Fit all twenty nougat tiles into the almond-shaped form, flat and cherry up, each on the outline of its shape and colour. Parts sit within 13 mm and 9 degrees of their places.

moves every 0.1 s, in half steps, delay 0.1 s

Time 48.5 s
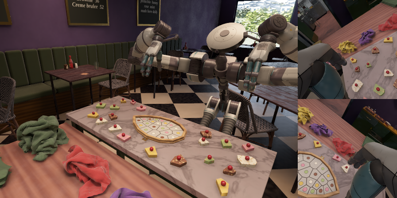C522 R505566524500600500443500418119t521486652i530630654m506630655e474564637 L611558455500600500556500583119t521514652i530370654m506370654e729556464

hold
Re501494504
Re504480513
Re507468521
Re508462527
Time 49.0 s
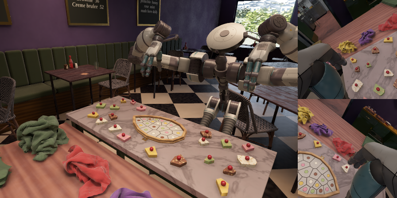C522 R505566524500600500443500418119t521486652i530630654m506630655e474560640 L611558455500600500556500583119t521514652i530370654m506370654e729556464

Re509466523
Re509468521
Re509470520
Re511464520
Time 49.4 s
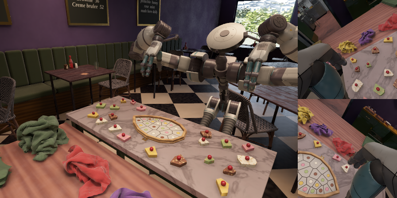C522 R505566524500600500443500418119t521486652i530630654m506630655e476554644 L611558455500600500556500583119t521514652i530370654m506370654e729556464

Re511466520
Re511468520
Re512470518
R500500500e512470518
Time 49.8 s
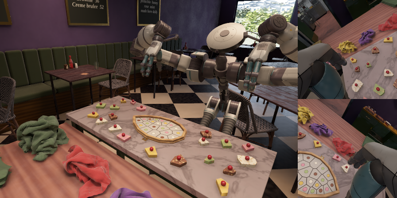C522 R505566524500600500443500418119t521486652i530630654m506630655e479547648 L611558455500600500556500583119t521514652i530370654m506370654e729556464

Re512470516
Re514468516
Re514468514
hold
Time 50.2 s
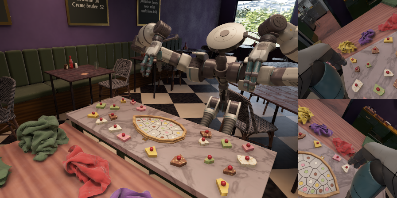C522 R505566524500600500443500418119t521486652i530630654m506630655e481541651 L611559455500600500556500583119t521514652i530370654m506370654e729556464

hold
hold
hold
hold
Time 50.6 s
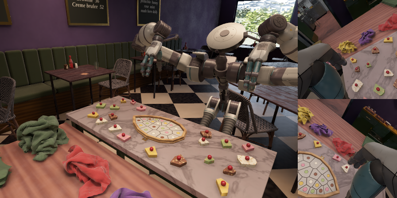C522 R505566524500600500443500418119t521486652i530630654m506630655e481540651 L611558455500600500556500583119t521514652i530370654m506370654e729556464

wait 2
Li498500500m500515500
Li495500500m500548488
Li493500499m502568459
Li494500499m503553443
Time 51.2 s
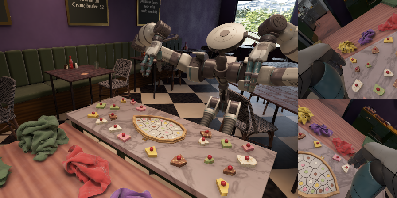C522 R505566524500600500443500418119t521486652i530630654m506630655e481540651 L611558455500600500556500583097t521514652i525371653m506422638e729556464

Lm503523456
Lm501505480
Lm500501494
hold
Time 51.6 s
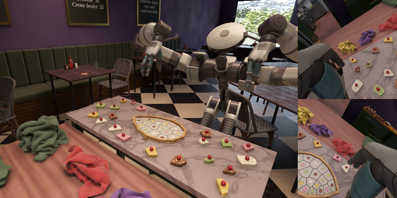C522 R505566524500600500443500418119t521486652i530630654m506630655e481540651 L611558455500600500556500583085t522514652i522371653m509446594e729556464

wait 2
Rm500499500
Ri498500500m500485501
Ri495500500m500447484
Ri493500499m502431455
Ri494500499m503449447
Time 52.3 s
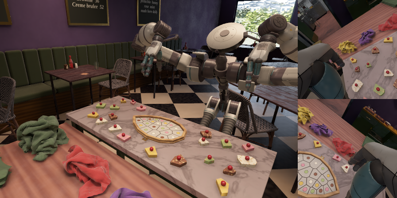C522 R505566524500600500443500418102t521486652i526629653m505589646e481540651 L611558455500600500556500583085t522514652i522371653m509446593e729556464

Rm502480463
Rm501495485
Rm500498492
Rm500500494
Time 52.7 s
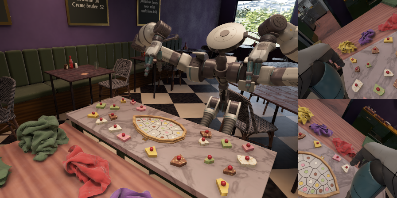C522 R505566524500600500443500418085t521486652i522629653m508554598e481540651 L611558455500600500556500583085t522514652i522371653m509446593e729556464

hold
hold
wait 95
Rt500501500i500492502 L502512498t500499500i500508502
Rt500505501i500488502 L505526495500502500500t500495501i500512502
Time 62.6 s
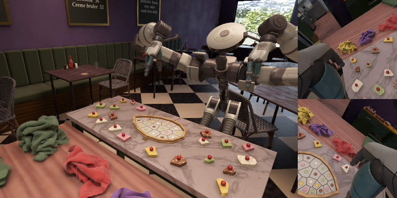C522 R505566524500600500443500418085t521486652i522629653m508554593e481540651 L611558455500600500556500583085t522514652i522371653m509446593e729556464

Rt500508501i500487501 L510550489500504500500t500492501i500513501
Rt500509501i500489500 L512570484500506500500t500491501i500511500
Rt500510500i500490500 L517590478500508500500t500490500i500510500
Rt500510500i500490499 L518602474500508500500t500490500i500510499e552548520
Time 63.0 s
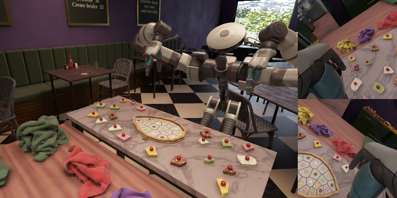C522 R505566524500600500443500418067t522496653i522612654m508554593e481540651 L612570452500600500559500581067t522504653i522388654m509446593e735564466

Rt500510500i500490493 L520608477500510500500t500490500i500510493e555542526
Rt500510500i501490488 L520608477500510500500t499490500i501510488
Rt500510497i502491484 L520608477500510500500t500490497i503509484
Rt501510491i503491488 L518608474502508502500t501490491i503509488
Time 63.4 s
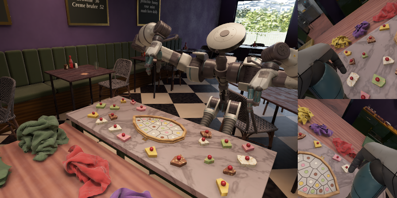C522 R505566524500600500443500418046t522509653i523597644m508554593e481540651 L616591447500600500564500577046t521491653i523403644m509446593e745573471

Rt502511484i502491494 L520610475502508502500t502489484i502509494
Rt502509483i502491498 L520608477500508500500t502491483i501509498
Rt501509489i501495499 L517598478500508500500t501491489i500505499e533522523
Rt500509496i500496500 L515588482500508500500t500491496i500504500e527516520
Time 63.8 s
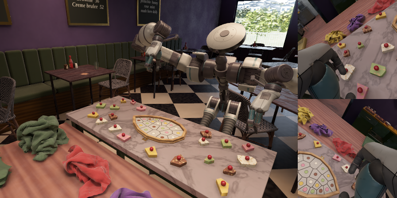C522 R505566524500600500443500418026t524523635i526585635m508554593e481540651 L620613442500600500569499573026t524477635i525415635m509446593e752579475

Rt500507500i499500500 L512562486t500493500i500500501
Rt500497502i500498500m500500499 L507542491500504502500t500503502i500502500m500500499
Rt500499500i500499500m501500500 L503518494t500501500i500501500m500500499
Rt500503499m500500501 Lt500497499m499500500
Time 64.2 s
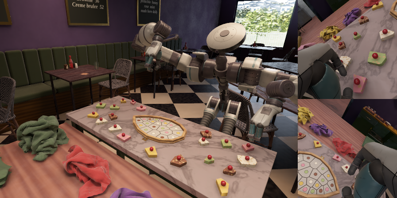C522 R505566524500600500443500418020t524528635i526583635m508554592e481540651 L622625439500600500572500570020t524472635i526417635m509446593e755581477

Rm500500501 Lt500494499m500500501
Rt500501499i500499500 Lt500499499i500501499
Rt500502499i500497499m500500498 Lt500498499i500503499m500500498
Rt500501500i500501500m500500499 L492508501t500500499i500500499m500500499
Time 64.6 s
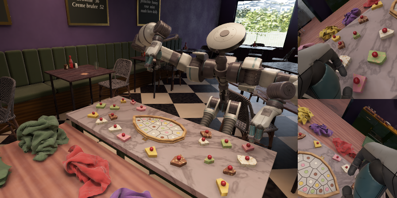C522 R505566524500600500443500418016t524531633i526582635m509554593e481540651 L622625439500600500572500570016t524468633i526418635m508446593e755581477

Rt500502500i500499500 L480522501500498500500t500499500i500501500
Ri500502500m500500501 L473534502t500499501i500498501m500500501
Ri500501500 L478536501
L488532502500498500500t500499500
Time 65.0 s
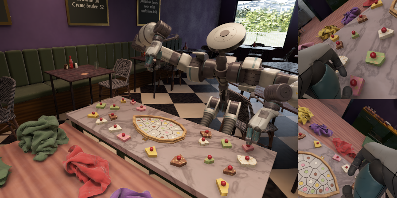C522 R505566524500600500443500418014t524534633i526582635m509554593e481540651 L618630440500600501571500570015t524467633i526418635m508446592e751583475

L496526501
L500520502
L500516500
L498510500
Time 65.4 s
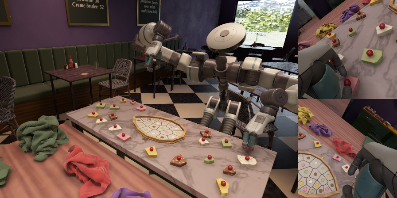C522 R505566524500600500443500418014t524534633i526583635m509554593e481540651 L617635440500600500570500571015t524466633i526417635m508446593e751584475

L500508500
hold
L500506500i499499501
hold
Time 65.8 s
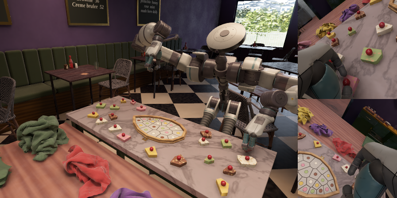C522 R505566524500600500443500418014t524534633i526583635m509554593e481540651 L617635440499600500570500571014t524466633i526418634m508446593e751584475

hold
L502506500500500498500
L502504500t500499500i500500501
L500500500t500495500i500504501
L500496500
L500496500t500499500i500504501
Lt500503500i501505500
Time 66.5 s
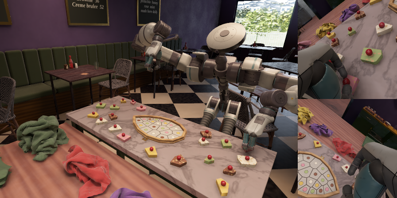C522 R505566524500600500443500418014t524534633i526583635m509554593e481540651 L617635440500600500570500571008t524462633i526422636m508446593e751584474

Li501505500
Li501505500
Li500505500
Li500505500
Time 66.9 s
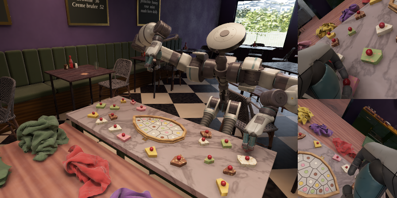C522 R505566524500600500443500418014t524534633i526583635m509554593e481540651 L617635440500600500570500571008t524466633i527428636m508446593e751584474

Li500505500
R498502500 Lt500499499i500501499
R492506499500502500500 L500494500t500496499i500502498m500500499
R484512496500506500500e493516495 L500486500t501494498i501503497m500500496
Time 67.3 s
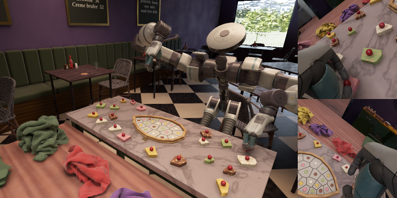C522 R505566524500600500442500418014t524534633i526583635m509554593e481540651 L617634440500600500570500571007t524465633i527430635m508446592e751584474

R471524492500510500500e487530490 L496472501500502500500i501505497
R459534488500514500500e484540486 L487460506500504500500m500500496
R445544486500518500500e482546483 L472456514500508500500t500495499i501507498m500500496e480484483
R438550483500520500500e482550483 L456460524500514500500m500500496
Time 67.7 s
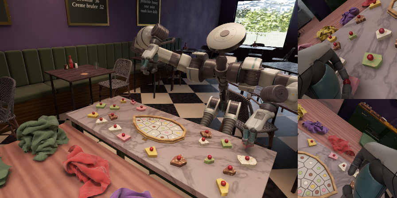C522 R497572522500600500435500424014t524534633i526583635m509554593e478548648 L615627441500600500572500569005t525463633i527431635m508446587e749582473

R434554482500520500500e482556481 L434470535500522500500t500495498m500500496
R434554482500522500500e484552482 L417480545500528500500
R434554482500522502500e490536484 L402490553500532500500i501506497m500500496
R434554482500522502500e495516489 L395494556500534500500
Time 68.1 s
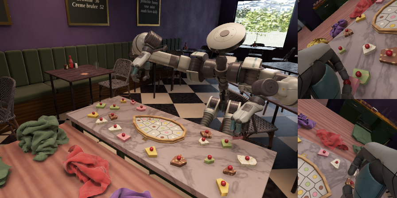C522 R484583518501600500425501434014t524534633i526583635m509554593e476557645 L599623450500600500584500555004t524463633i527431636m508445582e736581465

R436554483500522502500e495516489 L391498559502536500500m500499497
R436552483500522502500e496514487 L391498559502536500500
R436554483500520502500 L391500559500536502500
R434554482500520500500 L393500559500536502500e398504467
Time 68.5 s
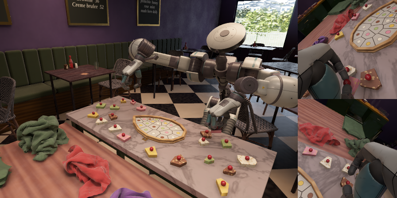C522 R471594515500600500415500447014t524534633i526583635m509554593e475560642 L577623462501600500595499532005t524463633i527431636m508444579e716581456

R436552483500522500500 L393498559500536502500e391500472
R436550481498522502500 L391500559502536502500e384500477
R436554481498522502500 L390500561502534502500e385504482
R434554482500520502500 L391500559500534502500e383506487
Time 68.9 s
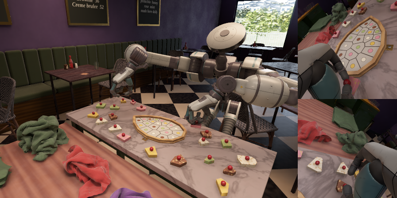C522 R457605512501600500408501460014t524534633i526583635m509554593e474563637 L555622474500600500600500508005t524463633i527431636m508444579e693581451

R434554482500520502500 L393500559500536502500e382506493
R436552483500522502500 L393500559500536502500e381506499
R436554483500522502500 L393500559500536502500e376508506
R436550483498522502500 L391500559500534502500e377510513
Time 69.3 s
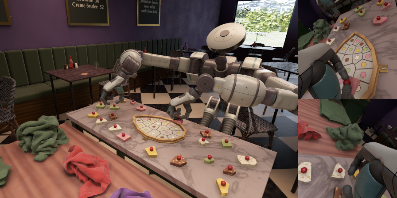C522 R444616508501600501403501474014t524534633i526583635m509554593e473566631 L533622486501600500598499483005t524463633i527431636m508444579e668582451

R442548484498520502500 L391500559502534500500e378510519
R449542487500516502500 L391502559502536500500e375512527
R463532489500512502500 L391500559500536502500e374512534
R475518492500508502500 L393500557500534502500e377512541
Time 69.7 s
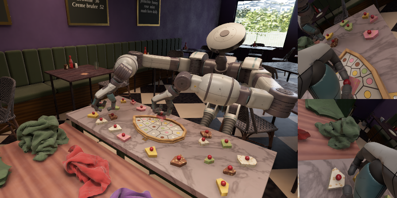C522 R434624505500600500401500486014t524534633i526583635m509554593e473568625 L511623498501600500591499459005t524463633i527431636m508444579e642584456

R488508496 L401502555500532502500e389514545
R498502500 L414506548500528502500e403514545
L439506534500520502500e428508536
L460506523500512502500
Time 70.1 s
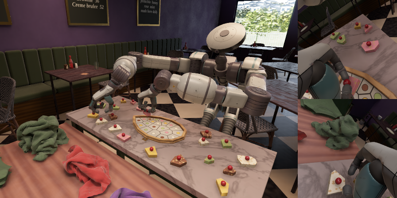C522 R432625505500600500401500487014t524534633i526583635m509554593e473568624 L494623508501600501581500441005t524463633i527431636m508444579e621586465

L480502509500506502500
hold
hold
hold
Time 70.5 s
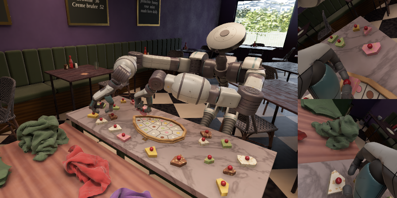C522 R432625505500600500401500487014t524534633i526583635m509554593e473568624 L491624510500600500579500439005t524463633i527431636m508444579e619587467

hold
R493514491 L501514504500496500500
R489528480500502500500 L501526506500494500500
R489536478 L499532504
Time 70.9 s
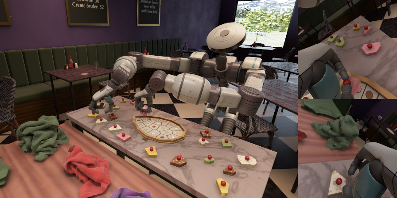C522 R431628504500600500401500488014t524534633i526583635m509554593e473569622 L492626511500600500581500441005t524463633i527431636m508444579e619588467

R492532485 L498526500
R497526495 L500522502
R500522500498500500500 L502518502
R500516500 L502516502
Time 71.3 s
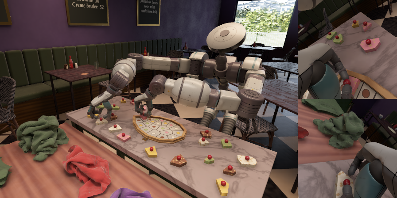C522 R430633502500600500401500488014t524534633i526583635m509554593e473572620 L491631510500600500581500441005t524463633i527431636m508444579e620591467

R500514500 L502514502
R500510500 L502510502
L502506500500502500500
R502502500
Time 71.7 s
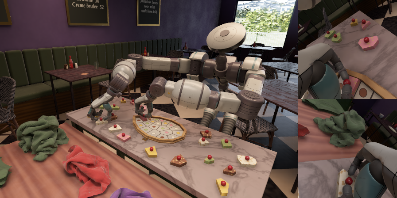C522 R430635502500600500401500488014t524534633i526583635m509554593e473572620 L492633511500600500581500441005t524463633i527431636m508444579e620592467

hold
R500502500
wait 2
Rt500503500i500497500 L500500500t500498499i501503498
Rt500505500i500496500 L500498500t501500500i500501500
Ri501496500 Lt500501500i500499500e500490498
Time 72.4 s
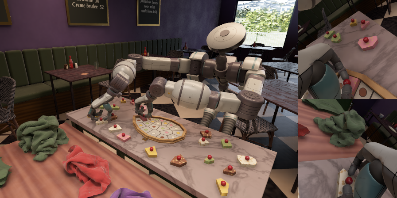C522 R430636502500600500401500488011t524536633i526580635m509554593e473573620 L492633511500600500581500441005t524463633i527430636m508444579e620593467

Ri501496501
Rt500497500i501496501 Lt500501499i500499499
Ri500496501 Lt500501500
Ri500495500 Lt500505500i499495500m500500501
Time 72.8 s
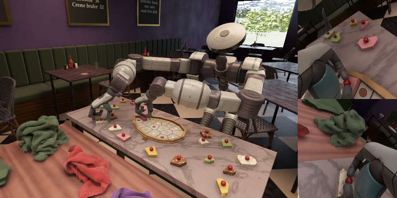C522 R430636502500600500401500488009t524536633i527575635m509554593e473573620 L492633511500600500580500441008t524465633i527429636m508444579e620591467

Ri500495500 Lt500507501i499489500m500501506
Rt500499500i501495500 Lt500503500m500502509
Ri501495500 L500498500t500499500i500495500m500501509
Rt500502499i500500499 L500494500t500496500m500500506
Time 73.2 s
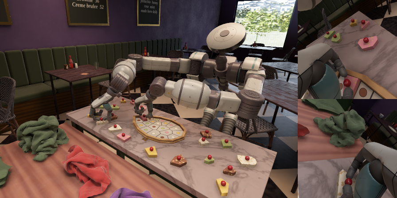C522 R430636502500600500401500488007t524534633i528569635m509554593e473573620 L492633511500600500580500441017t524469634i526418636m508446588e620591467

Rt500505499i500499499m500500497 L500488500i500501500m500499504
Rt500507498i500497498m500499496 L503478496t500497500
R500498500m500500496 L506468489t500497500
R500490500t501506499i501494498m500500496 L510466471500498500500m500500501
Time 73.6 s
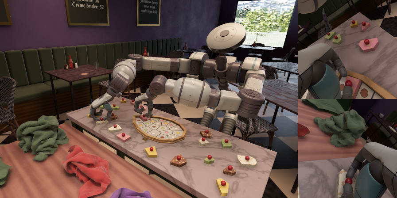C522 R430636502500600500401500488004t524537633i527570635m509554589e473573620 L492629510500600500580500441013t524466634i526419636m508445592e620590466

R500478500m500500496 L519470452500496500500
R505464497m500500496 L528478429500494500500e539488479
R513456494 L537484410500494500500e548490477
R530454488t500506498i501494497m500500496 L543490395500494500500e552496475
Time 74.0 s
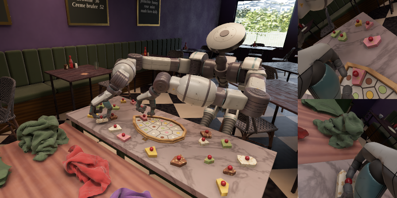C522 R431630501500600500401500488004t524538633i527570635m509554584e473570620 L497624497500600500582500443012t524464634i526419636m508446593e627587463

R547460482 L548496388500494500500e554502475
R570472474502498500500m500500496 L549500384500494500500e554504477
R590480466502496500500 L547500383500494500500e551500481
R605490460m500501498 L547502382498492498500
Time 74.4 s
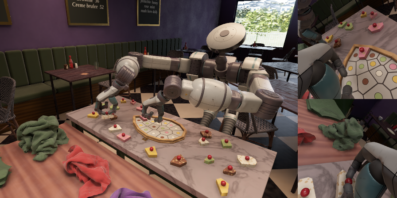C522 R444623496499600500401499487004t524538633i527570635m509554580e474567616 L507623474499600501585501447012t524464634i526419636m508446593e638588458

R613494458500496498500e508486455 L549500384498492498500
R615498458500496498500e511484449 L547500383498492500500
R617498458500496498500 L549500384500494500500
R617500456500496500500 L547500385500494500500
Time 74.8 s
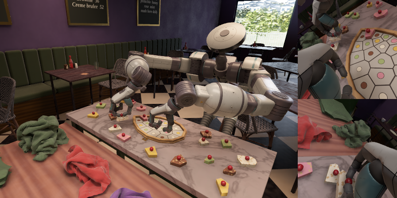C522 R467622488500600499401500484004t524538633i527570635m509555579e476565607 L516623450500600500587500451012t524464634i526419636m508446593e646588456

R617504458502496500500 L549504386500494500500
R615502456502496498500 L547502383498492500500
R615498456500496498500 L547500385498492498500e507486495
R617498456500496498500e529488425 L543502395498494500500e503486496
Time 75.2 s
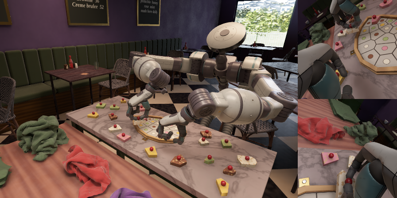C522 R490623479500600500402500482004t524538633i527570635m509555579e480564593 L526624427500600501590500455012t524464634i526419636m508446593e649588455

R617500458e533486422 L537504408498494500500e500492500
R615496456500496500500e538486421 L528506431e496494501
R615502458e540496419 L518504456
R607506461500496500500e539496427 L507502481498498500500
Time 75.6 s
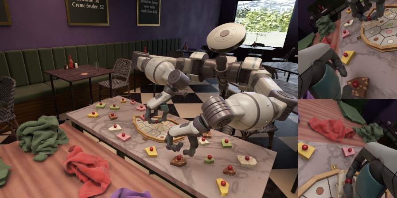C522 R514622470500600500402499479004t524538633i527570635m509555579e487562577 L532625412500600501591500458012t524464634i526419636m508446593e648587455

R594512467500496498500e538502433
R568512475
R543508484
R517502492
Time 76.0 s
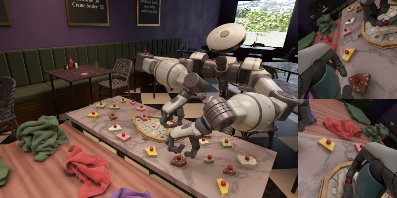C522 R529624464500600500403500478004t524538633i527570635m509555579e493563566 L532625412500600500591500459012t524464634i526419636m508446593e648587454

R506502499
hold
hold
hold
R498512500 L498512512t500502500i500498500
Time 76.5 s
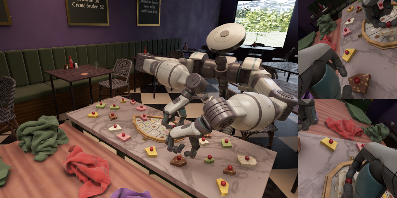C522 R530625464500600500403500478004t524538633i527570635m509555579e493563566 L532625412500600500591500459012t524464634i526419636m508446593e648587454

R496524499 L494524525
R498530500 L494532525
R498524500 L496530516500498500500
R500520500 L499528508
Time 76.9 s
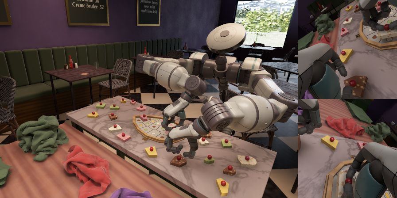C522 R529629464500600500402500478004t524538633i527570635m509555579e493565566 L531629415500600500591500459014t524466634i526417636m508446593e651590454

R500518500 L501524506
R500516498 L500518502
R501514496 L500514500
R501510494
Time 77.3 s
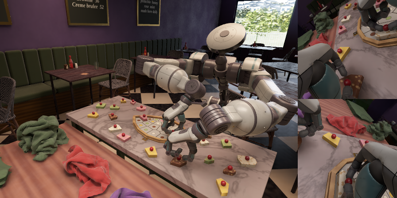C522 R529633464500600500403500478004t524538633i527570635m509555579e493567565 L531634416500600500591500459015t524466634i526417636m508446593e651593454

R501508496500498500500 L500506500
hold
L500502500
hold
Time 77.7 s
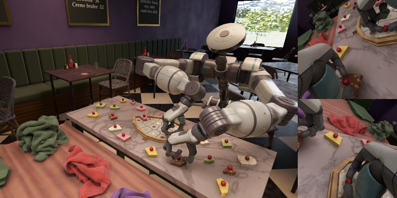C522 R529634463500600500403500477004t524538633i527569635m509555579e493568565 L531635417500600500591500459015t524466634i526417636m508446593e651593454

hold
R502498500t501503499i500497499 Lt500496500i500504500
R502496500t501500500i500499500 Lt500494500i500505500
R500494500t500499500i500501500 Li500505500
Li501505500
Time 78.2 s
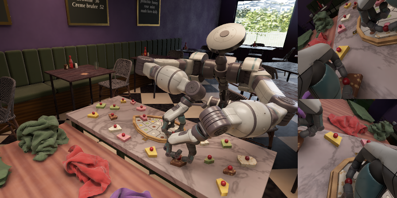C522 R530634463500600500403500477005t524537634i527570636m509555579e493567565 L531635416500600500591500459008t524462634i526421636m508446593e651593454

Rt500499499i500501499 Li501505500
R500500500t500499499i500501499 Li501506500
Rt500495500i500505500m500500501 Lt500501499i500501499
Rt500494500i499510499m500499507 Lt500499498i500502498m500500498
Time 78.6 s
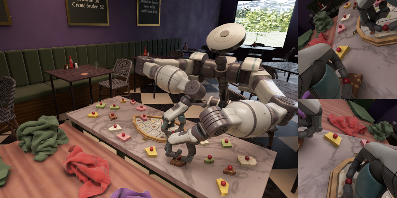C522 R529633463500600500403500477008t524535633i527572635m509555579e493567565 L531635416500600500591500459005t524461634i527427636m508446593e651593454

Rt500497500i499508500m500498509 Lt500496497i500503497m500501496
Rt500501500i499504500m500499509 Lt501495498
R500494500t500504500m500501506 Lt501494498i501505498m500500496
R500488500t500504500m500501504 L500498500t501495499i501505499m500500496
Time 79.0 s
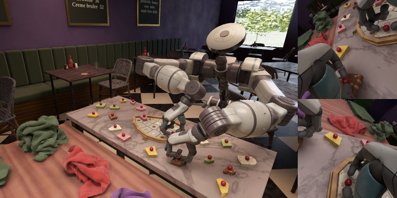C522 R529633463500600500403500477015t524532633i526581635m509553589e493567565 L531635416500600500591500459003t524460632i527427634m509446589e651593454

R495476503500502500500t500503500m500501503 L500490500m500500496
R487468506500506500500 L500480500m500500496
R472466514500514500500m500500501e496472512 L500468502500498500500m500500496e500474498
R454470522500522500500e499448518 L499460506500494500500e505474497
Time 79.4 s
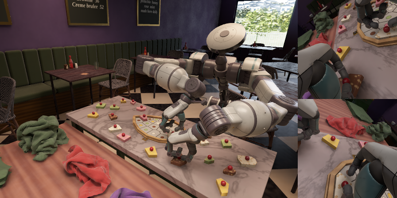C522 R528628464500600500402500479012t524535633i526581635m509555593e492564567 L531632416500600500591500459003t524460633i527427635m509446584e651591454

R430476534500534500500e498428528 L496458512500486500500m500500497e519478497
R411484544502544500500e493440533 L495466518500478500500t501494498i501506498m500499497e525486494
R394490549502552500500e493450537 L492474525500466500500e540484492
R385496554502554500500e489464537 L489482533500456500500e546484490
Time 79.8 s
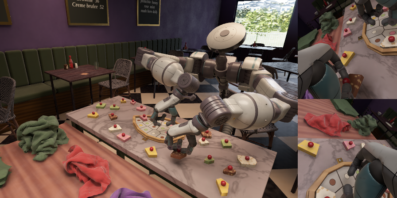C522 R513624471500600500400500505012t524535633i526581635m509554593e491552573 L531625419500600500595500470003t524460633i527428636m509445580e656587453

R383496556500556502500e495460536 L488490539500448500500e548482493
R383498558500558502500e489478533 L490492543500446500500e541476494
R385498556500558500500e486498530 L490498545500444502500e533472495
R385502556502556500500e482514528 L486498544500442502500
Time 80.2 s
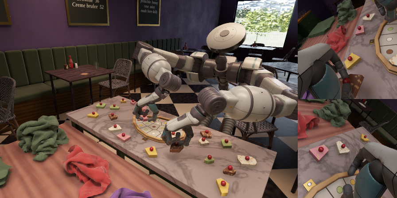C522 R490623483500600499410501543012t524535633i526581635m509554593e488548581 L528623427501600500600499506003t524460633i527428636m509445579e664582451

R383502556502556500500e491496523 L486502542502442500500
R383500554502556502500e496490516 L486498542502442500500
R383498554502556502500e494502513 L488500543500442500500
R385500556502556502500e490516511 L488498543500442500500
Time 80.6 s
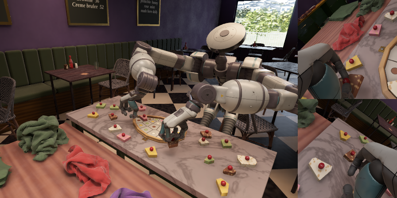C522 R466623494500600499433501575012t524535633i526581635m509554593e486548585 L526623435500600500589500545003t524460633i527428636m509445579e664576452

R383500556500558500500 L486500544500442500500
R381500556500558500500 L486498542500442500500
R383502556502556502500 L486500544500442498500
R387502555502554502500 L488500543500442498500
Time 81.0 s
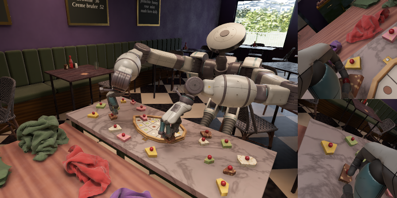C522 R443623506501600500468501595012t524535633i526581635m509554593e484554586 L523623444499600500564501576003t524460633i527428636m509445579e656573453

R396506550502550502500e506530473 L486500544500442498500e429482518
R407510543500544502500e511524463 L488502543500440498500e424482521
R433510531500532502500e514518462 L486500544501440496500e422486525
R457506520500522502500e512514471 L488500543501442496500e421494527
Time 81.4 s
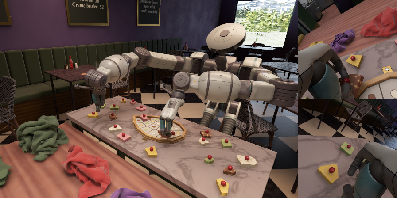C522 R423625516501600500502500600012t524535633i526581635m509554593e486559579 L521623452498600500529500596003t524460633i527428636m509445579e642571457

R480504509 L488502541501448496500e425500528
R493502503502502502500 L489506535500454498500e432504527
L492506527500466498500e446496523
L495504518500478498500e463486517
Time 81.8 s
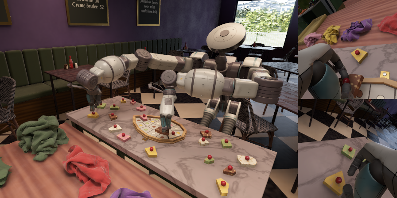C522 R419625518500600500509500600012t524535633i526581635m509554593e487560577 L518623460499600500494500600003t524460633i527428636m509445579e630571462

L499500508500488498500e482486510
Le491492505
L500500498500500498500
L500500498
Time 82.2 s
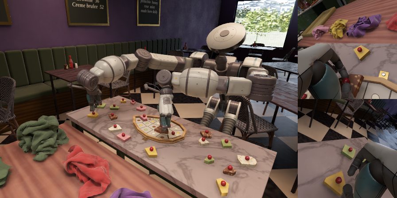C522 R419625518500600500508500600012t524535633i526581635m509554593e487560577 L518624462499600500487500599003t524460633i527428636m509445579e627569463

hold
R495506503t501498500i500502500 L499506504494500501500e498494502
R488518512 L499518508481498503500e493476507
R483528518500498500500t500499500 L499526508477498505500e491472509
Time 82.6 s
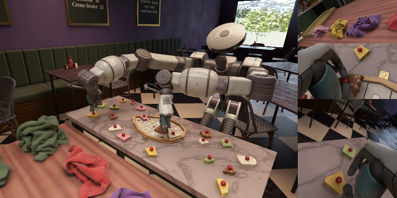C522 R418626518500600500508500600013t524535633i526582635m509554593e487561578 L518625461499600497487503599003t524460633i527428636m509445579e627567464

R484532516 L499526506486498502500
R491530509 L502524502494498501500
R498526500 L502522500
R500520498 L502518498500500500500
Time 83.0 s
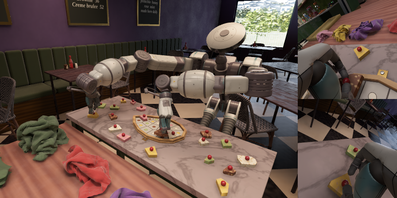C522 R416632521500600500507500600014t524534633i526583635m509554593e486564579 L518630462498599487485512598003t524460633i527428636m509445579e625566464

R500516500 L503516496
R500510502 L503512496500502500500
R500506500 L501510496
L500504498t501495499i501506496m500499499
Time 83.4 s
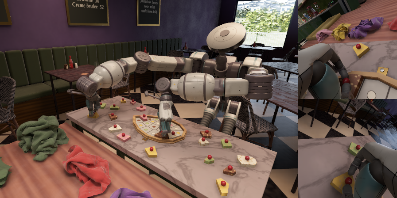C522 R416635521500600500507500600014t524534633i526583635m509554593e485565579 L518633461498599488486512598003t524460633i527428636m509445579e626568464

R500502498
hold
hold
hold
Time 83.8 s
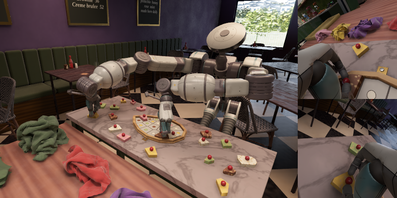C522 R416635521500600500507500600014t524534633i526583635m509554593e485565578 L518633461497599488486512598003t525460633i527428635m509444578e626568464

Rt500503500i500497500 L500500500t500498500i500503499
Rt500505500i500495500 L500496500t500501500i500501500
Li500499500
Ri501496500
Ri501496500 Lt500500499i500499499
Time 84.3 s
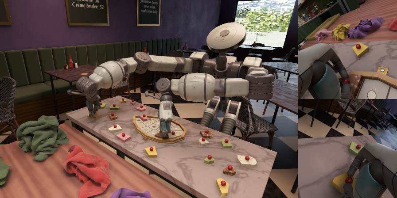C522 R416635521500600500507500600007t524538633i526578635m509554593e485565578 L518632461497599488486512598006t524461633i527427636m509444578e626568464

Rt500496500i501496500 Lt500501499i500499499
Ri500496500 Lt500505500i499495499m500500501
Rt500500499i499500500 Lt500506501i499492500m500501506
Rt500504499i500499499m500500498 Lt500503500i499495500m500500507
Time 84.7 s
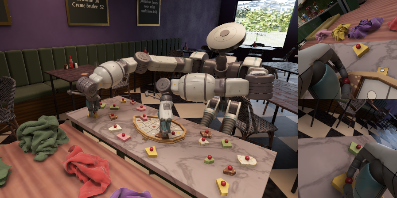C522 R416635521500600500507500600008t524536633i527573635m509554593e485565578 L518632461497599488486512598011t524464633i526423635m509444579e626568464

R500498500t500506498i500498498m500499496 Lt500499500m500500507
R500490500t501506498i501496498 L500496500m500500507
R502478500i501496499m500500496 L500488500m500501506
R504466499500498500500m500500496 L503478496500502500500m500501505e506484499
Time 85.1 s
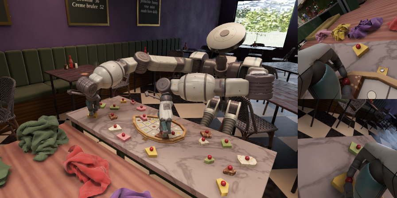C522 R416634521500600500507500600003t524540632i527573634m509554589e486564579 L518632461498599488486512598012t524465633i526419635m509445589e626567464

R508458497500494500500i500496499m500500496 L505470493500506498500e512474498
R519456495500486500500t500505499i500495498m500500496 L510468483500512498500
R530460490500476500500m500500496 L516470474500518498500
R545470484500464500500 L524480459502526498500
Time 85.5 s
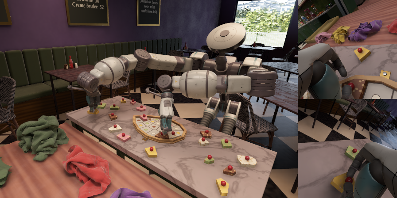C522 R418626520500600500501500600003t524540632i527573635m509554584e485557583 L520626459498599488492512599012t524464633i526419635m509446592e631563462

R558482478500454500500i501495498m500500497 L531486450503534496500
R566490473500448500500e493454546 L537492439503540496500e585492468
R571494472500444498500m500501498e498454542 L540496435503542496500e591494471
R573496472500442498500e497464538 L540498433503544496500e593500473
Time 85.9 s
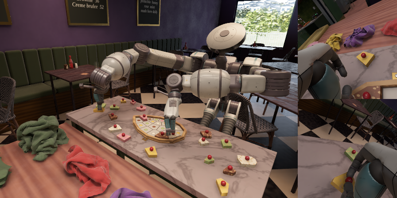C522 R430623515499600500469500595003t524540632i527573635m509554580e484548592 L526624449498599490516511598012t524464633i526419635m509446593e647561457

R575498472500440498500e496470540 L540500433503546496500e594508475
R575500472498440498500e497474536 L540500433502546498500e594510481
R573500472498440498500e497478536 L540500431502544498500e589512486
R573500472500442500500e489502535 L540498433502544498500e583514488
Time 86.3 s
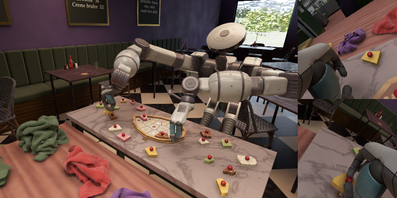C522 R445623509500600500432500574003t524540632i527573635m509555579e483543599 L533624435499600491546508588012t524464633i526419635m509446593e664563453

R573498470500442500500e487510533 L540498433502544498500e576516491
R573504472500442498500 L540502433504546499500e570518494
R573502472498440498500e490510531 L540502431504546499500e561518497
R575498472498440498500e486522530 L540500431502544498500
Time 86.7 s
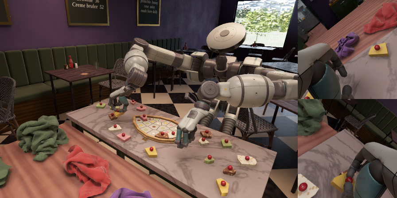C522 R459623503500600501408499540003t524540632i527573635m509555579e481544605 L541624422499600493571505570012t524464633i526419635m509446593e678566452

R572500474498442498500 L540500431502544498500
R573500472498442498500 L538500433504544499500
R573502472498442498500 L538502433504544499500
R573500470498440498500e489524521 L540500433502544498500
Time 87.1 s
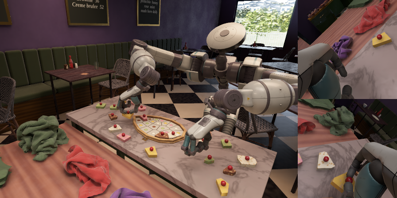C522 R474623498500600500400500500003t524540632i527573635m509555579e479546609 L549624409500600496589502545012t524464633i526419635m509446593e684571451

R573502472500440498500e487532518 L540500433502546498500
R570504474500440498500e492520515 L538500433502546498500
R573502472498442498500 L536502432502546498500
R573500470498442498500 L538502431502544498500
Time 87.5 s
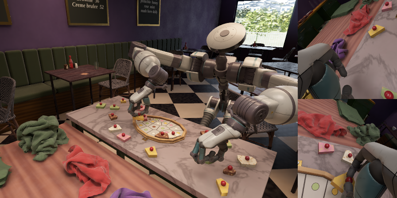C522 R489623492500600501409500459003t524540632i527573635m509555579e478550611 L557623395500600498599501515012t524464633i526419635m509446593e682577451

R573500472498442498500 L540500433502544498500
R571500472498440498500 L535504438502540498500e433508503
R571502472498440498500 L530508448500536498500e429498504
R573502472498440498500 L522508461500526498500e435498505
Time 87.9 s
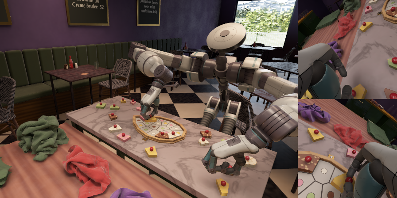C522 R504623486499600500433500425003t524540632i527573635m509555579e478551611 L564624382499600500599501486012t524464633i526419635m509446593e670580451

R573500472498442498500 L514504476500518498500
R571500472500442498500 L508502489
R571502470501440496500e503502480
R571500470501440496500
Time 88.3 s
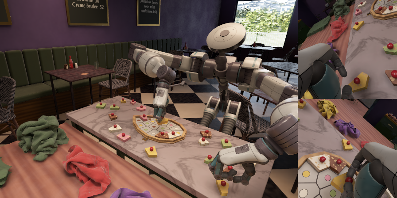C522 R519623480499600500469500405003t524540632i527573635m509555579e478552608 L567625378500600501597501475012t524464633i526419635m509446593e663580452

R571500470498442498500 L500500500
R567506471498446498500
R558512476501452496500
R541512482501466496500
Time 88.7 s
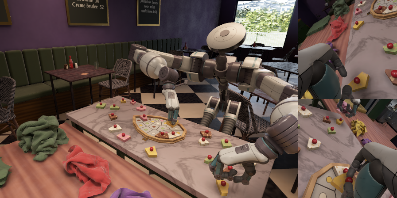C522 R533623474499600500509500400003t524540632i527573635m509555579e479554601 L567625378500600500597500475012t524464633i526419635m509446593e663580452

R526508488500478498500
R513504494
hold
hold
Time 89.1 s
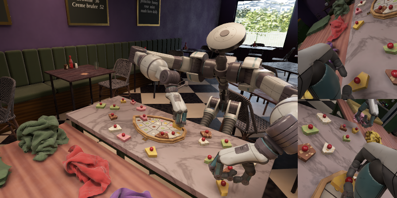C522 R538624472499600500522500403003t524540632i527573635m509555579e480556598 L567625378500600500597500475012t524464633i526419635m509446593e663580452

R498500500500500498500
hold
hold
hold
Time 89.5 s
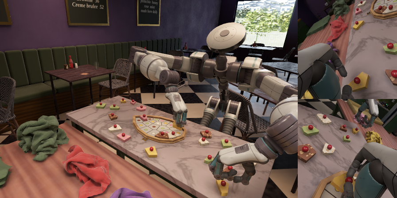C522 R538624472500600500522500403003t524540632i527573635m509555579e479556598 L567625378500600500597500475012t524464633i526419635m509446593e663580452

R500512502500498500500e500498502 L496510514t500502500i500498500
R500526502500494500500 L490522525
R502530502 L490532525
R500526500 L494530515
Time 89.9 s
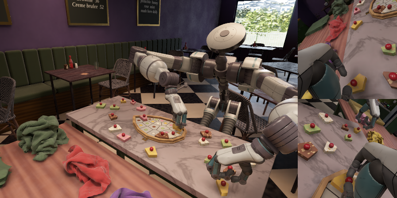C522 R538628472500600500525500403003t524540632i527573635m509555579e479557598 L566628382500600500597500475014t524466633i526417635m509446593e667582451

R500522500 L497528508
R500520500 L499524504
R502516498500498500500 L500518500
R502512498 L500512500
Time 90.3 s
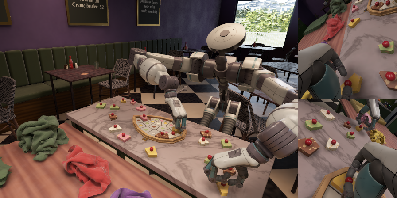C522 R538632472500600500525500403003t524540632i527573635m509555579e479560598 L565633383500600500597500475014t524466633i526417635m509446593e668585451

R502510498500498500500 L500508500
R502508498 L502506500
hold
hold
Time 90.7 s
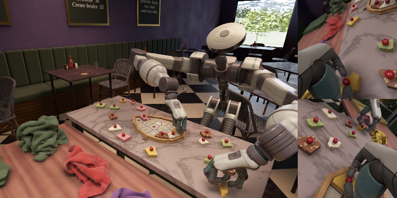C522 R538634472500600500526500403003t524540633i527573635m509555579e479560597 L565635383500600500597500475014t524466633i526417635m509446593e668586451

hold
Rt501504499i501496498m500501499 Lt500499500i500501500
Rt500501500i500499500m500501500 Lt500495500i500505500
Rt500499500i500501500m500499500
Rm500499501 Li500505500
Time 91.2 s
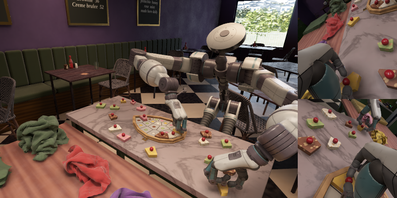C522 R538634472500600500526500403004t524540633i527573635m509556579e479560597 L565635383500600500597500475010t524463633i526420635m509446593e668586451

Rt500499500i500501500 Li500505500
R500500500i500501500 Li501505500
Rt500497500i499503500 Lt500499500i501505500
Rt500495501i499507500m500500504 Lt500501500i500501500
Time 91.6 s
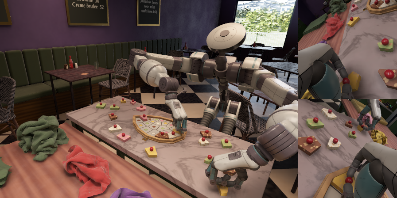C522 R538634472500600500526500403006t524538633i527575635m509555580e479560597 L565635383500600500597500475005t524461633i527426635m509446593e668586451

Rt500496500m500500507 Lt500499499i500501499m500500499
Rt500499500m500500508 Lt500496498i500503498m500500496
R500498500t500501500i500501500m500500507 L500498500t501495498i501504498
R500492500m500500506 L500490500m500500496
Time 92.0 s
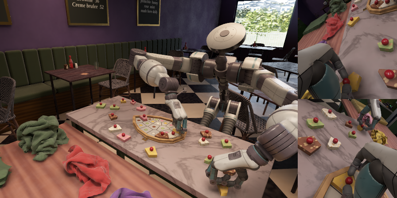C522 R539634472500600500526500403013t524535633i526581635m509554588e479560597 L565635383500600500597500475004t524461632i527427635m509446590e668586451

R498484502 L500480500t501495499i501505498m500500496
R497474506500502500500 L497468504500498500500m500500496
R494466511500504500500e500478514 L497462510500494500500m500500496e514476498
R487464522500510500500 L493460523500486500500i501505498m500500496
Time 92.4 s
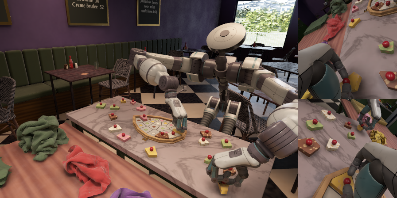C522 R538630472500600500525500403012t524535633i526581635m509554592e479558599 L565630383500600500597500476003t524460633i527427635m509446585e669583451

R479468535500516500500 L489464537500476500500
R468478554500526500500 L480472558500466500500t501495498m500500497
R456484570500534500500 L476480571500456500500
R448490581500538500500e487492589 L472490585500448500500m500499498e572468504
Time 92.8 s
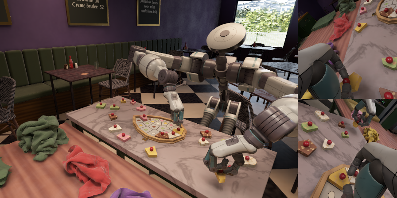C522 R533625481500600500512500401012t524535633i526581635m509554592e477556611 L562624392501600500600499494003t524460633i527428635m509446581e681578451

R445494585500540502500e489496591 L469494589500446502500e562458507
R447498585502540502500e491502588 L469496590500444502500
R447502587502542500500e493510590 L471500589502444502500
R445500585502542500500e495512590 L467500588502444502500
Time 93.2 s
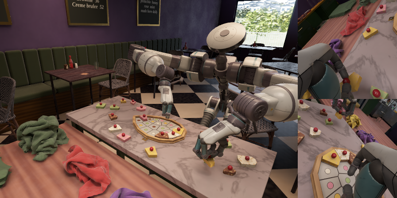C522 R522624498500600499484499401012t524535633i526581635m509554592e475556629 L556623409501600499595500532003t524460632i527428635m509445579e690570452

R443500587502542500500e500514587 L467500588502444500500
R445500587502542500500e502518585 L467498590500442500500
R445502589502542500500e504528585 L469500590500442500500
R443500589502542502500e504542585 L467498592500440500500
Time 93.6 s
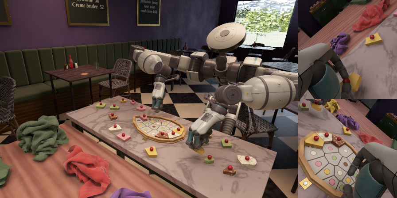C522 R512624516501600499456499410012t524535633i526581635m509554592e475561648 L550623427500600500575500566003t524460632i527428635m509445579e685562452

R441500590502544502500 L467500592502440498500
R441502590504544501500 L465498592500440498500
R443502591502544500500 L467502592500440498500
R443500591502542500500 L467500592500440498500
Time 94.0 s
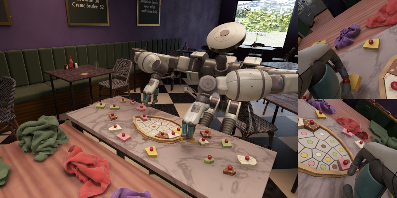C522 R500624534501600499431500428012t524535633i526581635m509554592e478568665 L544623445499600500542501591003t524460632i527428635m509445579e669557453

R443500591502544500500 L466500594503440496500e382484521
R443500591504544501500 L466498594501440496500e377482529
R443502591504544501500 L464500594501440496500e378488533
R443500591502542500500 L464500594501440496500e376466547
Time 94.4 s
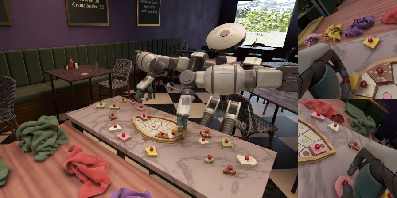C522 R489623552501600499412500452012t524535633i526581635m509554592e483574680 L538623464498600499502501600003t524460632i527428635m509445579e646555458

R443500591502542500500 L466502594503440496500e376440563
R445504585502540502500 L466498594501440496500e383442568
R450508578502538502500 L466496594503440496500e386450575
R461512559502530500500 L469502589503444496500e399466570
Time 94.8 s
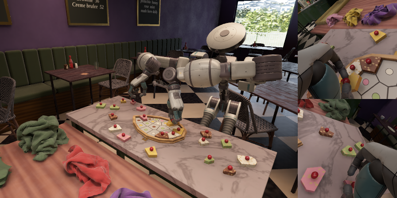C522 R478624570500600499402500479012t524535633i526581635m509554592e489580692 L531623483499600499462501592003t524460632i527428635m509445579e623544471

R474508539502520500500 L471502579502448498500e415460571
R487504518502510500500 L477504561502460498500e433474557
R497502508 L484500542502472498500e456490536
R500502500502500500500 L493502521502486498500e478504515
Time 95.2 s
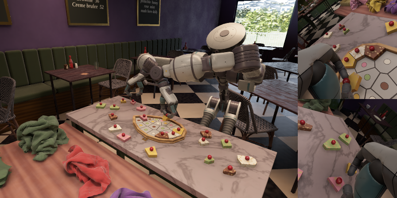C522 R473625578500600499400500491012t524535633i526581635m509554592e491582695 L526624497499600499435500576003t524460632i527428635m509445579e610539482

hold
R500500498 L500500500
L500500502
hold
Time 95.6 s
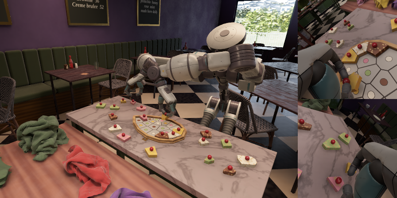C522 R473626577500600500400500491012t524535633i526581635m509554592e491582695 L526624498500600499432500573003t524460632i527428635m509445579e609540483

hold
R493512489500498500500t500499500i499501500 L500514502502496500500e495490509
R489524480t500498500i499502500 L499526504502492500500e487484518
R489532480500496500500 L499530504500492500500e488488516
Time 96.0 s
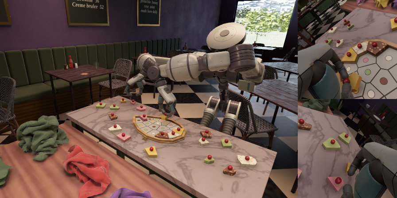C522 R473627576500600500400500490013t524535633i526582635m509554592e490582694 L526625499500600500430500572003t524460632i527428635m509445579e608538484

R490530486i500501500 L500524502
R495526493 L500520500
R500524498 L502518500
R502518500 L502516500
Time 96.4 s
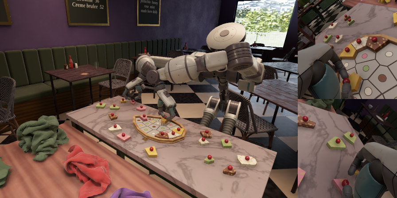C522 R471633574500600500401500489015t524534633i526583635m509554592e489581692 L525630499500600500429500570003t524460632i527428635m509445579e606539485

R500514500 L502514502500502500500
R500508500 L502510502
R500506500 L500508502
hold
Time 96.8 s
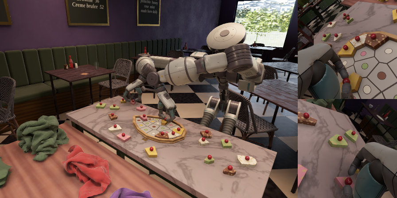C522 R471635574500600500401500489015t524534633i526583635m509554592e489582693 L526633500500600500429500571003t524460632i527428635m509445579e606540485

hold
hold
Rt500504500i500497500 Lt501498499i500503499
Rt500505500i500495500 Lt500501500i500501500
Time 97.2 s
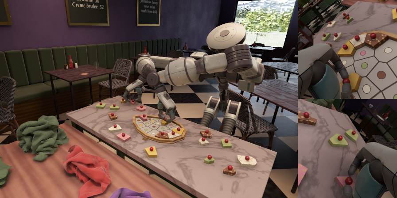C522 R471636574500600500401500489015t524534633i526583635m509554592e489582693 L526633500500600500429500571003t524460632i527428635m509445579e606540485

L500500500i500499500
Ri500495500
Ri500495500 Lt500501500i500499500
Rt500501500i500495500 Li500499500
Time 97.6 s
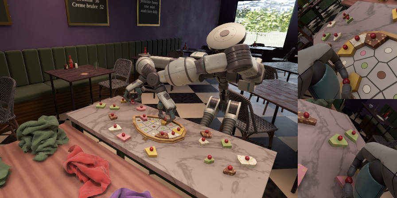C522 R471636574500600500401500489007t524538633i526577635m509554592e489582693 L526633500500600500429500571006t524461633i527426635m509445579e606540485

Rt500503500i500495500 Lt500505500i499494500m500500501
Rt500499500i500499500 Lt500505500i499492499m500501506
Rt500501499i500498499m500500499 Lt500503501i499495500m500502509
Rt501504498i501497498m500500496 Lt500499500m500501509
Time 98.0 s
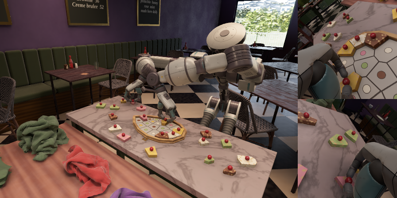C522 R471635574500600500401500489005t524538634i527574636m509554592e489582693 L526633500500600500429500571013t524466633i526420635m509446583e606540485

Rt501505497i501496497 Lt500498500m500500507
Ri501496498m500500496 Lm500499504
R500494500t501506498i501495498m500500496 L500496500
R500484500m500500496 L500488500m500500501
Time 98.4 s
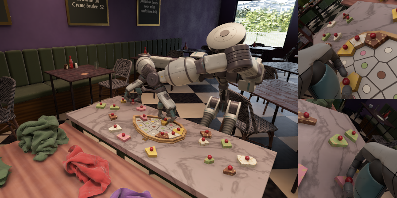C522 R471636574500600500401500489003t524540632i527573635m509555588e489582693 L526633500500600500429500571012t524465633i526419635m509446592e606540485

R502472498t500505499m500500496 L502480498m500500501
R505462495500496500500m500500496 L505472493500502500500
R510458485502490500500 L511468481500506500500
R518460472502484500500m500500496 L519468466500512500500
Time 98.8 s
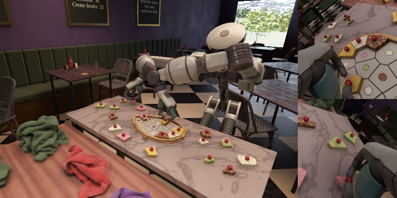C522 R471630573500600500401500487003t524540633i527573635m509555582e489581692 L526629499500600500430500571012t524464633i526419635m509446593e608538484

R531468454500474500500 L530476448500518500500e550472477
R543476438500464500500 L541484427500526500500
R553486425500456500500 L549490410500530500500
R561492416500452500500 L557494399500534500500e596484451
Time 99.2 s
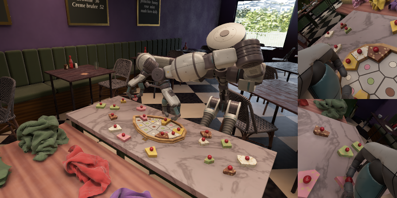C522 R478624563500600500405500468003t524540633i527573635m509555579e485577685 L532624487500600500441500581012t524464633i526419635m509446593e621533477

R563496410500448498500m500501500 L559498395500536500500e604486452
R563498410498448498500 L560498393500536502500e610492453
R563500412498448498500 L560500393500536502500e611500455
R563502412498448498500 L559500395500536502500e616520452
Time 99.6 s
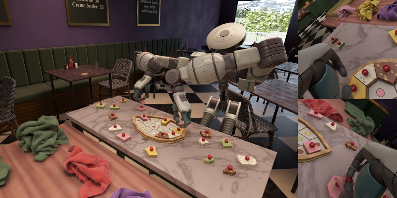C522 R491623545500600501422500437003t524540633i527573635m509555579e480573672 L544624466500600500462500593012t524464633i526419635m509446593e642532468

R563502410498446500500 L559500395500536500500e621542449
R562502408498446500500 L560502393500536502500e617540458
R562500408498446498500 L560502391500536502500e615526472
R561500412498448498500e485476419 L557500395498536502500e615540474
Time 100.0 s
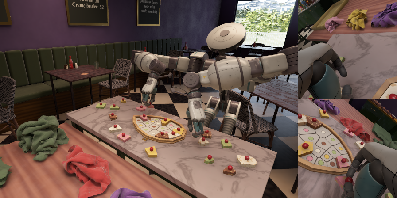C522 R503623527499600501451500413003t524540633i527573635m509556579e476568657 L556624445500600501487499599012t524464633i526419635m509446593e666538459

R560502418498450498500e489478420 L557500401498534502500e611554475
R554508421498454498500e491486424 L552506406500530502500
R544510436498464498500e493496438 L541506423500524502500
R529510456498476500500e496496455 L527504449500518502500
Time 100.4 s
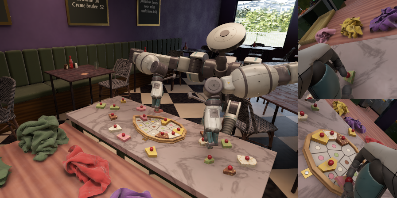C522 R515624510500600501482501402003t524540633i527573635m509556579e474565641 L567624425501600500510500599012t524464633i526419635m509446593e684546456

R515506478498486500500 L514502474500510502500
hold
L500498498
hold
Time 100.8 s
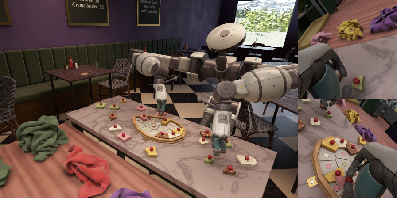C522 R518624506500600500491500400003t524540633i527573635m509556579e474564638 L569625420500600501516500599012t524464633i526419635m509446593e688548456

hold
R500514500 L489512494t500502500i500498500
R500528502500502500500 L479522491500498500500
R500534502 L477532491
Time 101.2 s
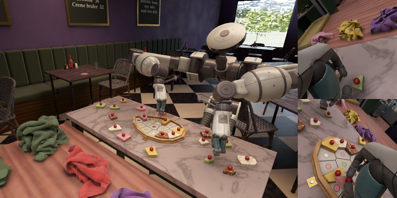C522 R518626506500600500491500400003t524540633i527573635m509556579e473566638 L568626419500600500516500599013t524465633i526418635m509446593e686549455

R500526502 L483532493
R500520500t502504499 L493528495
R502518500 L498522498
R502516500 L502518500
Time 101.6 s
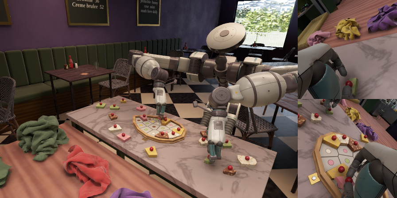C522 R518631506500600500490500400003t524540633i527573635m509556579e473568637 L565632418500600501515500599014t524466633i526417635m509446593e683552454

R504514499 L500514502
R504510499500498500500 L500510500
R502508500 L500506500
hold
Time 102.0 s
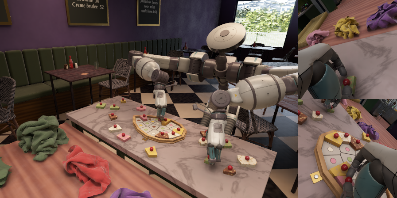C522 R519634506500600500491500400004t525540633i527572635m509556579e473569637 L565635418500600500515500599014t524466633i526417635m509446593e683553454

R500502500
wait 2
Rt500502499i500498499 Lt500497500i500503500
R500500500t500501500i500499500 Lt500496500i500505500
Rt500499500i500501500 Li500505500
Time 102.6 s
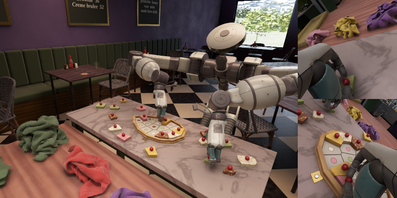C522 R519634506500600500491500400004t525540633i527573635m509556579e473569637 L565635418500600500515500599012t524465633i526419635m509446593e683553454

Lt500498500i501505500
Rt500499500i500501500 Lt500498500i501505500
Rt500499500i500501500 Li501505500
Rt500495501i499506500m500500501 Lt500498500i500505500
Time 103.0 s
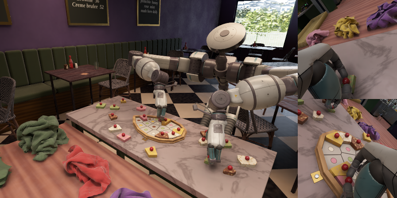C522 R519634506500600500491500400006t525538633i527574635m509556579e473569637 L565635418500600500515500599006t524461633i527425635m509446593e683553454

Rt500494501i499508500m500499506 Lt500500499i500501499
Rt500497500i499508500m500500507 Lt500498499i500502498m500500498
Ri499505501m500500507 Lt501496498i501503497m500501496
R500496500t499500500m500500507 L500496500
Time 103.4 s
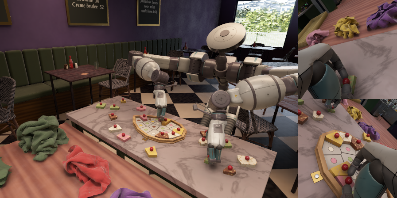C522 R519634506500600500491500400014t525534633i526582635m509555585e473569637 L565635418500600500515500599005t524461633i527427635m509446592e683553454

R500488500t499501500m500499506 L500486500t501495499i501505499m500500496
R498478500500502500500t500502500i499500500 L498474502m500500496e499484504
R494468501500504500500i500498500m500500502 L497464508500502500500t500495499m500500496e497478506
R483464504500508500500i500497500 L489460519500506500500t500494498i500505498m500500496
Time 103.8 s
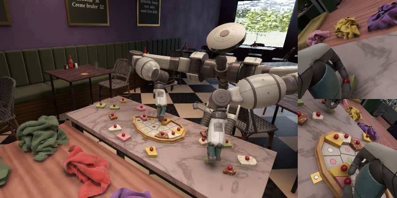C522 R518631506500600500490500400013t524535633i525583635m509554592e473567637 L565631418500600500515500599003t524460633i527428635m509446586e683550455

R469468508500516500500e504484513 L481464534500510500500i501506498m500500496
R452474509500526500500i500499500 L466470552500516500500
R434480513500536500500 L455478572500524500500m500499497e477482505
R419488515500544500500 L445486589500530500500e473484504
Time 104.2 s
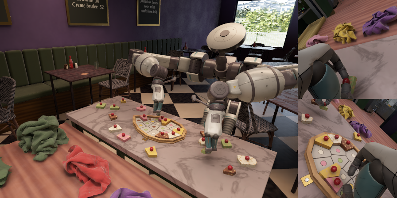C522 R511625508500600500477500403011t524536633i526581635m509554593e474565641 L561624426500600500524500597003t523460633i527428636m509446582e681547456

R409494517500550500500 L439492600500532500500e465488503
R404498519500554500500 L436498606500534500500t502494498m500499498e459494502
R402498518500554502500 L434498606500536500500e455492504
R402502518502554502500 L435500604502536500500e451494505
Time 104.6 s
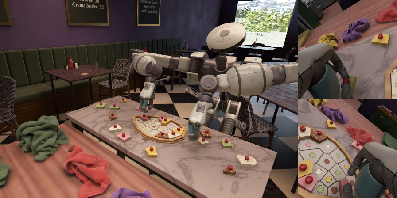C522 R493624511501600499445500416011t524536633i526581635m509554593e474566646 L548623446500600499545501589003t524460633i527428636m509445579e673545456

R402500518502554502500 L434500606502534500500e447494506
R402502518502554502500 L436500606502534500500e442496508
R402500518502554502500 L436500606502534500500e442498508
R402502518502554502500 L437500604502534502500e440500510
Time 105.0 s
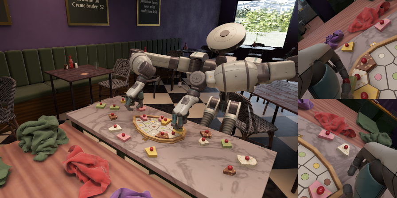C522 R473624515501600500418501442011t524536633i526581635m509554593e474565645 L536623468501600500566500575003t524460633i527428636m509444578e661544458

R404502519500554502500 L436502606502534502500e440498512
R409504517500550502500 L434498606502536502500e435498515
R415508514502546502500 L434498606502536500500e431504516
R432512512502538502500 L437500600502532500500e433502519
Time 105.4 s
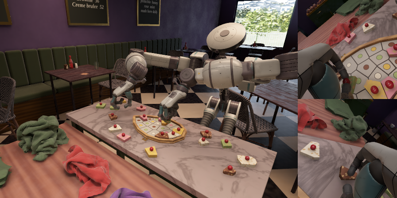C522 R455624519501600499403501475011t524536633i526581635m509554593e474565642 L523623489500600500582500557003t524460633i527428636m509444578e648543461

R454512508502526502500 L445504589500530500500
R475506505502514502500 L458506571500524502500
R490502501 L471504550502516502500
R498500500 L484502528502508502500
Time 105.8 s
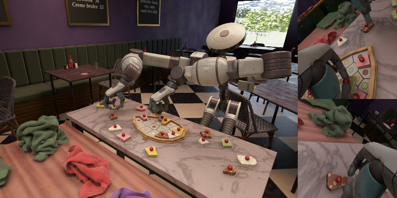C522 R446625521501600500400501491011t524536633i526581635m509554593e474565639 L512624507500600499591500541003t524460633i527428636m509444578e637545464

hold
L498500502500502500500
hold
L500500500
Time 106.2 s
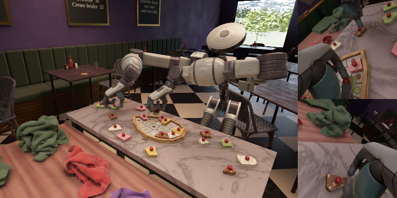C522 R446625521500600500400500491011t524536633i526581635m509554593e474565639 L511624509500600500593500538003t524460633i527428636m509444578e636545465

R500502498t500498500i500502500 L502502500502498500500
R495512489 L502514500502490500500e493498503
R489524480 L502526500500482500500
R487532480t500499500 L500530502498484500500
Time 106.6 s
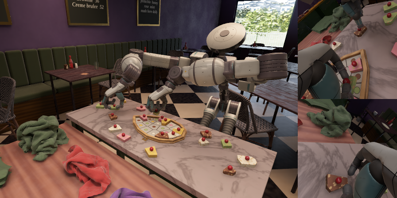C522 R445627520500600500400500491014t524535633i526583635m509554593e473566637 L511626509500600501591500542003t524460633i527428636m509444578e634545465

R492534487 L500526500500490500500
R497526493 L500522500500496500500
R500522498 L502518500
R500518500 L504516503
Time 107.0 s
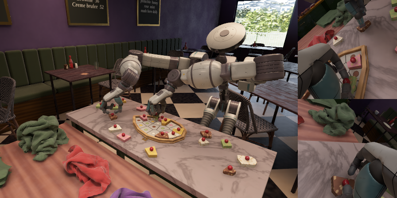C522 R444633517500600500400500491014t524534633i526583635m509554593e473568635 L511631509500600500588500548003t524460633i527428636m509444578e633548465

R500514500 L506514503500502500500
R500508500 L504512503
L504508501
R500502500
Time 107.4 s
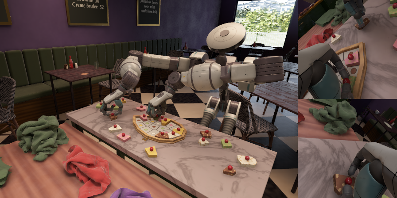C522 R444635517500600500400500491014t524534633i526583635m509554593e473568635 L512633509500600500588500547003t524460633i527428636m509444578e633549465

hold
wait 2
Rt500502500i500498500 Lt501496499i500504498
Rt500505500i501495500 Lt500499500i500501500
Ri501495500 L500500500t500501500i501500500
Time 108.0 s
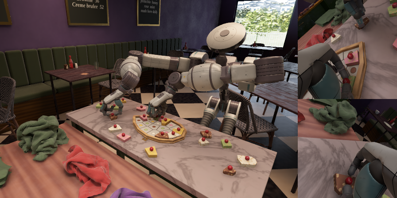C522 R444636517500600500400500491013t524535633i526582635m509554593e473568635 L512633509500600500588500547004t524460633i527428635m509444578e633549464

Ri501495500 Li500499500
Rt500497500i500495500 Lt500501500
Ri500495500 Li499499500
Ri500495500 Lt501503500i500497500
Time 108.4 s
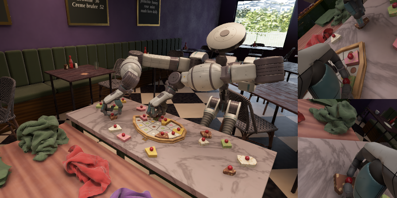C522 R444635517500600500400500491008t524536633i527575635m509554593e473568635 L512633509500600500588500547006t524462633i527426636m509444578e633549464

Ri501495500 Lt500507501i499492500m500501504
Ri500499500 Lt500505500i499491499m500500507
Rt500503499i500499499 Lt500501500i499493500m500500507
Rt500505498i500498498m500500496 Lt500498500i499497500m500500508
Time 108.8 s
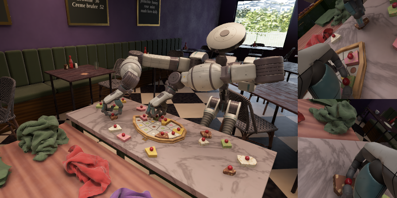C522 R444635517500600500400500491008t524535633i527571635m509554593e473568635 L512633509500600500588500547015t524467633i526418635m509445584e633549464

Rt501506498i501496498 Lt500497500i500501500m500500507
Rm500500496 Lt500498500i500502500m500501505
Rt500505499i501495498m500500496 Li500502500
R500498500i501494498m500500496 Lm500500501
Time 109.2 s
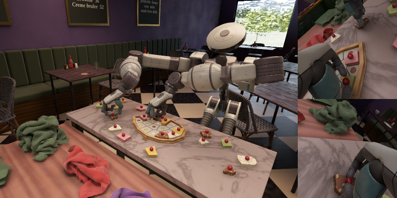C522 R444636517500600500400500491005t524538633i527571635m509555588e473568635 L512633509500600500588500547012t524464633i526418635m509446592e633549464

R500490500t500506498m500500496 L500492500i500501500e497488506
R500478500t501506498m500500496 L500484500m500500501
R502466500 L503474496
R508458499500502500500m500500496 L509468491500496500500
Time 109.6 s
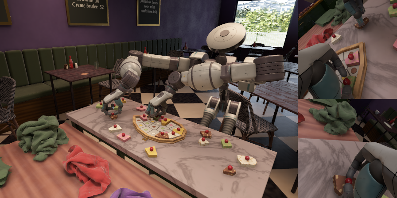C522 R444633517500600500400500491004t524538633i528570635m509555583e473567635 L512631509500600500588500547011t524464633i526419635m509446593e634547465

R517458496500504500500 L523468479500488500500
R525462494500506500500e502478486 L537472467500478500500e533474497
R538472489500510500500m500501499 L554480449500468500500e546474492
R548480487500514500500 L570484437500462500500e556476490
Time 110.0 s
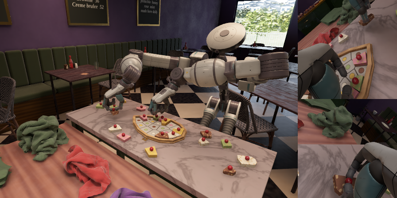C522 R447625516500600500400500494004t524538633i528570635m509555579e474564633 L517625504500600500583500556011t524464633i526419635m509446593e640542464

R557492484500516500500 L584492423500454498500e565486485
R561494482502516500500 L589496418498450498500e569488484
R563498483502518500500 L591500416498448498500e567492485
R563498483502518498500 L591500416498448498500e564492489
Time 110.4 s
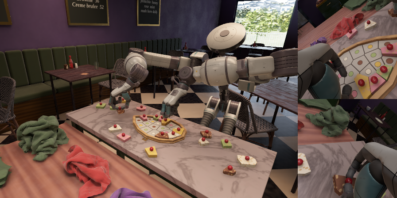C522 R459623513500600500400500505004t524538633i528570635m509556579e474561626 L534624489499600501561500579011t524464633i526419635m509446593e654540461

R563500483500518498500 L593500416500448498500e564494491
R563500483500516500500 L593500416498448498500e564498491
R563500483500516500500 L593500414498448498500e562500493
R561502484502516498500 L591504416499450496500e557500494
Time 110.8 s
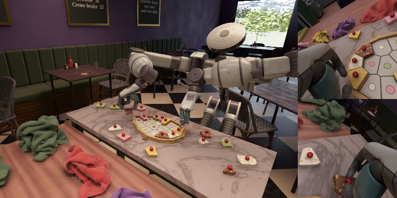C522 R472623510499600499401500517004t524538633i528570635m509556579e475560616 L552624472499600500529500596011t524464633i526419635m509446593e668540458

R557506484502516498500e511482451 L582504423500454498500e551500497
R550510487502514500500e515472454 L572506434500458498500e541502498
R536510491502510500500e510476469 L555506451498468498500
R523502495500506500500 L535504467498480498500
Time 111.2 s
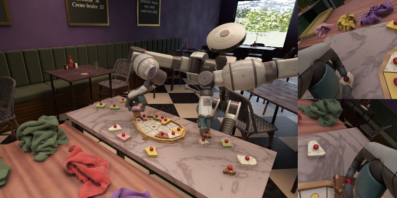C522 R483624507499600500404499527004t524538633i528570635m509556579e477556608 L568624457499600501498499600011t524464633i526419635m509446593e678541458

R510504499500504498500 L516502484
hold
hold
hold
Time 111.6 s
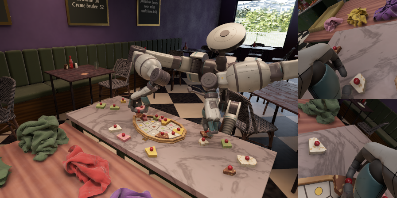C522 R485625506500600500405500530004t524538633i528570635m509556579e477556606 L571625454499600500493500600011t524464633i526419635m509446593e679541457

hold
R500512500500504500500e503490496 L489512492500498500500t500502500i500498500
R500524500500506500500e508478489 L482522487
R498530500500506500500e505486491 L480532485
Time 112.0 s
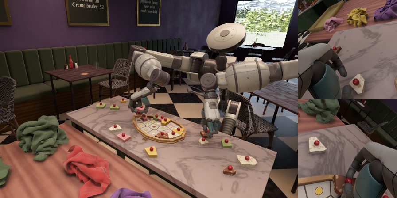C522 R485627507500600500405500532004t524538633i528570635m509556579e478554605 L570627453500600500492500600013t524465633i526418635m509446593e677542457

R498526500 L488532488
R500520500 L495528493
R502516500 L500522500
R502516502 L500518502
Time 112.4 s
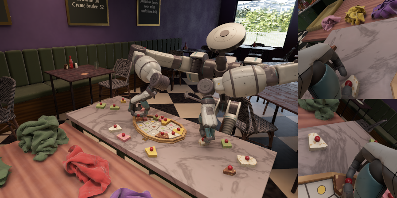C522 R485632506500600500406500533004t524538633i528570635m509556579e478555604 L568633451500600500492500600014t524466633i526417635m509446593e675545456

R501514506500498500500 L500514500
R499510506 L500510500
R499506504 L500506500
hold
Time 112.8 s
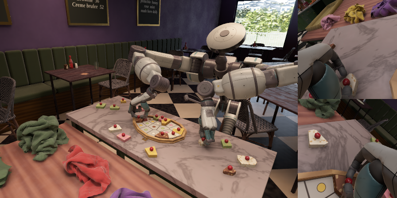C522 R485634507500600500405500532004t524538633i528570635m509556579e478556605 L568635451500600500492500600014t524466633i526417635m509446593e674547456

R500502500
hold
hold
R500498500t501504499i500496498 Lt500498500i500501500
R500496500t500501500i500499500 Lt500495500i500505500
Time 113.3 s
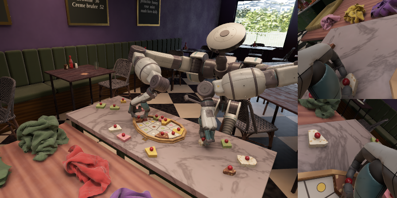C522 R485634507500600500405500532004t524538633i527570635m509556579e478556605 L568635451500600500492500600013t524465633i526418635m509446593e674547456

Rt500499500i501500500
Ri500501500 Li500505500
Rt500499499 Lt500503500i500505500
Ri500501499 Lt500504500i500505500
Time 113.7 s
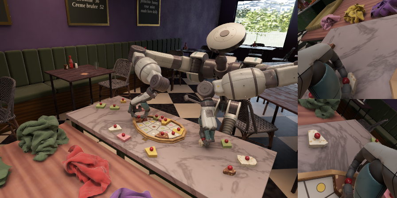C522 R485634507500600500405500532007t524536633i527571636m509556579e478556605 L568635451500600500492500600007t524462633i526424635m509446593e674547456

Rt500497500i500503499 Li500505500
Rt500494500i499509499m500499504 Li500505500
Rt500496500m500500507 Li500505500
R500498500t500500501i499505501m500500507 L500498500t500499500i500501500
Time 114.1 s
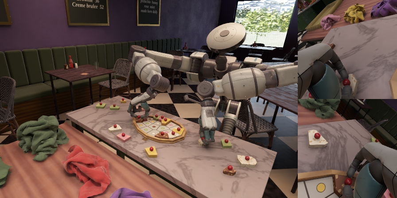C522 R485634507500600500405500532016t524531633i527579634m509555583e478556605 L568635451500600500492500600007t524465634i527430636m509446593e674547456

R500494500t500503501m500500508 L500490500t500497499i500501499m500500499
R500488500t500504500m500499506 L500480502t501495498i501502498m500500496e503484505
R499478504m500499505 L498470502500502500500t501494497i501505497
R497468510 L495462505500506500500t501496498m500500496
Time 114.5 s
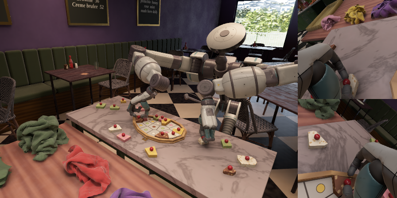C522 R485631507500600500405500532012t524535633i526581635m509554591e478555606 L568631452500600500492500600005t524463633i527430635m509446590e675544456

R491466519500498500500 L489460508500514500500t501495499i501506498m500500496
R488470531 L482466514500524500500t500495499m500500496
R481478548500498500500 L473476522500534500500m500500496e507484505
R475484561500498500500 L466482527500544500500m500500496
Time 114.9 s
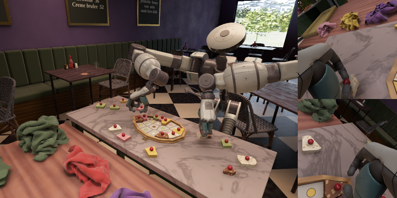C522 R482625513500600500405500531012t524535633i526581635m509554592e477553613 L564625454500600500507500600004t524462633i528430635m509446585e676542457

R471492573500496500500e490502583 L461488533500552500500
R471496577e492508586 L458494536500556500500m500500496
R471496579500496500500e495510590 L456498536500556502500
R471500579 L454498536502556502500
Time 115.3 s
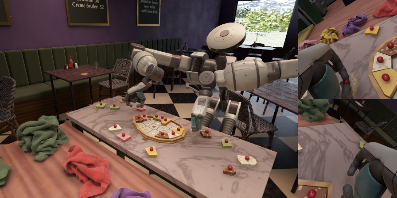C522 R477624528500600499404500529012t524535633i526581635m509554592e475555631 L556623461501600499543500590004t523462633i528430635m509446580e677542457

R469500578502496500500 L454500536502558502500m500499499e507514495
R469500578 L454500536502558502500e503510496
R469500578500496500500 L456502536502558502500
R469500578 L454500536502558502500
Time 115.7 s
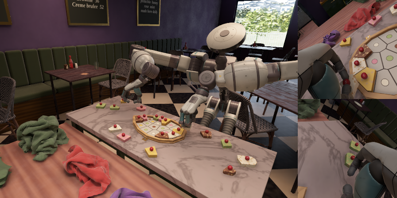C522 R471624544500600500404500526012t524535633i526581635m509554592e476560650 L547623469501600500575500566005t523462633i528430635m509445579e677544457

R469502578500496500500 L454500536502558502500e491516495
R471500579 L454500536502558502500e484514496
R471500579502496500500e519548590 L454502536502558502500e479518495
R471500579 L455502534502558502500e473526494
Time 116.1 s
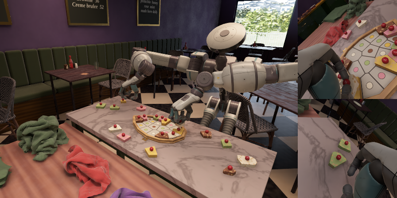C522 R465624560500600500403500524012t524535633i526581635m509554592e479568668 L538623476501600499595500531005t523462633i528430635m509445579e673547456

R469502578500496500500 L454500536502558502500e466526495
R469502576 L454500536502558500500
R471506573500496500500 L454500536502558500500
R475510563 L454500536502558500500
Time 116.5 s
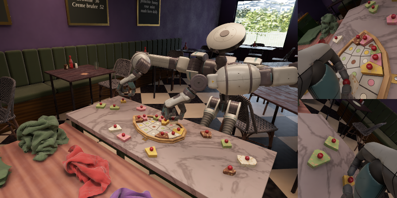C522 R459624576500600499402500521012t524535633i526581635m509554592e485577685 L529623484501600500600499491005t523462633i528430635m509445579e665553455

R481510546 L455502534502556502500e444554494
R488506529 L454500536502556502500e437548501
L454500536500558500500
L457502534500558500500
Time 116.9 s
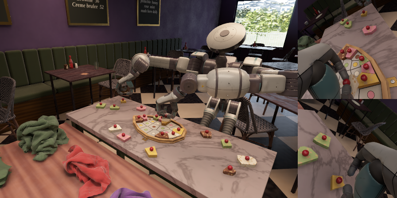C522 R456626583500600500402500521012t524535633i526581635m509554592e489581692 L520623491500600500588500453005t523462633i528430635m509445579e653563455

L457506532500552500500
R500500500 L464508527500546500500e431538516
L473506522500534500500t502495498e449522515
L484502514500522500500
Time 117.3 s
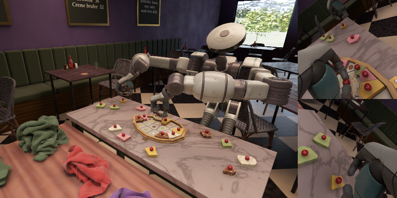C522 R456626583500600500402500521012t524535633i526581635m509554592e489581692 L513624497500600500569500427005t524462633i528430635m509445579e639571458

L493502507500510500500
hold
hold
hold
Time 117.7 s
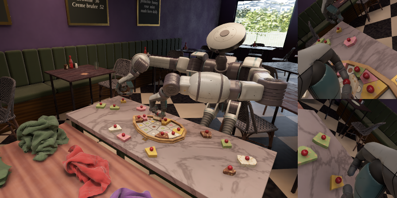C522 R456626583500600500402500521012t524535633i526581635m509554592e489581692 L512624498500600500565500424005t524462633i528430635m509445579e637572459

hold
R489512492500498500500t500499500i499502500 L498512502500494500500
R482524485 L498524502500490500500
R480532485500498500500i500502500 L498530502500492500500
R488530488500498500500 L498526500500496500500
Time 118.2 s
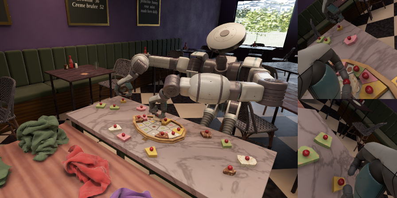C522 R453629581500600500402500520013t524534633i526582635m509554592e488580691 L512628498500600500569500427005t524462633i528430635m509445579e638574458

R495528495 L500522500
R498524500 L500518500e500502500
R500518502 L502516500
R500514500 L504512503
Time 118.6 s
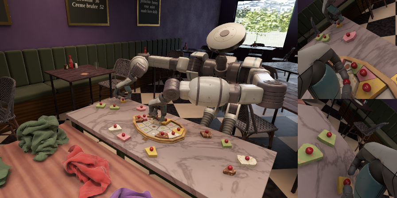C522 R452634580500600500402500519014t524534633i526583635m509554592e488580690 L511632498500600500569500428005t524462633i528430635m509445579e638575458

R500510500 L506510503500502500500
R500506500 L502508500
hold
hold
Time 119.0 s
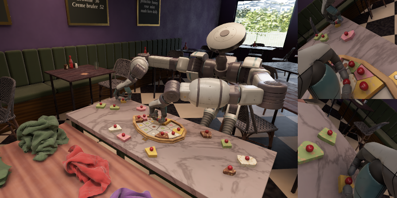C522 R452636580500600500402500519014t524534633i526583635m509554592e488581690 L512633498500600500568500427005t524462633i528431635m509445579e638576458

hold
Rt500503500i500496500 L500500500t500497500i500503499
Rt500505500i500495500 L500498500t500500501i500501500
Ri500495500 Lt500501500i500499500
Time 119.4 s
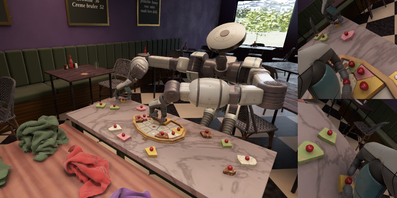C522 R452636580500600500402500519010t524537633i526580635m509554592e488581690 L512633498500600500568500427005t524463634i527430636m509445579e638576458

Rt501498500i501495500 L500498500
Ri501495500 Lt500501499i500499499
Rt500497500i500495500 Lt500501499i500499499
Ri501495500 Lt501505500i500495500m500500501
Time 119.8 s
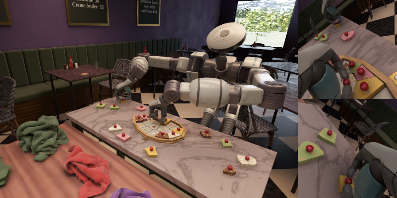C522 R452636580500600500402500519008t524535633i527574635m509554592e488581690 L512633498500600500568500427008t524465633i527428635m509445579e638576458

Ri501495500 Lt501506500i499489500m500501506
Ri501495500 Lt500503500i499492500m500500507
R500500500t500501500i499500500 Lt500499500i499496500m500500507
R500490500t501504499i500499499m500500499 L500494500t499496500m500500507
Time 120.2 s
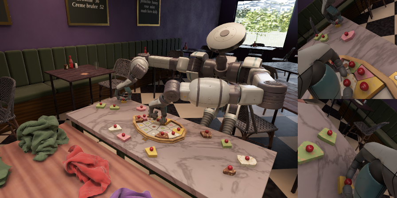C522 R452636580500600500402500519007t524534633i527569635m509554592e488581690 L512633498500600500568500427017t524469633i526419635m509445586e638576458

R500480498t500506498i500497498m500500496 L502488500t500496500m500501506
R503466494500502500500i501496497 L504476499500498500500t500497500
R507460491500504500500t500506498i501493497m500500496 L511470493500494500500m500500502
R515458480500510500500m500500496 L524468485500488500500e534472491
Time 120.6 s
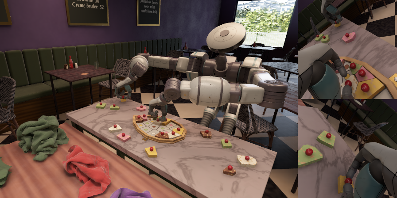C522 R453630579500600500402500521004t524537633i527570635m509554588e487579689 L513629498500600500570500428012t524465633i526419635m509446592e639574458

R525462465500516500500m500500496 L540472475500482500500e555468486
R538470445502524500500m500500496 L562480462500474500500e584468480
R548480430502530500500 L578486451500464500500e602472478
R558490417502536500500m500500496 L593494443500458500500e620470481
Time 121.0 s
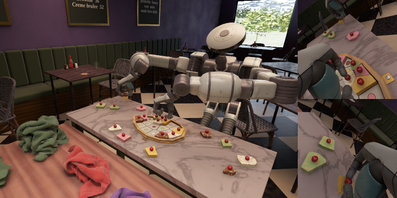C522 R460624570500600499406500535004t524537633i527569635m509554583e481573675 L524625491500600500581499442012t524465633i526419635m509446593e654567454

R563494412502538500500 L599494441502456500500e631468486
R565498410502540500500e470446356 L604496440502454500500e630466492
R563500412500540498500m500501498e484432358 L604500440500454500500e629472504
R563500412500540498500e496424356 L602498440500454500500e624476510
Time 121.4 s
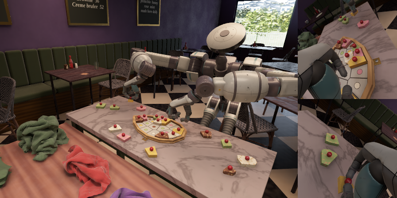C522 R472623552500600499419500559004t524537633i527569635m509554580e475561647 L544624479500600500595500470012t524465633i526419635m509446593e681561452

R563500412502540500500e506432357 L602502440500454498500e618482511
R563498412502540500500e512448360 L600498440500454498500e615486518
R563498412500540498500e517460367 L602500440500454498500e612492524
R563500412500540498500e524466374 L602500440500454500500e609498526
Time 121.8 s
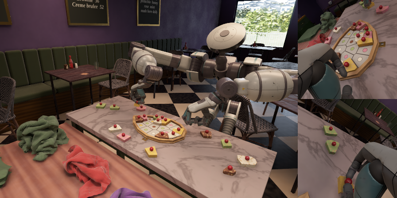C522 R485623534500600500439500579004t524537633i527569635m509555579e477550620 L565624466500600501600500502012t524465633i526419635m509446593e704558455

R563500412500540500500e534456374 L602498440498454500500e603506531
R563502412500540500500e539464380 L602502440500454498500e597510530
R563498412498540500500e538480390 L600500440500454498500e590510533
R558506421500536498500e534500404 L591504444500458498500e581516530
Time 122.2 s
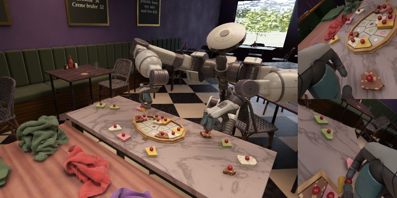C522 R498623516499600500464500593004t524537633i527569635m509555579e484544595 L585624454499600501594500534012t524465633i526419635m509446593e725560462

R548508430500532498500e536494416 L579506453498464498500e567514528
R534510448500524498500e533484438 L557506466498474498500
R523506467498516500500e526480461 L538502477498482498500
R510502487 L518502490
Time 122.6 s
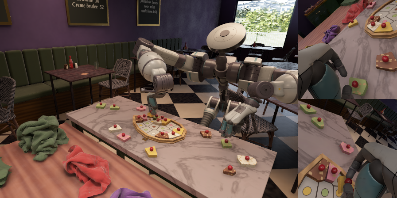C522 R506625505500600501481499598004t524537633i527569635m509555579e491541581 L598625446500600500585500553012t524465633i526419635m509446593e736563466

R503500496
L498500502500500500500
hold
hold
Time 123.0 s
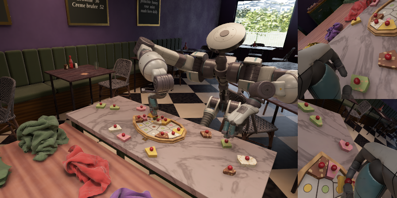C522 R506625505500600500482500598004t524537633i527569635m509555579e491541581 L598625446500600500584500554012t524465633i526419635m509446593e736563467

R502512502 L489510505t500502500i500498500
R501524506500502500500 L478522511
R499530506 L476530511
R498526502 L483532508500502500500
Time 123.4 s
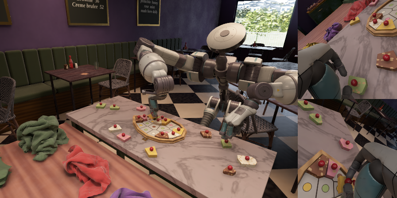C522 R506628505500600500483500599004t524537633i527569635m509555579e490543581 L595629447500600500584500554014t524466633i526417635m509446593e733563465

R500522500 L492528503
R504518501 L500524502
R504516501500498500500 L502518500
R504514499 L500512500
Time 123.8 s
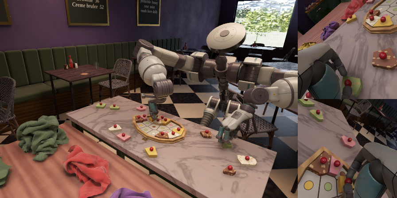C522 R507632505500600500482500598004t524537633i527569635m509555579e490545580 L594634448500600500585500553015t524466633i526417635m509446593e732565464

R502510498 L500508500
R502508498 L500506500
hold
hold
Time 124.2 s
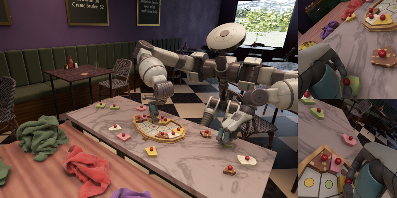C522 R507634505500600500482500598004t524537633i527569635m509555579e490546579 L594635448500600500585500553015t524466633i526417635m509446593e732566464

hold
R500498500t500503499i501497499 Lt500497500i500503500
R500496500t501500500i500499500 Lt500495500i500505500
Rt500499500i500501500 Li500505500
Li501505500
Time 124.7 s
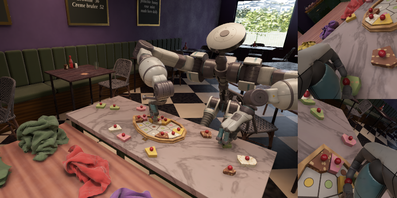C522 R507634505500600500482500598005t524537633i527570636m509555579e490546579 L594635448500600500585500553009t524463633i526421635m509446593e732566464

Rt500499499i500501499 Li501505500
Rt500498499 Lt500499500i501505500
Rt500495500i499505499m500500501 Lt500498500i500505500
Rt500494500i499511499m500499507 Lt500500499i500501499
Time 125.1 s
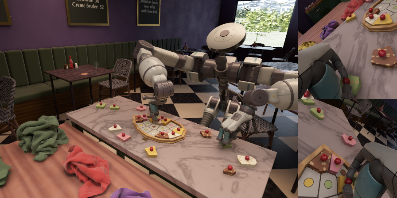C522 R507633505500600500482500598009t524534633i527572635m509555579e490546579 L594635448500600500585500553005t524461633i527426636m509446593e732566464

Rt500498500i499509500m500498509 Lt500498498i500502498m500500498
R500498500t500502501i500504501m500499509 L500500500t501496498i501503498m500501496
R500494500t500504501i500500501m500501507 L500490500
R500488502t500503500 L498480500t501495499i501505498m500500496
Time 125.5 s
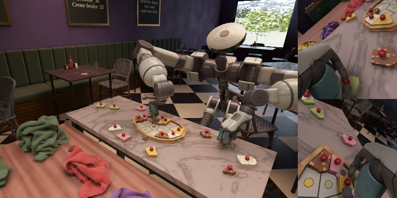C522 R507633505500600500482500598015t524532633i526581635m509553589e490545580 L594635448500600500585500553004t524461632i527427635m509446590e732566464

R495478503500496500500t500503500e503482507 L496468501500498500500t500495499m500500496e494480501
R491468507500494500500 L489462507m500500496
R478464515500486500500m499500501 L474460514500494500500m500500496
R464468525500478500500 L454466524500490498500i501505498m500500496
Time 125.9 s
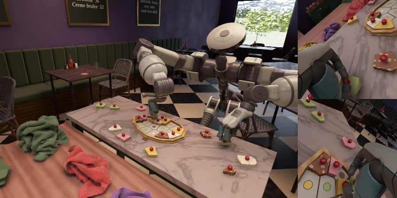C522 R506628506500600500479500598012t524535634i526581635m509555592e490542582 L593628448500600500584500554003t524460633i527427635m509446585e730562463

R444476536500468500500 L431474533500484498500t501495498m500500496
R429482546500458500500e475486573 L411482542498480500500e399464469
R415490555500450500500e471490589 L398490550498476500500m500499498e375458470
R411490560500446500500e471494601 L391494555498476500500e359458472
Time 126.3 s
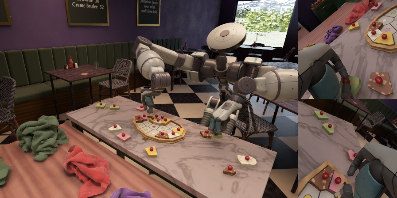C522 R494624514500600500456500590011t524536634i526581635m508555593e485539596 L578624455500600500577500564003t524460632i527428635m509446580e711555458

R410494562500444500500e470502609 L389498557500474500500e351464481
R408494562500444502500e473506617 L387500557500474500500m500499499e346472488
R411494560498444502500e472530625 L387500557500474500500e345478494
R410494562498444502500e471554633 L387498555498474500500e342480506
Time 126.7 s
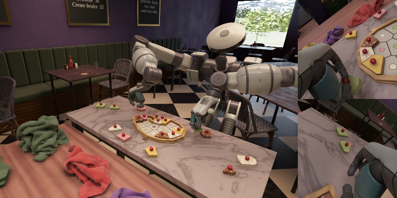C522 R476622526501600501425500566011t524536634i526581635m508555593e480542619 L556623467500600501564500577003t524460632i527428635m509445579e680549455

R408496562498444502500e472574637 L389500557498474500500e348482517
R406496561498444502500e482582639 L389500557498474500500e349484525
R408498562498444502500e492584638 L389500557500474500500e350488535
R408496562498444502500e503582634 L387498555500474500500e352492544
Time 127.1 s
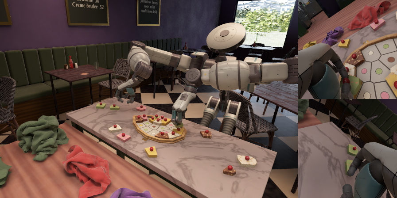C522 R458621538501600500405500533011t524536634i526581635m508555593e476557646 L534623478500600500549500587004t524460632i527428635m509444579e649546460

R408496562498444502500e512580627 L387500555498474500500e360500549
R408494562498446500500e519572618 L389500555498474500500e360504559
R415496559498450502500e524554602 L398502552498478500500e378506559
R426496550498456502500 L411504544500480500500e399506556
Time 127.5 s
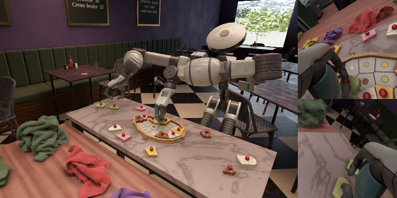C522 R440620551501600501400501495011t524536634i526581635m508555593e479570669 L511623489500600501532499595003t524460632i527428635m509444579e622547471

R446496537498466502500 L437504531500486502500
R467496521498478500500 L461502519498490502500
R484498510498490502500 L483500508
hold
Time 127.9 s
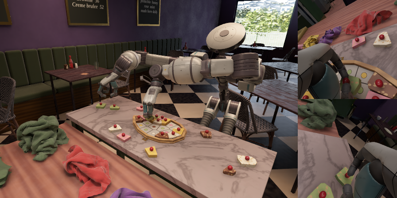C522 R430620558500600501403500474011t524536634i526581635m508555593e482573677 L499624496500600500523500597003t524460632i527428635m509444579e610548478

R500500500
hold
L500500500
L500508502500498500500
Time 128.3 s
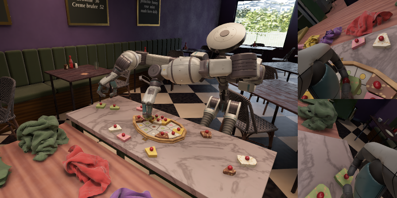C522 R430620558499600500403499474011t524536634i526581635m508555593e482574678 L499624496500600500523500597003t524460632i527428635m509444579e611548478

L501520504500496500500
L501528504500494500500
L500528502
L500524502
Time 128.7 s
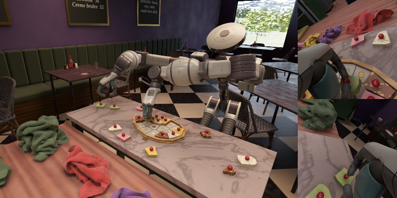C522 R430620558499600500403499474011t524536634i526581635m508555593e482574678 L499628496500600500521500598003t524460632i527428635m509444579e609551478

L500520500
L502516502
L501514504
L501512506500502500500e498500502
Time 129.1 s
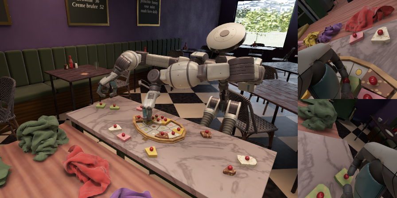C522 R430620558499600500403499474011t524536634i526581635m508555593e482574678 L499632496500600500520500598003t524460632i527428635m509444579e609553478

L499510504
L500506502
hold
Lt502495499
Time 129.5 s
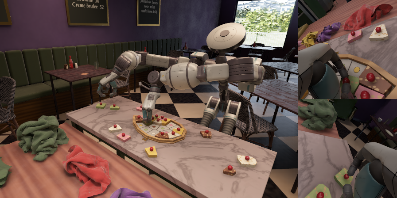C522 R430620558499600500403499474011t524536634i526581635m508555593e482574678 L499633497500600500521500598004t524460632i527428635m509444579e608553478

hold
hold
Lt501497499i500503499
L500500500t499500500i500501500
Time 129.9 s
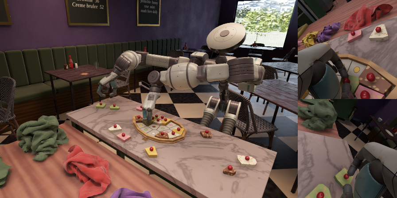C522 R430620558499600500403499474011t524536634i526581635m508555593e482574678 L499633497500600500521500598005t524461633i527427635m509444579e608553478

Lt500501500i500499500
L500500500
Lt500501500i500499500
Li500499500
Lt500505499i499494499m500500501
Lt500506500i499492500m500501506
Lt500503500i499495500m500500507
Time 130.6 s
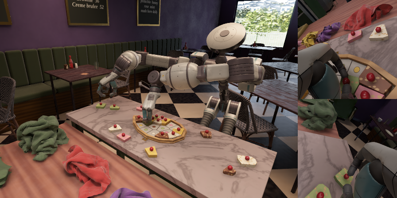C522 R430620558499600500403499474011t524536634i526581635m508555593e482574678 L499633497500600500521500598011t524464632i527422635m509445580e608553478

Lt500499501m500500507
L500496500m500500507
L500488500m500501506
L496478499500502500500m500500504
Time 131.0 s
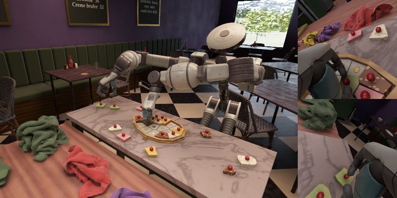C522 R430620558499600500403499474011t524536634i526581635m508555593e482574678 L499633497500600500521500598012t524465633i526419635m509445590e608553478

L492470497500504500500
L481466489500510500500m500500501
L466468481500518500500e504486503
L443474472500530500500e497496504
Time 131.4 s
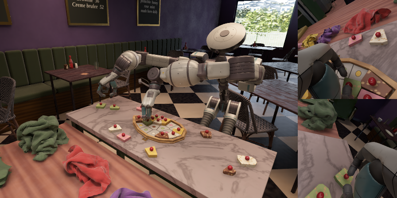C522 R430620558499600500403499474011t524536634i526581635m508555593e482574678 L497627496500600500526500597012t524465633i526419635m509446592e609550478

L421480462500540500500e485510508
L402490452502548502500e483526506
L393496444502556502500e473540508
L393500446499556504500e469564508
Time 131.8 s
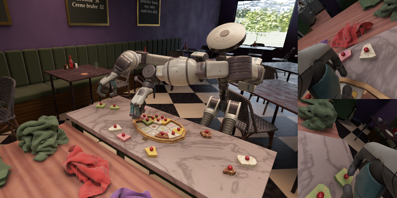C522 R430620558499600500403499474011t524536634i526581635m508555593e482574678 L480623488501600501552499585012t524465633i526419635m509446593e605554481

L400504451499552504500e462596509
L419510458499542504500e466592511
L444512468499530504500e476560513
L468508483499516504500
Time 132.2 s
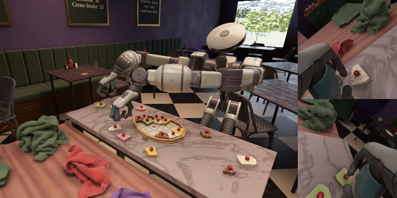C522 R430620558499600500403499474011t524536634i526581635m508555593e482574678 L462624479502600501577498563012t524464633i526419635m509446593e597570484

L487502494
hold
hold
hold
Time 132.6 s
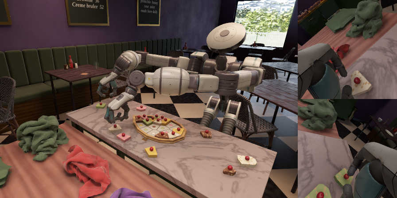C522 R430620558499600500403499474011t524536634i526581635m508555593e482574678 L459625478500600501580499560012t524465633i526419635m509446593e596571484

L487512504500502502500t500502500i499498500
L477522509
L474532510500502500500i500499500
L483530508
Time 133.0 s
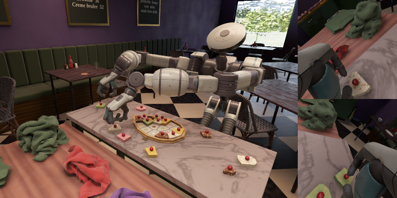C522 R430620558499600500403499474011t524536634i526581635m508555593e482574678 L456628479500600501581500559014t524466633i526417635m509446593e593574487

L492530503
L498524502
L500518500
L500512500
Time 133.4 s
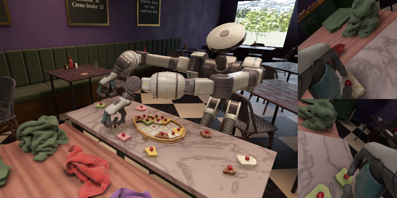C522 R430620558499600500403499474011t524536634i526581635m508555593e482574678 L455633480500600501581500559014t524466633i526417635m509446593e592577488

L500510500
hold
hold
hold
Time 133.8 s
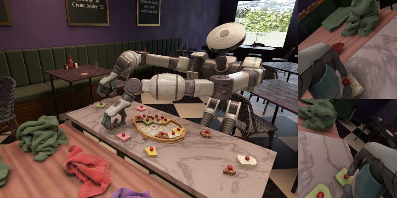C522 R430620558499600500403499474011t524536634i526581635m508555593e482574678 L455635480500600500581500559014t524466633i526418635m509446593e592577488

Lt500498500i500501500
Lt500495500i500505500
L500502500
Li500505500
Li500505500
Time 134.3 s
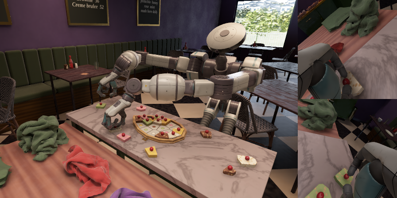C522 R430620558499600500403499474011t524536634i526581635m508555593e482574678 L455635480500600500581500559008t524462633i526422635m509446593e592577488

Lt500504500
Li500505500
Li500505500
L500500500t500499499i500500499
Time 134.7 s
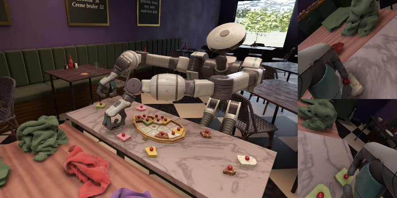C522 R430620558499600500403499474011t524536634i526581635m508555593e482574678 L455635479500600500581500559008t524465633i527427635m509446593e592577488

Lt500496499i500500499m500500498
Lt501494498i501502498m500501496
hold
L500498500t501495499i501505499m500500496
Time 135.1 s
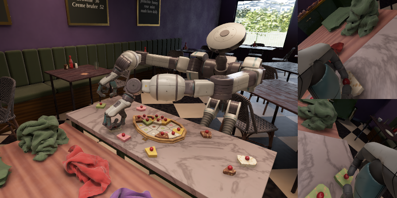C522 R430620558499600500403499474011t524536634i526581635m508555593e482574678 L455635480500600500581500559005t524462632i527428634m509446590e592577488

L500490500m500500496
L502480500t500495499i500505498m500500496
L506468501t500494499i500506498m500500496e503476496
R500500498 L514462500500502500500m500500496
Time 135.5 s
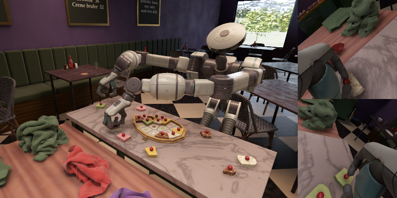C522 R430620558499600500403499474011t524536634i526581635m508555593e482574678 L455632480500600500581500559004t524461633i527429635m509446585e593575487

R506500487 L530458500500504500500t501494498i501506498m500500496
R514502472500502498500 L550464501500504500500
R524504447500506498500 L576474503500506500500m500499498
R533504426500510500500 L599484502500508498500e591478430
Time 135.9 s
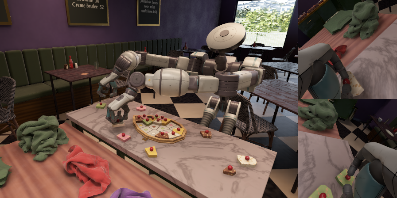C522 R431620554500600500403500475011t524536634i526581635m508555593e480572673 L462625480499600500582501557003t524461633i527429636m509446580e602571479

R544506403500510500500 L615490502502510498500e606478426
R550506392502512500500 L625494504502510498500m500499499
R551508386502512500500e477466376 L628498506502510498500
R551506384500514502500e484466372 L628498506502510498500
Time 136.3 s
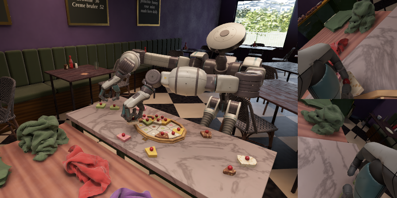C522 R440621535501600500402501483011t524536634i526581635m508555593e475566652 L485623481499600499586501551004t524461633i527429636m509445579e624568465

R551506384500514502500e492466376 L628498506502510498500
R553508386500512500500 L630500507502510498500
R551506386500512500500 L628502506502512498500e616500464
R551504384500512500500 L626498506502512498500e621494471
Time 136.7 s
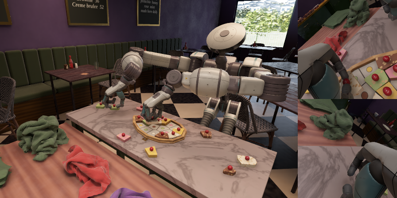C522 R450623512500600500400500492011t524536634i526581635m508555593e474560626 L511623482499600499589501545004t524461633i527429636m509444579e648568455

R551508386500514500500 L618502507503510496500e608498479
R553508386500514502500 L604506505503508496500e599504484
R551508386500512502500 L574506503502506498500
R551508386500512502500 L546504501
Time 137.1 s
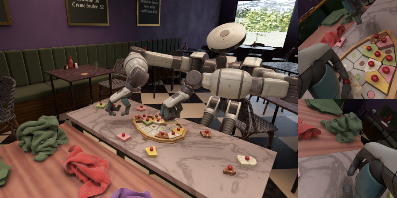C522 R460624488500600500400500501011t524536634i526581635m508555593e479558599 L533624483499600500592501540004t524461633i527429636m509444579e668568452

R545508395500512500500 L522502501500502498500
R539506409498510500500
R527504435498508500500
R518502458
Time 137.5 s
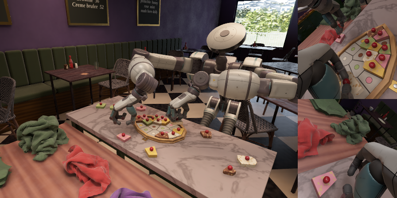C522 R469626468501600500400501509011t524536634i526581635m508555593e486560579 L538624483500600500592500538004t524461633i527429636m509444579e671568452

R509500481
hold
hold
hold
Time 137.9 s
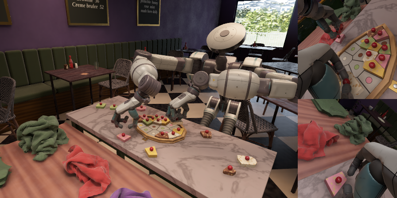C522 R471626464500600500401500510011t524536634i526581635m508555593e488560576 L538624483500600500592500538004t524461633i527429636m509444579e671568452

hold
R491510491t500498500i500502500 L500514500500498500500
R484522482500502500500 L502526502
R482532481 L502532502500498500500
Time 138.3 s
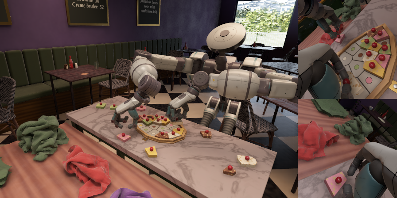C522 R470627463500600500401500510013t524535634i526582635m508555593e488561574 L538625483500600500592500539004t524461633i527429636m509444579e671569451

R490532486 L500526500
R495526495 L500520500
R498522500 L500518502
R500518502 L502516500e500504500
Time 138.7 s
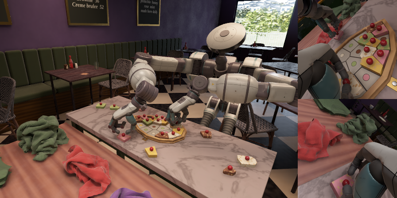C522 R467633461501600500401500511014t524534634i526583636m508555593e489564572 L538631483500600500592500540004t524461633i527429636m509444579e670572451

R500514500 L505514497e502504500
R500508500 L505510497e508498499
R500504500 L502508498502502500500e502504500
R500502500
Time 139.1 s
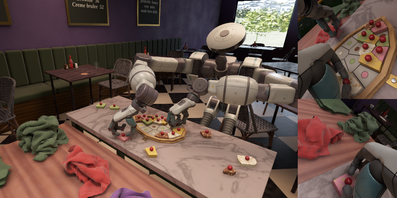C522 R467635461500600500401500511014t524534634i526583635m508555593e489565572 L538633483500600500592500539004t524461633i527429635m509444579e671572451

hold
Ri499500500
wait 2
Rt500504500i500497500 L500500500t501497499i501503498
Rt500505499i501495500 L500498500t499500500i500501500
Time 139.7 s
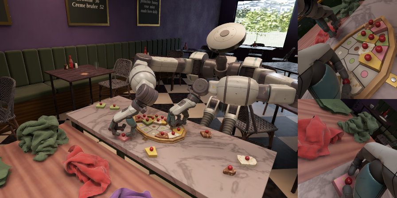C522 R467635461500600500401500511014t524534634i526582635m508555593e489565572 L538633483500600500592500539004t524461633i527429635m509444579e671573451

Lt500501500i500499500
Rt500498500i501495500
Ri500495500 Lt501501500i500499500
Ri500495500 Li500499500
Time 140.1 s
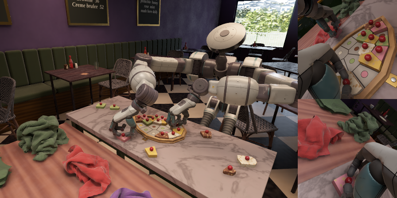C522 R467635461500600500401500511009t524536633i527576635m508555593e489565572 L538633483500600500592500539007t524463634i527428636m509444579e671573451

R500500500i500495500 Lt500505499i499495499m500500501
Ri501495501 Lt500506499i499490499m500501506
Ri501495500 Lt500503500i499493500m500502509
R500498500t500502499i500500499 L500498500t500499500m500502509
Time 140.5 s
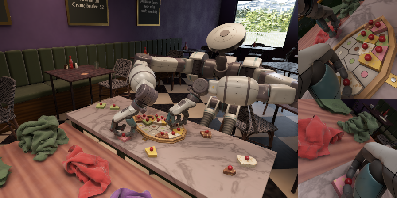C522 R467635461500600500401500511007t524535633i527570636m508555593e489565572 L538633483500600500592500539015t524468633i526420635m509445583e671573451

R500492500t500504498i500499498m500500498 L500494500t500497500m500500507
R500480500t500506498i500497498m501499496 L500486498t500497500m500499505
R501466508500498500500 L501476494500498500500
R501458520500494500500t500505499i501494498m500500496 L504468488500494500500
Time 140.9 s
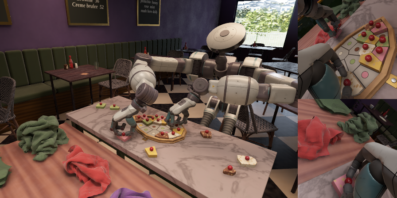C522 R467633461500600500401500511005t524537633i527570635m509554590e488563573 L538631483500600500592500539013t524466633i526419635m509446592e672572451

R502458543500488500500m500500496 L508466475500486500500t500499500
R503464567500482500500t501506499i501494498m500500496 L512470459498476500500
R504472596500474500500t501506498m500500496e455476615 L513476437498464500500e510480501
R510482617500466500500e452482641 L513484423500456498500e506480501
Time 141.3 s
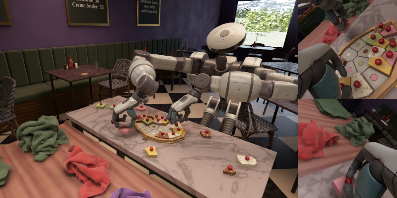C522 R468625471500600500400500501004t524538633i527570636m509554585e482559589 L540625476499600500587500550012t524464633i526419635m509446592e674568451

R518488626500460498500i501494497m500500496 L506490414500448498500e490484503
R529494621500458498500 L498496413498444498500e475488503
R539498607502456498500m500501497 L488500417498442500500e459488504
R548500590502454498500 L479502422498440500500
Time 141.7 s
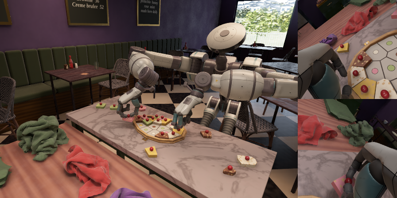C522 R473623495499600499403499474004t524538633i527570636m509554581e475558618 L541623459500600501564500577012t524464633i526419635m509446592e670566452

R559502571502454498500 L468502429498440498500
R565500556500456498500 L457502435498440498500
R574500537501456496500 L445502444498442498500e396494519
R582500522501454496500 L434502450498442500500e387494526
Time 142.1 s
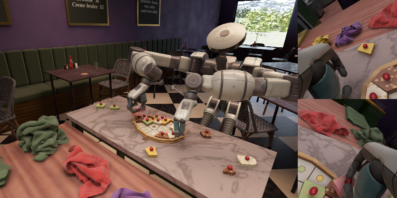C522 R485623508499600499416499446004t524538633i527570636m509555579e474562635 L534623445500600501527499596012t524464633i526419635m509446592e654566454

R595502501502454498500 L423500457496442499500e372498536
R603502486500454498500e500492486 L416502464496442497500e358504546
R612502466500454498500e502486458 L411506471496446497500e356508558
R616500452500456498500e503484436 L416510480498452500500
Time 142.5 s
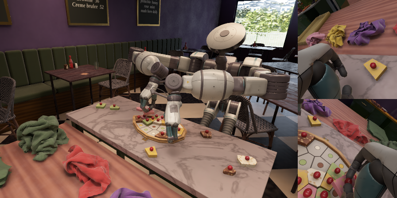C522 R504623508499600500437499422004t524538633i527570636m509555579e474560634 L519623437500600501487499599012t524464633i526419635m509446592e628566463

R615506442500458498500e506488416 L435512491498466500500
R608508437500464498500e506490414 L456508494496478499500
R584506447500474498500e509492424 L478502497496488499500
R558504462498482498500e507496449
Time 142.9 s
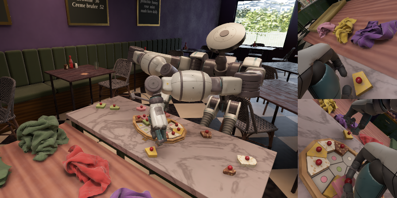C522 R526624497499600501460500408004t524538633i527570636m509555579e475558617 L507625435500600501465500594012t524464633i526419635m509446592e612568472

R527502480
hold
hold
hold
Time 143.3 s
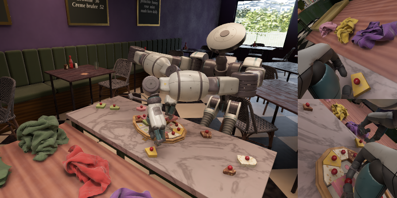C522 R531625493500600500465500406004t524538633i527570636m509555579e476558614 L507625435500600500465500594012t524464633i526419635m509446592e612568472

hold
R500512498 L493514489t500502500i500498500
R500524498500498500500 L487526480
R500530498 L487534480i500499500
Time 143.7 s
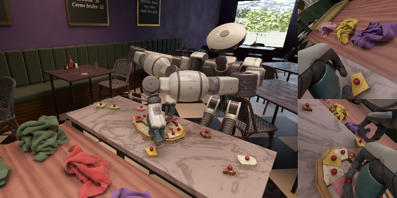C522 R531626493500600500465500406004t524538633i527570636m509555579e476559614 L506626433500600500465500594013t524465633i526418635m509446592e611570473

R498526498 L490532486
R500520498 L495528495
R502518500 L498522500
R500516502 L500516500
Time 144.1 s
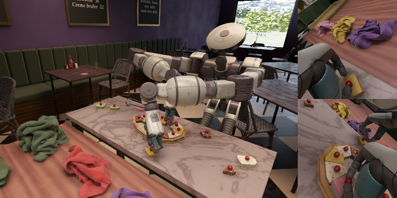C522 R531631492500600500466500406004t524538633i527570636m509555579e475561613 L504632431500600500465500594014t524466633i526417635m509446592e609573473

R500514502500498500500 L502514500
R498510502 L500510500
R500506502 L500506500
L500502500
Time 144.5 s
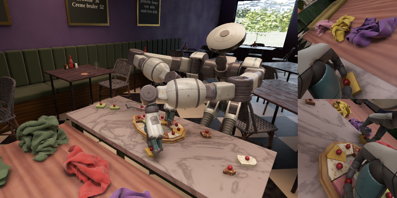C522 R531634493500600500467500406004t524538633i527569636m509555579e475563614 L504635431500600500465500594014t524466633i526417635m509446592e609575473

R502502500
hold
hold
hold
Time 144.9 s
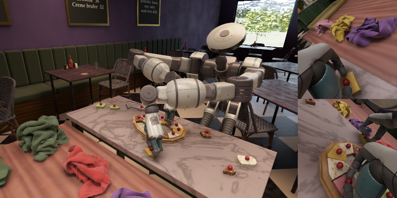C522 R531634493500600500467500406004t524538633i527569635m509555579e475563614 L504635431500600500465500594014t524466633i526418635m509446592e609575473

hold
R500500500t501503499i501497498 Lt500497500i500503500
R500498500t500499500i500499500 Lt500495500i500505500
Ri500501500
Lt500502500i500505500
Rt500499500i500501500 Li500505500
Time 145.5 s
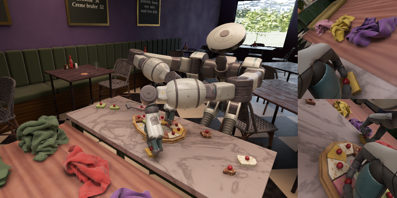C522 R531634493500600500467500406006t524536633i527571636m509555579e475563614 L504635431500600500465500594008t524463633i526423635m509446592e609575473

Ri500501500
Rt500495500i499505500m500500501 Li500505500
Rt500494499i498511499m500499506 Li500504500
Rt500497499i499508499m500500507 Li500499500
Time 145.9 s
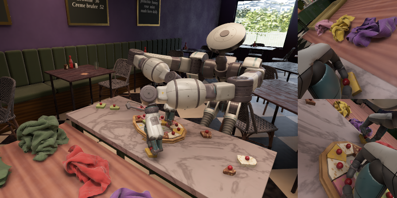C522 R531634493500600500467500406014t524531633i526577636m509555582e475563614 L504635431500600500465500594008t524466633i527429635m509446592e609575473

R498498500t500501500m500500508 Lt500497499i500500499m500500499
R498494500t500504500m500500507 L500492500t501494498i501503498m500500496
R500486500m500500505 L500480500t501494498i501505498
R498476502t500503500m500500503 L500468502500502500500m500500496e504478501
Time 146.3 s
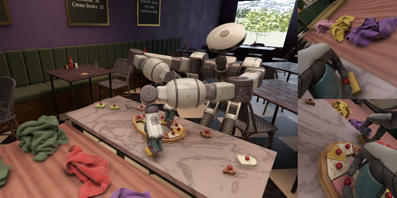C522 R531632493500600500467500406014t524534633i526581635m509554591e475562614 L504633431500600500465500594005t524462632i527429634m509445589e609574473

R491468505 L499462506500506500500t500495499i500505498m500500496e506472499
R478466513500502500500 L497460510500514502500m500500496
R467470521e498484540 L496464516500522500500i501506498m500500496
R449478531500504500500 L494474525500534500500t501495498m500500496
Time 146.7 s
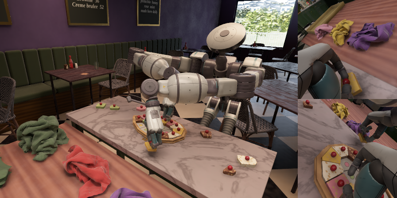C522 R527626495500600500466500406012t524535633i526581635m509554592e475560619 L504626433500600500473500596004t524462633i527430635m509445584e612569472

R434484537500506500500 L492482531502544500500
R423492546500506500500 L491490537502552500500t501494498m500500496
R417496547502506500500 L490494539500554500500e548490475
R414500548502506500500 L490496541500556502500e548492475
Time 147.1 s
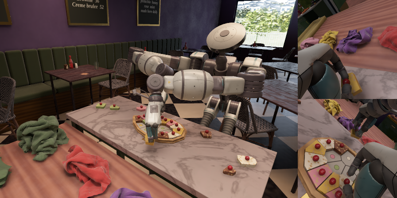C522 R512624504500600500463500407012t524535633i526581635m509554592e474562634 L502623440501600500507500600004t524462633i527430635m509445579e620567467

R414500548500508500500 L490498539502558502500e544496476
R416500551500508500500 L490502539502558500500e544504478
R414500550500506500500 L488502541502558500500e537506481
R412498548500506500500 L488500541502558500500
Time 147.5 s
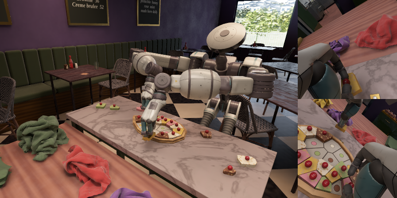C522 R495624514500600500458500409012t524535633i526581635m509554592e475566650 L500623448501600499545501589004t524462633i527430635m509445579e628566463

R414500548500506500500 L488500541502558502500
R416500549502508502500e511514562 L490500541502558502500
R414500548502506502500e512514556 L490500539504556503500
R414498548500506500500e514514557 L488500539504556501500
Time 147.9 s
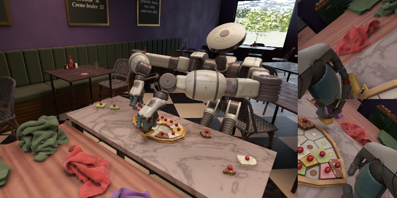C522 R478624524500600500454500411012t524535633i526581635m509554592e477569662 L498623457500600499576500564004t524462633i527430635m509445579e634569460

R414502550500506500500e513518548 L488500539502558500500
R414502550500508500500e514518546 L488502541502558500500
R414500548500508500500e514514542 L488500539502558502500
R414500548500508500500e513512538 L488500539502558500500
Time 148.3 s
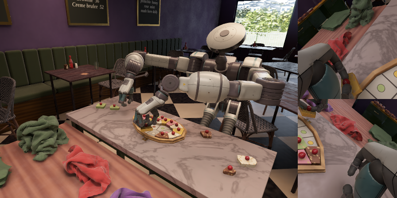C522 R461624534501600500450500413012t524535633i526581635m509554592e480573672 L495623465500600499596500529004t524462633i527430635m509445579e635573459

R414498548500506502500 L488502539502556500500
R414498550502506502500 L486500540502556500500
R414500550502506500500 L488502539502558500500e477530509
R414500550500508500500 L488500541502558500500e472526512
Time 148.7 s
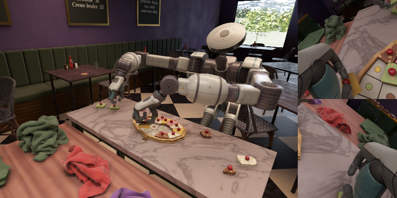C522 R443624545501600500447500416012t524535633i526581635m509554592e482575678 L493623473500600499599500490004t524462633i527430635m509445579e632579460

R414500548500508502500 L488500539502558500500e461528517
R416500551500506502500 L488502541502556500500e457530520
R416502549500506500500 L488500541500556500500e452524523
R421506545500506500500 L488500541500556498500e447516529
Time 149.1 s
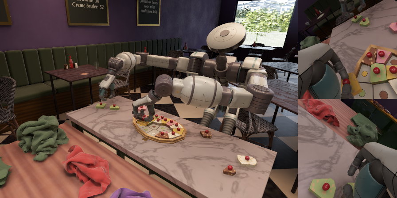C522 R426624555501600500443500418012t524535633i526581635m509554592e484577682 L491623481499600500588500452004t524462633i527430635m509445579e624584464

R432510539500506502500 L488500541500558498500
R449510529 L489502537500554500500
R469508520 L491506533500546500500
R487502508502502500500 L493506523500532498500
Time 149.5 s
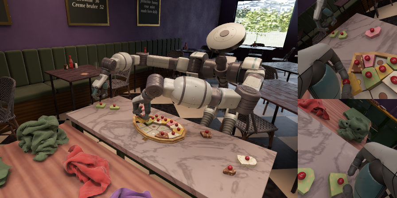C522 R415626561500600500441500420012t524535633i526581635m509554592e484578683 L489624489499600500564500423004t524462633i527430635m509445579e613587470

R496500501 L496502514500522498500
L499500506
hold
hold
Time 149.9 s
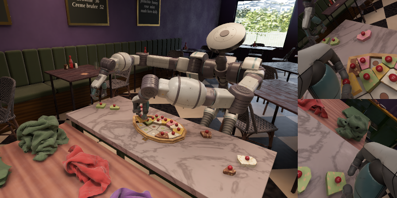C522 R415626561500600500440501420012t524535633i526581635m509554592e484577683 L489624491500600500556500417004t524462633i527430635m509445579e610588473

hold
hold
R504510488t500499500i500502500 L498512502507506505500
R507522477500502500500 L499526504515510510500
R508532475 L500532502515510510500e506536499
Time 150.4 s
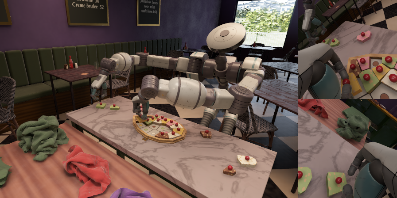C522 R416628560500600500440500420013t524535633i526582635m509554592e483577681 L488626492497600505553506415004t524462633i527430635m509445579e610591473

R505532482t500499500 L500528498
R503526494 L500520500
R502522500 L499520504
R500518502 L499514504500502500500
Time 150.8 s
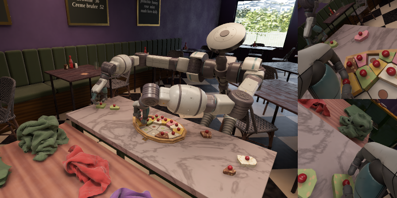C522 R416633557500600501439501421014t524534633i526583635m509554592e483578680 L488631492495600508551510415004t524462633i527430635m509445579e611595473

R500514500 L497514504
R500510500 L497510504
R500506500 L499508504
hold
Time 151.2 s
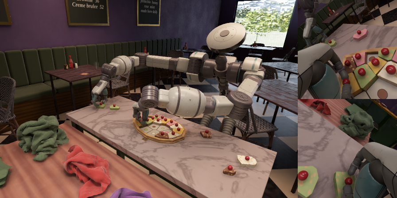C522 R416636557500600500439501421014t524534633i526583635m509554592e483578680 L488633492495600508550510414004t524462633i527430635m509445579e610596473

Lt500495499i501506497m500499500
hold
hold
Rt500503500i500497500 Lt500498500i500503499
Rt500505500i500496500 Lt500500499i500501500m500501500
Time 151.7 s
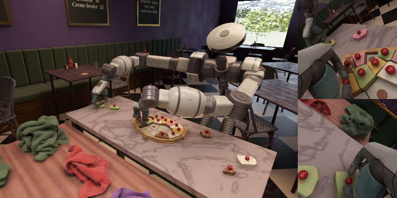C522 R416636557500600500439500421014t524534633i526582635m509554592e483578680 L488633492495600508550510414004t524462633i527430635m509444579e610596473

Ri500496500 Lt500501500i500499500
Ri500496500
Rt500497500i500496500 Lt500501500i500499499
Ri500496500 Lt500502500i500499499
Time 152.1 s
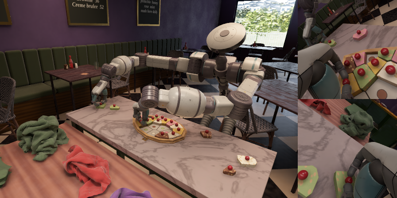C522 R416636557500600500439500421007t524538633i526577635m509554592e483578680 L488633492495600508550510414006t524463632i527428635m509445579e610596473

Ri500496500 Lt500506500i499495499m500500501
Ri500496500 Lt501506501i499491500m500501507
Ri500496500 Lt500505501i499493500m500501509
Ri500496500 Lm500501509
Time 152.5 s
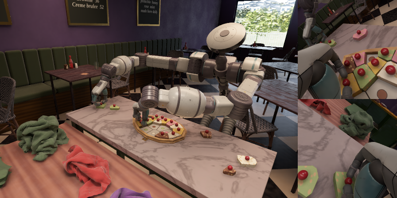C522 R416636557500600500439500421008t524535633i527572635m509554592e483578680 L488633492495600508550510414015t524468633i526420635m509447585e610596473

Ri500495500 Lt500502501m500499507
Rt500501500i500500499 Lt500501501
Rt500504499i500499499m500500499
Rt501506498i501497498m500499496 Lt500500501
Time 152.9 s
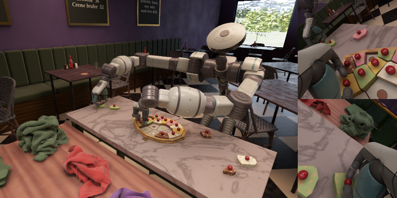C522 R416636557500600500439500421006t524536633i527570635m509554592e483578680 L488633492495600508550510414016t524469633i526419635m509446592e610596473

hold
Rt501506499i501494498m500500496 Lt500500501m499500501
Rm500500496
Ri501494498m500500496 Lt500500501
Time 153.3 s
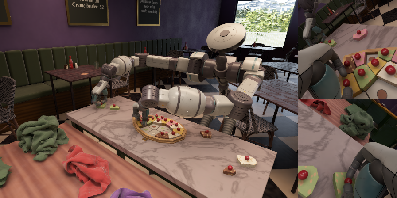C522 R416636557500600500439500421004t524537633i527570635m509554587e483578680 L488633492495600508550510414016t524468633i526419635m508446593e610596473

Rt501506498m500500496
hold
Rm500500496
hold
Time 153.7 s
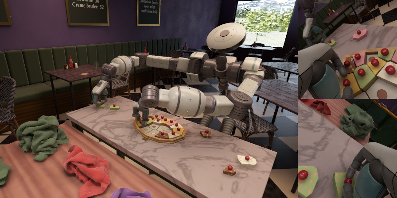C522 R416635557500600500439500421004t524538633i528569635m509554582e483578680 L488633492495600508550510414015t524468634i526419635m508446593e610596473

R500496500 L498498500t501500500
R500486500m500501498 L498492500
R500472498500502500500 L500482500
R503462496500504500500 L504472499500498500500t499499499
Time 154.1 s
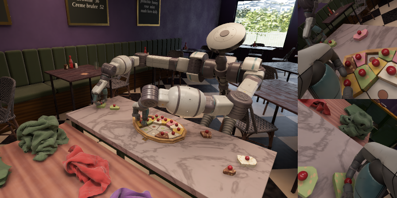C522 R416633557500600500439501421004t524538633i528570636m509555579e483578680 L488632492495600508550510414015t525468634i526419635m508446593e610595473

R509456491500508500500 L512466498500490500500t499498499
R518460484500514500500 L521468497500482498500t499497500
R530468472500524500500e496484487 L533474493502472498500e560486460
R540476461500534502500e493480479 L544482490503462496500t500498500
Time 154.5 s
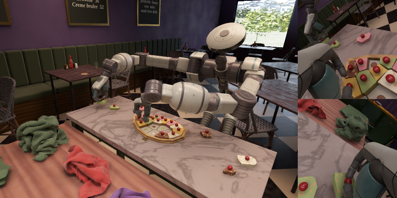C522 R419625554501600500431500427004t524538633i528570636m509555579e482576679 L491625492495600508560509420013t524465633i526419635m508446593e616593469

R549484454500540502500 L555490486503454496500
R555492451500544500500 L561494486503448496500
R556496447502548500500 L564498487503444496500
R556498445502550500500 L564498489503444494500
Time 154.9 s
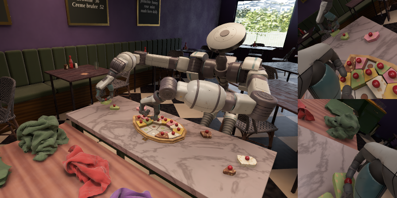C522 R430623545500600499413500451004t524538633i528570636m509555579e479572671 L503624489495600507584507446012t524464633i526419635m508446593e636590459

R556500445502548500500 L564500489503444494500e591464469
R556502447500548500500 L564500489501444496500e587458474
R556502447500548500500e483468409 L564498489501444496500e582458479
R558502448502548500500e486466401 L564500489501444496500e571464486
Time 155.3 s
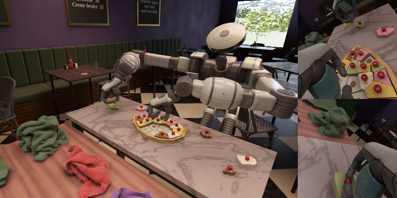C522 R441623534500600499401500483004t524538633i528570636m509555579e475568655 L516624487496600505598505483012t524464633i526419635m508446593e654582453

R556500447502548498500e489468395 L563498487501444496500e566466489
R556502447502548498500e494474390 L563500487501444496500e560468492
R556502447502550498500 L563500487501444494500
R558500446502550500500 L563500487501444494500
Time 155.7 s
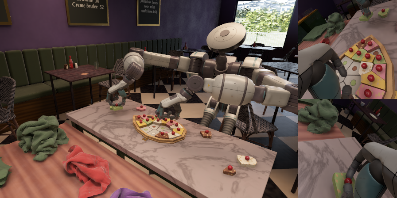C522 R452623524500600499401500517004t524538633i528570636m509555579e474562635 L529624484497600505598502522012t524464633i526419635m508446593e667576451

R556500445502548500500 L562500489501444496500
R558502446502548498500e514472389 L564500487501444496500
R558502448502548498500e524452388 L562500489499444494500
R556500447502548498500e534436388 L563500487499442494500e514478500
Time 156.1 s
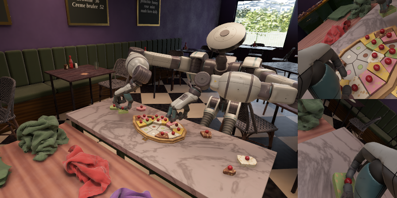C522 R463623513500600499413500549004t524538633i528570636m509555579e476557613 L541624481497600504582501558012t524464633i526419635m508446593e674573451

R556500447502548498500e540440391 L562502489499442494500e506478501
R554498447502550500500e541456395 L563498487499444496500
R556498447500548500500e545462397 L562500489499444494500
R556502447500548500500e541480409 L564502489499444494500
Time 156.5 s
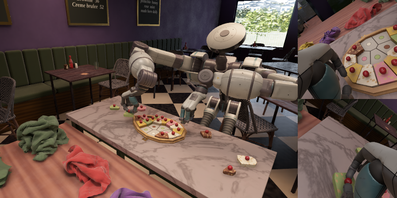C522 R475623502500600500434500575004t524538633i528570636m509555579e484547592 L554624478497600502553500585012t524464633i526419635m508446593e676570451

R556498447500548500500e545480413 L562502489499442494500
R556500449500548498500e547484414 L563500487499442494500
R556498447500548498500e546492420 L562500489501444494500e495480503
R556500447500548498500e541508425 L562500489501444494500e499454508
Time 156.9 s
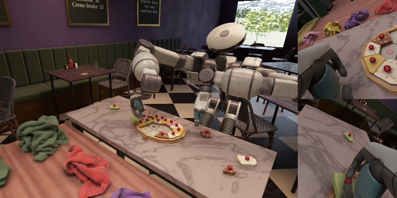C522 R486623491500600500463500593004t524538633i528570636m509555579e493544574 L567624475498600501516499599012t524464633i526419635m508446593e677568451

R553504451500546500500e538514431 L558502490499446496500e497434510
R547508456500542500500e541504439 L552504489499450496500e494424511
R537508465500532500500e535498451 L544506492499460496500e494434515
R526504473500522498500e525500467 L531502494501472496500e492452513
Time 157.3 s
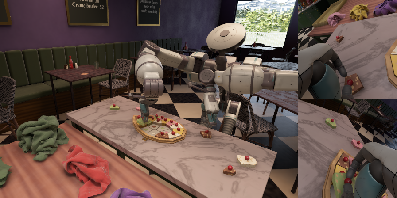C522 R496624482499600500492500600004t524538633i528570636m509555579e501545562 L578625473498600500482500598012t524464633i526419635m508446593e677555453

R516502486500512498500 L518502499501484496500e493474507
R505502495500506500500 L506500499
hold
hold
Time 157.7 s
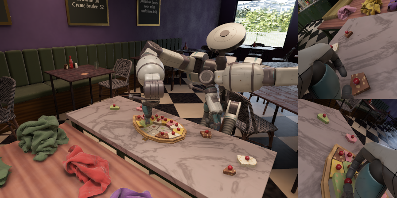C522 R498625480500600500498500600004t524538633i528570636m509555579e503546559 L580625473499600500475500597012t524464633i526419635m508446593e677552454

hold
R502512502498504500500 L493512491t500502500i500498500e493488503
R503526505498506500500 L486524484500498500500e485478506
R503530505500506498500 L484530484e481484505
R502526502 L488530488e488498500
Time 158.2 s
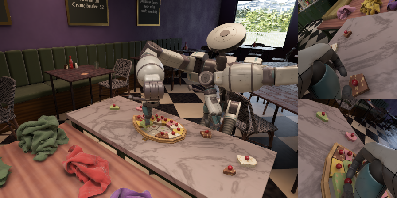C522 R498628481500600500500500600004t524538633i528570636m509555579e502547560 L579628471500600500474500597014t524466633i526417635m508446593e675549455

R500520498 L495526493e492514497
R500518498 L500524498e494512497
R498516500 L502518500e498508498
R496514501 L500514500e496506499
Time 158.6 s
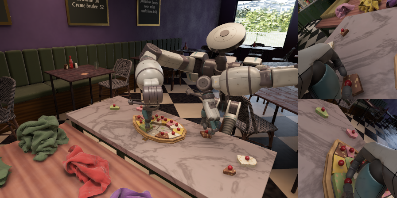C522 R498632481500600500501500600004t524538633i528570636m509555579e502549559 L578633469500600500474500597014t524466633i526417635m508446593e673551455

R496510501500498500500 L500508502e500506498
R498508500 L500506502
hold
R500502500
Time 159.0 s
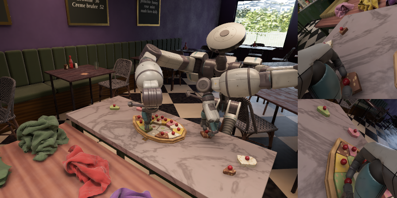C522 R498634481500600500500500600004t524538633i528569636m509555579e502550559 L577635470500600500474500597014t524466633i526417635m508446593e673552454

hold
hold
R500498500t500503499i500497498 Lt500497500i500503500
R500496500t501500500i500499500 Lt500495500i500504500
R500496500t500499500i500501500 Li500504500
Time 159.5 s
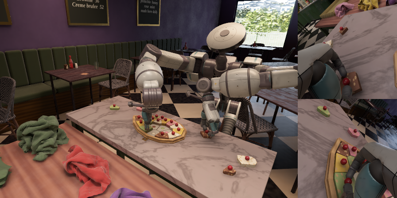C522 R498633481500600500500500600005t524537633i527570636m509555579e502550559 L577635470500600500474500597011t524463633i526420635m508446593e673552454

Li500504500
Rt500499500i500501500 Li500504500
Rt500499500 Lt500499500i500505500
Rt500495500i500505499m500500501 Lt500498500i500505500
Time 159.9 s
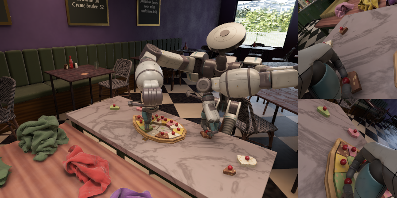C522 R498633481500600500500500600007t524536634i527572636m509555579e502550559 L577635470500600500474500597006t524461633i526424635m508446593e673552454

Rt500493500i499511499m500499507 Lt500497500i500500501
Rt500497500i499509500m500498509 Lt500500499i500501499m500500499
Rt500501500i499504500m500499509 L500500500t501498498i501503498m501500497
R500496500t500504500m500501507 L500492500t501496497i501505497m501501496
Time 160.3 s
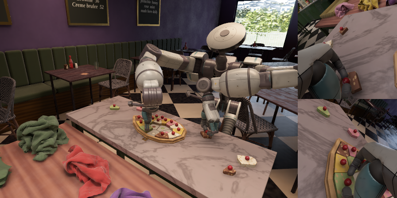C522 R498633481500600500500500600016t524531634i526581635m509553588e502550559 L577635470500600500474500597005t524460633i527426635m508446592e673552454

R500488500t500504500 L500480500t501496498m500500496
R497476504500498500500t500503500 L498468500500502500500t500495499i500505499m500500496
R495468507500494500500m500500501 L494462501500506500500m500500496
R487466518500486500500 L483462504500514500500m500500496
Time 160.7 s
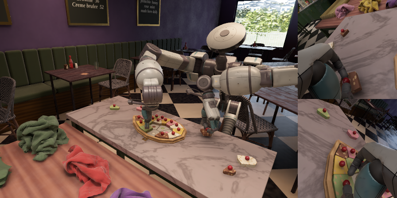C522 R497629482500600500498500600012t524535634i526581635m509554592e501548560 L577629470500600500476500597003t524459633i527427635m509446586e674550455

R478470529500478500500 L473464506500524500500t501495499i501506498m500500496e501478506
R465478544500466500500 L460474510500536500500e497482506
R458486555500456500500 L448482513500546500500t501494498i501506497m500500496e497486504
R450492564500450500500 L439490514500552500500
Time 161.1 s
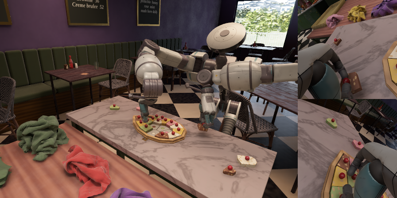C522 R491624489500600500477500597012t524535634i526581635m509554592e497542570 L570624472500600500499500600003t524459633i527427636m509446582e673546456

R448496567500446500500e461472589 L435494515500556502500
R446498569500444500500e462474594 L433498517500560502500m500498498
R447498571500442502500e463476604 L433500517502560502500
R447498571500444502500 L433500515502560502500
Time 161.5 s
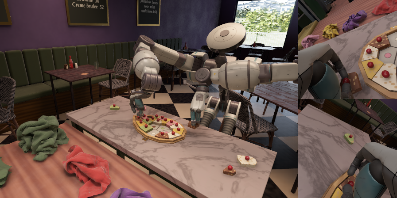C522 R480624503500600500441500581012t524535634i526581635m509554592e489537588 L556623475501600500538500592003t524459633i527427635m509444579e672547456

R445498571500444500500e457508617 L433500515502560502500e497514495
R446500569500444500500e450538626 L433500515499560504500e496514497
R446502569500442500500e450556634 L433500517501560504500e490516499
R445502571500444500500e460560640 L433500517502560502500e484520496
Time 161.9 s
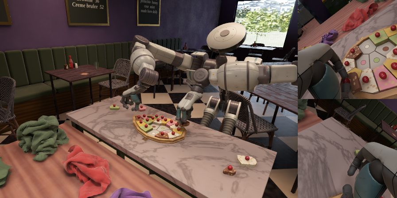C522 R470624517500600500414500551012t524535634i526581635m509554592e480543613 L543623478501600500572500569004t524459633i527427635m509444578e669550455

R447500571500444500500e469566643 L433500515502560502500e479522495
R447500571498444500500e477576646 L433502515502558502500e474524496
R445502571498444500500e489576648 L433502515501558504500e466524497
R443500571498444500500e499574645 L431498514501560504500e464524501
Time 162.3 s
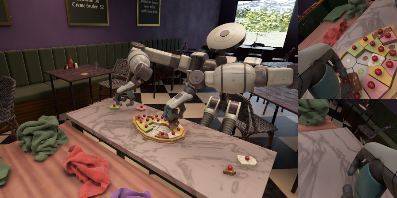C522 R459624532500600500401500514012t524535634i526581635m509554592e475557642 L530623481501600499594499535003t524459633i527427635m509444578e664553455

R445502571500442500500e512570641 L431502516502560502500e454530497
R446500569498442500500e521566636 L431500514502560502500e447536503
R448502569498444500500e528564627 L433502515502558502500
R450506566498448500500 L440504512502554502500
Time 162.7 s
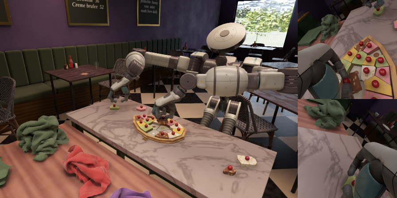C522 R448624546500600501403500475012t524535634i526581635m509554592e479570669 L516623485500600499600500494003t524459633i527427635m509444578e653560455

R456510556498454500500 L448508513502548500500
R468510540498466500500 L460506508500534500500
R480506525498480500500 L473502506500522500500
R492502511498490500500 L488500500500510502500
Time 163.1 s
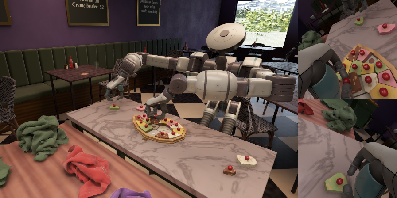C522 R441626555500600500413500451012t524535634i526581635m509554592e484577682 L508624487501600500595499468003t524459633i527427635m509444578e643568457

R497500504
L502500498
hold
hold
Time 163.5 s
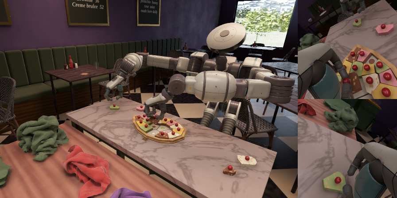C522 R441626556500600500414499450012t524535634i526581635m509554592e484577683 L507624487500600500594500467003t524459633i527427635m509444578e643569457

R500512486500502498500t500498500i500502500 L500514502500504500500
R499524476 L500526502500506500500e492512501
R498532473 L498532500500506498500e494514501
R499532482 L498526498e494510501
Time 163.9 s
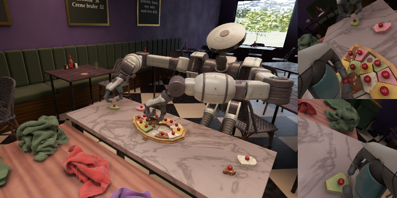C522 R441629552500600500413500450014t524534634i526583635m509554592e483576680 L507628487500600500593500464003t524459633i527427635m509444578e642570457

R499528492500502500500 L502522502e502514498
R500522498 L502518502e502510498
R500518500 L500516502e498508500
R500514500 L496514501500502500500e496506501
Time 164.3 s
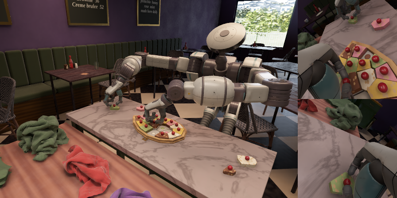C522 R440634551501600500413500451015t524533634i526583635m509554592e482576679 L507632487501600500593500464003t524459633i527427635m509444578e642573457

R500510500 L496510501
R500506500 L498506500
L500504500
Ri499500500
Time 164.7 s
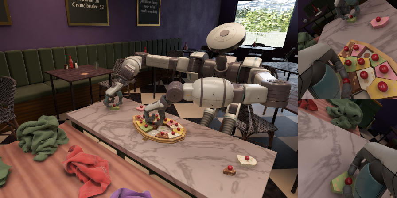C522 R440636551500600500413500451015t524533634i526583635m509554592e482576679 L507633487500600500593500463003t524459633i527427635m509444578e641573457

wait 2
Rt500504500i500497501 L500500500t500497499i500503499
Rt500505500i500496501 L500498500t500500501i500501500
Ri500495501 Lt500501500i500499500
Rt500500499i501495500
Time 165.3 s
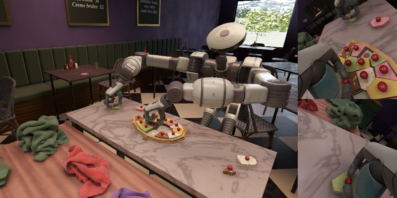C522 R440636551500600500413500451009t524537634i526579635m509554592e482576679 L507633487500600500593500463005t524461634i527426636m509444578e641573457

Rt500497500i501495500 Lt500501499i500499499
Rt500497500i501495500
Ri500495500 Lt500505500i499495499m500500501
Ri500495500 L500498500t500506501i499493500m500501506
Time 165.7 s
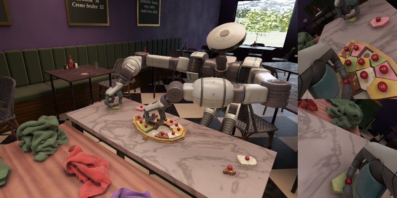C522 R440636551500600500413500451008t524534633i527572635m509554592e482576679 L507633487500600500593500463009t524463633i527424635m509444578e641573457

Rt500501500i499500500 Lt500503500i499495500m500502509
R500500500t500503499i500500499m500500499 Lt500499500m500502509
R500490500t500505498i500498498m500500496 L500496500m500500507
R500480500t501505498i501496498 L500488500m500500505
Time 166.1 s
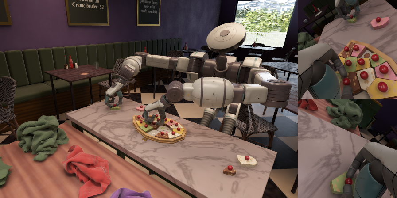C522 R440635551501600500413500451006t524537633i527571635m509554591e482576679 L507633487500600500593500463012t524465633i526419635m509446589e641573457

R503466496500502502500m500500496 L505476497
R509460493500506502500t500505499i501494498m500500496 L511470492m500500502
R518456484500512500500m500500496 L527468482500496500500
R530460474502522500500i501494498m500500496 L543472470500494500500e546480488
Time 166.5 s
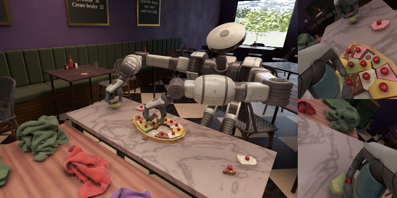C522 R442628550500600499411500455004t524538633i527570635m509554585e482575677 L509628486500600500593500464012t524464633i526419635m509446593e644571456

R546472462502532500500m500500496 L563478453500490500500e569482484
R560480450502542500500 L581486439500488500500e592488481
R569490441500550500500m500500497e472458397 L597494429502486500500e604496481
R576494436502554500500 L604496424502486500500e609498485
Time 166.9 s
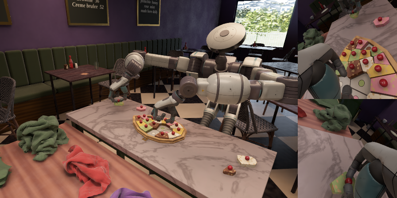C522 R453624541500600499402500481004t523537633i528569635m509554581e477569663 L524624475500600500596500471012t524464633i526419635m509446593e661568453

R578496434502554500500t502506498m500501498 L606498422500486500500e615502490
R578500434502554500500 L606500424500484500500e610502496
R578502436502556500500 L604500424500484498500e605502501
R578502436502556498500 L604500422500484498500e606506505
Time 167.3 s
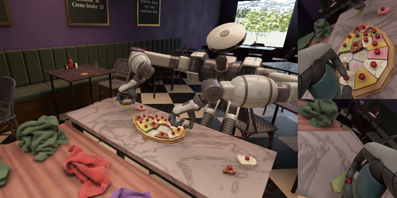C522 R468623528500600499402500518004t524538633i528569635m509555579e474561636 L545624459500600500598500482012t524464633i526419635m509446593e684569451

R578502434502556498500e515450355 L606500422500486498500e604508509
R578504434502556498500e528432359 L608504423500486498500e601508514
R576494434502556500500e540420360 L604494422500486500500e597504516
R578500438502556500500e548438365 L606500424500484500500e592508523
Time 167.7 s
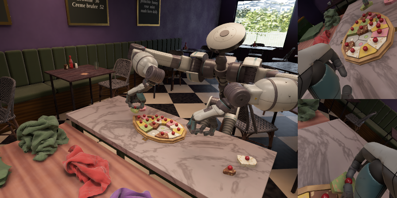C522 R483623515500600499416501554004t524538633i528569635m509555579e478550609 L567624443500600500600500492012t524464633i526419635m509446593e705570454

R576498436502554500500e555442372 L606500424500484498500e585510524
R576498436502554500500e553462380 L604500424500484498500e583508526
R576500436502554498500e556468389 L604500422500484498500e581510526
R576502436500556498500e559474395 L604500424500484500500e573508529
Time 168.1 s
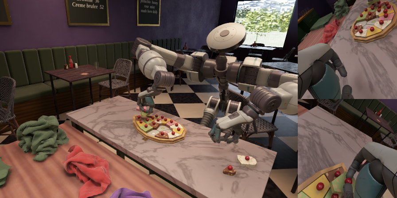C522 R499623502500600500442500582004t524538633i528569635m509555579e489541584 L588624427500600500600500503012t524464633i526419635m509446593e722572459

R576498436500556500500e556488405 L597504429500486500500e563508527
R574498438500554500500e549506414 L586506438498488500500
R567506443500550498500e541518425 L561506456498492498500
R558510450500544498500 L538504471498494498500
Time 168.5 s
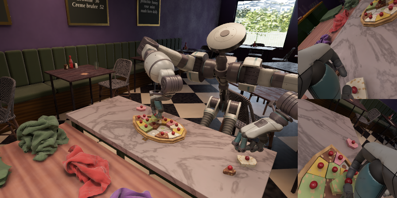C522 R514623489499600500477500597004t524538633i528569635m509555579e499541566 L605625415500600500599500511012t524464633i526419635m509446593e733574464

R544510464500532498500 L516502486
R527504478498520498500
R512502490 L500498502500500500500
hold
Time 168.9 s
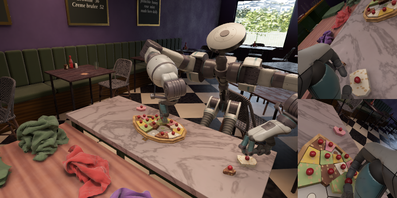C522 R520624484500600500493500600004t524538633i528569635m509555579e503543560 L607625413500600500599500513012t524464633i526419635m509446593e734574464

R500500500500500500500
hold
hold
R500514502500502500500 L490512511t500502500i500498501
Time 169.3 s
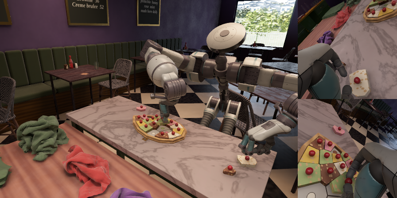C522 R520625484500600500493500600004t524538633i528569635m509555579e503544560 L607625413500600500599500513012t524464633i526419635m509446593e734574464

R502526502500506500500 L481524520500498500500
R500532502 L479532521i500499500
R500524500 L486530512
R500520500 L495528507
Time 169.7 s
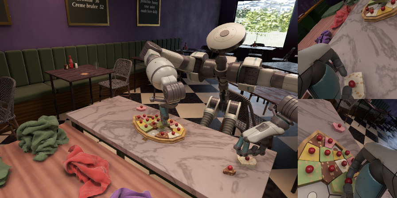C522 R520630484500600500496500600004t524538633i528569635m509555579e502546560 L604630417500600500599500514014t524466633i526418635m509446593e733576464

R502518502 L500524502
R501516504 L502518500
R499514504 L500514500
R499510504498498500500 L500508500
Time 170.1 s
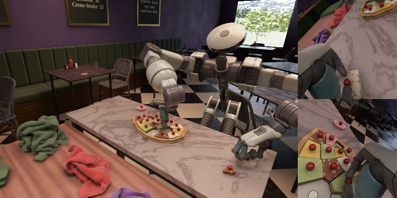C522 R520633485500600500496500600004t524538633i528569635m509555579e502548559 L604634417500600500599500514014t524466633i526418635m509446593e733577464

R499508504 L500506500
hold
hold
hold
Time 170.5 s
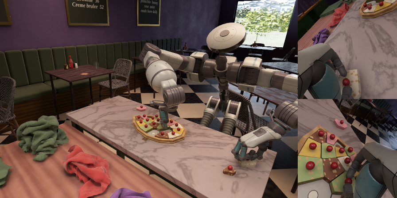C522 R520634485500600499495501600004t524538633i528569635m509555579e501548560 L604635417500600500599500514014t524466633i526418635m509446593e733578464

Rt501504499i501496499 Lt500498500i500501500
Rt500501500i500499500 Lt500495500i500504501
R500500500t500499500i500501500
Li500505500
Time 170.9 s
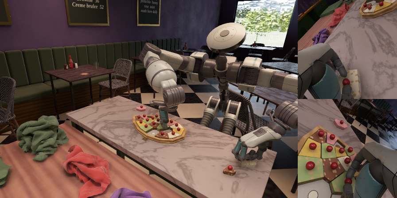C522 R520634485500600499495500600006t524537634i528570635m509555579e501548560 L604635417500600500599500514009t524463634i526421636m509446593e733578464

Ri500501500 Lt501503500i501505500
Rt500499500i500501500 Li501505500
Rt500497500i499503500 Lt500503500i500505500
Rt500493501i498509500m500499504 Li500505500
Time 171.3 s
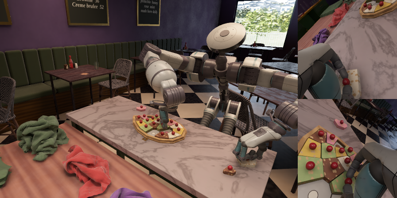C522 R520634485500600499495501600009t524535633i527572635m509555579e501548560 L604635417500600500599500514009t524465634i527427635m509446593e733578464

Rt500496500i498511500m500500507 Lt500499500i500501500
Rt500500499i498510500m500500507 Lt500497499i500501499m500500499
Ri499507500m500500507 Lt500495498i500502498m500500496
Rt500503500m500499506 Lt500495498i501504498
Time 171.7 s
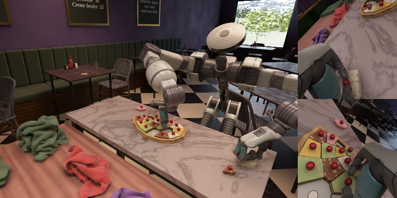C522 R520634485500600499495501600017t524532633i526584635m509555588e501548560 L604635417500600500599500514006t524463633i527429635m509446591e733578464

Rt500503500i499501500m500500505 Lm500500496
Rt500503500 Lt501494499i501506498m500500496
R500500500i500499501 Lm500500496
Ri500498501 Lm500500496
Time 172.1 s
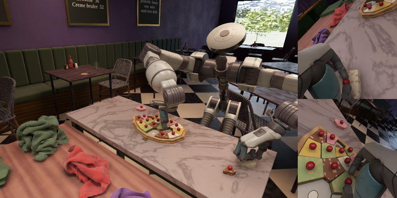C522 R520634485500600500495500600014t524535633i525585635m509555592e501548560 L604635417500600500599500514004t524462633i527430635m509445586e733578464

Rt500499500i500499500 Lm500500496
Rt500501499i500498499m500500498 Lm500500496
Rt501505498i501495498m500499496
Lm500499497
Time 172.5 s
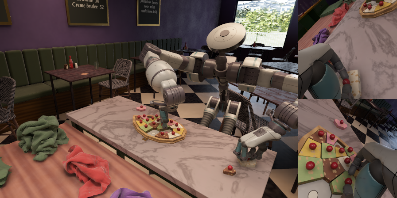C522 R520634485500600500495500600011t524536632i526582634m509554590e501548560 L604635417500600500599500514004t524462633i527430635m509445581e733578464

Rm500500496
Rt500502500i500498500m500500496
R500498500t500502500m500500496 L500498500
R500492500t499496502i499502502m500500506 L500490500
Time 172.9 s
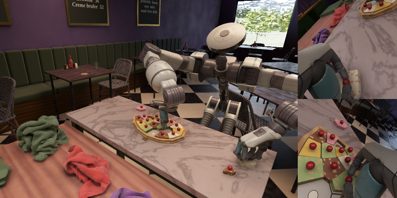C522 R520634485500600500495500600006t525540632i526578633m509554585e501548560 L604635417500600500599500514005t524462633i527430635m509444579e733578464

R500484500t499494502 L498480500
R497474504500498500500e503480505 L495468503500498500500e498484500
R495468509500494500500t500499500i500501500 L489462507500496500500e492482497
R491466519500486500500 L473460516500492500500e485478494
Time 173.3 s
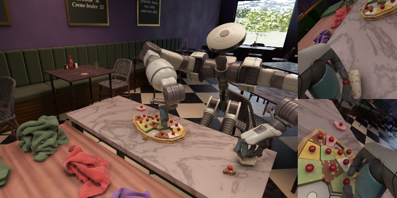C522 R520629486500600499493501600012t524535633i526580635m509554592e501545561 L603629417500600500599500515005t524462633i527430635m509444579e733575463

R485472532502478500500 L454464524500486500500
R477476545500468500500 L428472536500480500500
R471486561500460500500 L412482548500474498500
R466492570500452500500 L397490556500470498500e431470474
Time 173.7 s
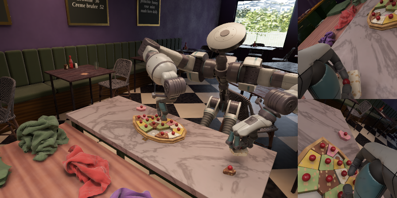C522 R516625494500600499473501596011t524536633i526581635m509554592e497541570 L590624424500600501596500528005t524462633i527430635m509444579e725571460

R465494576502446500500 L388492561500466500500e415466472
R464498580502446500500 L386496562498466502500e403468472
R462500579500446500500 L386502562498464500500e393476473
R463498577500446500500e463488602 L386500562500464500500e384474477
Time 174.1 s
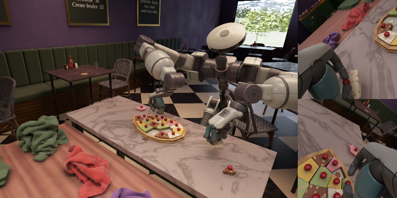C522 R509624510500600500439500579011t524536633i526581635m509554592e489538588 L568623436500600500587499550005t524462633i527430635m509444579e706565455

R463500577500446500500e467490606 L384498562500464500500e373476482
R462500579500446500500 L386500560498466500500e368480487
R462502579500446500500 L386502560498466500500e359480496
R463500577500446500500e463542632 L386500562498466500500e356478504
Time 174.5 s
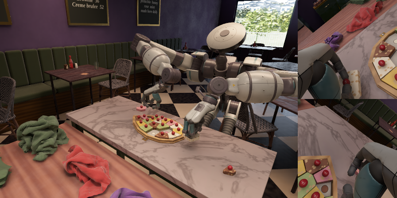C522 R501624526500600500414500551011t524536633i526581635m509554592e482537611 L545623448500600500572499569005t524462633i527430635m509444579e680561452

R465502578500446500500e463562642 L386500562500464500500e353480511
R463500577500446500500e468578651 L384498560500464500500e349484523
R465500578500446500500e480590655 L388500561498466500500e350488535
R467506572500450500500e491594650 L397502556498468500500e361492539
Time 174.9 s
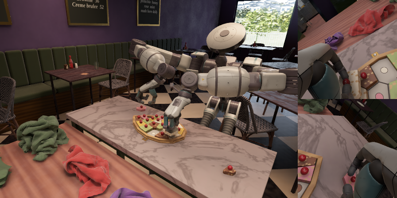C522 R494624541500600500401500515011t524536633i526581635m509554592e476552641 L522623461500600501553499585005t524462633i527430635m509444579e650558457

R471510562500456500500e503584632 L410504550498472500500e379494537
R480510544498468500500e508564602 L434504535500480500500e414498536
R488506529498480500500e508546568 L458504522500488500500
R496502514 L481500507
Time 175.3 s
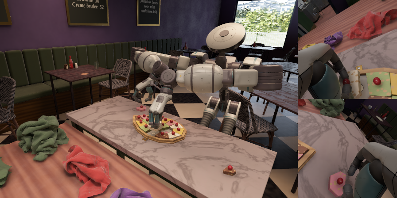C522 R489626551500600500400500491011t524536633i526581635m509554592e477566662 L508624469500600501539499592005t524462633i527430635m509444579e631557463

L496500501498498502500
R500500498500500500500
hold
hold
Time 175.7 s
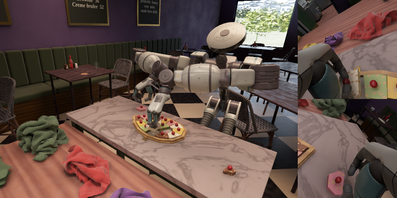C522 R489626552500600500401500490011t524536633i526581635m509554592e478566663 L507624469500600500539500592005t524462633i527430635m509444579e630557464

R493512489t500498500i500502500 L498512500
R487522480 L498524500500502500500
R487532478 L498530498
R490532484 L500524498
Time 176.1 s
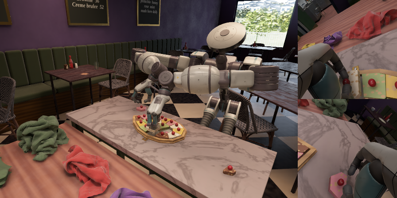C522 R487629549500600500401500490014t524534633i526583635m509554592e477567661 L507628469500600500539500592005t524462633i527430635m509444579e629559464

R495528493 L502520500
R500522498 L502518502
R502518500 L500516500
R500514500 L498514500500502500500
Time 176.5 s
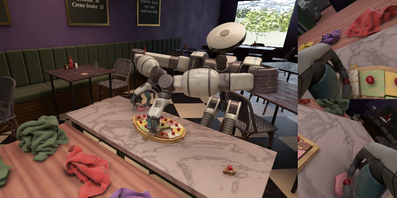C522 R487634548500600500401500490014t524534633i526583635m509554592e476568659 L507631469500600500539500592005t524462633i527430635m509444579e629561463

L498510500
R500506500 L500508500
hold
hold
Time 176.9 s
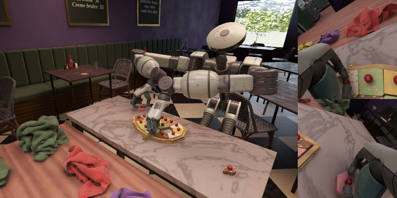C522 R487636548500600500401500490014t524534633i526583635m509554592e476569659 L507633469500600500540500592005t524462633i527430635m509444579e629562463

R500500500500498500500
hold
hold
hold
Rt500503500i500497500 Lt500497499i500503499
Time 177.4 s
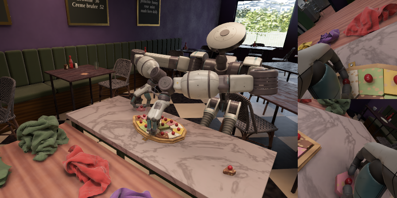C522 R487636548500600500401500489014t524534633i526583635m509554592e476569659 L507633469500600500540500592005t524462633i527430635m509444579e629562463

Rt500505500i500496500 L500498500t501500500i500501500
Ri500496500 Lt500501500i500499500
Ri500496500
Ri500496500 Lt500501499i500499499
Rt500501500i500496500 Lt500501500i500499500
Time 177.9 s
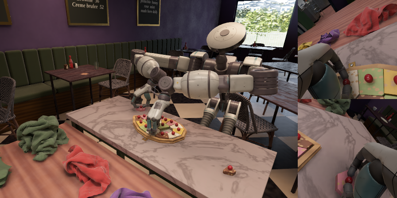C522 R487636548500600500401500489007t524539633i526577635m509554592e476569659 L507633469500600500540500592007t524463634i527428636m509444579e629562463

Rt500502500i500496500 Lt500505500i499495499m500500501
Rt500499500i500500501 Lt500506501i499491500m500501506
Rt500501499i500499499m500500499 Lt500503500i499493500m500500507
Rt501503498i501497498m500500496 Lt500499499m500500507
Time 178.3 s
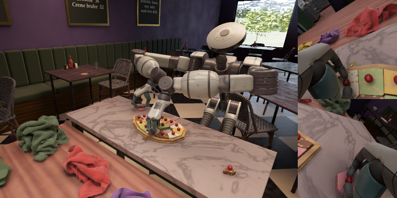C522 R487635548500600500401500489005t524539633i527575635m509554592e476569659 L507633469500600500540500592016t524469634i526421635m509445583e629562463

Rt501505498i501496498 Lt500496499m500500507
Rm500500496 Lt500496500m500501506
R502494500t500505499i500495499m500500496 L500496500
R502484500m500500496 L500490500m500500502
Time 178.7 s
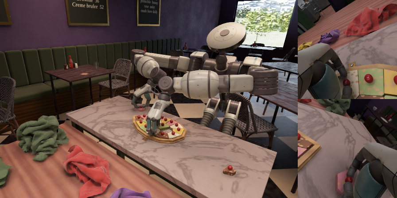C522 R487636548500600500401500489003t524540632i527574635m509554587e476569659 L507633469500600500540500592013t524465633i526419635m509446591e629562463

R500472498i501495498m500500496 L502482498500502500500
R501464494t501506498i501494497m500500496e501484496 L505474495500504500500
R506458485m500500496e501472482 L514468486500508500500
R514458474e496472469 L528468474500512500500e543482484
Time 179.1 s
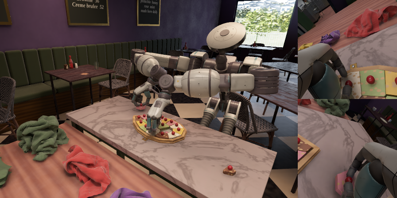C522 R487630547500600500401500489003t524541633i527573635m509554582e476566658 L507629468500600500542500591012t524464634i526419635m509446593e632560462

R522466457m500501497e494472445 L546478458502520500500e570486476
R531476440500498500500e492468426 L561480442502530500500e595490469
R537488426e493468406 L577494428502536500500e616510464
R540492419e496468398 L584494419500540500500e628516466
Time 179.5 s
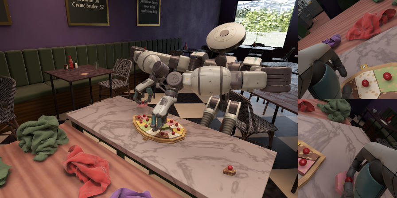C522 R492624538500600500401500488003t524541633i527573635m509555579e475560645 L517625460500600500556500583012t524464634i526419635m509446593e649559457

R542496415500498500500 L589498416502542500500e629522472
R542498415500496500500 L589498416502542500500e626522480
R542498415500496500500 L589498416502542502500e621522487
R542500415 L589500418500544502500e608524493
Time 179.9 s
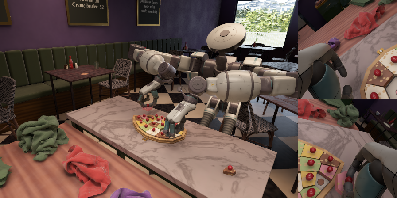C522 R500623521500600500401500486003t524541633i527573635m509555579e476554624 L535624443501600500577500563012t524464634i526419635m509446593e674563452

R543500413500498500500e517488397 L589502416500544502500e601530500
R543500413e518494402 L589502416502542500500e589530501
R542506417500496500500e521498408 L589506416502542500500e578534503
R541494413 L585494415500542500500
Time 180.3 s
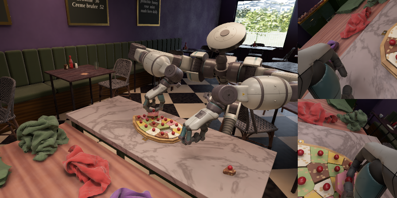C522 R509624503501600501401501485003t524541633i527573635m509555578e479551603 L552624426500600500593500537012t524464634i526419635m509446593e692568452

R544498417 L591500418500542500500
R544498415498498500500 L589500418500542500500
R540504419498496500500 L584504419500542500500e522532501
R535508424 L575506426500538498500e510520501
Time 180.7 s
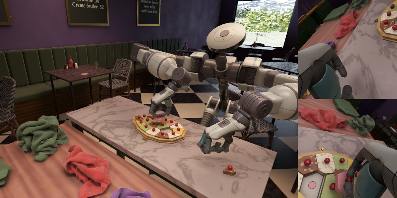C522 R517623486500600500401500483003t524541633i527573635m509555578e485551585 L570624409499600500600501509012t524464634i526419635m509446593e701576453

R529508441 L559506442500530498500e500514500
R522506461 L540504461500520498500e496510499
R511502479 L523502479500512498500
R503500492500498500500
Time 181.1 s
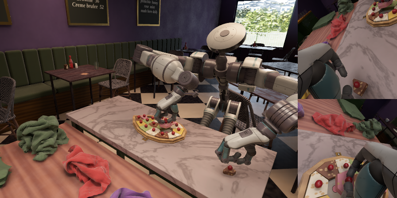C522 R523625475500600500402500483003t524541633i527573635m509555578e490552576 L581625398500600500599500490012t524464634i526419635m509446593e701578453

hold
hold
R500500500498500500500
R500502500 L500502502t500502500i500498500
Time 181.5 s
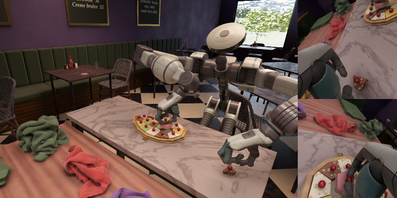C522 R523625475500600500402500482003t524541633i527573635m509555578e490552576 L582625398500600500599500489012t524464634i526419635m509446593e700578452

R502512500500502500500 L494512513
R504524503500504500500 L489524523
R504528501500504500500 L489532523
R500526500 L492530515
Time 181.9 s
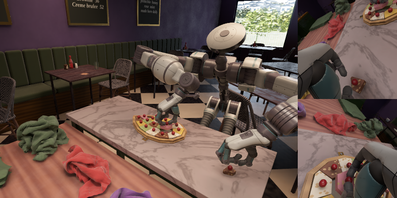C522 R523628475500600500401500483003t524541633i527573635m509555578e490554575 L580628401500600500599500489014t524466633i526418635m509446593e701580453

R500522500 L497526508
R500520502 L499524504
R500516500e503498496 L500518500
R502512500e503498496 L500514500
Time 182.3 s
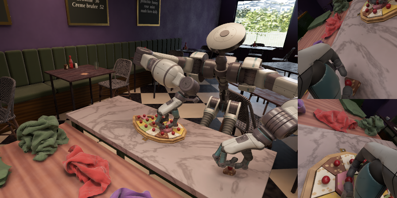C522 R523632475500600500401500484003t524541633i527573635m509555578e490555574 L579633402500600500599500489014t524466633i526418635m509446593e702582453

R502508500500498500500 L500508500
R502508502
L500502500
hold
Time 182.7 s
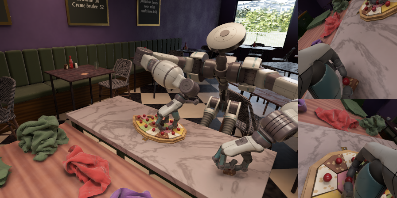C522 R524634475500600500401500483003t524541633i527573635m509555578e490555574 L579635402500600500599500489014t524466633i526418635m509446593e702583453

hold
Rt500503499i500497499 Lt500496500i500503500
Rt500500499i500499500 Lt500495500i500505500
Rt500499500i500501500
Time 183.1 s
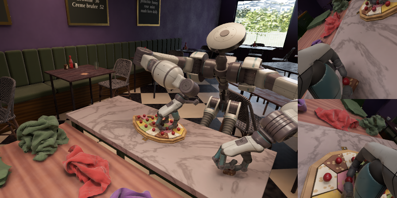C522 R524634475500600500401500483004t524540633i527573635m509555578e490555574 L579635402500600500599500489010t524463633i526420635m509446593e702583453

Li501505500
R500500500t500499500i500501500 Lt500503499i501505500
Ri500501500 Li501505500
Rt500495501i499505500m500500501 Lt500503500i500505500
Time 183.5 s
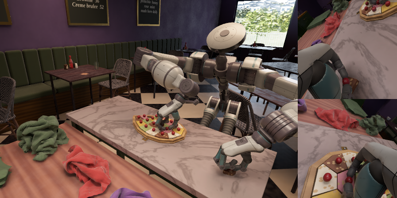C522 R524634475500600500401500483006t524539633i527575635m509555578e490555574 L580635402500600500599500489008t524464633i527426635m509446593e702583453

Rt500494501i499507500m500499507 Li500505500
Rt500497500i499505500m500498509 Li500505500
Rt501501499m500499509 Lt500498500i500500499
Rt500502499m499500507 Lt500496499i500501499m500500498
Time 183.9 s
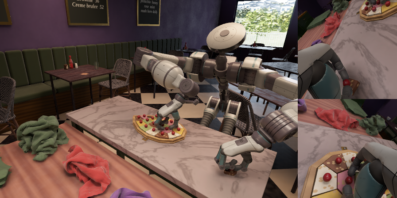C522 R524634475500600500401500483012t524535633i526581635m509554588e490555574 L579635402500600500599500489007t524465633i527430635m509446593e702583453

Rt500501500 Lt501494498i501503498m500501496
R500496500m500501503 L500496500i501504498
R500488500 L500486500t500494499i501506498m500500496
R498478502 L497474504m500500496e500484500
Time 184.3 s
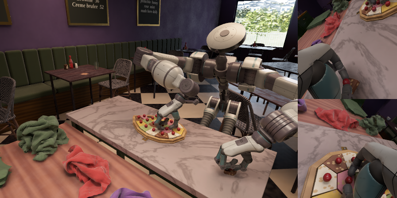C522 R524633475500600500401500483012t524536633i526581635m509554592e490555574 L580634402500600500599500489004t524462633i527430635m509446588e702582453

R495470503 L495464507500498500500i501506498m500500496e500478500
R488464510500498502500 L487458518500496500500t501494498m500500496e500476500
R477462519500494502500 L477462531500492500500
R463464531500492500500 L462470551500486500500m500500496
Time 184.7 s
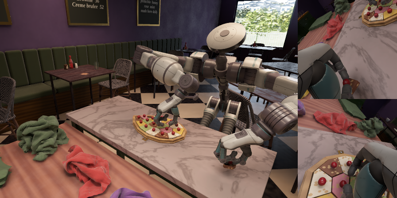C522 R521626477500600500402500481012t524536633i526581635m509555593e488552578 L577627406500600500600500492004t524462633i528430636m509446583e702578453

R449468543500488498500 L448478569500482500500
R440474554500486500500 L437486588500478500500e494470501
R433478561500486500500 L430490597500476500500m500499498
R430478563500486500500 L427494603500474500500
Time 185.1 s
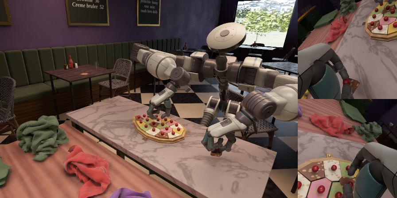C522 R510620487500600500404500473012t524536633i526581635m509555593e482550595 L565623422501600500600499506004t524462633i528430636m509446580e700573453

R430482563500484500500 L427500603500474500500e462474495
R429482561500484500500e475508607 L425500600500474502500e454468493
R428484562500484500500e480506608 L427500601500474500500e444470496
R429474561500484500500e484502609 L425492602500474502500e432468496
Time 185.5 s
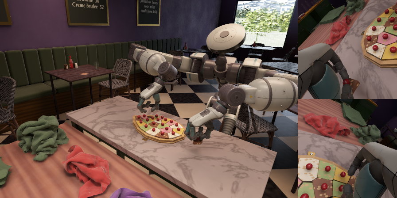C522 R496616499500600499407499462012t524536633i526581635m509555593e477552617 L550623442500600500597500525004t524462633i528430636m509445579e691567452

R430484565502484500500e487520605 L428504605500474500500e421476501
R428480562500484500500e493520602 L425500602500474500500e415474502
R428484562500484500500e495526604 L425500600502474500500e405476503
R430482563500484500500e500526599 L425500600502474500500e398478510
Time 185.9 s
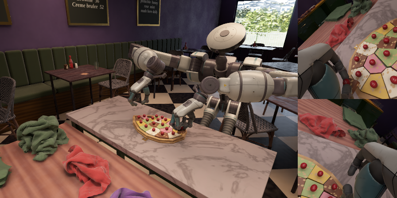C522 R482613512500600500412500452012t524536633i526581635m509555593e475556637 L536623463500600500591500542004t524462633i528430636m509445579e674562452

R431480561500484500500e503534595 L425498600500474500500e391474513
R431480561500484500500e504546587 L427502603498474500500e384480522
R428482562500486498500e508542584 L427500603498472500500e379480525
R431484561500486500500 L425500602500472500500e378480535
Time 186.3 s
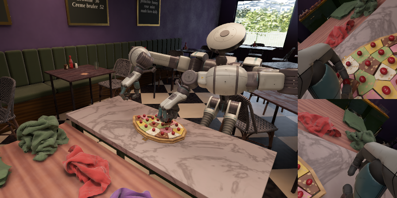C522 R468609525500600500418500442012t524536633i526581635m509555593e476564655 L521623483500600500581500558004t524462633i528430636m509445579e651557456

R438484554500486500500 L425500602500474500500e377480543
R451486544498488500500 L430500597500476500500e382484548
R467492530 L437504588500478500500e390490551
R482494516500496500500 L450504570500482500500
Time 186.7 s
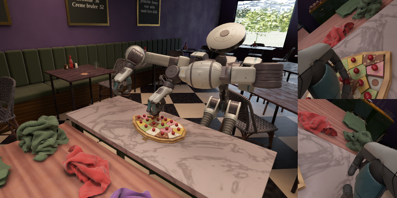C522 R457606534500600499423500436012t524536633i526581635m509555593e478567666 L507623503500600501570500571004t524462633i528430636m509445579e627554466

R493498505 L465504548498488500500
L482502526500492500500
hold
hold
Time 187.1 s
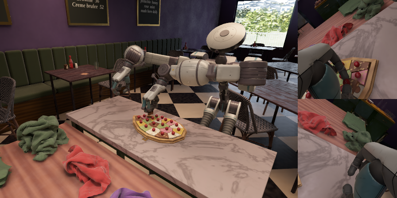C522 R456606535500600500424500435012t524536633i526581635m509555593e479567667 L502624510500600500565500576004t524462633i528430636m509445579e619554470

hold
hold
L498514500
L498526500
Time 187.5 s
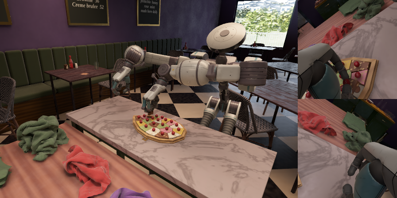C522 R456606535500600500424500435012t524536633i526581635m509555593e479567667 L502625510500600500565500576004t524462633i528430636m509445579e619555470

L498530500
L498524500
L500520500
L500520502e498506500
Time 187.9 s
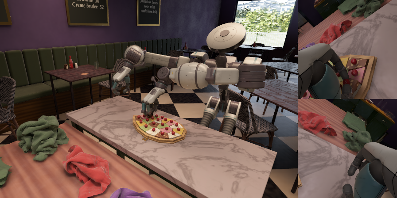C522 R456606535500600500424500435012t524536633i526581635m509555593e479567667 L502630510500600500565500576004t524462633i528430636m509445579e618558470

L500518500500502500500e500500500
L500514500e500500500
L500510498500502500500e500508498
L500508500e500508498
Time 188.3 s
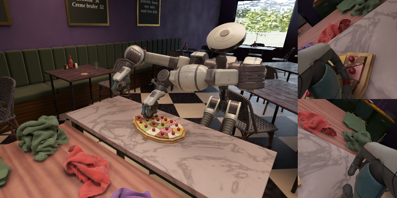C522 R456606535500600500424500435012t524536633i526581635m509555593e479568667 L502633510500600500566500575004t524462633i528430636m509445579e618559470

hold
hold
L500500500t501497499i500503499
L500498500t500501500i500501500
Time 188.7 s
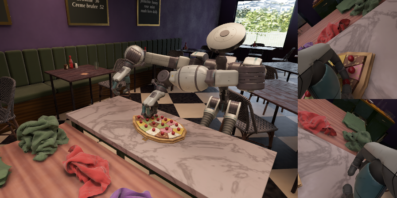C522 R456606535500600500424500435012t524536633i526581635m509555593e479568667 L502633510500600500566500575004t524462633i527430636m509445579e618559470

Li500499500
hold
Lt500501499i500499499
Lt500501500i500499500
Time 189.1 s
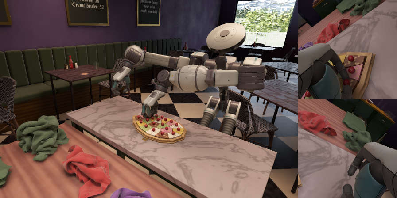C522 R456606535500600500424500435012t524536633i526581635m509555593e479568667 L502633510500600500566500575007t524464633i527429636m509445579e618559470

Lt500505500i500495500m500500501
Lt500506500i499489499m500501507
Lt500503500i499492500m500502509
L500498500t500499500i499496500m500501509
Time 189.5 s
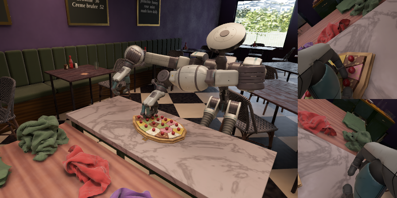C522 R456606535500600500424500435012t524536633i526581635m509555593e479568667 L502633510500600500566500575016t524470633i527419635m509447585e618559470

L500494500t500496500m500499507
L500486498t500496500
L503474496
L509466491m500500501
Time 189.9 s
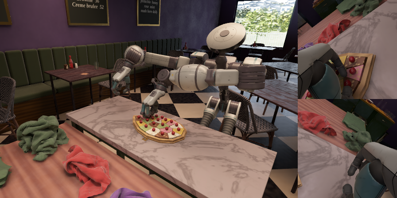C522 R456606535500600500424500435012t524536633i526581635m509555593e479568667 L502630509500600500566500575013t524465633i526419635m509446592e619558470

L521460479t500499500
L533460464e547474480
L550462445e566472473
L566468431e581480467
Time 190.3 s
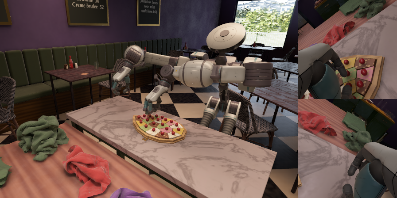C522 R456606535500600500424500435012t524536633i526581635m509555593e479568667 L508623503500600500566500575012t524464633i526419635m509446592e627553466

L578472420500498500500e598488462
L583474415e606494463
L583476411e610494467
L583478411e613496472
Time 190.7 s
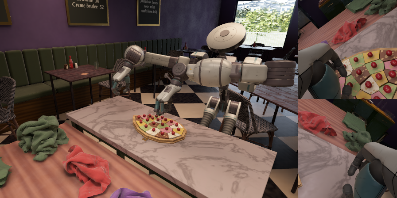C522 R456606535500600500424500435012t524536633i526581635m509555593e479568667 L524617486500600500566500576012t524464633i526419635m509446592e648552458

L583476411500498500500e610500477
L585478411e610506481
L585478411e605504489
L585478411e608502493
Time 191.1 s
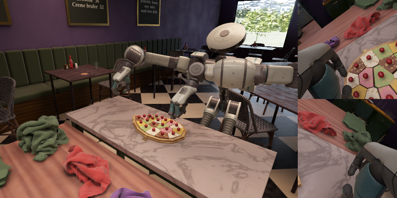C522 R456606535500600500424500435012t524536633i526581635m509555593e479568667 L541613468499600500565500576012t524464633i526419635m509446592e671552454

L585478413500498498500e604508497
L583476415e597506502
L576480420e586508504
L567480429e576506507
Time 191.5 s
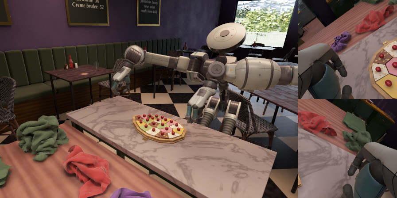C522 R456606535500600500424500435012t524536633i526581635m509555593e479567667 L558608451500600500564500577012t524464633i526419635m509446592e691554454

L550488449500498500500e556506506
L531492466
L512496484
hold
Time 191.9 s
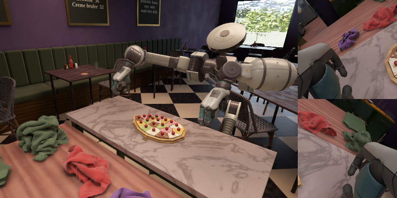C522 R456606535500600500424500435012t524536633i526581635m509555593e479568667 L565606443500600500564500577012t524464633i526419635m509446592e699555455

hold
L500500500
hold
hold
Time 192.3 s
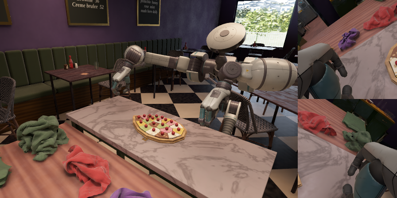C522 R456606535500600500424500435012t524536633i526581635m509555593e479568667 L565606443500600500564500577012t524464633i526419635m509446592e699555455

hold
hold
hold
hold
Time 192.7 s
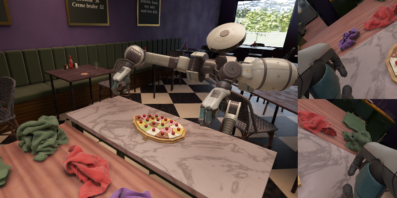C522 R456606535500600500424500435012t524536633i526581635m509555593e479568667 L565606443500600500564500577012t524464633i526419635m509446592e699555455

hold
hold
hold
hold
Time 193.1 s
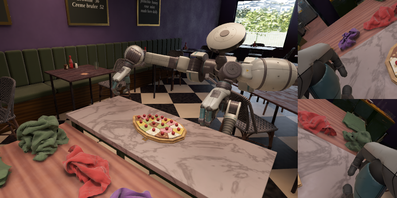C522 R456606535500600500424500435012t524536633i526581635m509555593e479568667 L565606443500600500564500577012t524464633i526419635m509446592e699555455

done
